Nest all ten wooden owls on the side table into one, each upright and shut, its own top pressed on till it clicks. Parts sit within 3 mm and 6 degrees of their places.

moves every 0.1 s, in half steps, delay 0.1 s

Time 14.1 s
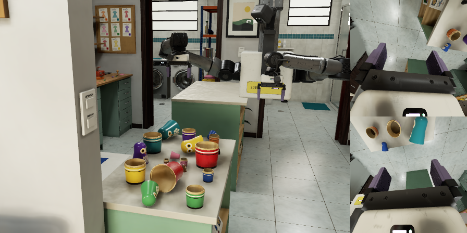C515 R504554659500600500404500526094e491524738 L610574614500600500404500526094e691539619

hold
R506500499500504500500
R516502499500510500500
R534504498500520500500
R552508495500530500500
R566516495500540500500
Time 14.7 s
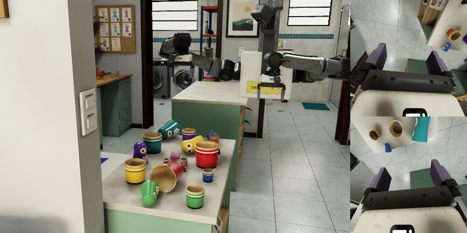C515 R510554658500600500407500537094e491523737 L610574614500600500404500526094e691539619

R578526495500548500500
R580538494500552500500e505496471
R576550495500554498500e505498469
R562556495500550498500e503506469
R548554496500544500500e499514472
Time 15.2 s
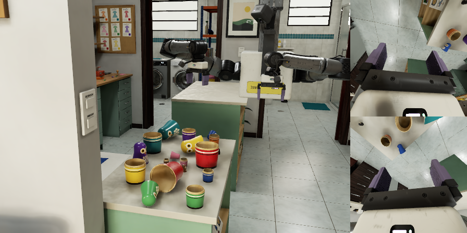C515 R530564657500600500433500574094e492521730 L610574614500600500404500526094e691539619

R534544498500534500500
R522532498500522498500
R510518498500512498500
hold
R500500500
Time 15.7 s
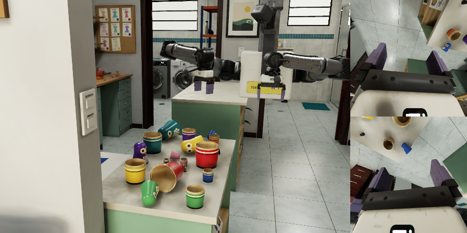C515 R536573656500600500452500588094e493523725 L610574614500600500404500526094e691539619

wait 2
B503500496
B512500486
B525500472
B537501459
B547502448
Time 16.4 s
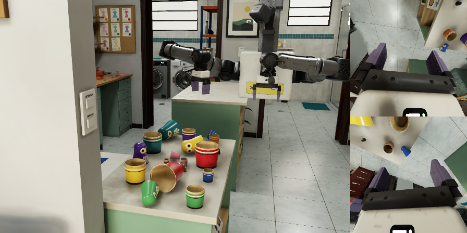C515 R530573656500600500457500590094e491523726 L601575610500600500405500532094e685539612

B555504439
B561507432
B563511429
B562514430
B559516433
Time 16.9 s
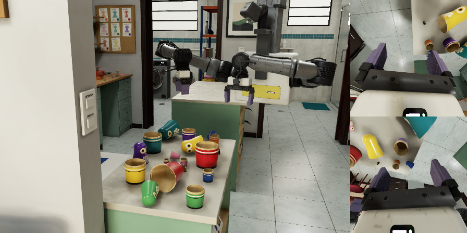C515 R507573653500600500480500598094e486523731 L565574591500600500416500553094e648539576

B553517438
B544517446
B534516457
B523512470
B512506484
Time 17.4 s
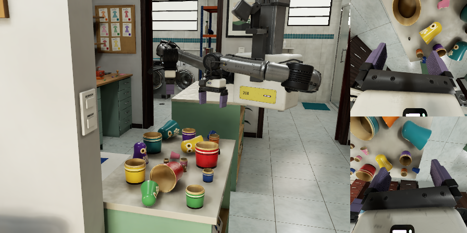C515 R493573653500600500500500600094e488523734 L537574580500600500428500569094e613539548

hold
hold
hold
hold
hold
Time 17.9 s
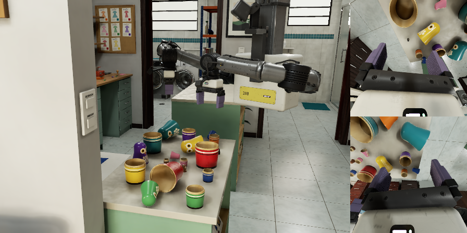C515 R492573654500600500501500600094e488523735 L536574581500600500429500571094e608539545

hold
hold
R510500490500500500460 L507492495
R525500478500500500460 L514484485
R544504462500500500460 L527476471
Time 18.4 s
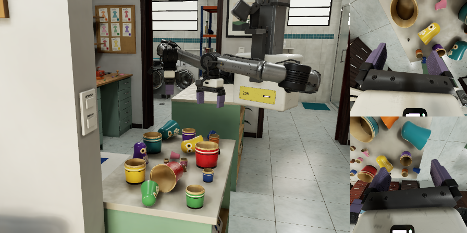C515 R493573652500600500501500600094e488523734 L536573580500600500429500571094e609539545

R560508447 L542472458
R576512432500500500460e500462415 L556468446
R586518422500498500460e504460396 L563468439
R590528422500498500460e507470385 L561476441
R590538422498500498464e510482383 L552488450
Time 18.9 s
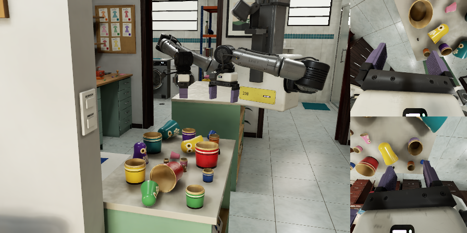C515 R512576635500600501501499600058e488515714 L549565567500600500429500571094e622536539

R586550424e516492378 L539494465
R581560427500500500500e520504377 L525498478
R576572432e524518378 L512500488
R570582437e525530386 L503500495
R564592444e525542394
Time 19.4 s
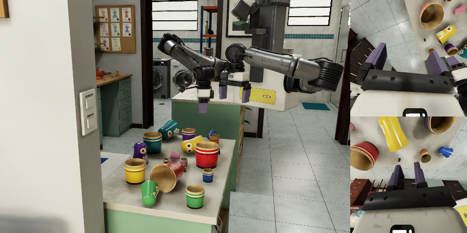C515 R534592615500600501501499600027e492514681 L557564559500600500429500571094e632537535

R556598450e528552400
R549604455e527560410
R542602460e525564423
R531592470e522558439
R521574480
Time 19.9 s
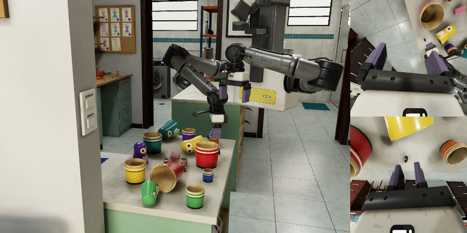C515 R548619603500600501501499600027e499528655 L557564559500600500429500571094e632537535

R510552488
R505530493
R502514498
R500504500498498500500
R498500500
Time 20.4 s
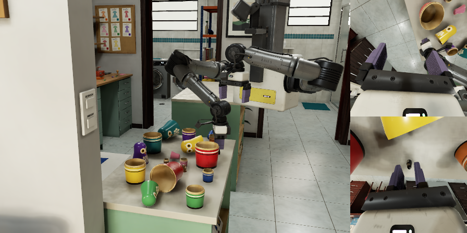C515 R550629601500600500501500600027e502536648 L557564559500600500429500571094e632537535

R498498500500500500500
hold
R500500500
R500504500
R500508502
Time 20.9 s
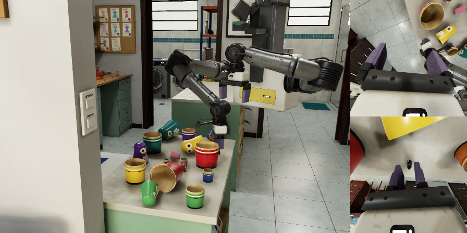C515 R550629601500600500500500600027e502536648 L557564559500600500429500571094e632537535

R500512502
R501514504500500500496
R500514502
R500510500
R500506500
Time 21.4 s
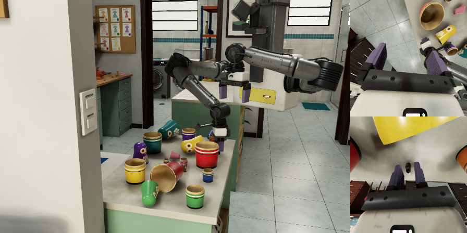C515 R550632601500600500500500600023e502538648 L557564559500600500429500571094e632537535

R500502500500500500496
hold
R500498500500500500496
hold
R500500500500500500496
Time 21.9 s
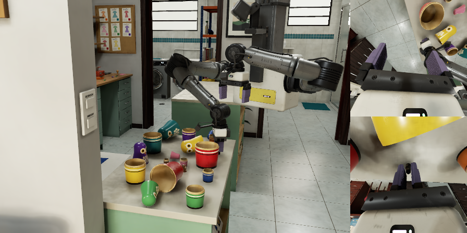C515 R550632601500600500500500600015e502539647 L557564559500600500429500571094e632537535

hold
R500500500500500500497
hold
R500500500500500500497
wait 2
R500490500
R498478498
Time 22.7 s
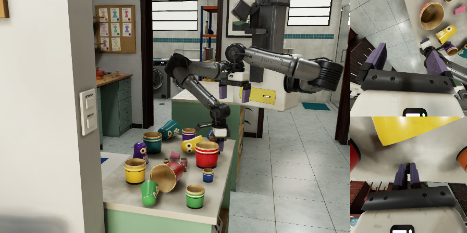C515 R550632601500600500500500600011e502539647 L557564559500600500429500571094e632537535

R489458494e494468515
R476442488e494460521
R456428477e489456530
R438424468
R418434457
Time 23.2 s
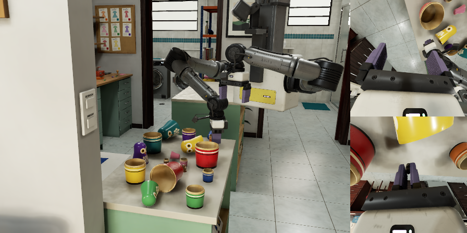C515 R545620599500600500500500600011e500531652 L557564559500600500429500571094e632537535

R404450449
R393470445
R391484444e492520501
R389500444e498528490
R391514442e505538479
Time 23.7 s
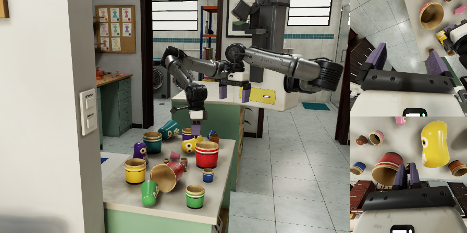C515 R519608586500600500500500600011e496531658 L557564559500600500429500571094e632537535

R398536447
R411550452
R431558465
R453556474
R473546484
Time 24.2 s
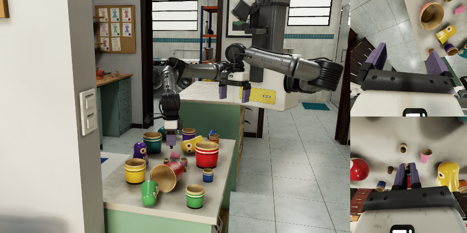C515 R493617573501600501500499600011e498546651 L557564559500600500429500571094e632537535

R488532492
R497518496
hold
hold
hold
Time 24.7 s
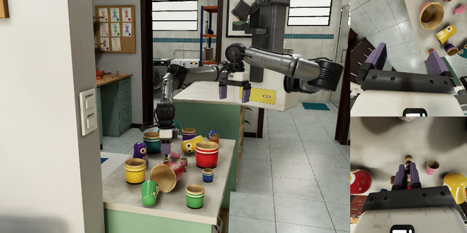C515 R489624571500600500500500600011e500552648 L557564559500600500429500571094e632537535

R498504500500500498500
R498508500499500494500
R498516498497500492500
R498522498497500492500
R498524500
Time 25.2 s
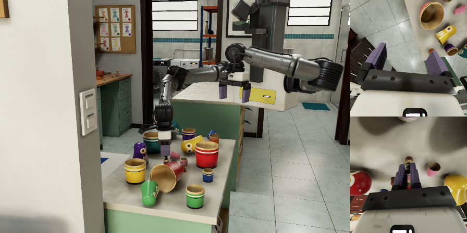C515 R489627571504600499500501600011e499554648 L557564559500600500429500571094e632537535

R500520500500500498500
R502514500
R500510500
hold
hold
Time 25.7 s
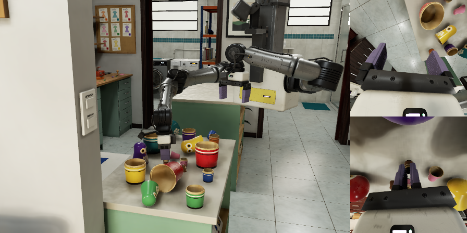C515 R489631571506600498500502600011e500558648 L557564559500600500429500571094e632537535

hold
R500500500500500500512
hold
hold
hold
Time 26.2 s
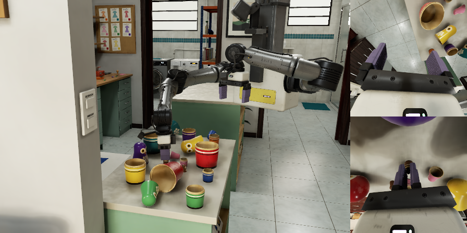C515 R489631571506600498500502600011e500558648 L557564559500600500429500571094e632537535

hold
hold
R502496498e503490495
R503486495500502500500
R512474488500506502511
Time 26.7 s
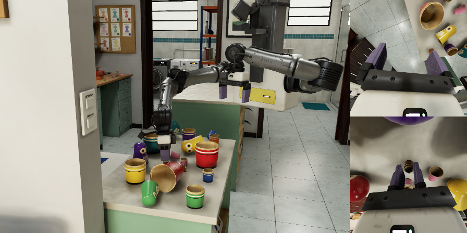C515 R489630571506600498500502600023e500557648 L557564559500600500429500571094e632537535

R528466475500512502500
R547468457501518504500
R565480440503524506500
R568498438503524506500
R562516447503522504500
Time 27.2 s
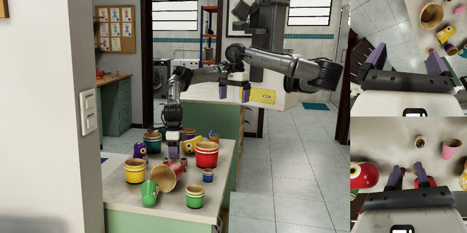C515 R500623560502600499516501599034e507554640 L557564559500600500429500571094e632537535

R543524464501516504500
R523522480500510502500e534514476
R509516490
hold
R500502500
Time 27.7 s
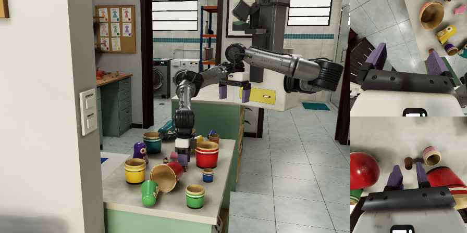C515 R508628553500600500526500596034e518559631 L557564559500600500429500571094e632537535

hold
hold
R500506500
R500512502
R500518502
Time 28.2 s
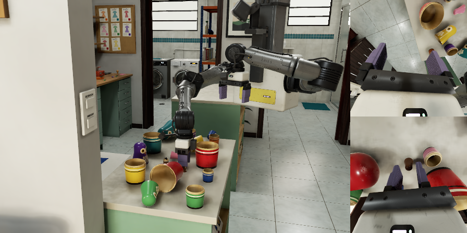C515 R508629553500600500526500597034e518559631 L557564559500600500429500571094e632537535

R498522502500500500474
R500518502
R500512502
R500506500
hold
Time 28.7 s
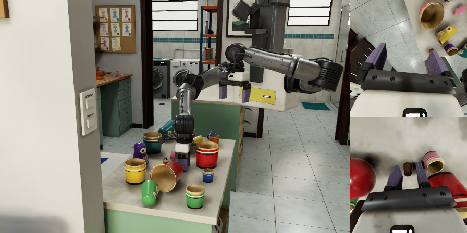C515 R508633554500600500526500597030e519562631 L557564559500600500429500571094e632537535

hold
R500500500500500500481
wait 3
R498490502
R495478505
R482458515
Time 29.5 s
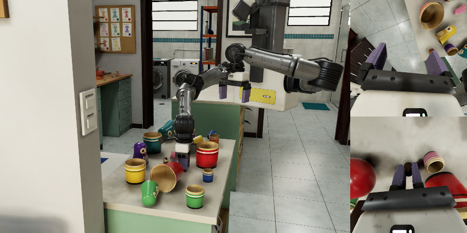C515 R508633554500600500526500597017e518562631 L557564559500600500429500571094e632537535

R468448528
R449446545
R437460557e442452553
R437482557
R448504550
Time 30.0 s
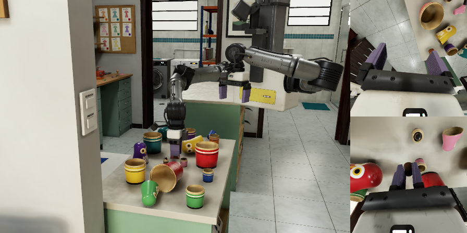C515 R498621563500600500526500597017e506550641 L557564559500600500429500571094e632537535

R465516534
R481516519
R491510508
hold
hold
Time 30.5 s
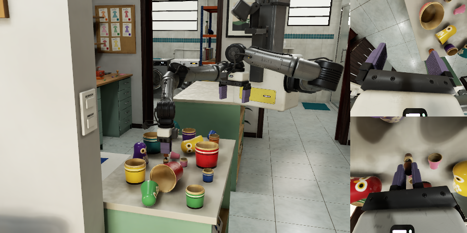C515 R489623571500600500526500597016e500550648 L557564559500600500429500571094e632536535

hold
R500504500500500498500
R498508498499500494500
R496512501499500492500
R498516500501500492500
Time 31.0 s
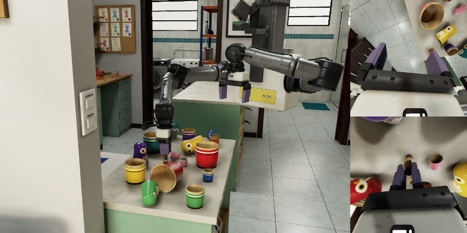C515 R489624571503600500526500597016e500551648 L557564559500600500429500571094e632536535

R500518500
R502516500500500498500
R500516502
R499514504
R501518504
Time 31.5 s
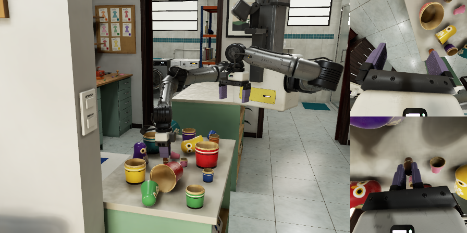C515 R489628571506600499526499597016e500555647 L556564559500600500429500571094e632536535

R503522506
R503524508
hold
hold
R503524508
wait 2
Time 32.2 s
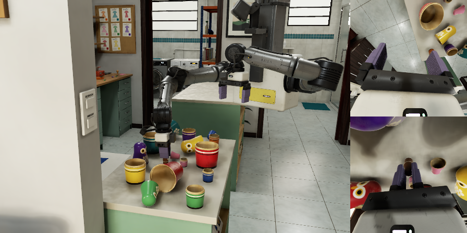C515 R489628571506600499526500596016e500556648 L556564559500600500429500571094e632536535

R505514507
R509500505
R522476500
R535452494e503460495
R548440486e507450495
R558448482e512460488
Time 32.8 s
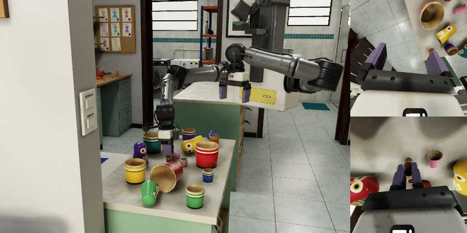C515 R493623571506600499526499597016e500551648 L557564560500600500429500571094e632537535

R562470483e514474487
R555492487e514490485
R537506490e510502490
R519512495e507504493
R508510499
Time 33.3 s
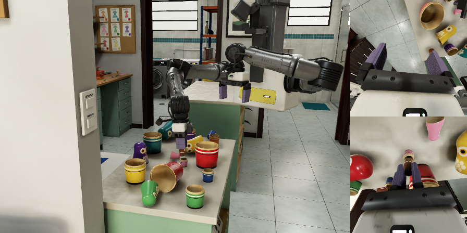C515 R507617567506600500526499596016e503545645 L557564559500600500429500571094e632537535

hold
hold
hold
R500504500
R500510500498500502500
R502516500
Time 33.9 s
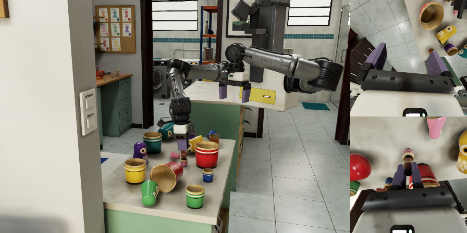C515 R508618566506600500526499597016e503546644 L557564559500600500429500571094e632537535

R502522500498500502500
R500526500
R500526500500500502500
R500522500
R500518500
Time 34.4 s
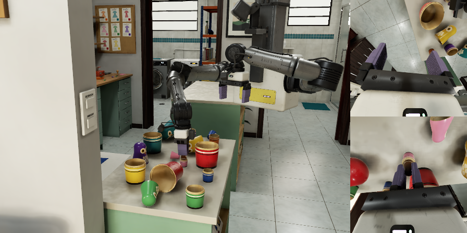C515 R508624566504600499526500597016e504549644 L557564559500600500429500571094e632537535

R500512500
R500508500
hold
R500502500
hold
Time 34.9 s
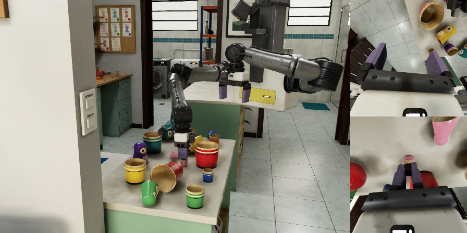C515 R508627566504600499526500597016e504551643 L557564559500600500429500571094e632537535

hold
R500500500500500500513
hold
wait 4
R498498500
R498490502
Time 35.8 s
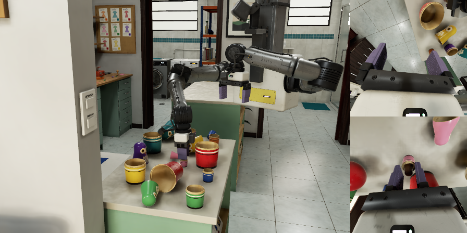C515 R508627566504600499526500597029e504551643 L557564559500600500429500571094e632537535

R495480507500500500521
R483470521500498502500
R470464538500496502500e472464535
R455476558500492502500e462462551
R447494572501490504500
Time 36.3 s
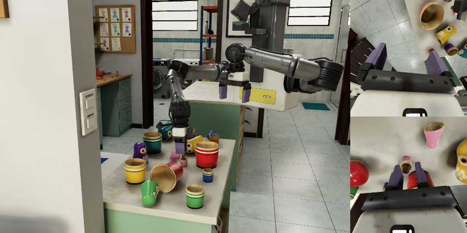C515 R505621571503600499525500597034e500546648 L557564559500600500429500571094e632537535

R451518571503492504500
R459532558503494504500
R475534535500496502500
R487526516500496502500
R495514507
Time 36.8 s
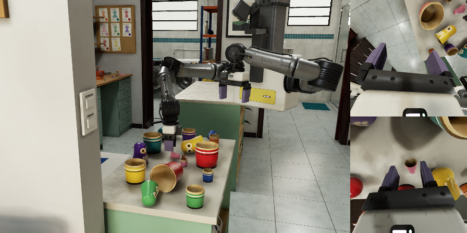C515 R494625587500600500518500598050e492544661 L557564559500600500429500571094e632537535

hold
hold
hold
R500510498
R500522500
R500536500
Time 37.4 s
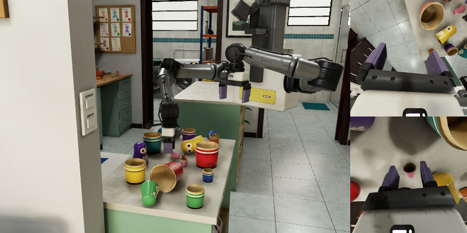C515 R493628587499600500517500599050e491546661 L557564559500600500429500571094e632537535

R500540500500500500494
R500532500
R500518500e503504495
hold
hold
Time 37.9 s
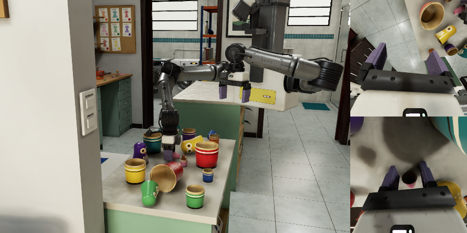C515 R493636588499600500517500599046e492551659 L557564559500600500429500571094e632537535

R500500500500500500494
hold
R500500500500500500494
hold
R500500500500500500494
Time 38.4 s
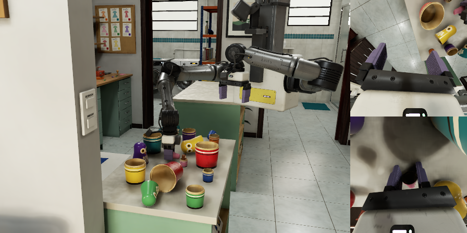C515 R493636587499600500517500599034e492550659 L557564559500600500429500571094e632537535

hold
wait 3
R502490500500500498500 L497500505504498501460
R502476500499500494500 L494500511509494503460
R506456501498500486500 L489502520517490505460
R513436502496502474500 L484502527524486508500
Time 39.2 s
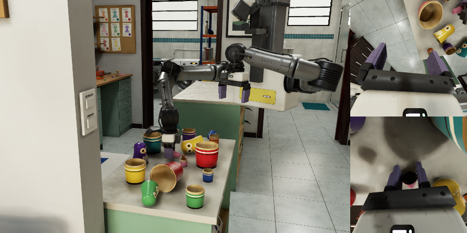C515 R493634587501600500517500599033e491549660 L556564560499600503428497569094e632537535

R525416502494504463500 L477504534530484511460
R537402502492504453500e480486540 L474504539535482514463
R556400505491506445500e481490542 L473506541536480518500
R572406508490506441500 L473508541536482520500
R589422511488506439500 L474512539534484523500
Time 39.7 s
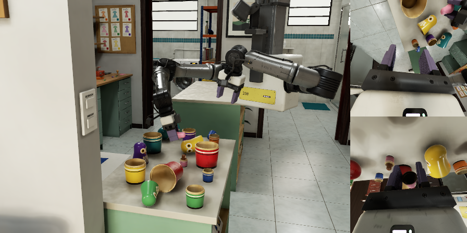C515 R501611588536593492521501598033e487546670 L550565570486595529420471553051e632544534

R597436512488506441500 L476516537532484523500
R593450510489504447500 L477520534530486523500e521542492
R583464510490504455500 L479524530529488526500
R562480508492504467500 L480528524522490523500
R543490505494502479500e497518509 L480532524518492519500
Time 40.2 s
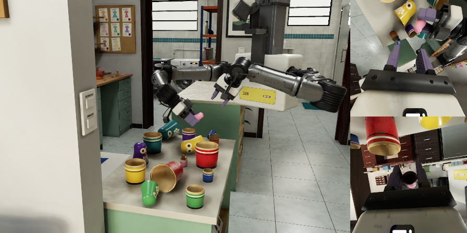C515 R525595590574564480525500597033e483553680 L544570580462577552423442529041e637556532

R521496503498500488500 L482530523513496514500
L483528517508498509500
R500500500500500500500 L486520515503498504500
L491514510
L497506505
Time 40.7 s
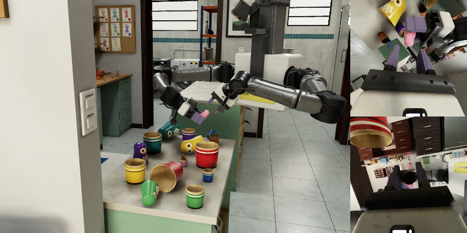C515 R531593591580556478526500597033e482556681 L539577585452566557429432519041e637565533

L498502502
hold
hold
L496504503
L491510510
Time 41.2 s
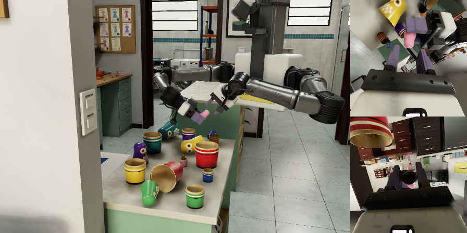C515 R531593591580556478526500596033e482556681 L538578586452566557429432519041e636565533

L485520517
L482526523498500502500
L482526523
L485522519500500500466
L490514512
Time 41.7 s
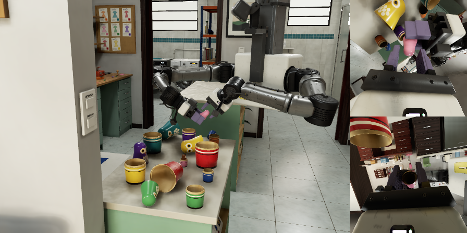C515 R531593591580556478526500597033e482556681 L534584591451566557430432520041e632568535

L493508507
hold
hold
hold
L500500500500500500461
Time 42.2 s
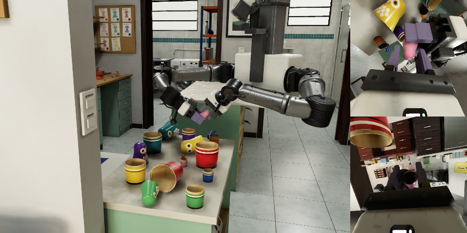C515 R531593591580556478526500597033e482556681 L533585592451566557430432519034e630569535

hold
L500500500
hold
hold
R500500500500500500517
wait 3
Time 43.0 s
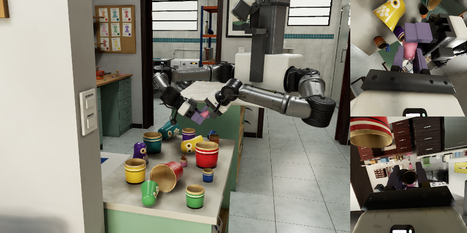C515 R531593591580556478526500596037e482556681 L533585592451566557430432519024e630569535

hold
hold
R496498501
R490494502e499506504
R479484506e498508511 L502496498e502504500
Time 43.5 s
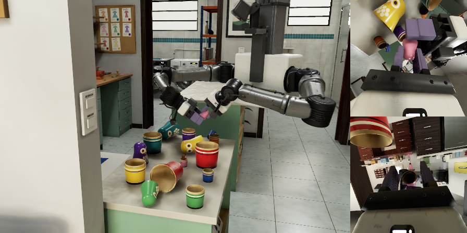C515 R530593591580556478526500596050e482556681 L533585592451566557430432519024e630569535

R467476512500500502500e495502517 L506490497e506488497
R453464520501500508500 L502488489499498494500e500482498
R441458532504500513500 L490490477496494489500e488478500
R429454549506500521500 L469496463494492479500
R419460562507500531500 L448512448494488466500
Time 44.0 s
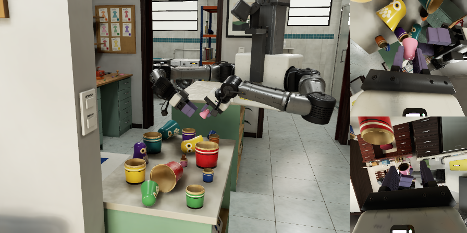C515 R518584597576562479526500596050e481552687 L532583589454570554425436519024e629566535

R420468568510500533500 L435534442493486457500
R428480565509500531500 L427556439492484453500
R444490552506500525500 L432578445494482450500
R462496537505500517500e501476528 L441594451494482450500
R477500522504500510500e501486516 L455596461496484454500
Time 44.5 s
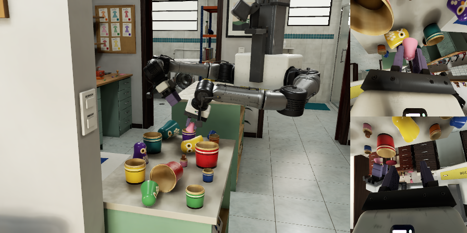C515 R500578613557581484527500596050e480542701 L515597574480587545404473509024e608561544

L467588473498488462500
L481570483498490474500
L490548491497494484500
L497526494
L498510498
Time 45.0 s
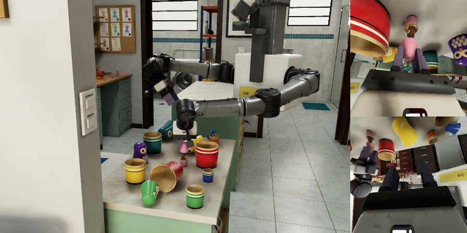C515 R498578615554583485527500596050e480541704 L508615568500590543400500501024e589566559

hold
hold
hold
L500504500
L500510500502498498500
L500520500504498499500
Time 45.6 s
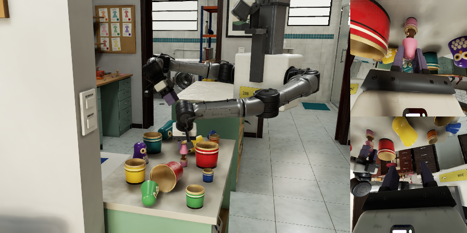C515 R498578615554583485527500596050e480541704 L508616568500590543400500501024e589567560

L498528502
L500530500
L500526500
L500522500
L500518500
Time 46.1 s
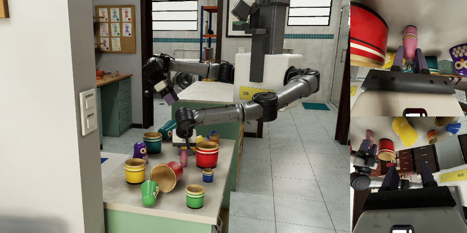C515 R498578615554583485527500596050e480541704 L508623568500590544400500500024e588571561

L502516500
L504520501e500502498
L504524501
L505524503
L507524503
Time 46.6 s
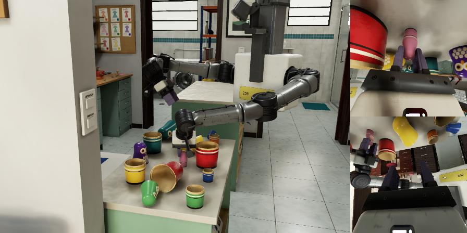C515 R498578615554583485527500596050e480541704 L508624568500590545400500500024e588571562

hold
L507524503500500498500
hold
hold
L508512501
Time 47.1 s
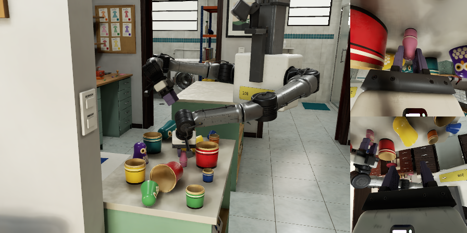C515 R498578615554583485527500596050e480541704 L508624568500589545400500500024e588571562

L510496496
L519472481
L528444461
L538428435
L549432417
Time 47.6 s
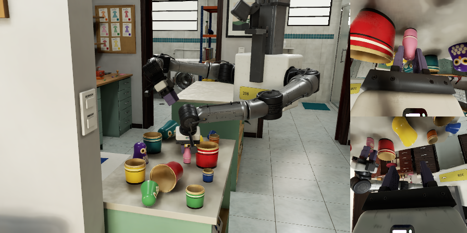C515 R499578615555582485527500596050e480541704 L512616562500590544400500500024e591568557

L561452404
L564476400e541482467
L556498411e530490477
L543512430e520502486
L527520457e511508494
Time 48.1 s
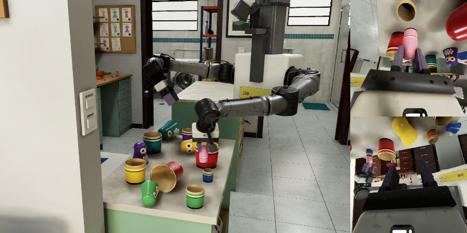C515 R499578615555582485527500596050e480541704 L527608538500590545400500500024e602562548

L514518477
L505510491
hold
hold
hold
R500500500 L500506500
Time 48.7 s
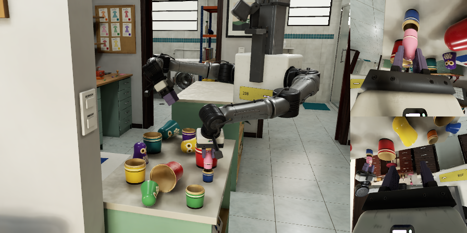C515 R498578615554583485527500596050e480541704 L530611533500590544400500500024e604563547

L502512500498500500500
L502522500
L502528500498500500500
L500534502
L498532500
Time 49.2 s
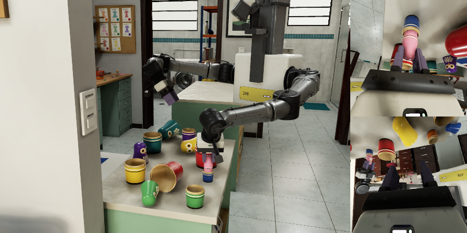C515 R498578615554583485527500596050e480541704 L530616533500590543400500500024e604566547

L500528500
L500524500
L500518500
L500510500
hold
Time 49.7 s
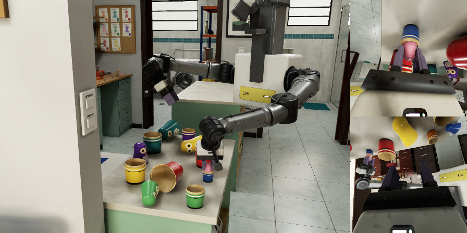C515 R498578615554583485527500596050e480541704 L530623533500590543400500500024e603569548

hold
hold
L500500500500500498513
hold
hold
hold
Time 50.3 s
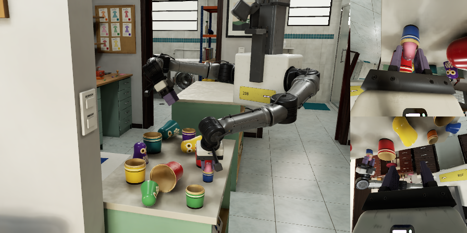C515 R498578615554583485527500596050e480541704 L530623533501590543400501500034e602570548

hold
hold
L500496498
L499488496
L501474504498502500522
L503460518496504501500
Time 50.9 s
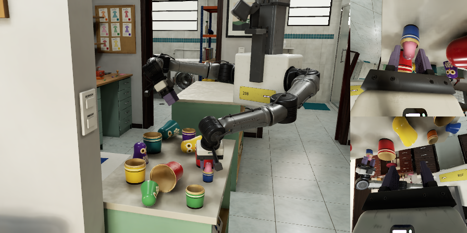C515 R498578615554583485527500596050e480541704 L530622533501590543400501500037e602569548

L509454539494506501500e540470471
L513454567494508501500e543468468
L516460595492510499500
L518472617490512500500
L520484628490514502500
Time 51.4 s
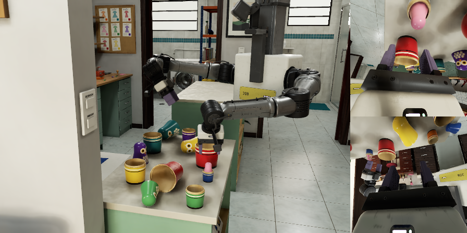C515 R498578615555582485527500596050e480541704 L533611546503593537400501506059e612562542

L520490630490514502500
L521494632490514502500e490488504
L521496632488512502500e477486510
L519498633488512502500e466484516
L519502633490514502500
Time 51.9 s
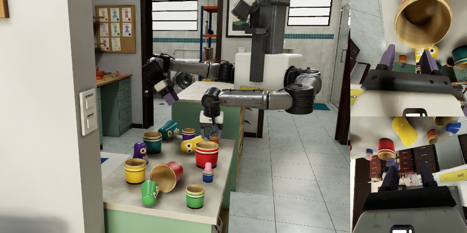C515 R498578615554582485527500596050e480540704 L538608581505596526402500519059e613559541

L519504633490514502500
L519506633490514502500
L518508631490514504500
L520510630489514504500
L520514630489512504500
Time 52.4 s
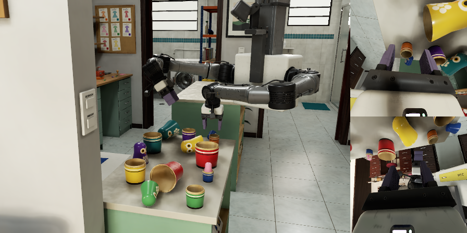C515 R498578615554583485527500596050e480541703 L544609616505599515405500531059e598557550

L518518629490512504500
L517526625490514504500e422502588
L518536619490514504500e428504591
L515542601491510506500e442518587
L511546577493508505500e459522568
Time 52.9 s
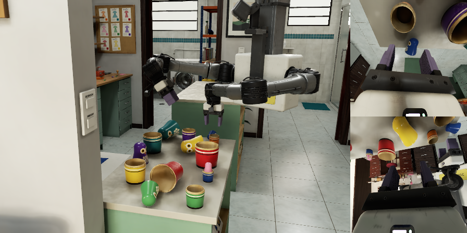C515 R498578615554583485527500596050e480541703 L550615650503600504409500542059e577557573

L506540550496506503500
L504530524498504500500
L502518510
hold
hold
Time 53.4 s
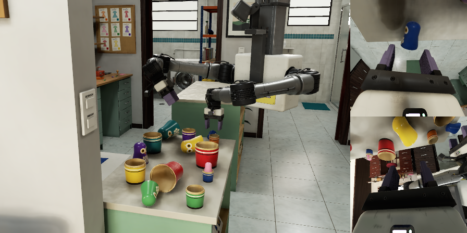C515 R498578615554583485527500596050e480541704 L552624662500600500411500547059e571562585

hold
L500508498
L500516498500502500500
L500528498
L500536498500502500500
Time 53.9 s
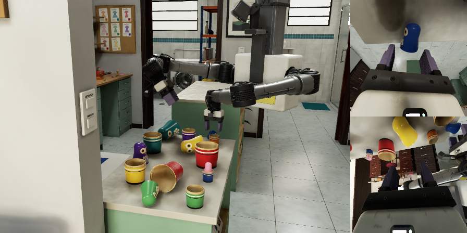C515 R498578615554583485527500596050e480541704 L552627662500600500412500547059e571563585

L500536500
L500530500500500500494
L500520500
L500512500
hold
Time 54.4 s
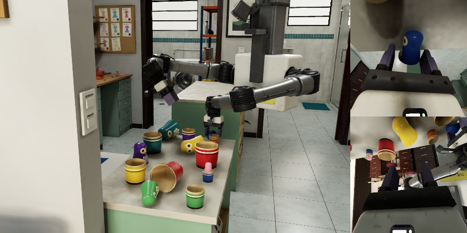C515 R498578615554583485527500596050e480541704 L552635662501600500412500548058e571568585

L500502500500500500494
hold
L500500500500500500494
hold
L500500500500500500494
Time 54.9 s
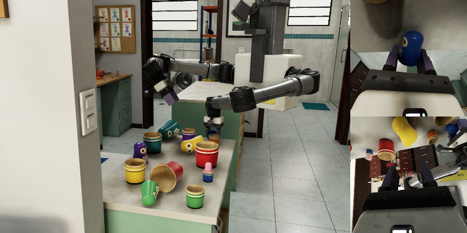C515 R498578615554583485527500596050e480541704 L552635662501600500412500548043e571569585

hold
hold
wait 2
L500490498
L499478494
L497460484
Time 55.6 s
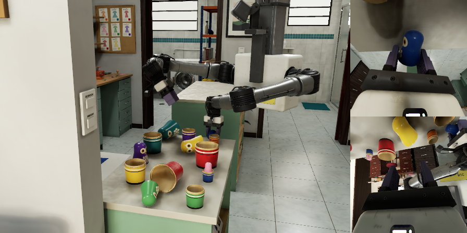C515 R498578615555583485527500596050e480541704 L552634662501600501412500548043e571568585

L496444474498502502500
L493426457494508503500
R502500498500498500497 L490414441490514504500e518426460
R509496490500494500500 L487412425485522509500
R519490479500488498500 L485418413482528513500
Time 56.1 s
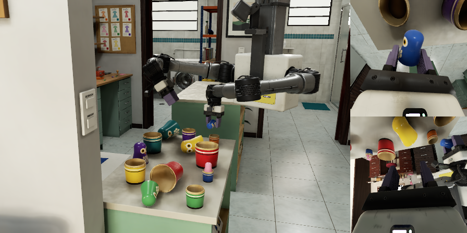C515 R499578615555582486526500597050e480541703 L549615651497600496416500554043e574556578

R534486462500478498500 L483428401478534516500
R547484445499468496500 L480438394475540520500
R559486429499460496500e523492395 L476448386476542524500
R570488421499456494500e533494383 L476458382478544526500
R571498429501458494500e536502390 L476470382480542528500e589470428
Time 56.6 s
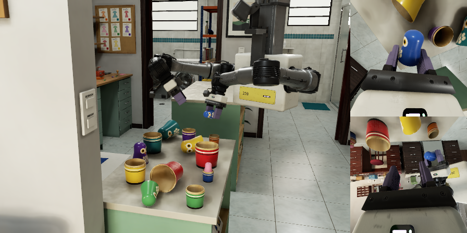C515 R510574601559581501499500600047e482540686 L543598623474595481440499580043e588538562

R564510444501466496500e535510409 L476478386482540527500e594484431
R549518465500478498500e526510441 L481484402486536525500e589500438
R535522482500486498500 L482490418490532522500e581506450
R521518494 L486494442495522517500
R512514500 L492496463498514511500
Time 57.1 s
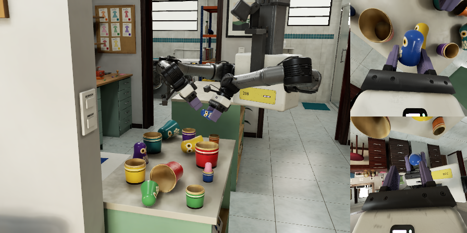C515 R524578590560579516475500597047e490542665 L538593597447583483470500596043e611534544

L495500483499506506500
R500502502
L500500500
R500500500
R502502500
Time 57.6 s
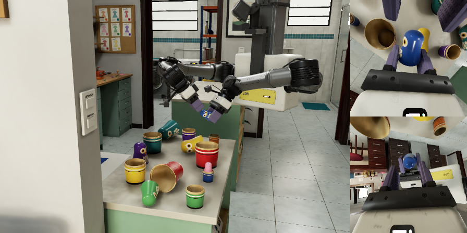C515 R525579590560579515475500597047e490543664 L537593593443581485474500597043e616536541

R504506501
R511514504
R517522507
R524530508
R521530506
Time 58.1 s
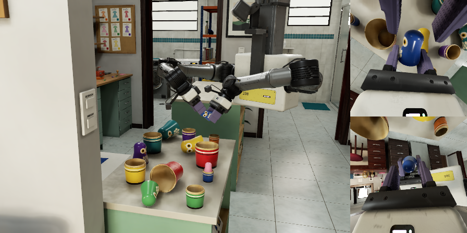C515 R528583591560579515475500597047e489544665 L537593593443581485474500597043e616536541

R519526505500502500460
R513518504
R509510503
hold
hold
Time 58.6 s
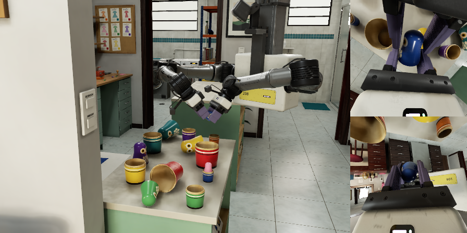C515 R532588592560579515476500597036e489547665 L537593593443581485474500597043e616536541

R500500500500500500467
hold
hold
hold
L500500500500500500516
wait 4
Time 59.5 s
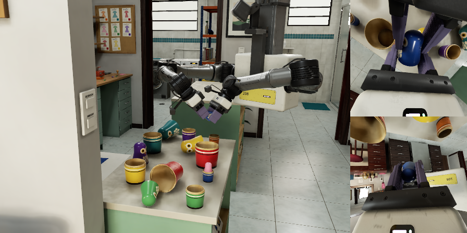C515 R532588592560579515476500597031e489547665 L537593593443581485474500597051e616536541

hold
L502496502
L507490503
R496498499 L515478504
R491494495498498502500 L523464504
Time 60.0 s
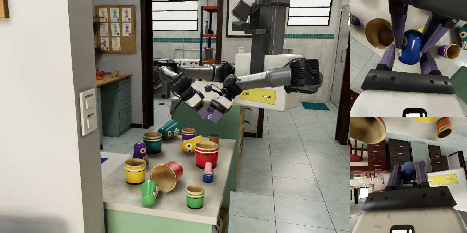C515 R532588592560579515476500597031e489547665 L538592594443581485474500597059e617535541

R487492486497496505500 L529444501
R483492470496494511500 L534426496e542446499
R483494450495490521500 L538412485500500498500
R488498431491486530500 L542402475
R495504414486482537500e560466423 L550404459
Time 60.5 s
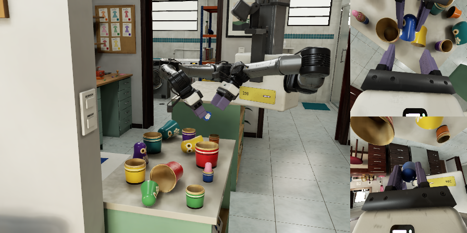C515 R528586586552584515471500596031e492544660 L546576593443581485474500597059e626524540

R502510402481478544500 L558412447502502498500
R506518395478476548500 L561430441501500496500
R506526395476476547500 L559450441
R505530398473476545500 L549470453
R505538398471474545500 L535486466e557506498
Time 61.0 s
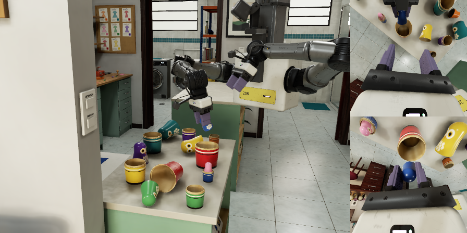C515 R528590560514599507453500588031e511539638 L560555579445582485474500597059e652518538

R506546404469476544500 L521494480
R507554410468476540500 L509498490
R503554424472478535500e551524469
R504550440474482529500
R503540457481488519500
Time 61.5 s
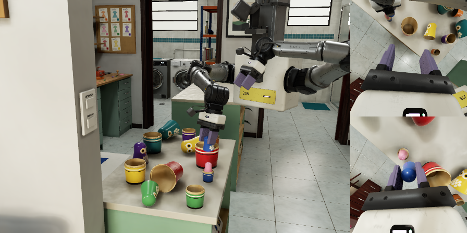C515 R529602536478596482434500576031e528545625 L566553574445582485474500597059e660520537

R502530475488492510500
R500516488493496505500
R499508496
hold
hold
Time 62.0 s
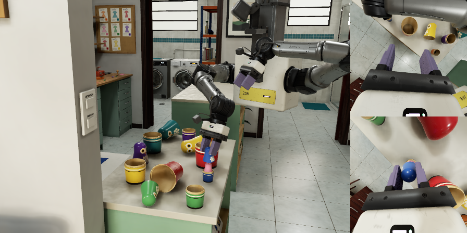C515 R529609530470591470430500571031e532549623 L566553574445582485474500597059e660520537

hold
R498504502
R498510502498500500500
R500522500
R500530500498498502500
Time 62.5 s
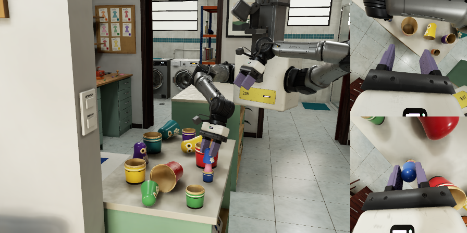C515 R529610530470590470430501571031e532549623 L566553574445582485474500597059e660520537

R500532500
R500532500500500500500
R500528500
R500522500
R498518502
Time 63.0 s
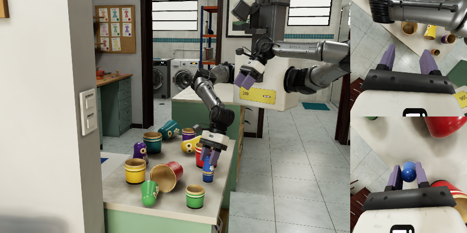C515 R529618530470590469429500571031e532554622 L566553574445582485474500597059e660520537

R500516502
R500514502
R500520502
R501522504
R501524504
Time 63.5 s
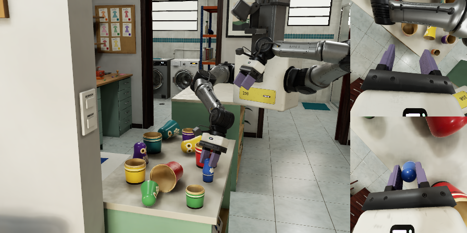C515 R529620530470590469429500571031e532556622 L565553574445582485474500597059e660520537

hold
hold
R503512506500498500500
R503496508500492500500e490486504 Le502500500
R505468515502482500500e472462515
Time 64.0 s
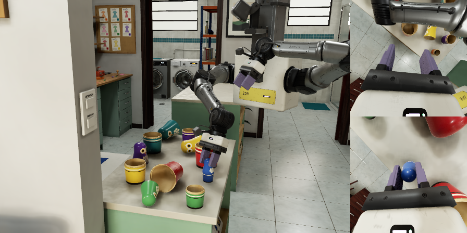C515 R529620530469590468429501570031e532556623 L565553574445582485474500597059e660520537

R506434523502474500500e454438528
R506408537500464500500e434420544
R511398555500454500500e423416560
R515402579502450498500e419418573
R520416596502448498500e419426587
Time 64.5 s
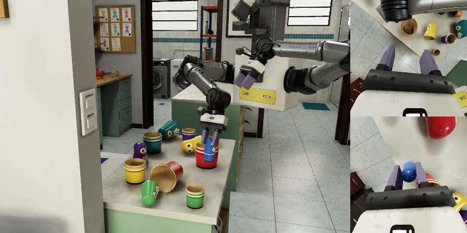C515 R531600541481590460410500544031e518540632 L566552574445582485474500597059e660520537

R522430608500448500500e423440594
R524442616500446500500e427456598
R525456622502446500500e434468599
R526468625502446500500e440482598
R524478630502446500500e444492599
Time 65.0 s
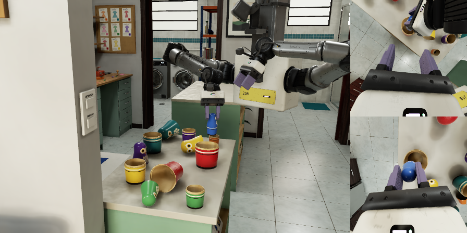C515 R538585570501590456400500497031e499525657 L566553574445582485474500597059e660520537

R525488632502446500500e450500600
R527498631502448500500e456508597
R526508629502448498500e461518594
R524520628502446498500e465528591
R523536624500446500500e470538584
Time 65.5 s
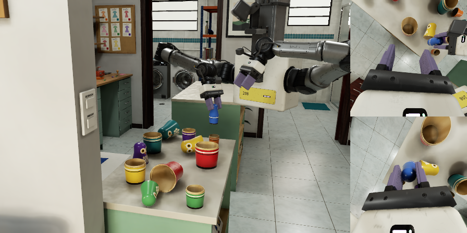C515 R545584605522590462413500451031e486525683 L566553574445582485474500597059e660520537

R524552614500446500500e475548569
R521566598502450500500e479552554
R515570577502456500500e486548537
R509566553500466500500
R505552532500478500500
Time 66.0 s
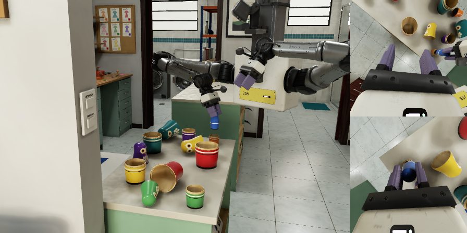C515 R550599630536590475443500418031e480537700 L566553574445582485474500597059e660520537

R502534514502488500500
R501516504
R500504500500498500500
hold
hold
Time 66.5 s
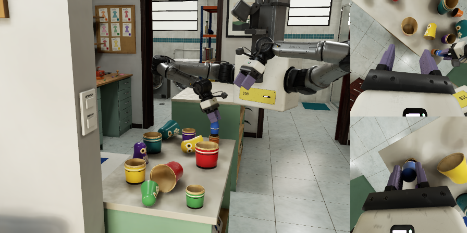C515 R551605633538590479450501413031e480543701 L566553574445582485474500597059e660520537

R498504500
R498508498
R498518498498502498500
R500526500
R500530502500500498500
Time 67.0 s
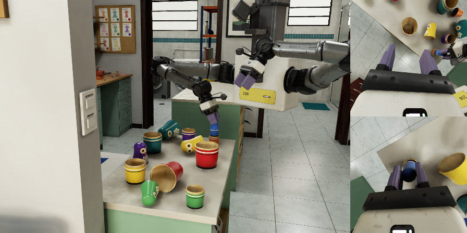C515 R550608633538590477449500414031e479544701 L566553574445582485474500597059e660520537

R500530500
R500532498
R500530500
R500526502
R500520500e501504492
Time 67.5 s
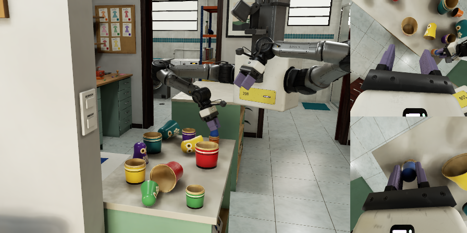C515 R551616633539589478450500414031e479550700 L566553574445582485474500597059e660520537

R500514500e501502494
R500508498
hold
hold
hold
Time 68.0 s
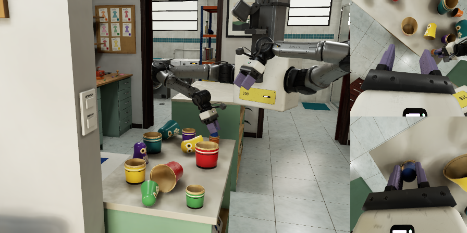C515 R551619633539589478450500414031e479551699 L566553574445582485474500597059e660520537

R500502500500500500513
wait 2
R500500500
hold
R496490503
R492482503
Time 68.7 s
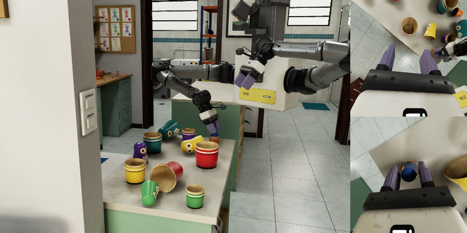C515 R551619633539589478450500414044e479552699 L566553574445582485474500597059e660520537

R480476503500504502500
R462472502503508506525
R437472501506514509500
R415478498508520511500
R392490496511528514500
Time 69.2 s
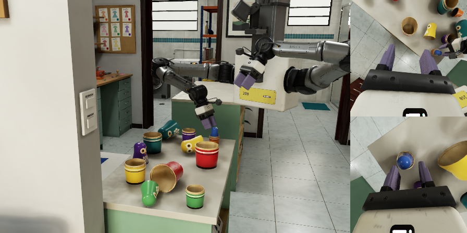C515 R542613634534591477445500417044e479547707 L566553574445582485474500597059e660520537

R377500493513532516500e504480534
R371506492515534518500
R369508492517536517500
R369512494519536515500
R371516496521536515500
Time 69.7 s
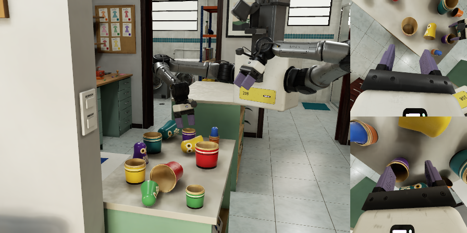C515 R510612633515597482423500436069e480543715 L566553574445582485474500597059e660519537

R377522495520534513500e500494474
R386528495518532513500
R406530496516526509500
R431530498511520506500
R457524497507512505500
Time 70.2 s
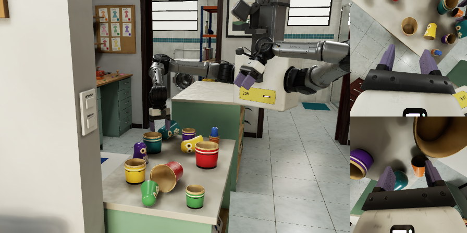C515 R479618632502600497408501462069e479543710 L565553574445582485474500597059e660519537

R480518499505506503500
R494510499
hold
hold
hold
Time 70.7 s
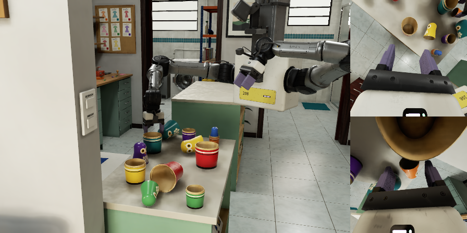C515 R473622632500600500405500468069e479545707 L566553574445582485474500597059e660519537

R500508500
R500518500
R500532500
R500542498
R500542498500502500500
R500534500500502500460e500510488
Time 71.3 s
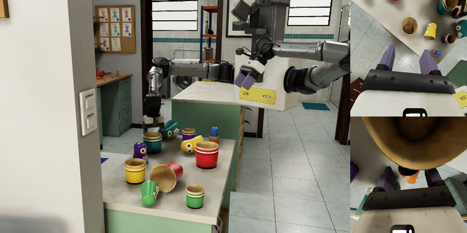C515 R473628632500600501405500468069e479548706 L566553574445582485474500597059e660520537

R498522502500500500460
R500512500500500500460
R500506500500500500460
R500506502500500500460
R500506502502500500490
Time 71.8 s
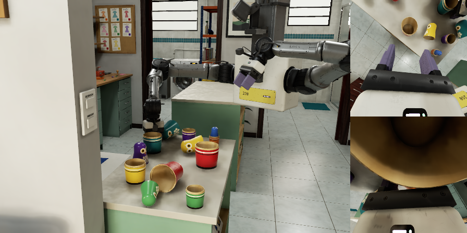C515 R473633632500600500405500468053e479550704 L565553574445582485474500597059e660520537

R500506502502500500490
R500506502502500500490
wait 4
R502498502502502502500
R502488502504506501500
R504472501504514501500
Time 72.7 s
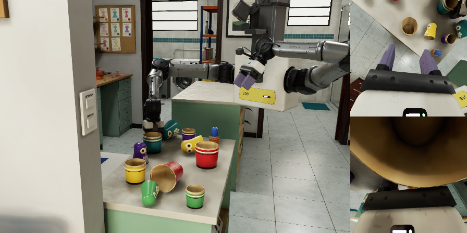C515 R473633632500600500405500469052e479550704 L566553574445582485474500597059e660520537

R506458501506522501500
R511448504511534502500
R519444505513544502500
R523442504514550500500e505464491
R525444504516554497500e506462485
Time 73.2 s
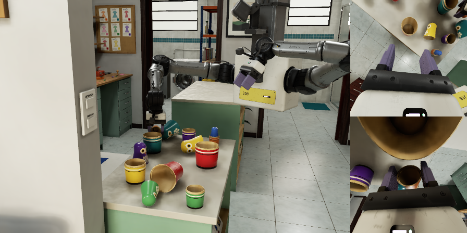C515 R476620633500600509400500498052e479544704 L566553574445582485474500597059e660520537

R527446505518556497500
R532448507517556495500 L498500502500502500503
R536448506515554493500 L494500513500504502500
R537450504515554493500 L489500528499508506500
R539452503515556491500e506474499 L479502552496512513500
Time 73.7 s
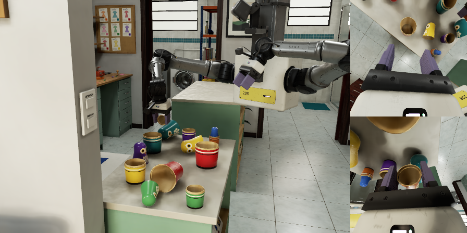C515 R485606634512597521412500548052e481536702 L565553576444582487476500597062e659519537

R543456505512556490500e507472505 L470504572497518517500
R548458506512556488500e504480511 L459508594497524521500
R550462506510554486500 L454514609496528525500
R553466503508554486500 L453524616499530529500
R557470502508556486500 L454536613501530528500
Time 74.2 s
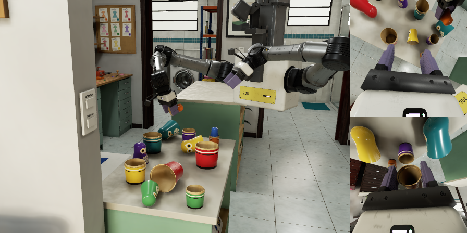C515 R497594635533592520448500585052e482530704 L555555599428569497496501600062e644518539

R559476502507556485500 L457548607501528528500e394548508
R561480502505556483500e502494534 L460556600503528528500e396568512
R561484502501556484500e503494540 L462560584504526524500e409584512
R559488502499554484500e501498542 L460558566503520520500e423588513
R553492501499548484500e499510541 L463548545502514514500e445572511
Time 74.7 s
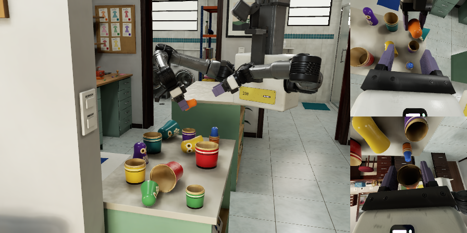C515 R514589635551586501497500600052e482528712 L544569625416550518521500598062e617532542

R545496500498540486500e496524537 L468538528503508508500e464554512
R532498499498530490500e497524529 L476524514501504504500e477532508
R520500499499520494500 L483514505e485514509
R510500498
hold
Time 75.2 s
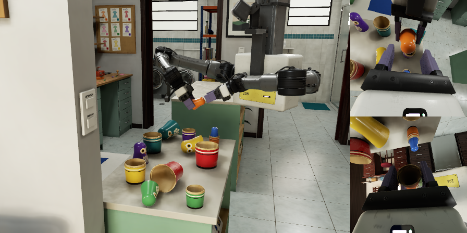C515 R523588635557581485526500596052e482532720 L538576631414546523526500596062e607544545

hold
L500500500
L498500500
L492504501
L487510504
L479516506502500502500
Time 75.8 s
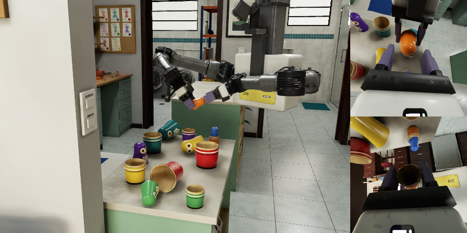C515 R523588635557581485526500597052e482532720 L536577631414546523526500596062e606544545

L471520507
L469520507
L473516507500500500460
L483510505500500500460
L490506504500500500460
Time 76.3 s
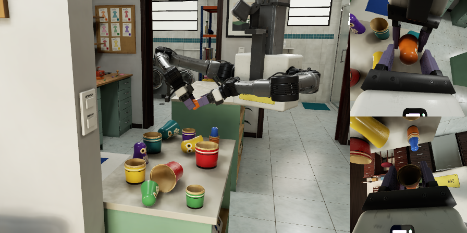C515 R523588635557581485526500597052e482532720 L529581633414545524526500596062e602550548

hold
hold
L500500498500500500460
L500500498500500500460
L500500500500500500461
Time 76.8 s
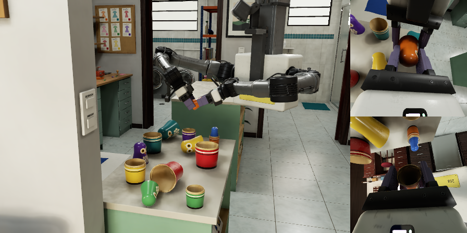C515 R523588635557581485526500596052e482532720 L529582633414545524527500596038e601551548

hold
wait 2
B501500497
B504502487
R498498500 B509506472
B514509458
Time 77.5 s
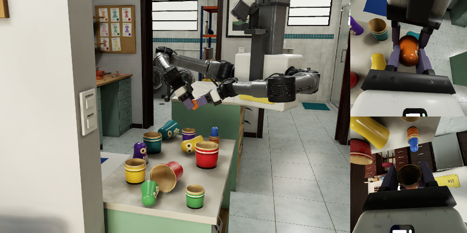C515 R522588637556581483529500596052e483532722 L527582635414545526529500596038e599551548

B518511446
B521513436
B522516430
L500500500 B522519427
B521519427
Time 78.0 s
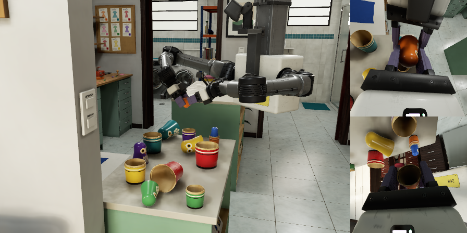C515 R513588648551581471549500587052e493532738 L518582645422545544550500587038e570551544

B519519430
B516518437
B513516446
B509513457
B505509471
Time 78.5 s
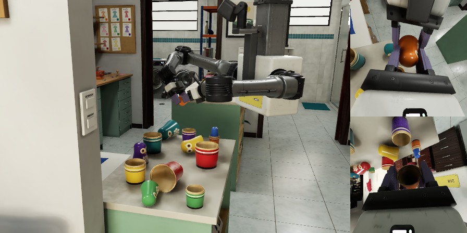C515 R509588659543581460568500573052e512532753 L514582655435545561569500573038e539551546

B503505486
hold
hold
hold
hold
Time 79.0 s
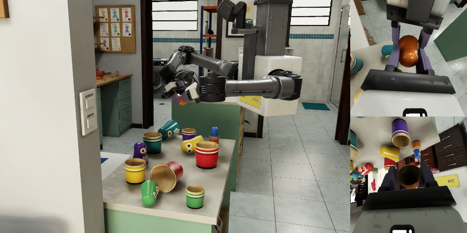C515 R509588661541581458571500570052e517532756 L513582657437545564571500570038e533551547

hold
hold
R500500500500500500517
hold
hold
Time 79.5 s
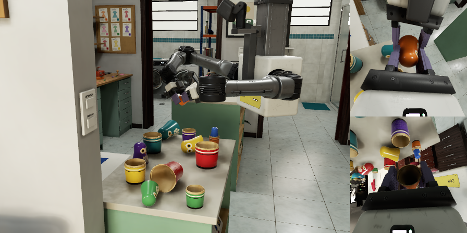C515 R509588661541581458571500570052e517532756 L514582657437545564571500570038e533551547

hold
hold
hold
R498498500
R496492503
R493484507 L502498498
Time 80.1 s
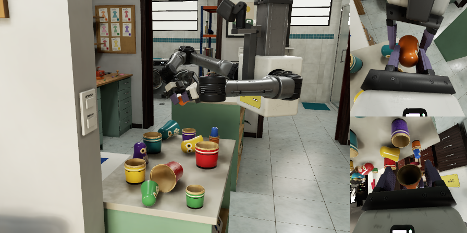C515 R509587662542581458571500570069e517532756 L514582657437545564571500570038e533551547

R488476512 L507496495
R482466513 L516492487497500496500
R479456508 L531492478490504491500
R479452497500500502500 L544496470483506485500
R484456487503500504500 L554502462473508474500
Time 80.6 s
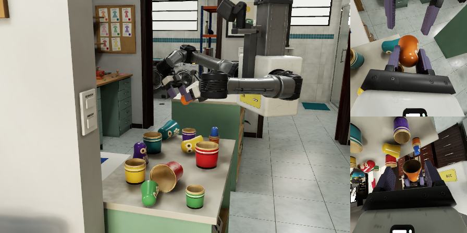C515 R505579664541581458571500570069e519530757 L518580654440550563572500569038e535547545

R488466480 L562510461464512468500e524398496
R492478477 L566520460457514465500e524396508
R497488480502500502500 L569528462455514461500e518412523
R500494488 L567538464453514461500e510430533
L561544465451514462500e499452543
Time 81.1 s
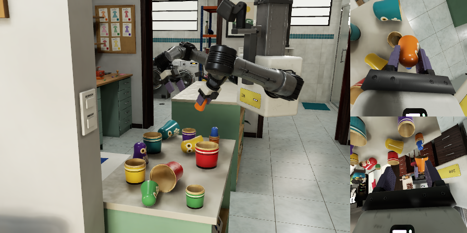C515 R503572659540583460571500570069e517526752 L535585643467584543579500561038e540524545

L553552469451514464500e486476551
L546554472454512467500
L535554478459510475500
L526546483468508481500
L516532489480506487500
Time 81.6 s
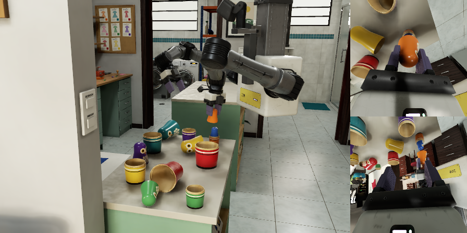C515 R503572659539583460571500570069e517525752 L547599635496600507586500551038e537519557

L509520492491504493500
hold
L500502500498500500500
hold
hold
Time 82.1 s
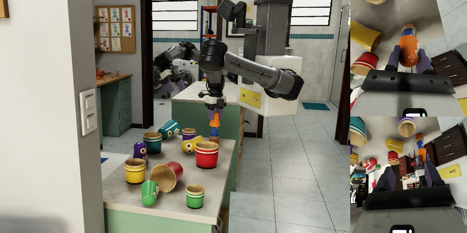C515 R503572659539583460571500570069e517525752 L549602634500600500587500550038e534521562

L500506500
L500512500
L500522500
L498530500
L498536500
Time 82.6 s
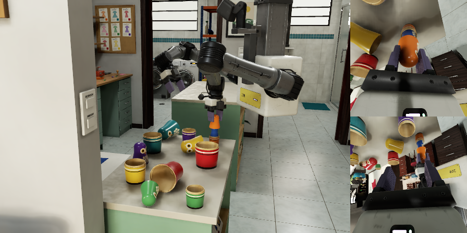C515 R503572659539583460571500570069e517525752 L549606634500600499587500549038e533522563

L500536500
L502534502
L500530500e494516511
L500524500e495512507
L500518500e495510505
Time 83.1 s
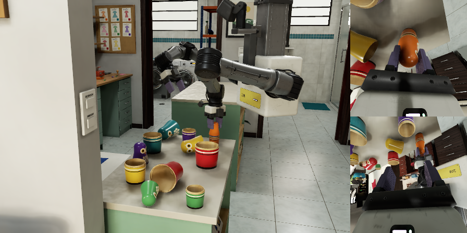C515 R503572659539583460571500570069e517525752 L549615634500600499587500550038e531528565

L502516498e496510503
L502516498
L502514498
L501516496
hold
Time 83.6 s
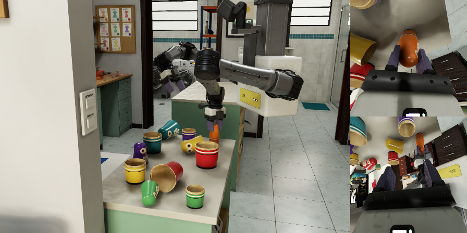C515 R503572659539583460571500570069e517525752 L549617634500600500587500549038e530530566

L502516498
hold
hold
L501506492
L499494484
L494474465
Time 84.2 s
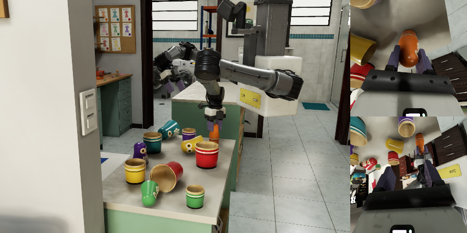C515 R503572659539583460571500570069e517525752 L549617633500600500587500550038e530530565

L487450445
L481434424
L480430406
L478434392e587456380
L476440386
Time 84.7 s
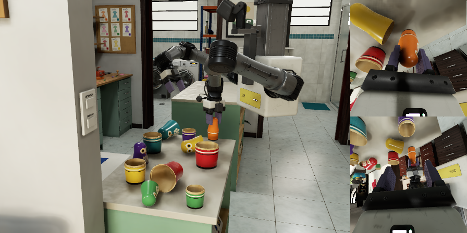C515 R503572659539583460571500570069e517525752 L545602614500600500587500549038e541521545

L474446383
L474452381
L473460377e608508408
L471468375e604516421
L470474373e598524433
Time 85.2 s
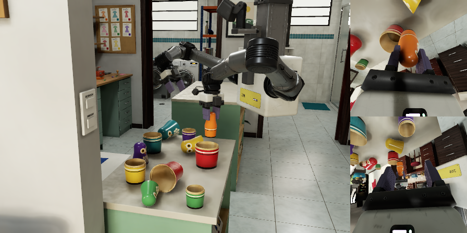C515 R503572659539583460571500570069e517525752 L537589582500600500587500549038e569518515

L470478371e588530446
L470484369e580532456
L470490369e567532466
L470496371e556532472
L470502371e541528481
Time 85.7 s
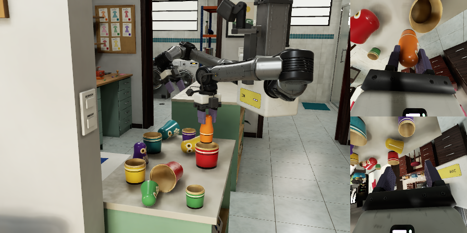C515 R503572659539583460571500570069e517525752 L529585548500600500587500549038e592526500

L470508369e534526484
L470514369e524526488
L472520371e513524492
L470526373e499518496
L471534377e489522498
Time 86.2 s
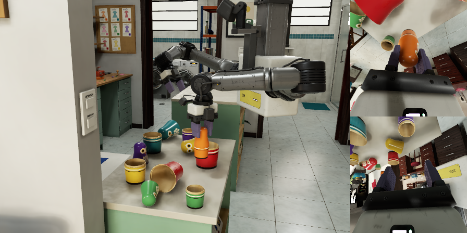C515 R503572659539583460571500570069e517525752 L521588514500600501587500549038e600533496

L472540383e481534497
L477542400e478528500
L481540422
L487530449
L491520471
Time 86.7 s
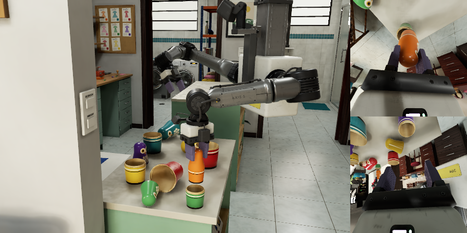C515 R503572659539583460571500570069e517525752 L515598488500600500587500550038e596540496

L494510489
L497504496
hold
hold
L500504500
L500510502502500500500
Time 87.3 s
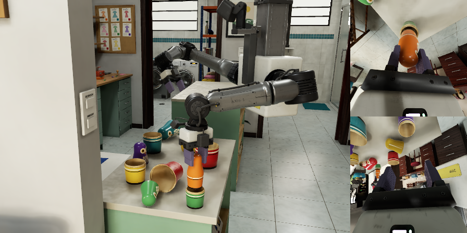C515 R503572659539583460571500570069e517525752 L514600486500600500587500550038e594541496

L500520502
L502530500502500500500
L502536500
L500536500
L500534500
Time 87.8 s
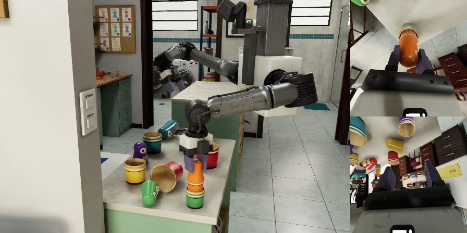C515 R503572659539583460571500570069e517525752 L515606486500600501587499550038e594543496

L500532500
L500530500
L500524500e492502501
L500516500
L498508498
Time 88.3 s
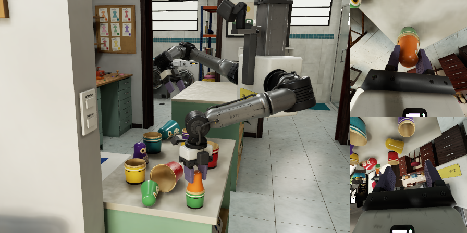C515 R503572659539583460571500570069e517525752 L515615486500600501587499550038e592546496

hold
L500500500
hold
hold
L500500500500500500513
hold
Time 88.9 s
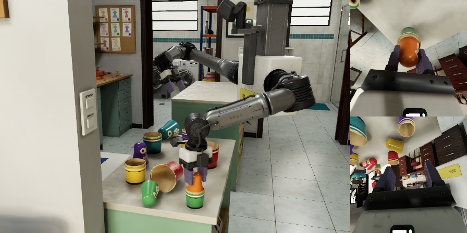C515 R503572659539583460571500570069e517525752 L514616486500600501587499550038e592546496

hold
hold
hold
L500492500
L500480498
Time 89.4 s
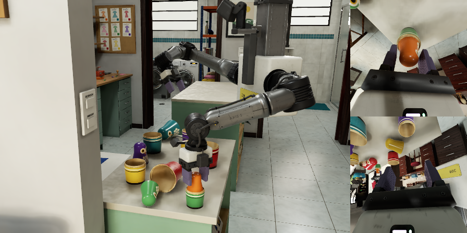C515 R503572659539583460571500570069e517525752 L514616486500600501587499550051e592546496

L492466499498502498500
L482458499493508497517
L458454501485516493500
L435458501478522490500
L413476501472530489500e402476545
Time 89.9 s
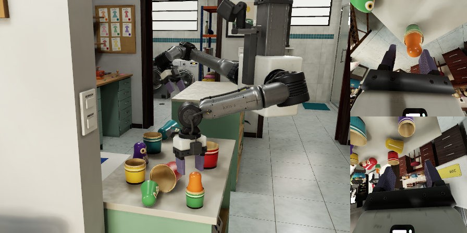C515 R503572659540583460571500570069e517525752 L508606486504600493591500542059e588543498

L399500501463538488500
L397524501460540489500
L405542500462538492500e406542557
R500500502 L424550497469532495500
L447552497475524498500
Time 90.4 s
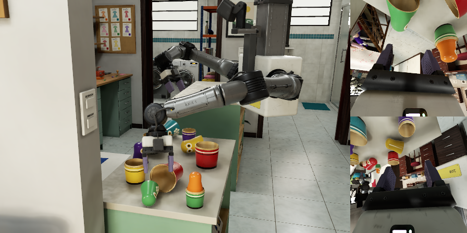C515 R503572659539583460571500570069e517525752 L483610486504592461599500510068e561544512

L469540495482514501500
L485526494490508502500
L495512497
L500506498
hold
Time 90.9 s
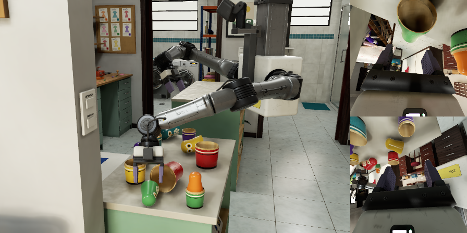C515 R503572659539583460571500570069e517525752 L477617486500587451600500501068e553551518

hold
L502508498
L501520494
L500536490
L500546490
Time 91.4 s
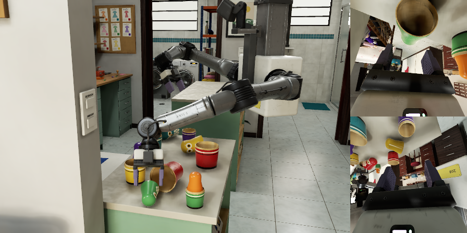C515 R503572659539583460571500570069e517525752 L477620484500587451600500501068e553552518

L500546490
L500538490500500500460
L501526492500500500460
L499514496500500500460
L500506498500500500460
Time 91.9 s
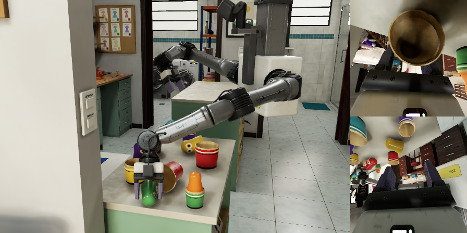C515 R503572659539583460571500570069e517525752 L477630482501587451600500501057e551560521

L500502500500500500460
L500500500498500500461
L500500500498500500490
L500500500500500500490
L500500500500500500490
hold
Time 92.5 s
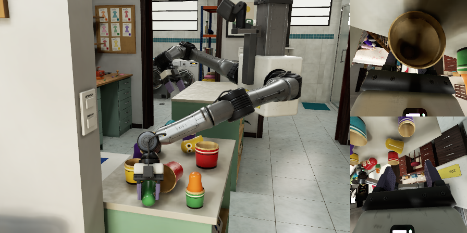C515 R503572659539583460571500570069e517525752 L477630482500587450600500501045e551561521

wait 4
L500490500500498500500
L502476502500496500500
L505452503500490500500e505462495
L511430504500484500500
L522406508502474500500
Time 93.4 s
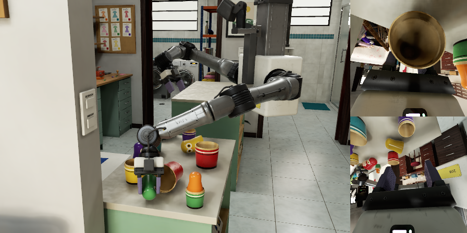C515 R503572659540583460571500570069e517525752 L478623483503587450600500506045e552557520

L535394516502468500500
L553394527500464500500
L571408537500460498500e550432471
L589430546502458498500e559440468
L600454552502458498500e567456464
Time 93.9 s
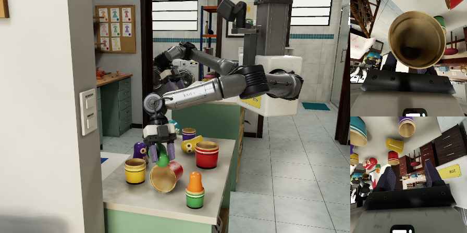C515 R503572659539583460571500570069e517525752 L491597489517587454593501537045e561539513

L607486555502458498500
L605518557502460498500
L597550554502460498500
L585576548500460498500e535526478
L567596537502460498500
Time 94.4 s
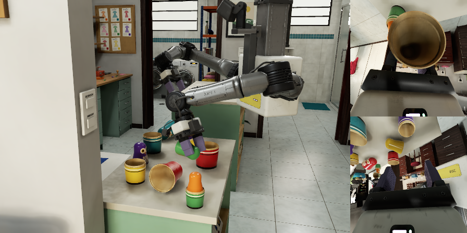C515 R503572659540583460571500570069e517525752 L518600503533587463573501568045e578535503

L549604528502462500500
L532598519502468500500
L518582513500476500500e493550497
L509556507500486500500e496538499
Re502494500 L504536501500494502500e500524498
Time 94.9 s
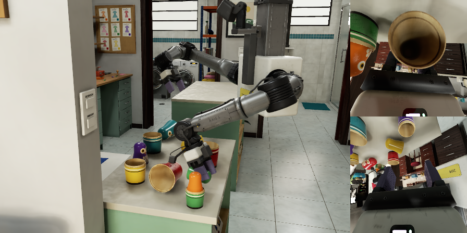C515 R503572659539583460571500570069e517525752 L528624509543587475551500586045e579547501

L500522500
L500518500
L498516500500500500500
L500510500
L500504500
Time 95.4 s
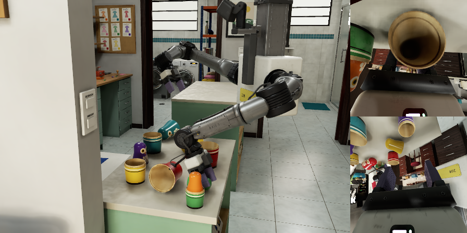C515 R503572659540583460571500570069e517525752 L528630509543587475550500587045e578551501

hold
hold
L500500500500500500523
hold
hold
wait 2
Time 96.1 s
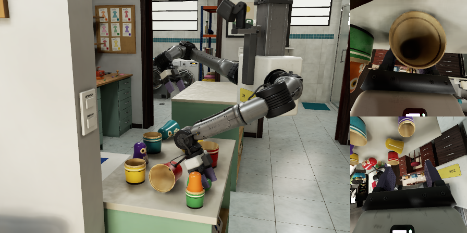C515 R503572659539583460571500570069e517525752 L528630509543587475550500587057e578552501

hold
L500498500
L498492500
L496482503
L492466503
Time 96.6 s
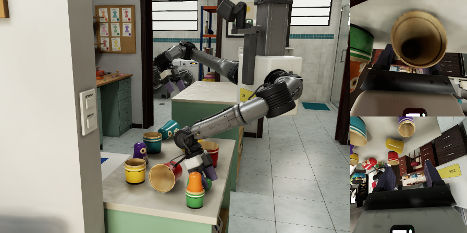C515 R503572659539583460571500570069e517525752 L528630509543587475550500587068e578551501

L489456506503500504500
L491452506506500511500
L494456503512500520500
L500468500518500531500
L504480497523500541500
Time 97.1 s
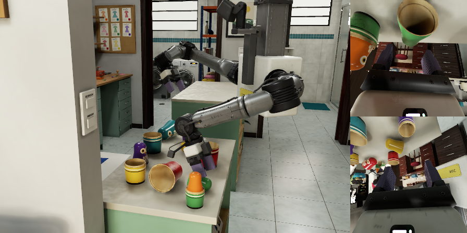C515 R503572659539583460571500570069e517525752 L526619510535591479550500587068e583547499

L508490497527500548500
L509492494529500552500
L511494494529500552500
L511496494529500552500
L510500496529500550500
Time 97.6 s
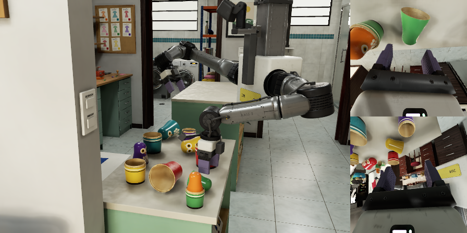C515 R503572659539583460571500570069e517525752 L528615509493600504550500587068e609551492

L508500497528500548500
L506504497523500541500
L504506497518500531500
L502510498511500518500
L500510498506500509500
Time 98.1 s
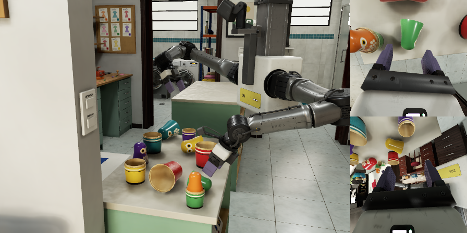C515 R503572659540583460571500570069e517525752 L530616508456586525550500587068e629556492

L498506500501500504500
hold
hold
hold
L496510503
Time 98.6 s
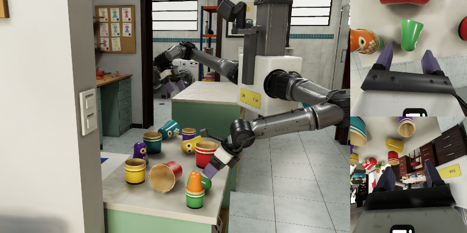C515 R503572659539583460571500570069e517525752 L530617508452584527550500587068e630556492

L493524505500502500500
L490544510
L486556511500502500500
L485558509e459502495
L487548506500500500460
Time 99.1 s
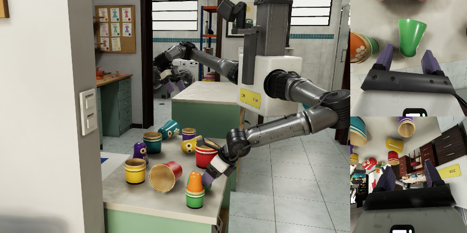C515 R503572659539583460571500570069e517525752 L527627510453584528551500586068e625557492

L490532504500500500460
L497520505500500500460
hold
L500502500
hold
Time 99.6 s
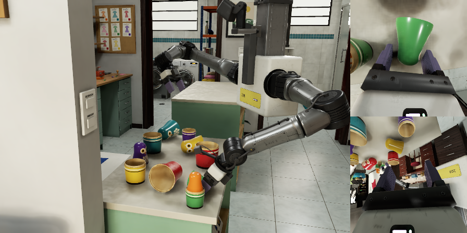C515 R503572659539583460571500570069e517525752 L525633511453584528551500586068e620558492

hold
hold
hold
L500500500500500500460
L500500500500500500460
L500500500500500500490
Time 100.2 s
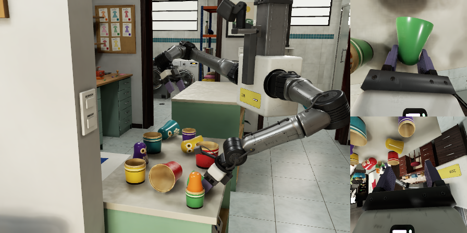C515 R503572659539583460571500570069e517525752 L525633511453584528551500586045e620558492

L500500500500500500490
L500500500500500500490
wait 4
L500492500500502498500
L502482500497504496500
L502470498494508491500
L501462496489512482500
L501456492481518473500
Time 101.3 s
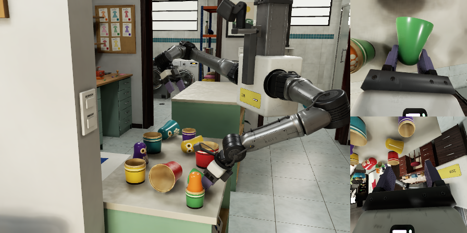C515 R503572659540583460571500570069e517525752 L526630511456586528554500584045e620557492

L500450490476524468500
L500446488472528464500
L502446486467530463500
L501448484463530464500e438464507
L499448482462530466500e441458510
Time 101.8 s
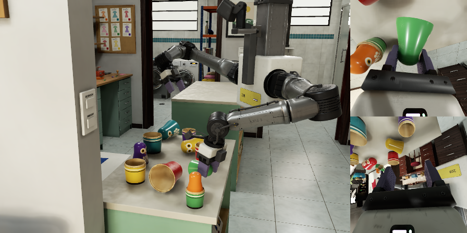C515 R503572659539583460571500570069e517525752 L526617508488599512571500570045e610551492

L496446478460530468500e443462512
L496446476458530469500e447468513
L494444475455530471500e448462515
L491448473453530476500
L487448470454532478500
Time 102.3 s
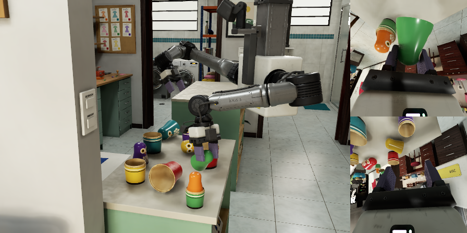C515 R503572659539583460571500570069e517525752 L525602502514595474588500548045e597541495

L484452466454530479500
L479456463451530484500
L477462459451530486500
L475476458451530488500
L473488458452528492500
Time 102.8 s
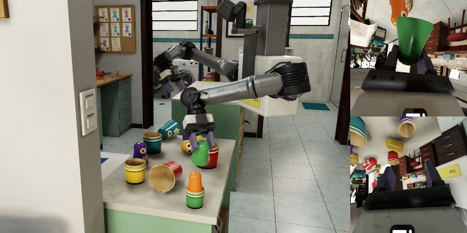C515 R503572659539583460571500570069e517525752 L521590493515571432598500521045e588535499

L476502464459524495500
L479510471469520497500e492518499
L487514482480514499500e497522496
L494514491488508500500e501518496
Le500510498
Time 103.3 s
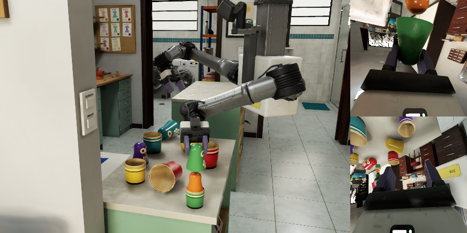C515 R503572659539583460571500570069e517525752 L515590484501544410600500501045e585537500

hold
L500500500
hold
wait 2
L500506500
L500514498
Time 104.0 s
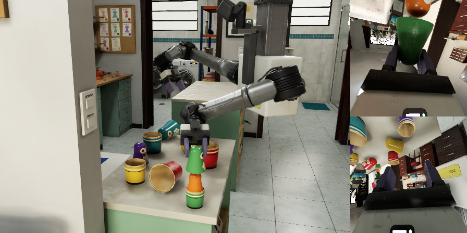C515 R503572659539583460571500570069e517525752 L514591484500542409600500500045e585539500

L500528498
L500542500
L500550502e493538497
L500554500e495542497
L502548500
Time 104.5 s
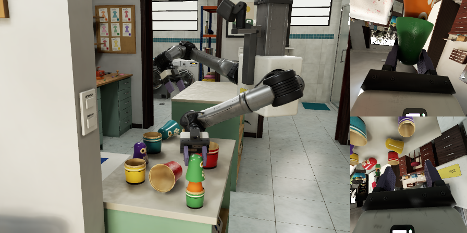C515 R503572659539583460571500570069e517524752 L514600484500542409600500500045e583544499

L500536500
L500524500
L500520500
L502516500
L504516499
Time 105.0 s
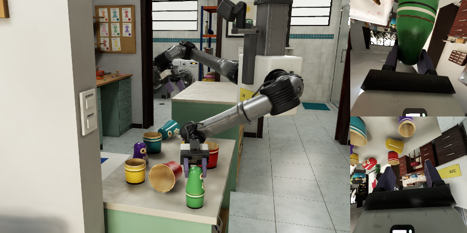C515 R503572659539583460571500570069e517524752 L514609483500542409600500500045e581549500

L506518499
L506520501
hold
hold
L505510505502502500500
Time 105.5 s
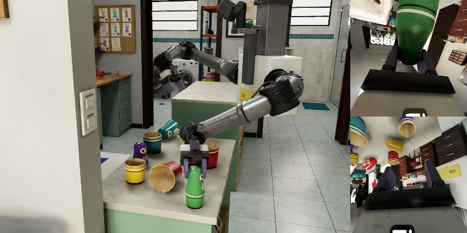C515 R502572659539583460571500570069e517524752 L514609483500541409600500500045e581550500

L505500515502506500500
L504480536504512499500
L502458559502518500500
L496442582500526500500e510466498
L495440600500532500500e499464504
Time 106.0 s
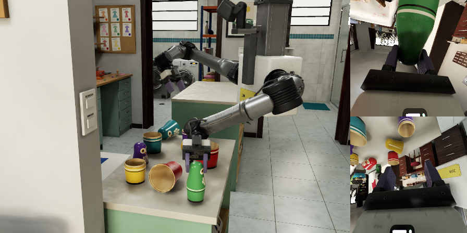C515 R503572659540583460571500570069e517525752 L515605491492542410600500491045e583547499

L496442616500536500500e491468508
L495448623500536500500e478470514
L495452627500536500500e463472523
L496458629498536500500e454472526
L496466631498538500500e445474534
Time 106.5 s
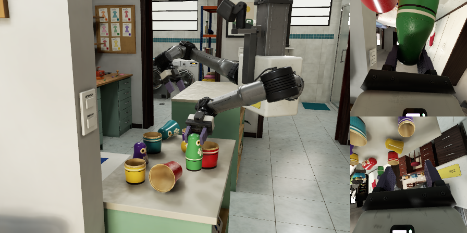C515 R503572659540583460571500570069e517525752 L514590521464543417592500460045e579539502

L496470633500538500500e436476543
L495474637500538500500e428478551
L495478637500536500500e419480562
L495484639500536500500e416462577
L495488639500538500500e418440599
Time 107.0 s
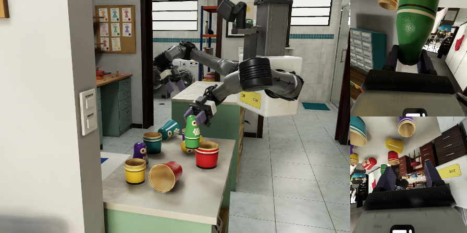C515 R503572659540583460571500570069e517525752 L514583557438542434573500432045e562533514

L497492638500538500500e423430617
L499496638500538500500e432436623
L499500636500538500500e442452624
L499504636500538500500e452462624
L499508638500536500500e457482617
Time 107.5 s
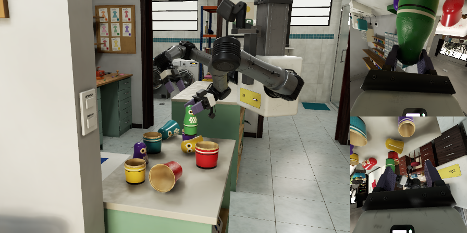C515 R503572659540583460571500570069e517524752 L514581594419542459545500411045e543517545

L499512638500536500500e461502606
L501518634500538500500e468512597
L502522628500536500500
L502524609500530500500
L501524587502524500500
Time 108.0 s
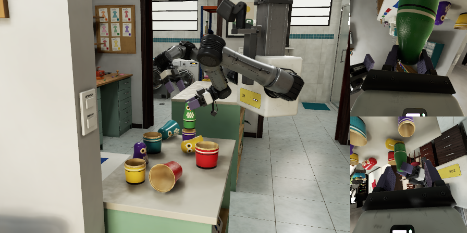C515 R503572659540583460571500570069e517525752 L515585630410542488513500401045e533517574

L500520557502518500500
L499514529500510500500
L500508510
hold
hold
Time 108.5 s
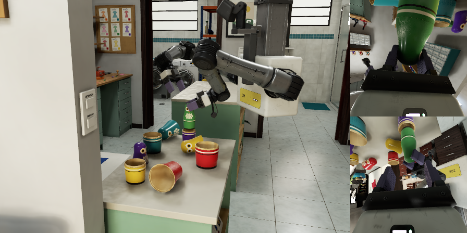C515 R503572659539583460571500570069e517525752 L515590644409542500500500400045e531522584

hold
L500504498
L500510498
L500522500
L498532500
L500542500
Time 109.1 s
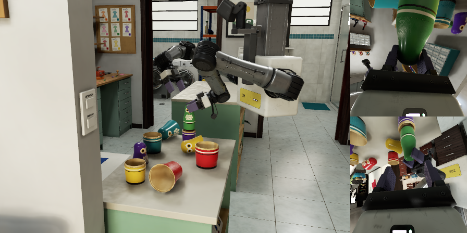C515 R503572659539583460571500570069e517525752 L515592644409542500500500400045e530523585

L500546498
L500546500
L500540500
L500532500
L500522500
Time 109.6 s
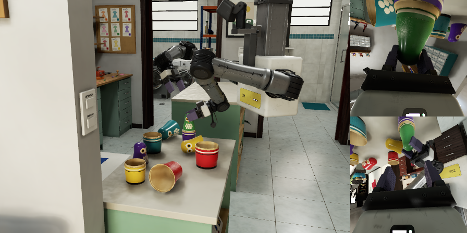C515 R503572659539583460571500570069e517525752 L515604644409542500500500400045e528532588

L500514500
L500508500
L500504500
hold
hold
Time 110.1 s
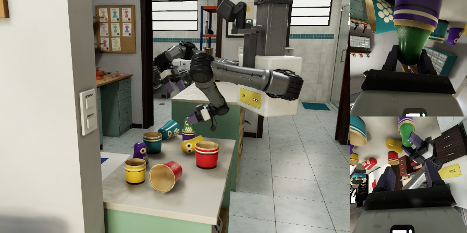C515 R503572659539583460571500570069e517525752 L515608644409542500500500400045e527535589

L500500500500500502513
hold
hold
hold
hold
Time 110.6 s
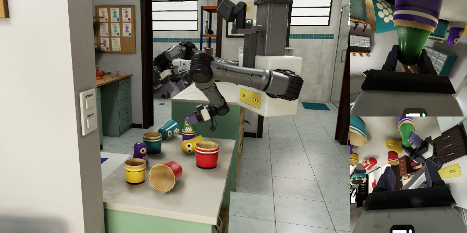C515 R503572659539583460571500570069e517525752 L515608644409541500500500400048e527536590

hold
R498498498 L502500500
R489490496 L506494499
R477480494 L512486500
R453470488 L518474497500500498500
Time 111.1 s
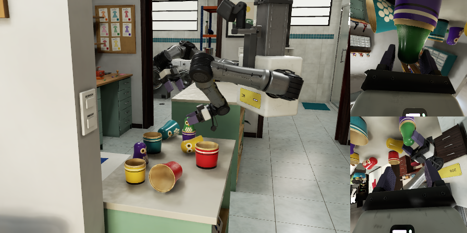C515 R501570659539583460571500570069e517524751 L516607644409541500500500400058e527535590

R432464481 L521462494499498494517
R419466475e473490450 L511450482500496488500
R421474475e475488448 L497444468501492484500
R438484480e480494457 L471444448502488475500
R457494487e487500472 L450450435502486467500
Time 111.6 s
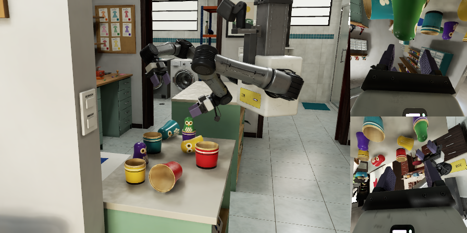C515 R482562654540583460571500570069e511522741 L518595639414550497504500400065e529527582

R479498494e494500487 L434462422504484465500
L427474415504482465500
L422486410506482462500
L420494410508484462500
L419502408510484464500
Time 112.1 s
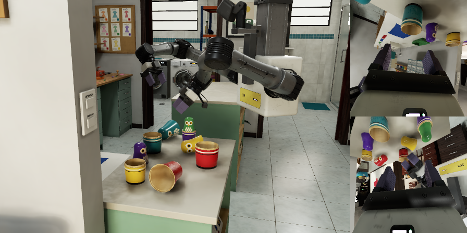C515 R478562653540583460571500570069e509522737 L499588617437577487520500402075e539518552

L420508410510482464500
L420516412510482464500
L422522414512482465500
L424532414514482465500
L429542419514484465500
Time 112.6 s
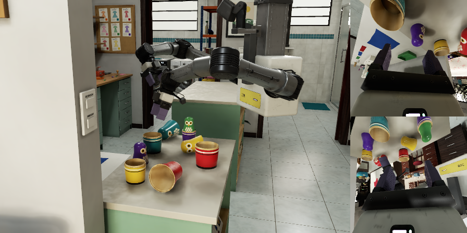C515 R478562653539583460571500570069e509522737 L477591593469594488536500407075e543526538

L437556430515484469500
L447566442513486471500
L462568458510488476500e474558529
L475560474509490482500e478546528
L486544488505494491500
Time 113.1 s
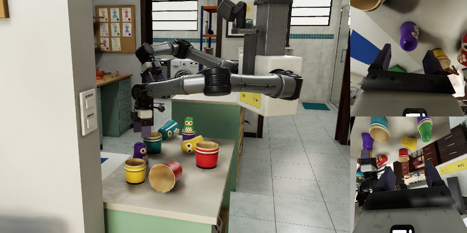C515 R478562653539583460571500570069e509522737 L463607577497600499548500412075e537543542

L495530495501498496500
hold
L500504500
hold
hold
L500508500
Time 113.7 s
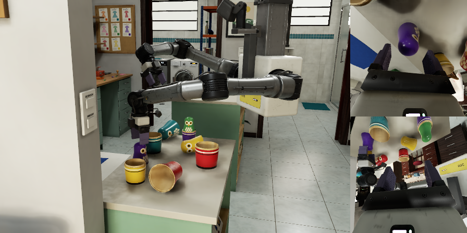C515 R478562653539583460571500570069e509522737 L461612576500600500549500413075e535549544

L500518500
L500532500
L500542500
L500544502
L500536500500500500460
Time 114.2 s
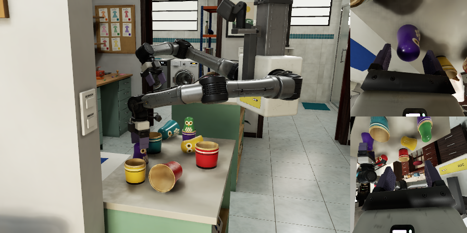C515 R478562653539583460571500570069e509522737 L461619576500600500549500413075e534552545

L500526500500500500460
L500514500500500500460
hold
hold
L500500500500500500460
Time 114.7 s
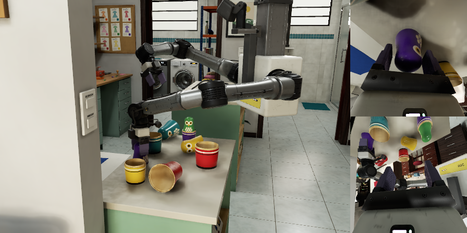C515 R478562653539583460571500570069e509522737 L461625576500600500549500413065e534556546

L500500500500500500460
L500500500500500500490
L500500500500500500490
L500500500500500500490
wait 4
L500492500
L500478502
Re500500500 L505458505e503468495
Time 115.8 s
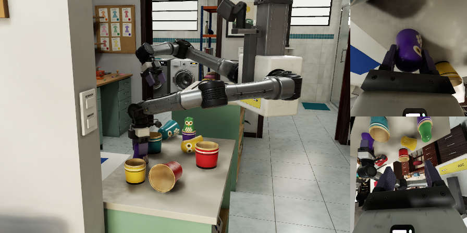C515 R478562653539583460571500570069e509522737 L461624576500600500549500413052e534556546

L510440512e505458491
L518420523e508448488
L528410536e512440488
L541412550e512438490
L552420564e513444494
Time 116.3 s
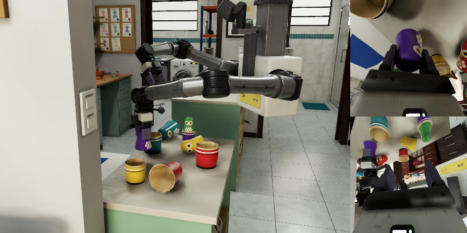C515 R478562653539583460571500570069e509522737 L465607581500600500550500413052e536544543

L560432575e510450500
L567444582e507454507
L572454589e504458513
L573462593e500462522
L575470595e495468529
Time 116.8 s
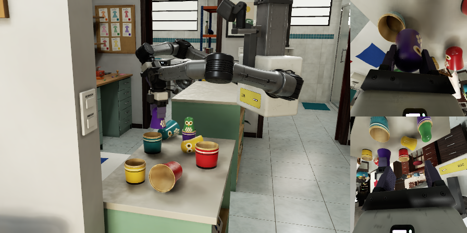C515 R478562653539583460571500570069e509522737 L482589601499600500549500413052e539530543

L575478595e492470536
L577486596e489474542
L577492596e488476549
L575500593e485482555
L567506586e485486557
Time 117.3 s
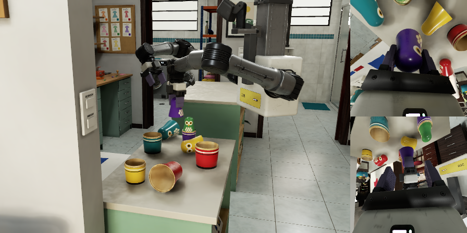C515 R478562653539583460571500570069e509522737 L503584626500600500550500413052e537522553

L557512571
L544518555
L528516534
L515514518
hold
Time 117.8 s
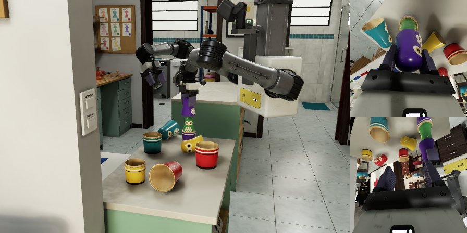C515 R478562653540583460571500570069e509522737 L517587643500600500549500413052e533521566

hold
L500500500
hold
hold
L500504500
L500512500
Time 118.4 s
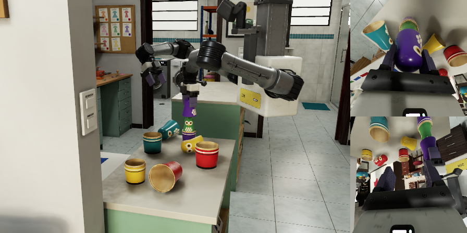C515 R478562653539583460571500570069e509522737 L518588644500600500549500413052e533521566

L500526500
L500538500
L500548500e491520508
L500554500e491520508
L500552500
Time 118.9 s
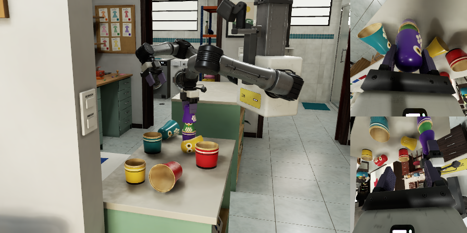C515 R478562653539583460571500570069e509522737 L518598644500600500549500413052e531525567

L500548500
L500538500
L500528498
L502520498
L502516498
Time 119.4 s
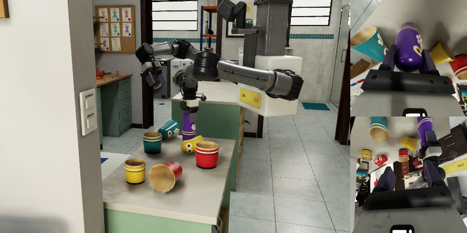C515 R478562653539583460571500570069e509522737 L518608644500600500549500413052e529532569

L502514498
L502518498
L502520498
L504520497500500500500
hold
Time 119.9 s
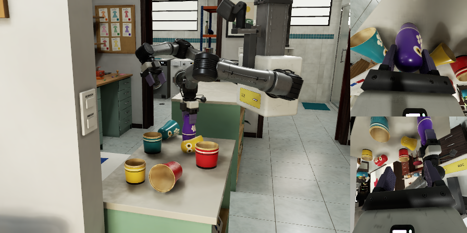C515 R478562653539583460571500570069e509522737 L518610644500600500550500413052e529533569

hold
L501510494
L500502488
L491486473
L480468457e514476465
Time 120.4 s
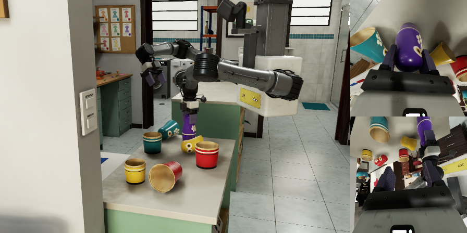C515 R478562653539583460571500570069e509522737 L518609642500600501549501413052e529533567

L470450442e523466447
L463444427
L460448418
L457450412
L456458410
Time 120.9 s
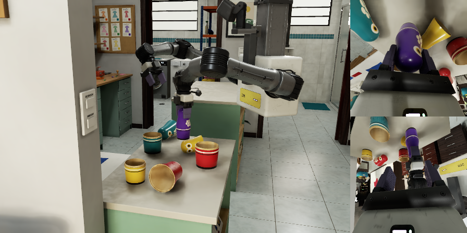C515 R478562653539583460571500570069e509522737 L508597624500600501550501413052e535527553

L456462408e535488441
L454468406e532492450
L452472407e530498452
L453478405e527504457
L453478405e526504461
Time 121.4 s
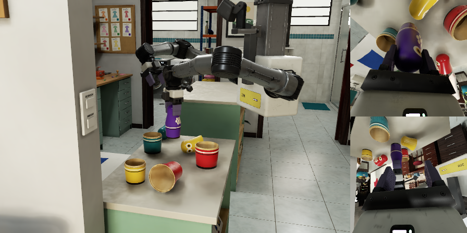C515 R478562653539583460571500570069e509522737 L496588599500600501550501413052e544525537

L453482405e523506468
L451486405
L451488405
L453490403
L451494403
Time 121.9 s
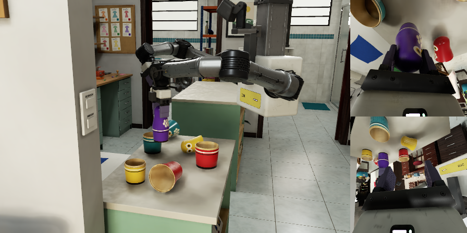C515 R478562653539583460571500570069e509522737 L482584573500600501549500413052e549528528

L451496403e499512496
L451500405e494514501
L453502405e489516506
L454508406e486522511
L455512412e479528518
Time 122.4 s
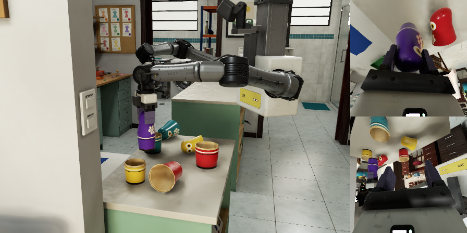C515 R478562653539583460571500570069e509522737 L469584547500600501550501413052e549533527

L461514428e477526522
L470516444e476520524
L480514465
L489510482
L495504493
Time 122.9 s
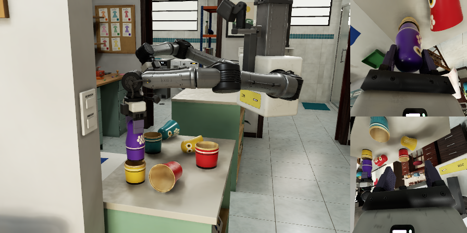C515 R478562653539583460571500570069e509522737 L461588532500600501550500413052e543539532

hold
hold
L500504502
L498512500
L500526500498500500500
L500536500
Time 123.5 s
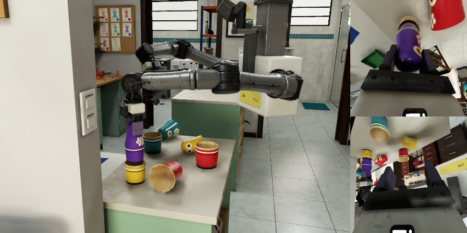C515 R478562653539583460571500570069e509522737 L461589531500600500550500413052e543540533

L500544500
L500550500
L500550500
L500546500
L500536500
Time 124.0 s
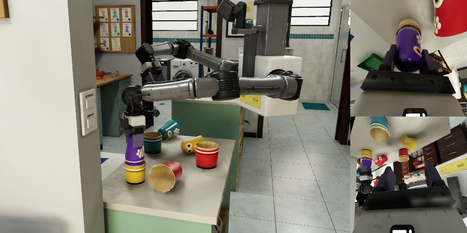C515 R478562653539583460571500570069e509522737 L461602531500600499550500413052e542547532

L500526500
L498516498
L498508498
hold
L500500500
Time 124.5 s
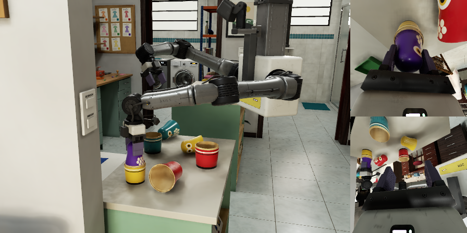C515 R478562653539583460571500570069e509522737 L461608531500600499550500413052e542551532

hold
hold
L500500500500500500513
hold
hold
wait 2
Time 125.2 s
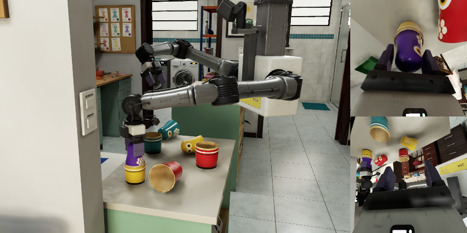C515 R478562653539583460571500570069e509522737 L461609531499600499550500413065e542551532

hold
L500496500
L500488500e502484502
L502476502e504480497
L503462504e507478495
L511458514500500500517e514470487
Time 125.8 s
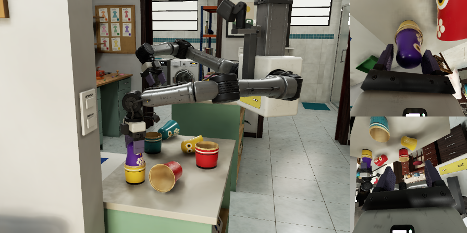C515 R478562653539583460571500570069e509522737 L461605531499600499550500413065e542548532

L522458533
L538466554500502500500
L551480572502504500500
L562494589502506498500
L568502600502510498500e525476480
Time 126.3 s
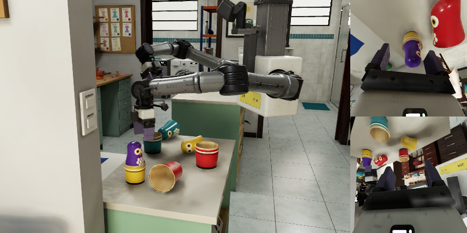C515 R478562653539583460571500570069e509522737 L470597544499600500548500412082e548540525

L571506606502514498500e518478487
L572510603501516496500e509484494
L572514603501518496500e500490502
L570518604503520495500e493494509
L570522604503518495500
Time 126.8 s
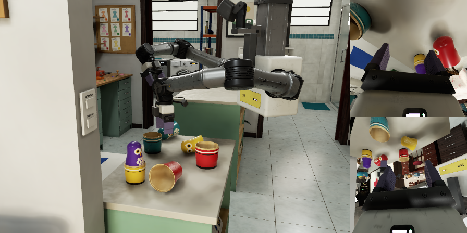C515 R478562653539583460571500570069e509522737 L490599572501600500535499406082e552535522

L570528604501518496500
L568534600502518498500
L565540592502518498500e468510536
L554544578501516496500e468512536
L543542562501512496500e473516529
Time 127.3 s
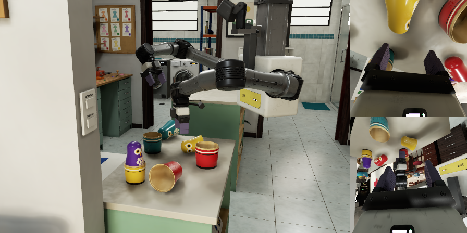C515 R478562653540583460571500570069e509522737 L508608597504600500519499402082e546536529

L529534542502508498500
L516524522
L506514509500502500500
hold
hold
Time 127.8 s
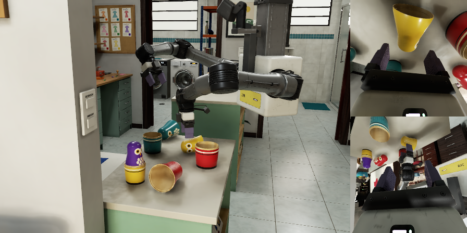C515 R478562653539583460571500570069e509522737 L514615605505600500514500401082e541540534

L500500500
hold
L500504500
L500512500
L502526500
L502542500
L502552500
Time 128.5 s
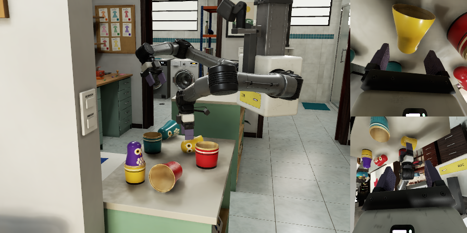C515 R478562653539583460571500570069e509522737 L514617605505600500514500401082e541541535

L502558502
L500552502e491528510
L500544500e495520505
L500530500500500500460e495516507
L502518500500500500460
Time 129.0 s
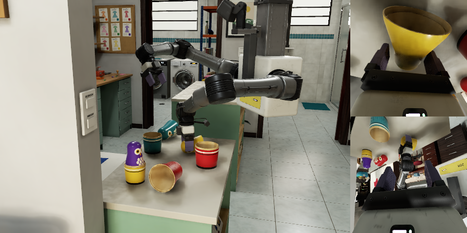C515 R478562653539583460571500570069e509522737 L514631605505600500514500401082e539550536

L500508500500500500460
L500502500500500500460
L500500500500500500460
L500500500500500500460
L500500500500500500490
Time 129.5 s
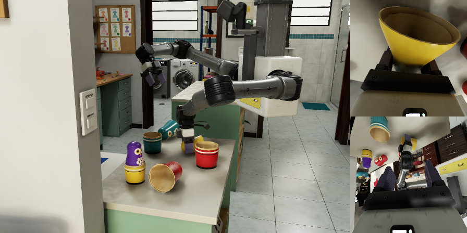C515 R478562653539583460571500570069e509522737 L514634605506600500514500401060e539551537

L500500500500500500490
L500500500500500500490
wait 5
L498490498500498502500
L497476496501498506500
L490454488498498514500
L482436477496496523500
L470414465494492534500
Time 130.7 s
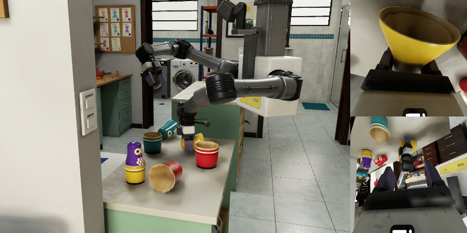C515 R478562653539583460571500570069e509522737 L513629604500600500515500401060e540548535

L460400454491490542500e537422469
L454394443488488549500
L448396434487488553500
L443404427485488555500
L438408419483488554500
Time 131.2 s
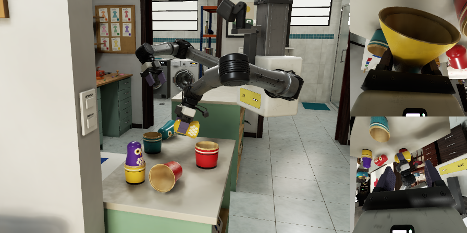C515 R478562653539583460571500570069e509522737 L502603591461592491524500403060e551530526

L434418412483488554500
L431426406481486554500
L429438403480486552500
L426448397479488552500e524510476
L425460393477488553500
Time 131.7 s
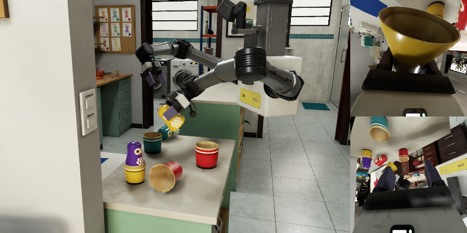C515 R478562653539583460571500570069e509522737 L484581567425559472536500407060e562526517

L425470391477488553500
L429486392476488551500
L432498398476488547500
L443508414478490540500
L456512434481492532500
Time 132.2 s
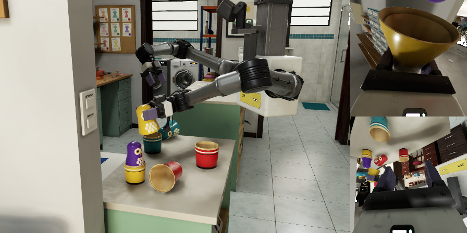C515 R478562653539583460571500570069e509522737 L464574539412512455546500411060e563536513

L473514458487494520500
L484514478494496511500
L492510491
hold
hold
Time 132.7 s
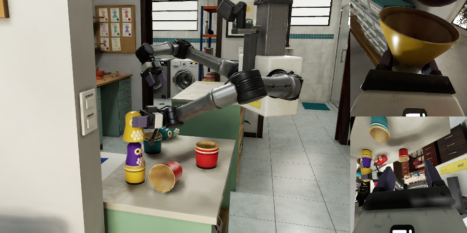C515 R478562653539583460571500570069e509522737 L457576529414492450550500413060e559544514

hold
L500502500
hold
L500502498
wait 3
L500506502498500500500
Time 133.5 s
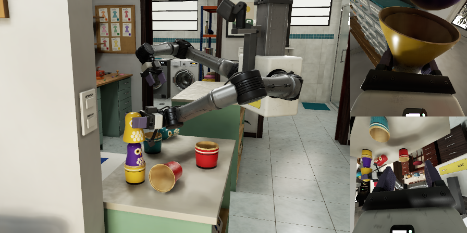C515 R478562653539583460571500570069e509522737 L457577528414492450550500413060e559544514

L500516502
L500532500
L500546500
L500558500
L500562502
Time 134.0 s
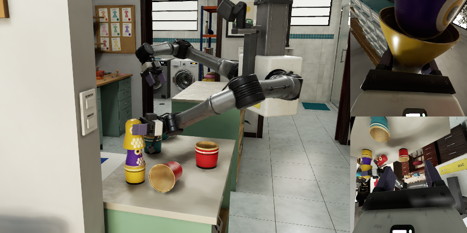C515 R478562653539583460571500570069e509522737 L457585529414491450550500413060e558548514

L500562500
L500556500
L500542500
L500530502
L502522500e502524500
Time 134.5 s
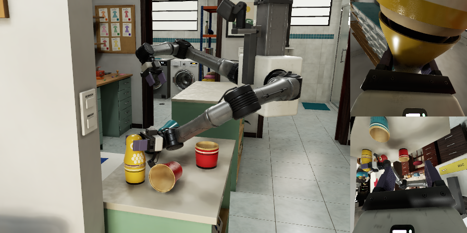C515 R478562653539583460571500570069e509522737 L457599529414491450550500413060e555557517

L502520500e506526497
L504518499e506518497
L506524499
L506526501
L506528501
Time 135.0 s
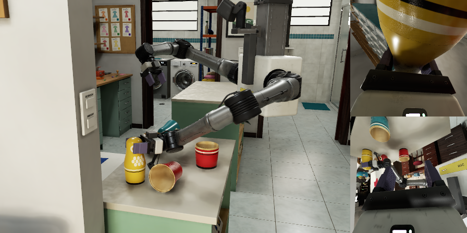C515 R478561652539583460571500570069e509522737 L457601529414491450550500413060e556561516

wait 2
L507520505
L508508511501502496500
L511486527501504496500
L512462545501506496500
L508434559500506500500
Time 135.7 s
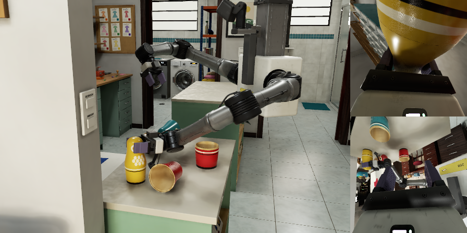C515 R478562652539583460571500570069e509522737 L458600531413492452549499413060e556561516

L504422572500508502500e491458506
Re500496498 L505426586500510502500e484458515
L508436596500510502500e479464520
L512448604500510500500e471476529
L510452606500510500500e464476539
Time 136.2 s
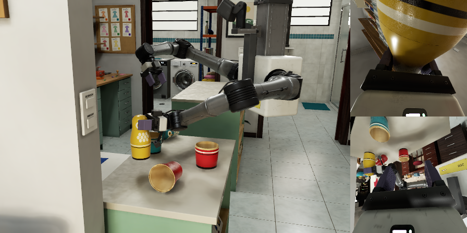C515 R478562653540583460571500570069e509521736 L461583551409492458542500409060e554551518

L508464608500510502500e461484543
L511474610500510502500e458490550
L513482611500510500500
L511488612500510500500
L511498612500508502500
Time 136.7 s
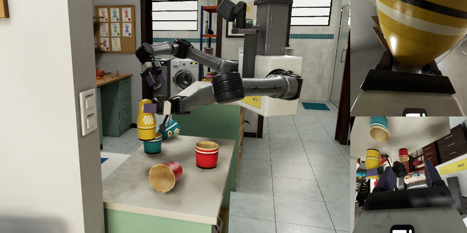C515 R479562653540583460571500570069e509521736 L464574581406492467533500406060e544547530

L512506605500508502500
L511514589500508500500e464510563
L508516570500506500500
L503514544498504500500
L502512524500504500500
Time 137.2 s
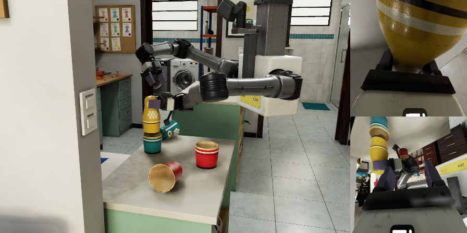C515 R479562653540583460571500570069e509521736 L468576606404491473527500404060e534550546

L501508508500502500500
hold
hold
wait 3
L498496500
hold
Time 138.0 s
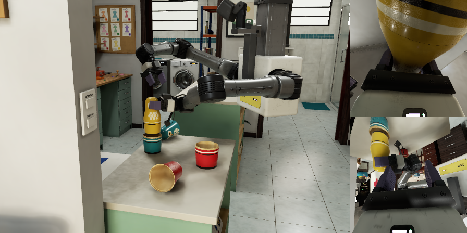C515 R478562653540583460571500570069e509521737 L468578610404491475525500403060e533551548

hold
hold
L500506500
L500514500
L500528500
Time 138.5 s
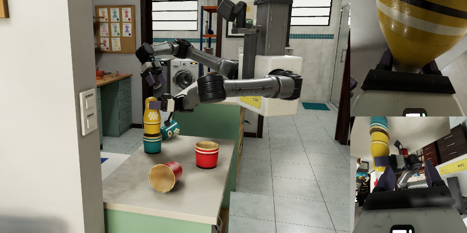C515 R478562653539583460571500570069e509521737 L468579610404491475525500403060e533551548

L500540498502500502500
L500550498
L500554500500500500500
L500554500
L500550500
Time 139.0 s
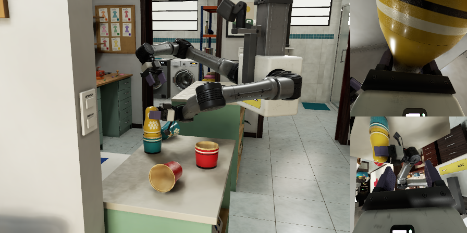C515 R478562653539583460571500570069e509521737 L468591610404491474526501403060e532559550

L500540500e498522511
L500530500e497512509
L500520500
L500510500
L498504500
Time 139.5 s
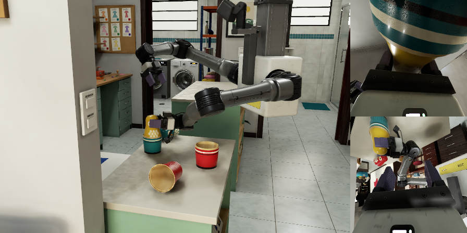C515 R478562653539583460571500570069e509522736 L468600610404491475525501403060e532565552

hold
hold
hold
L500500500500500500500
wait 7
L500500500500500500512
hold
hold
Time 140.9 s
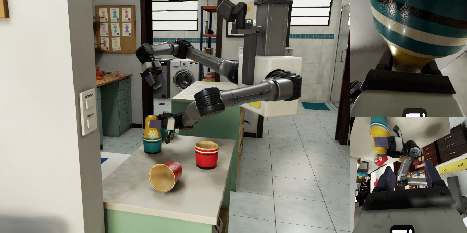C515 R478562653539583460571500570069e509521736 L468600610404491475526500403060e532565552

hold
hold
hold
L502500500
L509496503
L519492505
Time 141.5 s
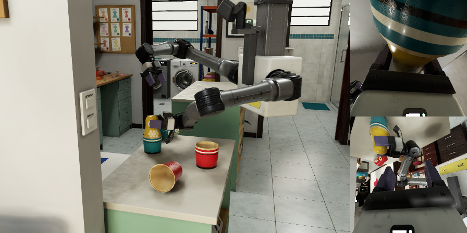C515 R478562653539583460571500570069e509521736 L468600610404491475526500403072e532565552

L534484506502500500500
R502502500500500500520 L544472507502498498500
R506504499500494500500 L550454497503494493500
R510508500502486502500 L552440483504490487500
R514518500503476504500 L551432457505484481500
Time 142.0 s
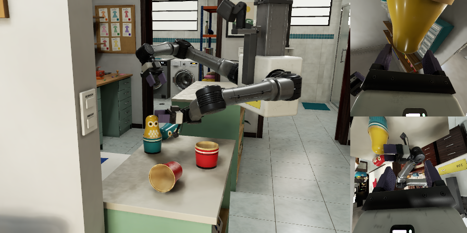C515 R479562653541583461569500572072e509522736 L479592610404495472528501404072e532562550

R516528499503466506500 L549430431508480476500e528450438
R518538499506456509500 L553436408510478476500
R516544501506448511500 L559448395512478474500
R514550502506446511500 L564464386514478473500
R511552502504446510500 L565474381516476473500
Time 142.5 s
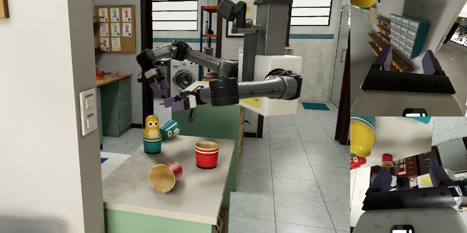C515 R483572653545587482537500593089e506524732 L493576588412519456545501411072e542551532

R507554503502444512500e487514470 L567486379516476473500
R505554505502444512500e489512473 L568494377516476475500e605488411
R505554503500446512500e490514477 L570500376518476475500
R502554502500446512500 L570506378520476476500
R500552502498446513500 L569514383520476476500
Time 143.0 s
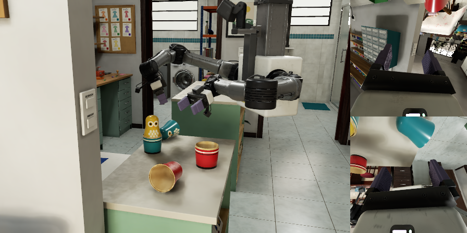C515 R485586654538592505486501599089e502528725 L511573556431546444563501422072e568548507

R501552504496444511500 L569520383521476478500
R501552504496444511500 L568530385521476478500
R500554502496446511500e494516491 L566540389521476480500
R500552500493450509500e495516493 L561552396523478482500
R500550500493454507500e496518499 L557564407524478484500
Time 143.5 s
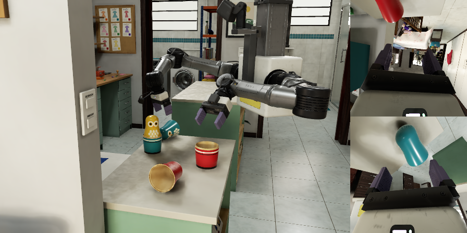C515 R485601654522596517439500579089e500534721 L529581524454569443578500438072e604551493

R500546500493462507500 L548570425522480484500
R500538500495472505500 L535568445518484487500
R500526502498482502500 L521554468513488492500
R498516502 L511536484508492497500
R498508500500498500500 L505518493504496497500
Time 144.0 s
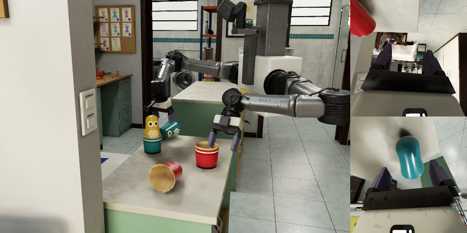C515 R485611654513597518419500559089e499539721 L538598509471582450587500450072e622555492

hold
hold
R500500500
R502508502
R502522502
R503538504
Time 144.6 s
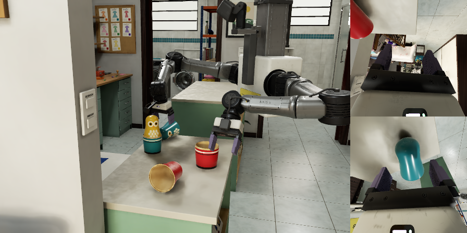C515 R485613654513597518419500559089e498540721 L539599508473583451587500451072e623556492

R503552504498498500500
R505560505
R505562505e497526492
R503554504e496524490 Le500496500
R503542504500500500460
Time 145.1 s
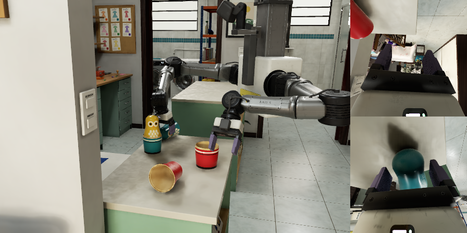C515 R487628656513597518419500558089e497547720 L539599508473583451587500451072e623556492

R500526502500500500460
R500516502500500500460
R500506502
R500502502500500500460
R500500500500500500460
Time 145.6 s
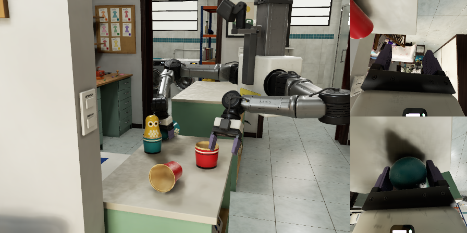C515 R487633656513598518419500558070e497551719 L539599508473583451587500451072e623555492

R500498500500500500460
R500498500500500500490
R500500500500500500490
R500500500500500500490
hold
hold
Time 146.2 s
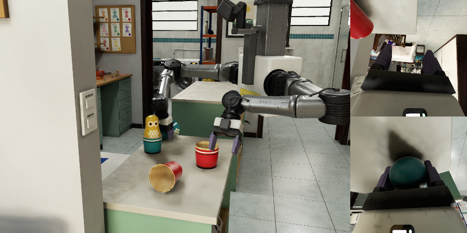C515 R487632656513598518419500558067e497551719 L539599508473583451587500451072e623555492

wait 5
R500492498500500502500
R499480496496500503500
R497460492489500508500
R494444491482498513500
R493426483473498519500e516458546
R490412477464498524500
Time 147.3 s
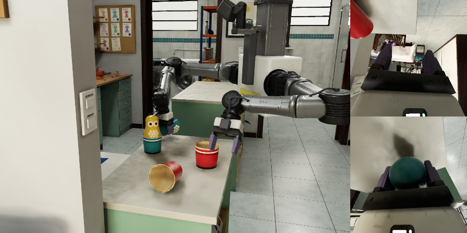C515 R486625655507599511418500558067e498547724 L539599508472583451587500451072e623555492

R489402471456496528500
R488402467452496530500
R485402462452496530500e525478552
R485400460452498530500e524480545
R484400456452498530500
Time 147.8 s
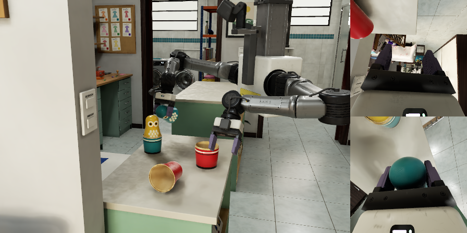C515 R483599647481594472417500556067e505539739 L539599508472583451587500451072e623555492

R483404450450496531500
R482410442450496531500
R481416436450496529500
R477428427450496529500
R474446419450498529500
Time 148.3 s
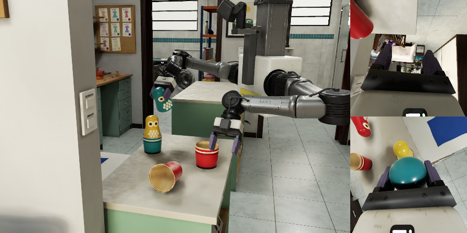C515 R478574632459564435415500553067e507539744 L539599508473583451587500451072e623555492

R475470415452498528500
R478492417454498528500
R482512430461498523500
R485522448469498518500e495606456
R490524467480500512500e501580469
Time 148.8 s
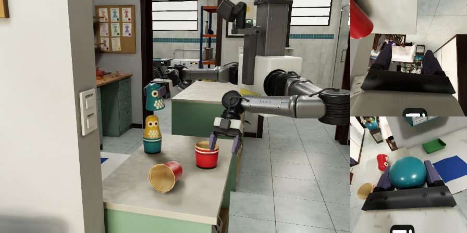C515 R472567611450521416414500551067e501562732 L539599508473583451587500451072e623555492

R495522483489500506500e503552483
Re503526493
R498504500498500500500
hold
hold
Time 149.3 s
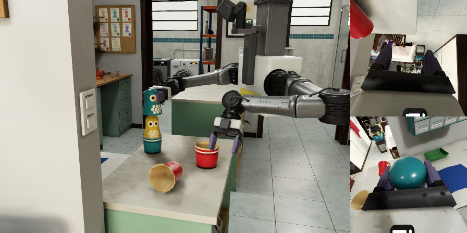C515 R470571607450509414414500550067e501574728 L539599508472583451587500451072e623555492

R500506498
R499512496
R500528498
R500542498
R500554500e510538500 L500500500
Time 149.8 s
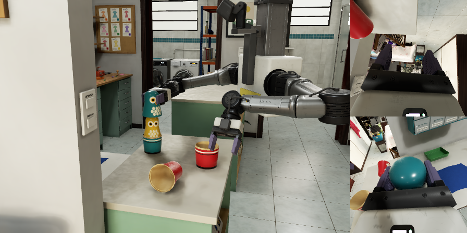C515 R470574607450509414414500550067e502577727 L539599508473583451587500451072e623555492

R500560500e512542500
R500562500e516548499
R502560500e518548499
R502554500e516540499
R500546500
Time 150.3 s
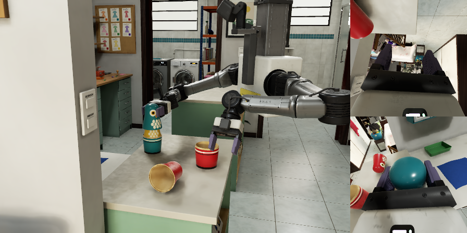C515 R470589607450509414414500550067e506588727 L539599508472583451587500451072e623555492

R500534500
R500526500
R500518500
R502516500
R502518500
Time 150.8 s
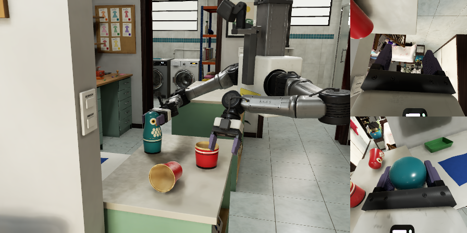C515 R470598607450508414414500550067e509595727 L539599508473583451587500451072e623555492

R502524500
R504528499
R504528499
hold
hold
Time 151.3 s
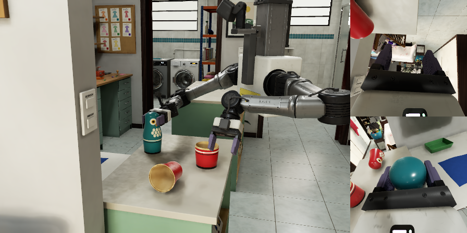C515 R470598607450507414414500550067e509596727 L538599508472583451587500451072e623555492

R506520499
R510510496
R520488488
R533464480502500498500
R542434471
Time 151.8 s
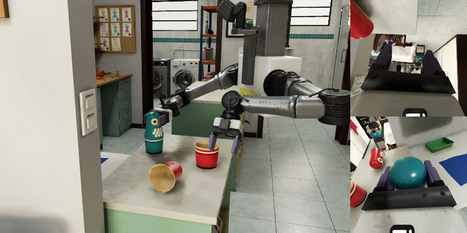C515 R473597605450509414414500551067e509596726 L539599508473583451587500451072e623555492

R549420463e472456466
R559420455e472458454
R571428451e476468441
R576442446e480480432
R580448444e485486421
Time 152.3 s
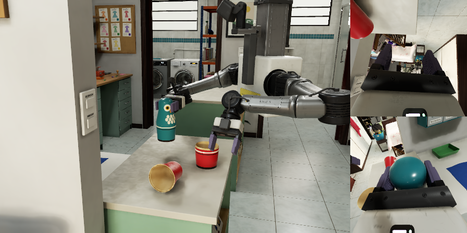C515 R489578594450509414414500551067e502586716 L539599508473583451587500451072e623555492

R581458441e491492414
R583466441e498498407
R585478441498500500500e504502406
R587486440e512506403
R585496441e520512403
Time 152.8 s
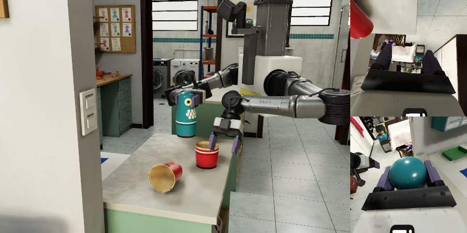C515 R511569578449508414414500551067e500584692 L539599508473583451587500451072e623555492

R580506444e525516410
R567512454e526518427
R553516465e523516445
R533516478
R516512489
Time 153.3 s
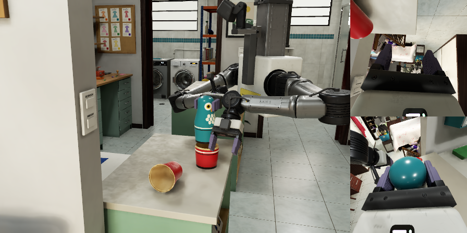C515 R529571565450508414414500551067e506588670 L539599508473583451587500451072e623555492

R505506495
hold
hold
hold
R500504500
R500510500
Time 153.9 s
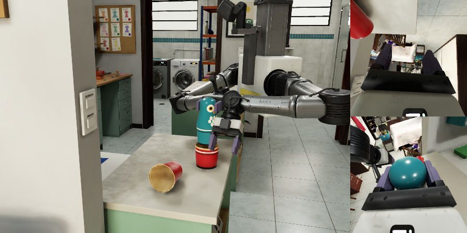C515 R530573564450508414414500551067e507590668 L539599508473583451587500451072e623555492

R500524500
R500534498
R500542498e506522511
R502548500e506522513
R500550500
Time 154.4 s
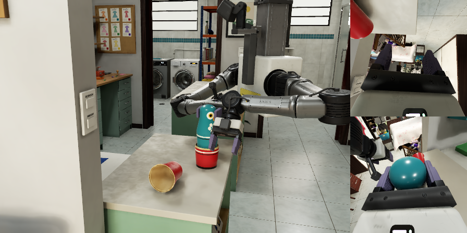C515 R530581564450508414414500550067e509594670 L539599508473583451587500451072e623555492

R500550500
R500548500
R500542500
R498532500e503512508
R500524500
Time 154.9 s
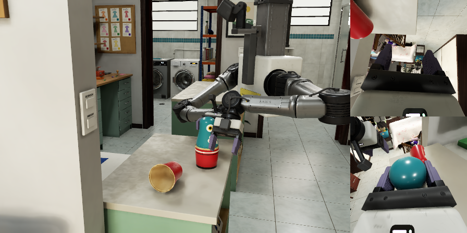C515 R530594564450508414414500551067e512602673 L539599508473583451587500451072e623555492

R500514500
R500508500
hold
hold
R500502500500500500512
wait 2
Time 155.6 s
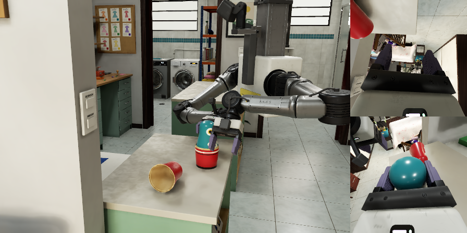C515 R530597564450508414414500551067e513604674 L539599508472583451587500451072e623555492

hold
hold
hold
hold
R503494506
R506490513
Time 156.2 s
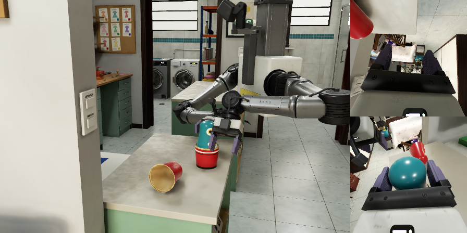C515 R530597564450508414414500551079e513604674 L539599508473583451587500451072e623555492

R513482526502500500500
R518474535 L498500502500500500522
R514466544507500495500e482478515 L487500508500498502500
R504462548515500491500e472462517 L473500519498498502500
R482462548526500485500e465446522 L449500533494496503500
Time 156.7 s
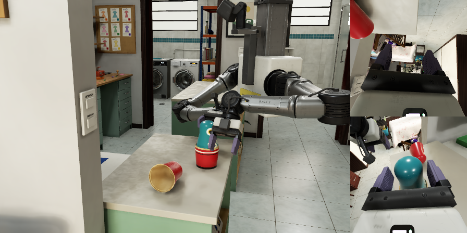C515 R534591572450511414414500550079e510602677 L538599509472583451587500451072e621555492

R462468549535500480500e460434529 L429502547492494503500
R442476553545500476500 L409504562492492503500
R431484557550500473500 L398508570490492504500
R427490557550500471500 L394512571490492504500
R429496557550500471500 L402518566490492504500
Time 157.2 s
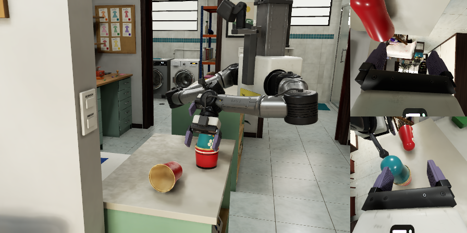C515 R523584586456548424414499550079e500584687 L518600523473578444590500456094e592557495

R438500551544500474500 L420522554493494505500e399512548
R449502545537500477500 L440526539494496503500e428508539
R463502533528500483500 L463522521496498503500
R475500520519500491500 L481516507498498500500
R489500508 L494508501
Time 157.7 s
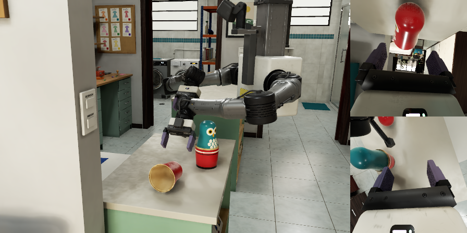C515 R507584599470580448414500550079e496571697 L499606536474574438592500461094e568560507

hold
hold
hold
L499510496
L498524490
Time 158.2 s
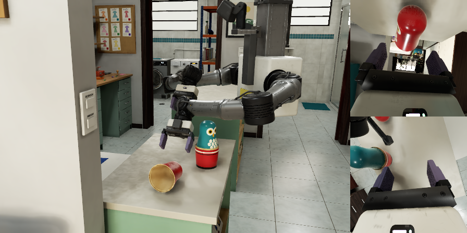C515 R506584600471582451413500550079e496570697 L498607536474574437592500462094e567560508

L495542485500502500500
L493556481
L492564477
L492564477
L492558479
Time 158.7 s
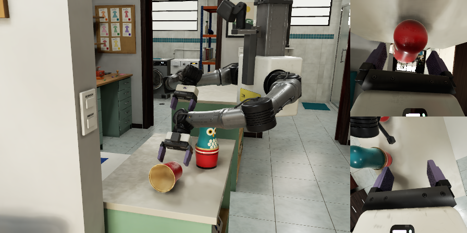C515 R506584600471582451413500550079e496570697 L496620531474574438592500461094e568566508

L493548483500502502460
L496532490500500502460
L499516494500500500460
L498506498
hold
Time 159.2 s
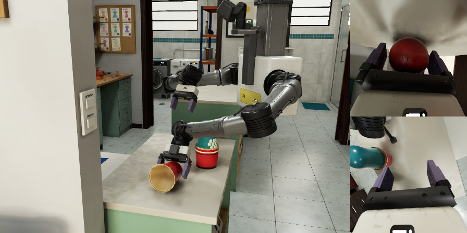C515 R506584600471582451413500550079e496570697 L495630528473574438592500461091e568571508

L500500500500500500460
L500500500500500500460
L500500500500500500490
L500500500500500500490
L500500500500500500490
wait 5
L502490502502500500500
L502478502504500497500
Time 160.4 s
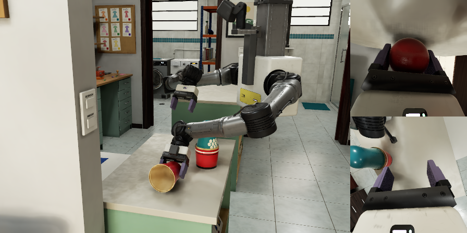C515 R506584600471582451413500550079e496570697 L495630528473574438592500461074e568571508

L503460504511498496500
L506440509521498492500
L513420514532498486500e519456482
L518406519542496483500e521450482
L520398525548496482500e522452484
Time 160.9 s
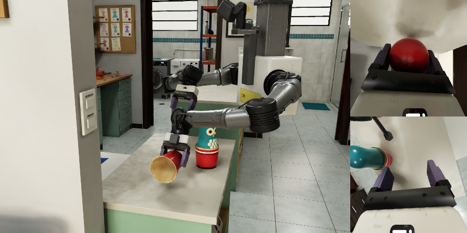C515 R506584600471582451413500550079e496570697 L496617530479584450592500462074e571564505

L521396529552496481500
L524394532553496479500
L528394536555494478500
L533394541555494480500
L538398544555496480500
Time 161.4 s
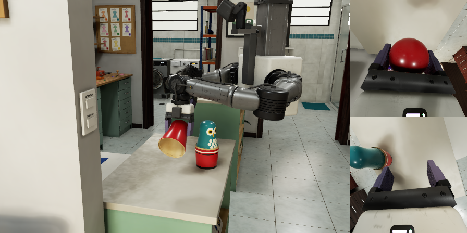C515 R506584600471582451413500550079e496570697 L503589538497600493594500466074e575554502

L543402551554496483500e515482493
L548410557556494482500e515486493
L556424564556496482500e523498490
L563440570556496482500e530508487
L568464576554496483500e538522483
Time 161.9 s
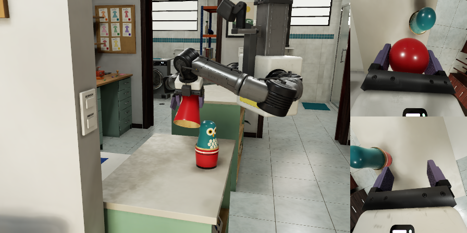C515 R506584600471582451413500550079e496570697 L515565552513590542595501470074e580550500

L567488574552496483500e544530482
L557510563544496486500
L545520549535496490500
L527520530523498492500
L513516516513500496500
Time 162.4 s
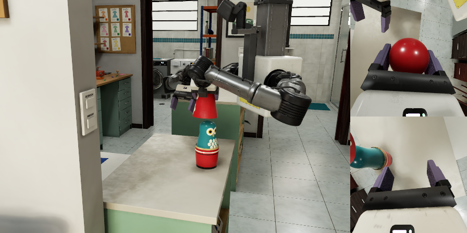C515 R506584600471582451413500550079e496570697 L532562569520563575596500473074e590557496

L503510508
L502506502502500500500
hold
hold
L498504500
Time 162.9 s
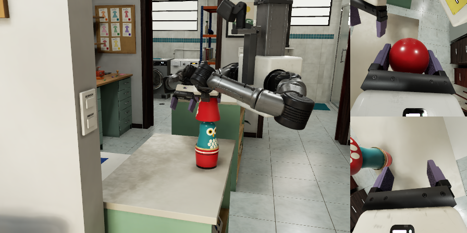C515 R506584600471582451413500550079e496570697 L533564571522557579596500473074e592559496

L498512500
L500526500
L500540500
L500552502
L500558500e510514498
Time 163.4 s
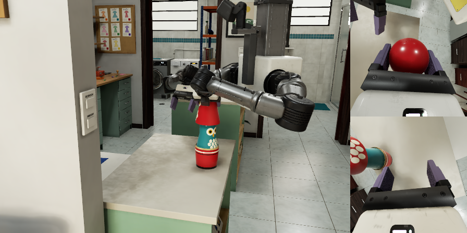C515 R506584600471582451413500550079e496570697 L533570571522557579596500473074e593562496

L500560500
L500560500
L500558500
L500554500
L500544498
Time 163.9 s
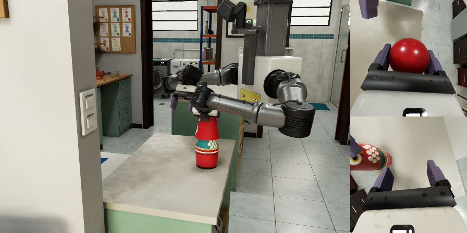C515 R506584600471582451413500550079e496570697 L533586571522557579596500473074e595567496

L500534498
L500526500
L500518502
L502516502
L502514500
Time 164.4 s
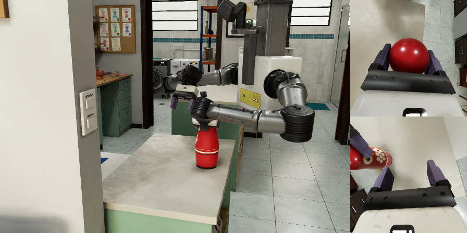C515 R506584600471582451413500550079e496570697 L533594571522557579596500473074e595570496

L502518502
L502520502
hold
hold
L502506502498500500500
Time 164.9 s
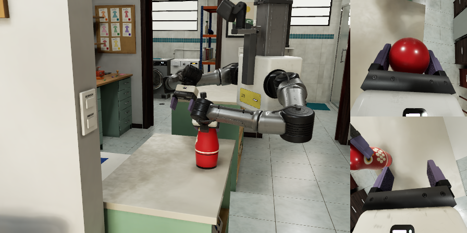C515 R506584600471582451413500550079e496570697 L533595571522557579596500474074e595570496

L500498500
L500496500
hold
hold
hold
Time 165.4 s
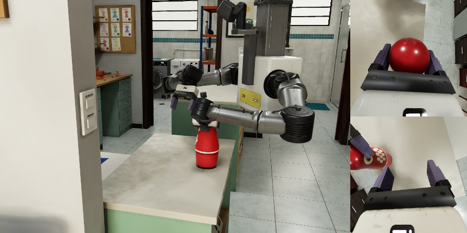C515 R506584600471582451413500550079e496570697 L533595571522557579596500474074e595570496

hold
L500500500
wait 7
L500500500500500500512
hold
hold
hold
hold
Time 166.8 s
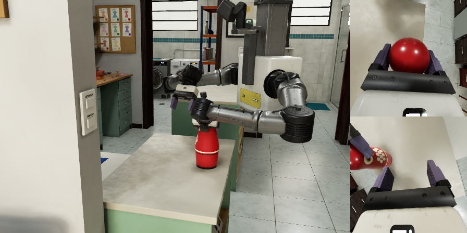C515 R506584600471582451413500550079e496570697 L533595571522557579596500474076e595570496

hold
R500498500 L500498500
R500484500 L497490494
R500464500 L496480487
R500436500 L494468477
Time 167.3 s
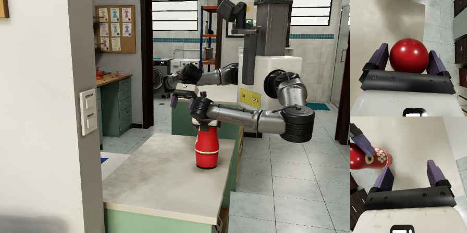C515 R506581600471582451414500550079e496569697 L533593571522557579596500474086e595570496

R500412498500500498500 L491456471
R500400498 L490440467494500501500
R500404500 L492424467486500502500
R500426500 L493406473477500506500
R500452500 L495396483471500507500e476444502
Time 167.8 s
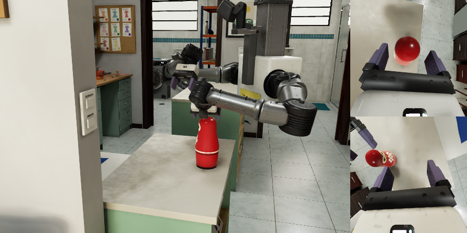C515 R506558600472582451414500550079e495555693 L531577562521563575597500474086e595565495

R500476500 L496398490467500508500e470438505
L499408494469500507500e469444509
L499434496477500506500
L500456498485500505500
L500478500
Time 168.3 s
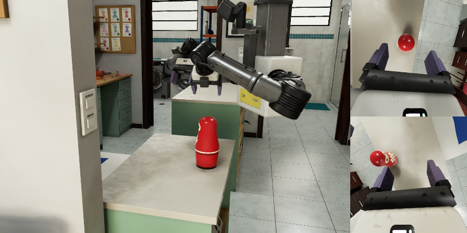C515 R506554600472582451413500550079e495551692 L530554560515581556597500474086e588551497

hold
hold
hold
hold
hold
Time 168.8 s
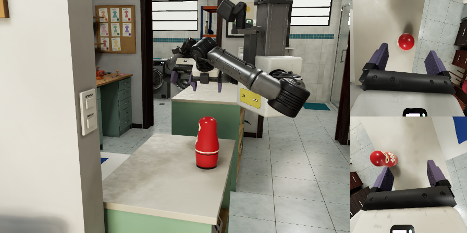C515 R506554600472582451414500550079e495551692 L530553560515582555597500474086e587549497

hold
hold
hold
hold
hold
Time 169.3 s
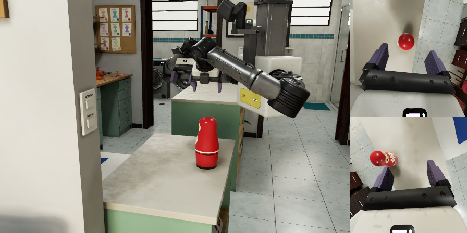C515 R506554600472582451414500550079e495551692 L530553560515582555597500474086e587549497

done
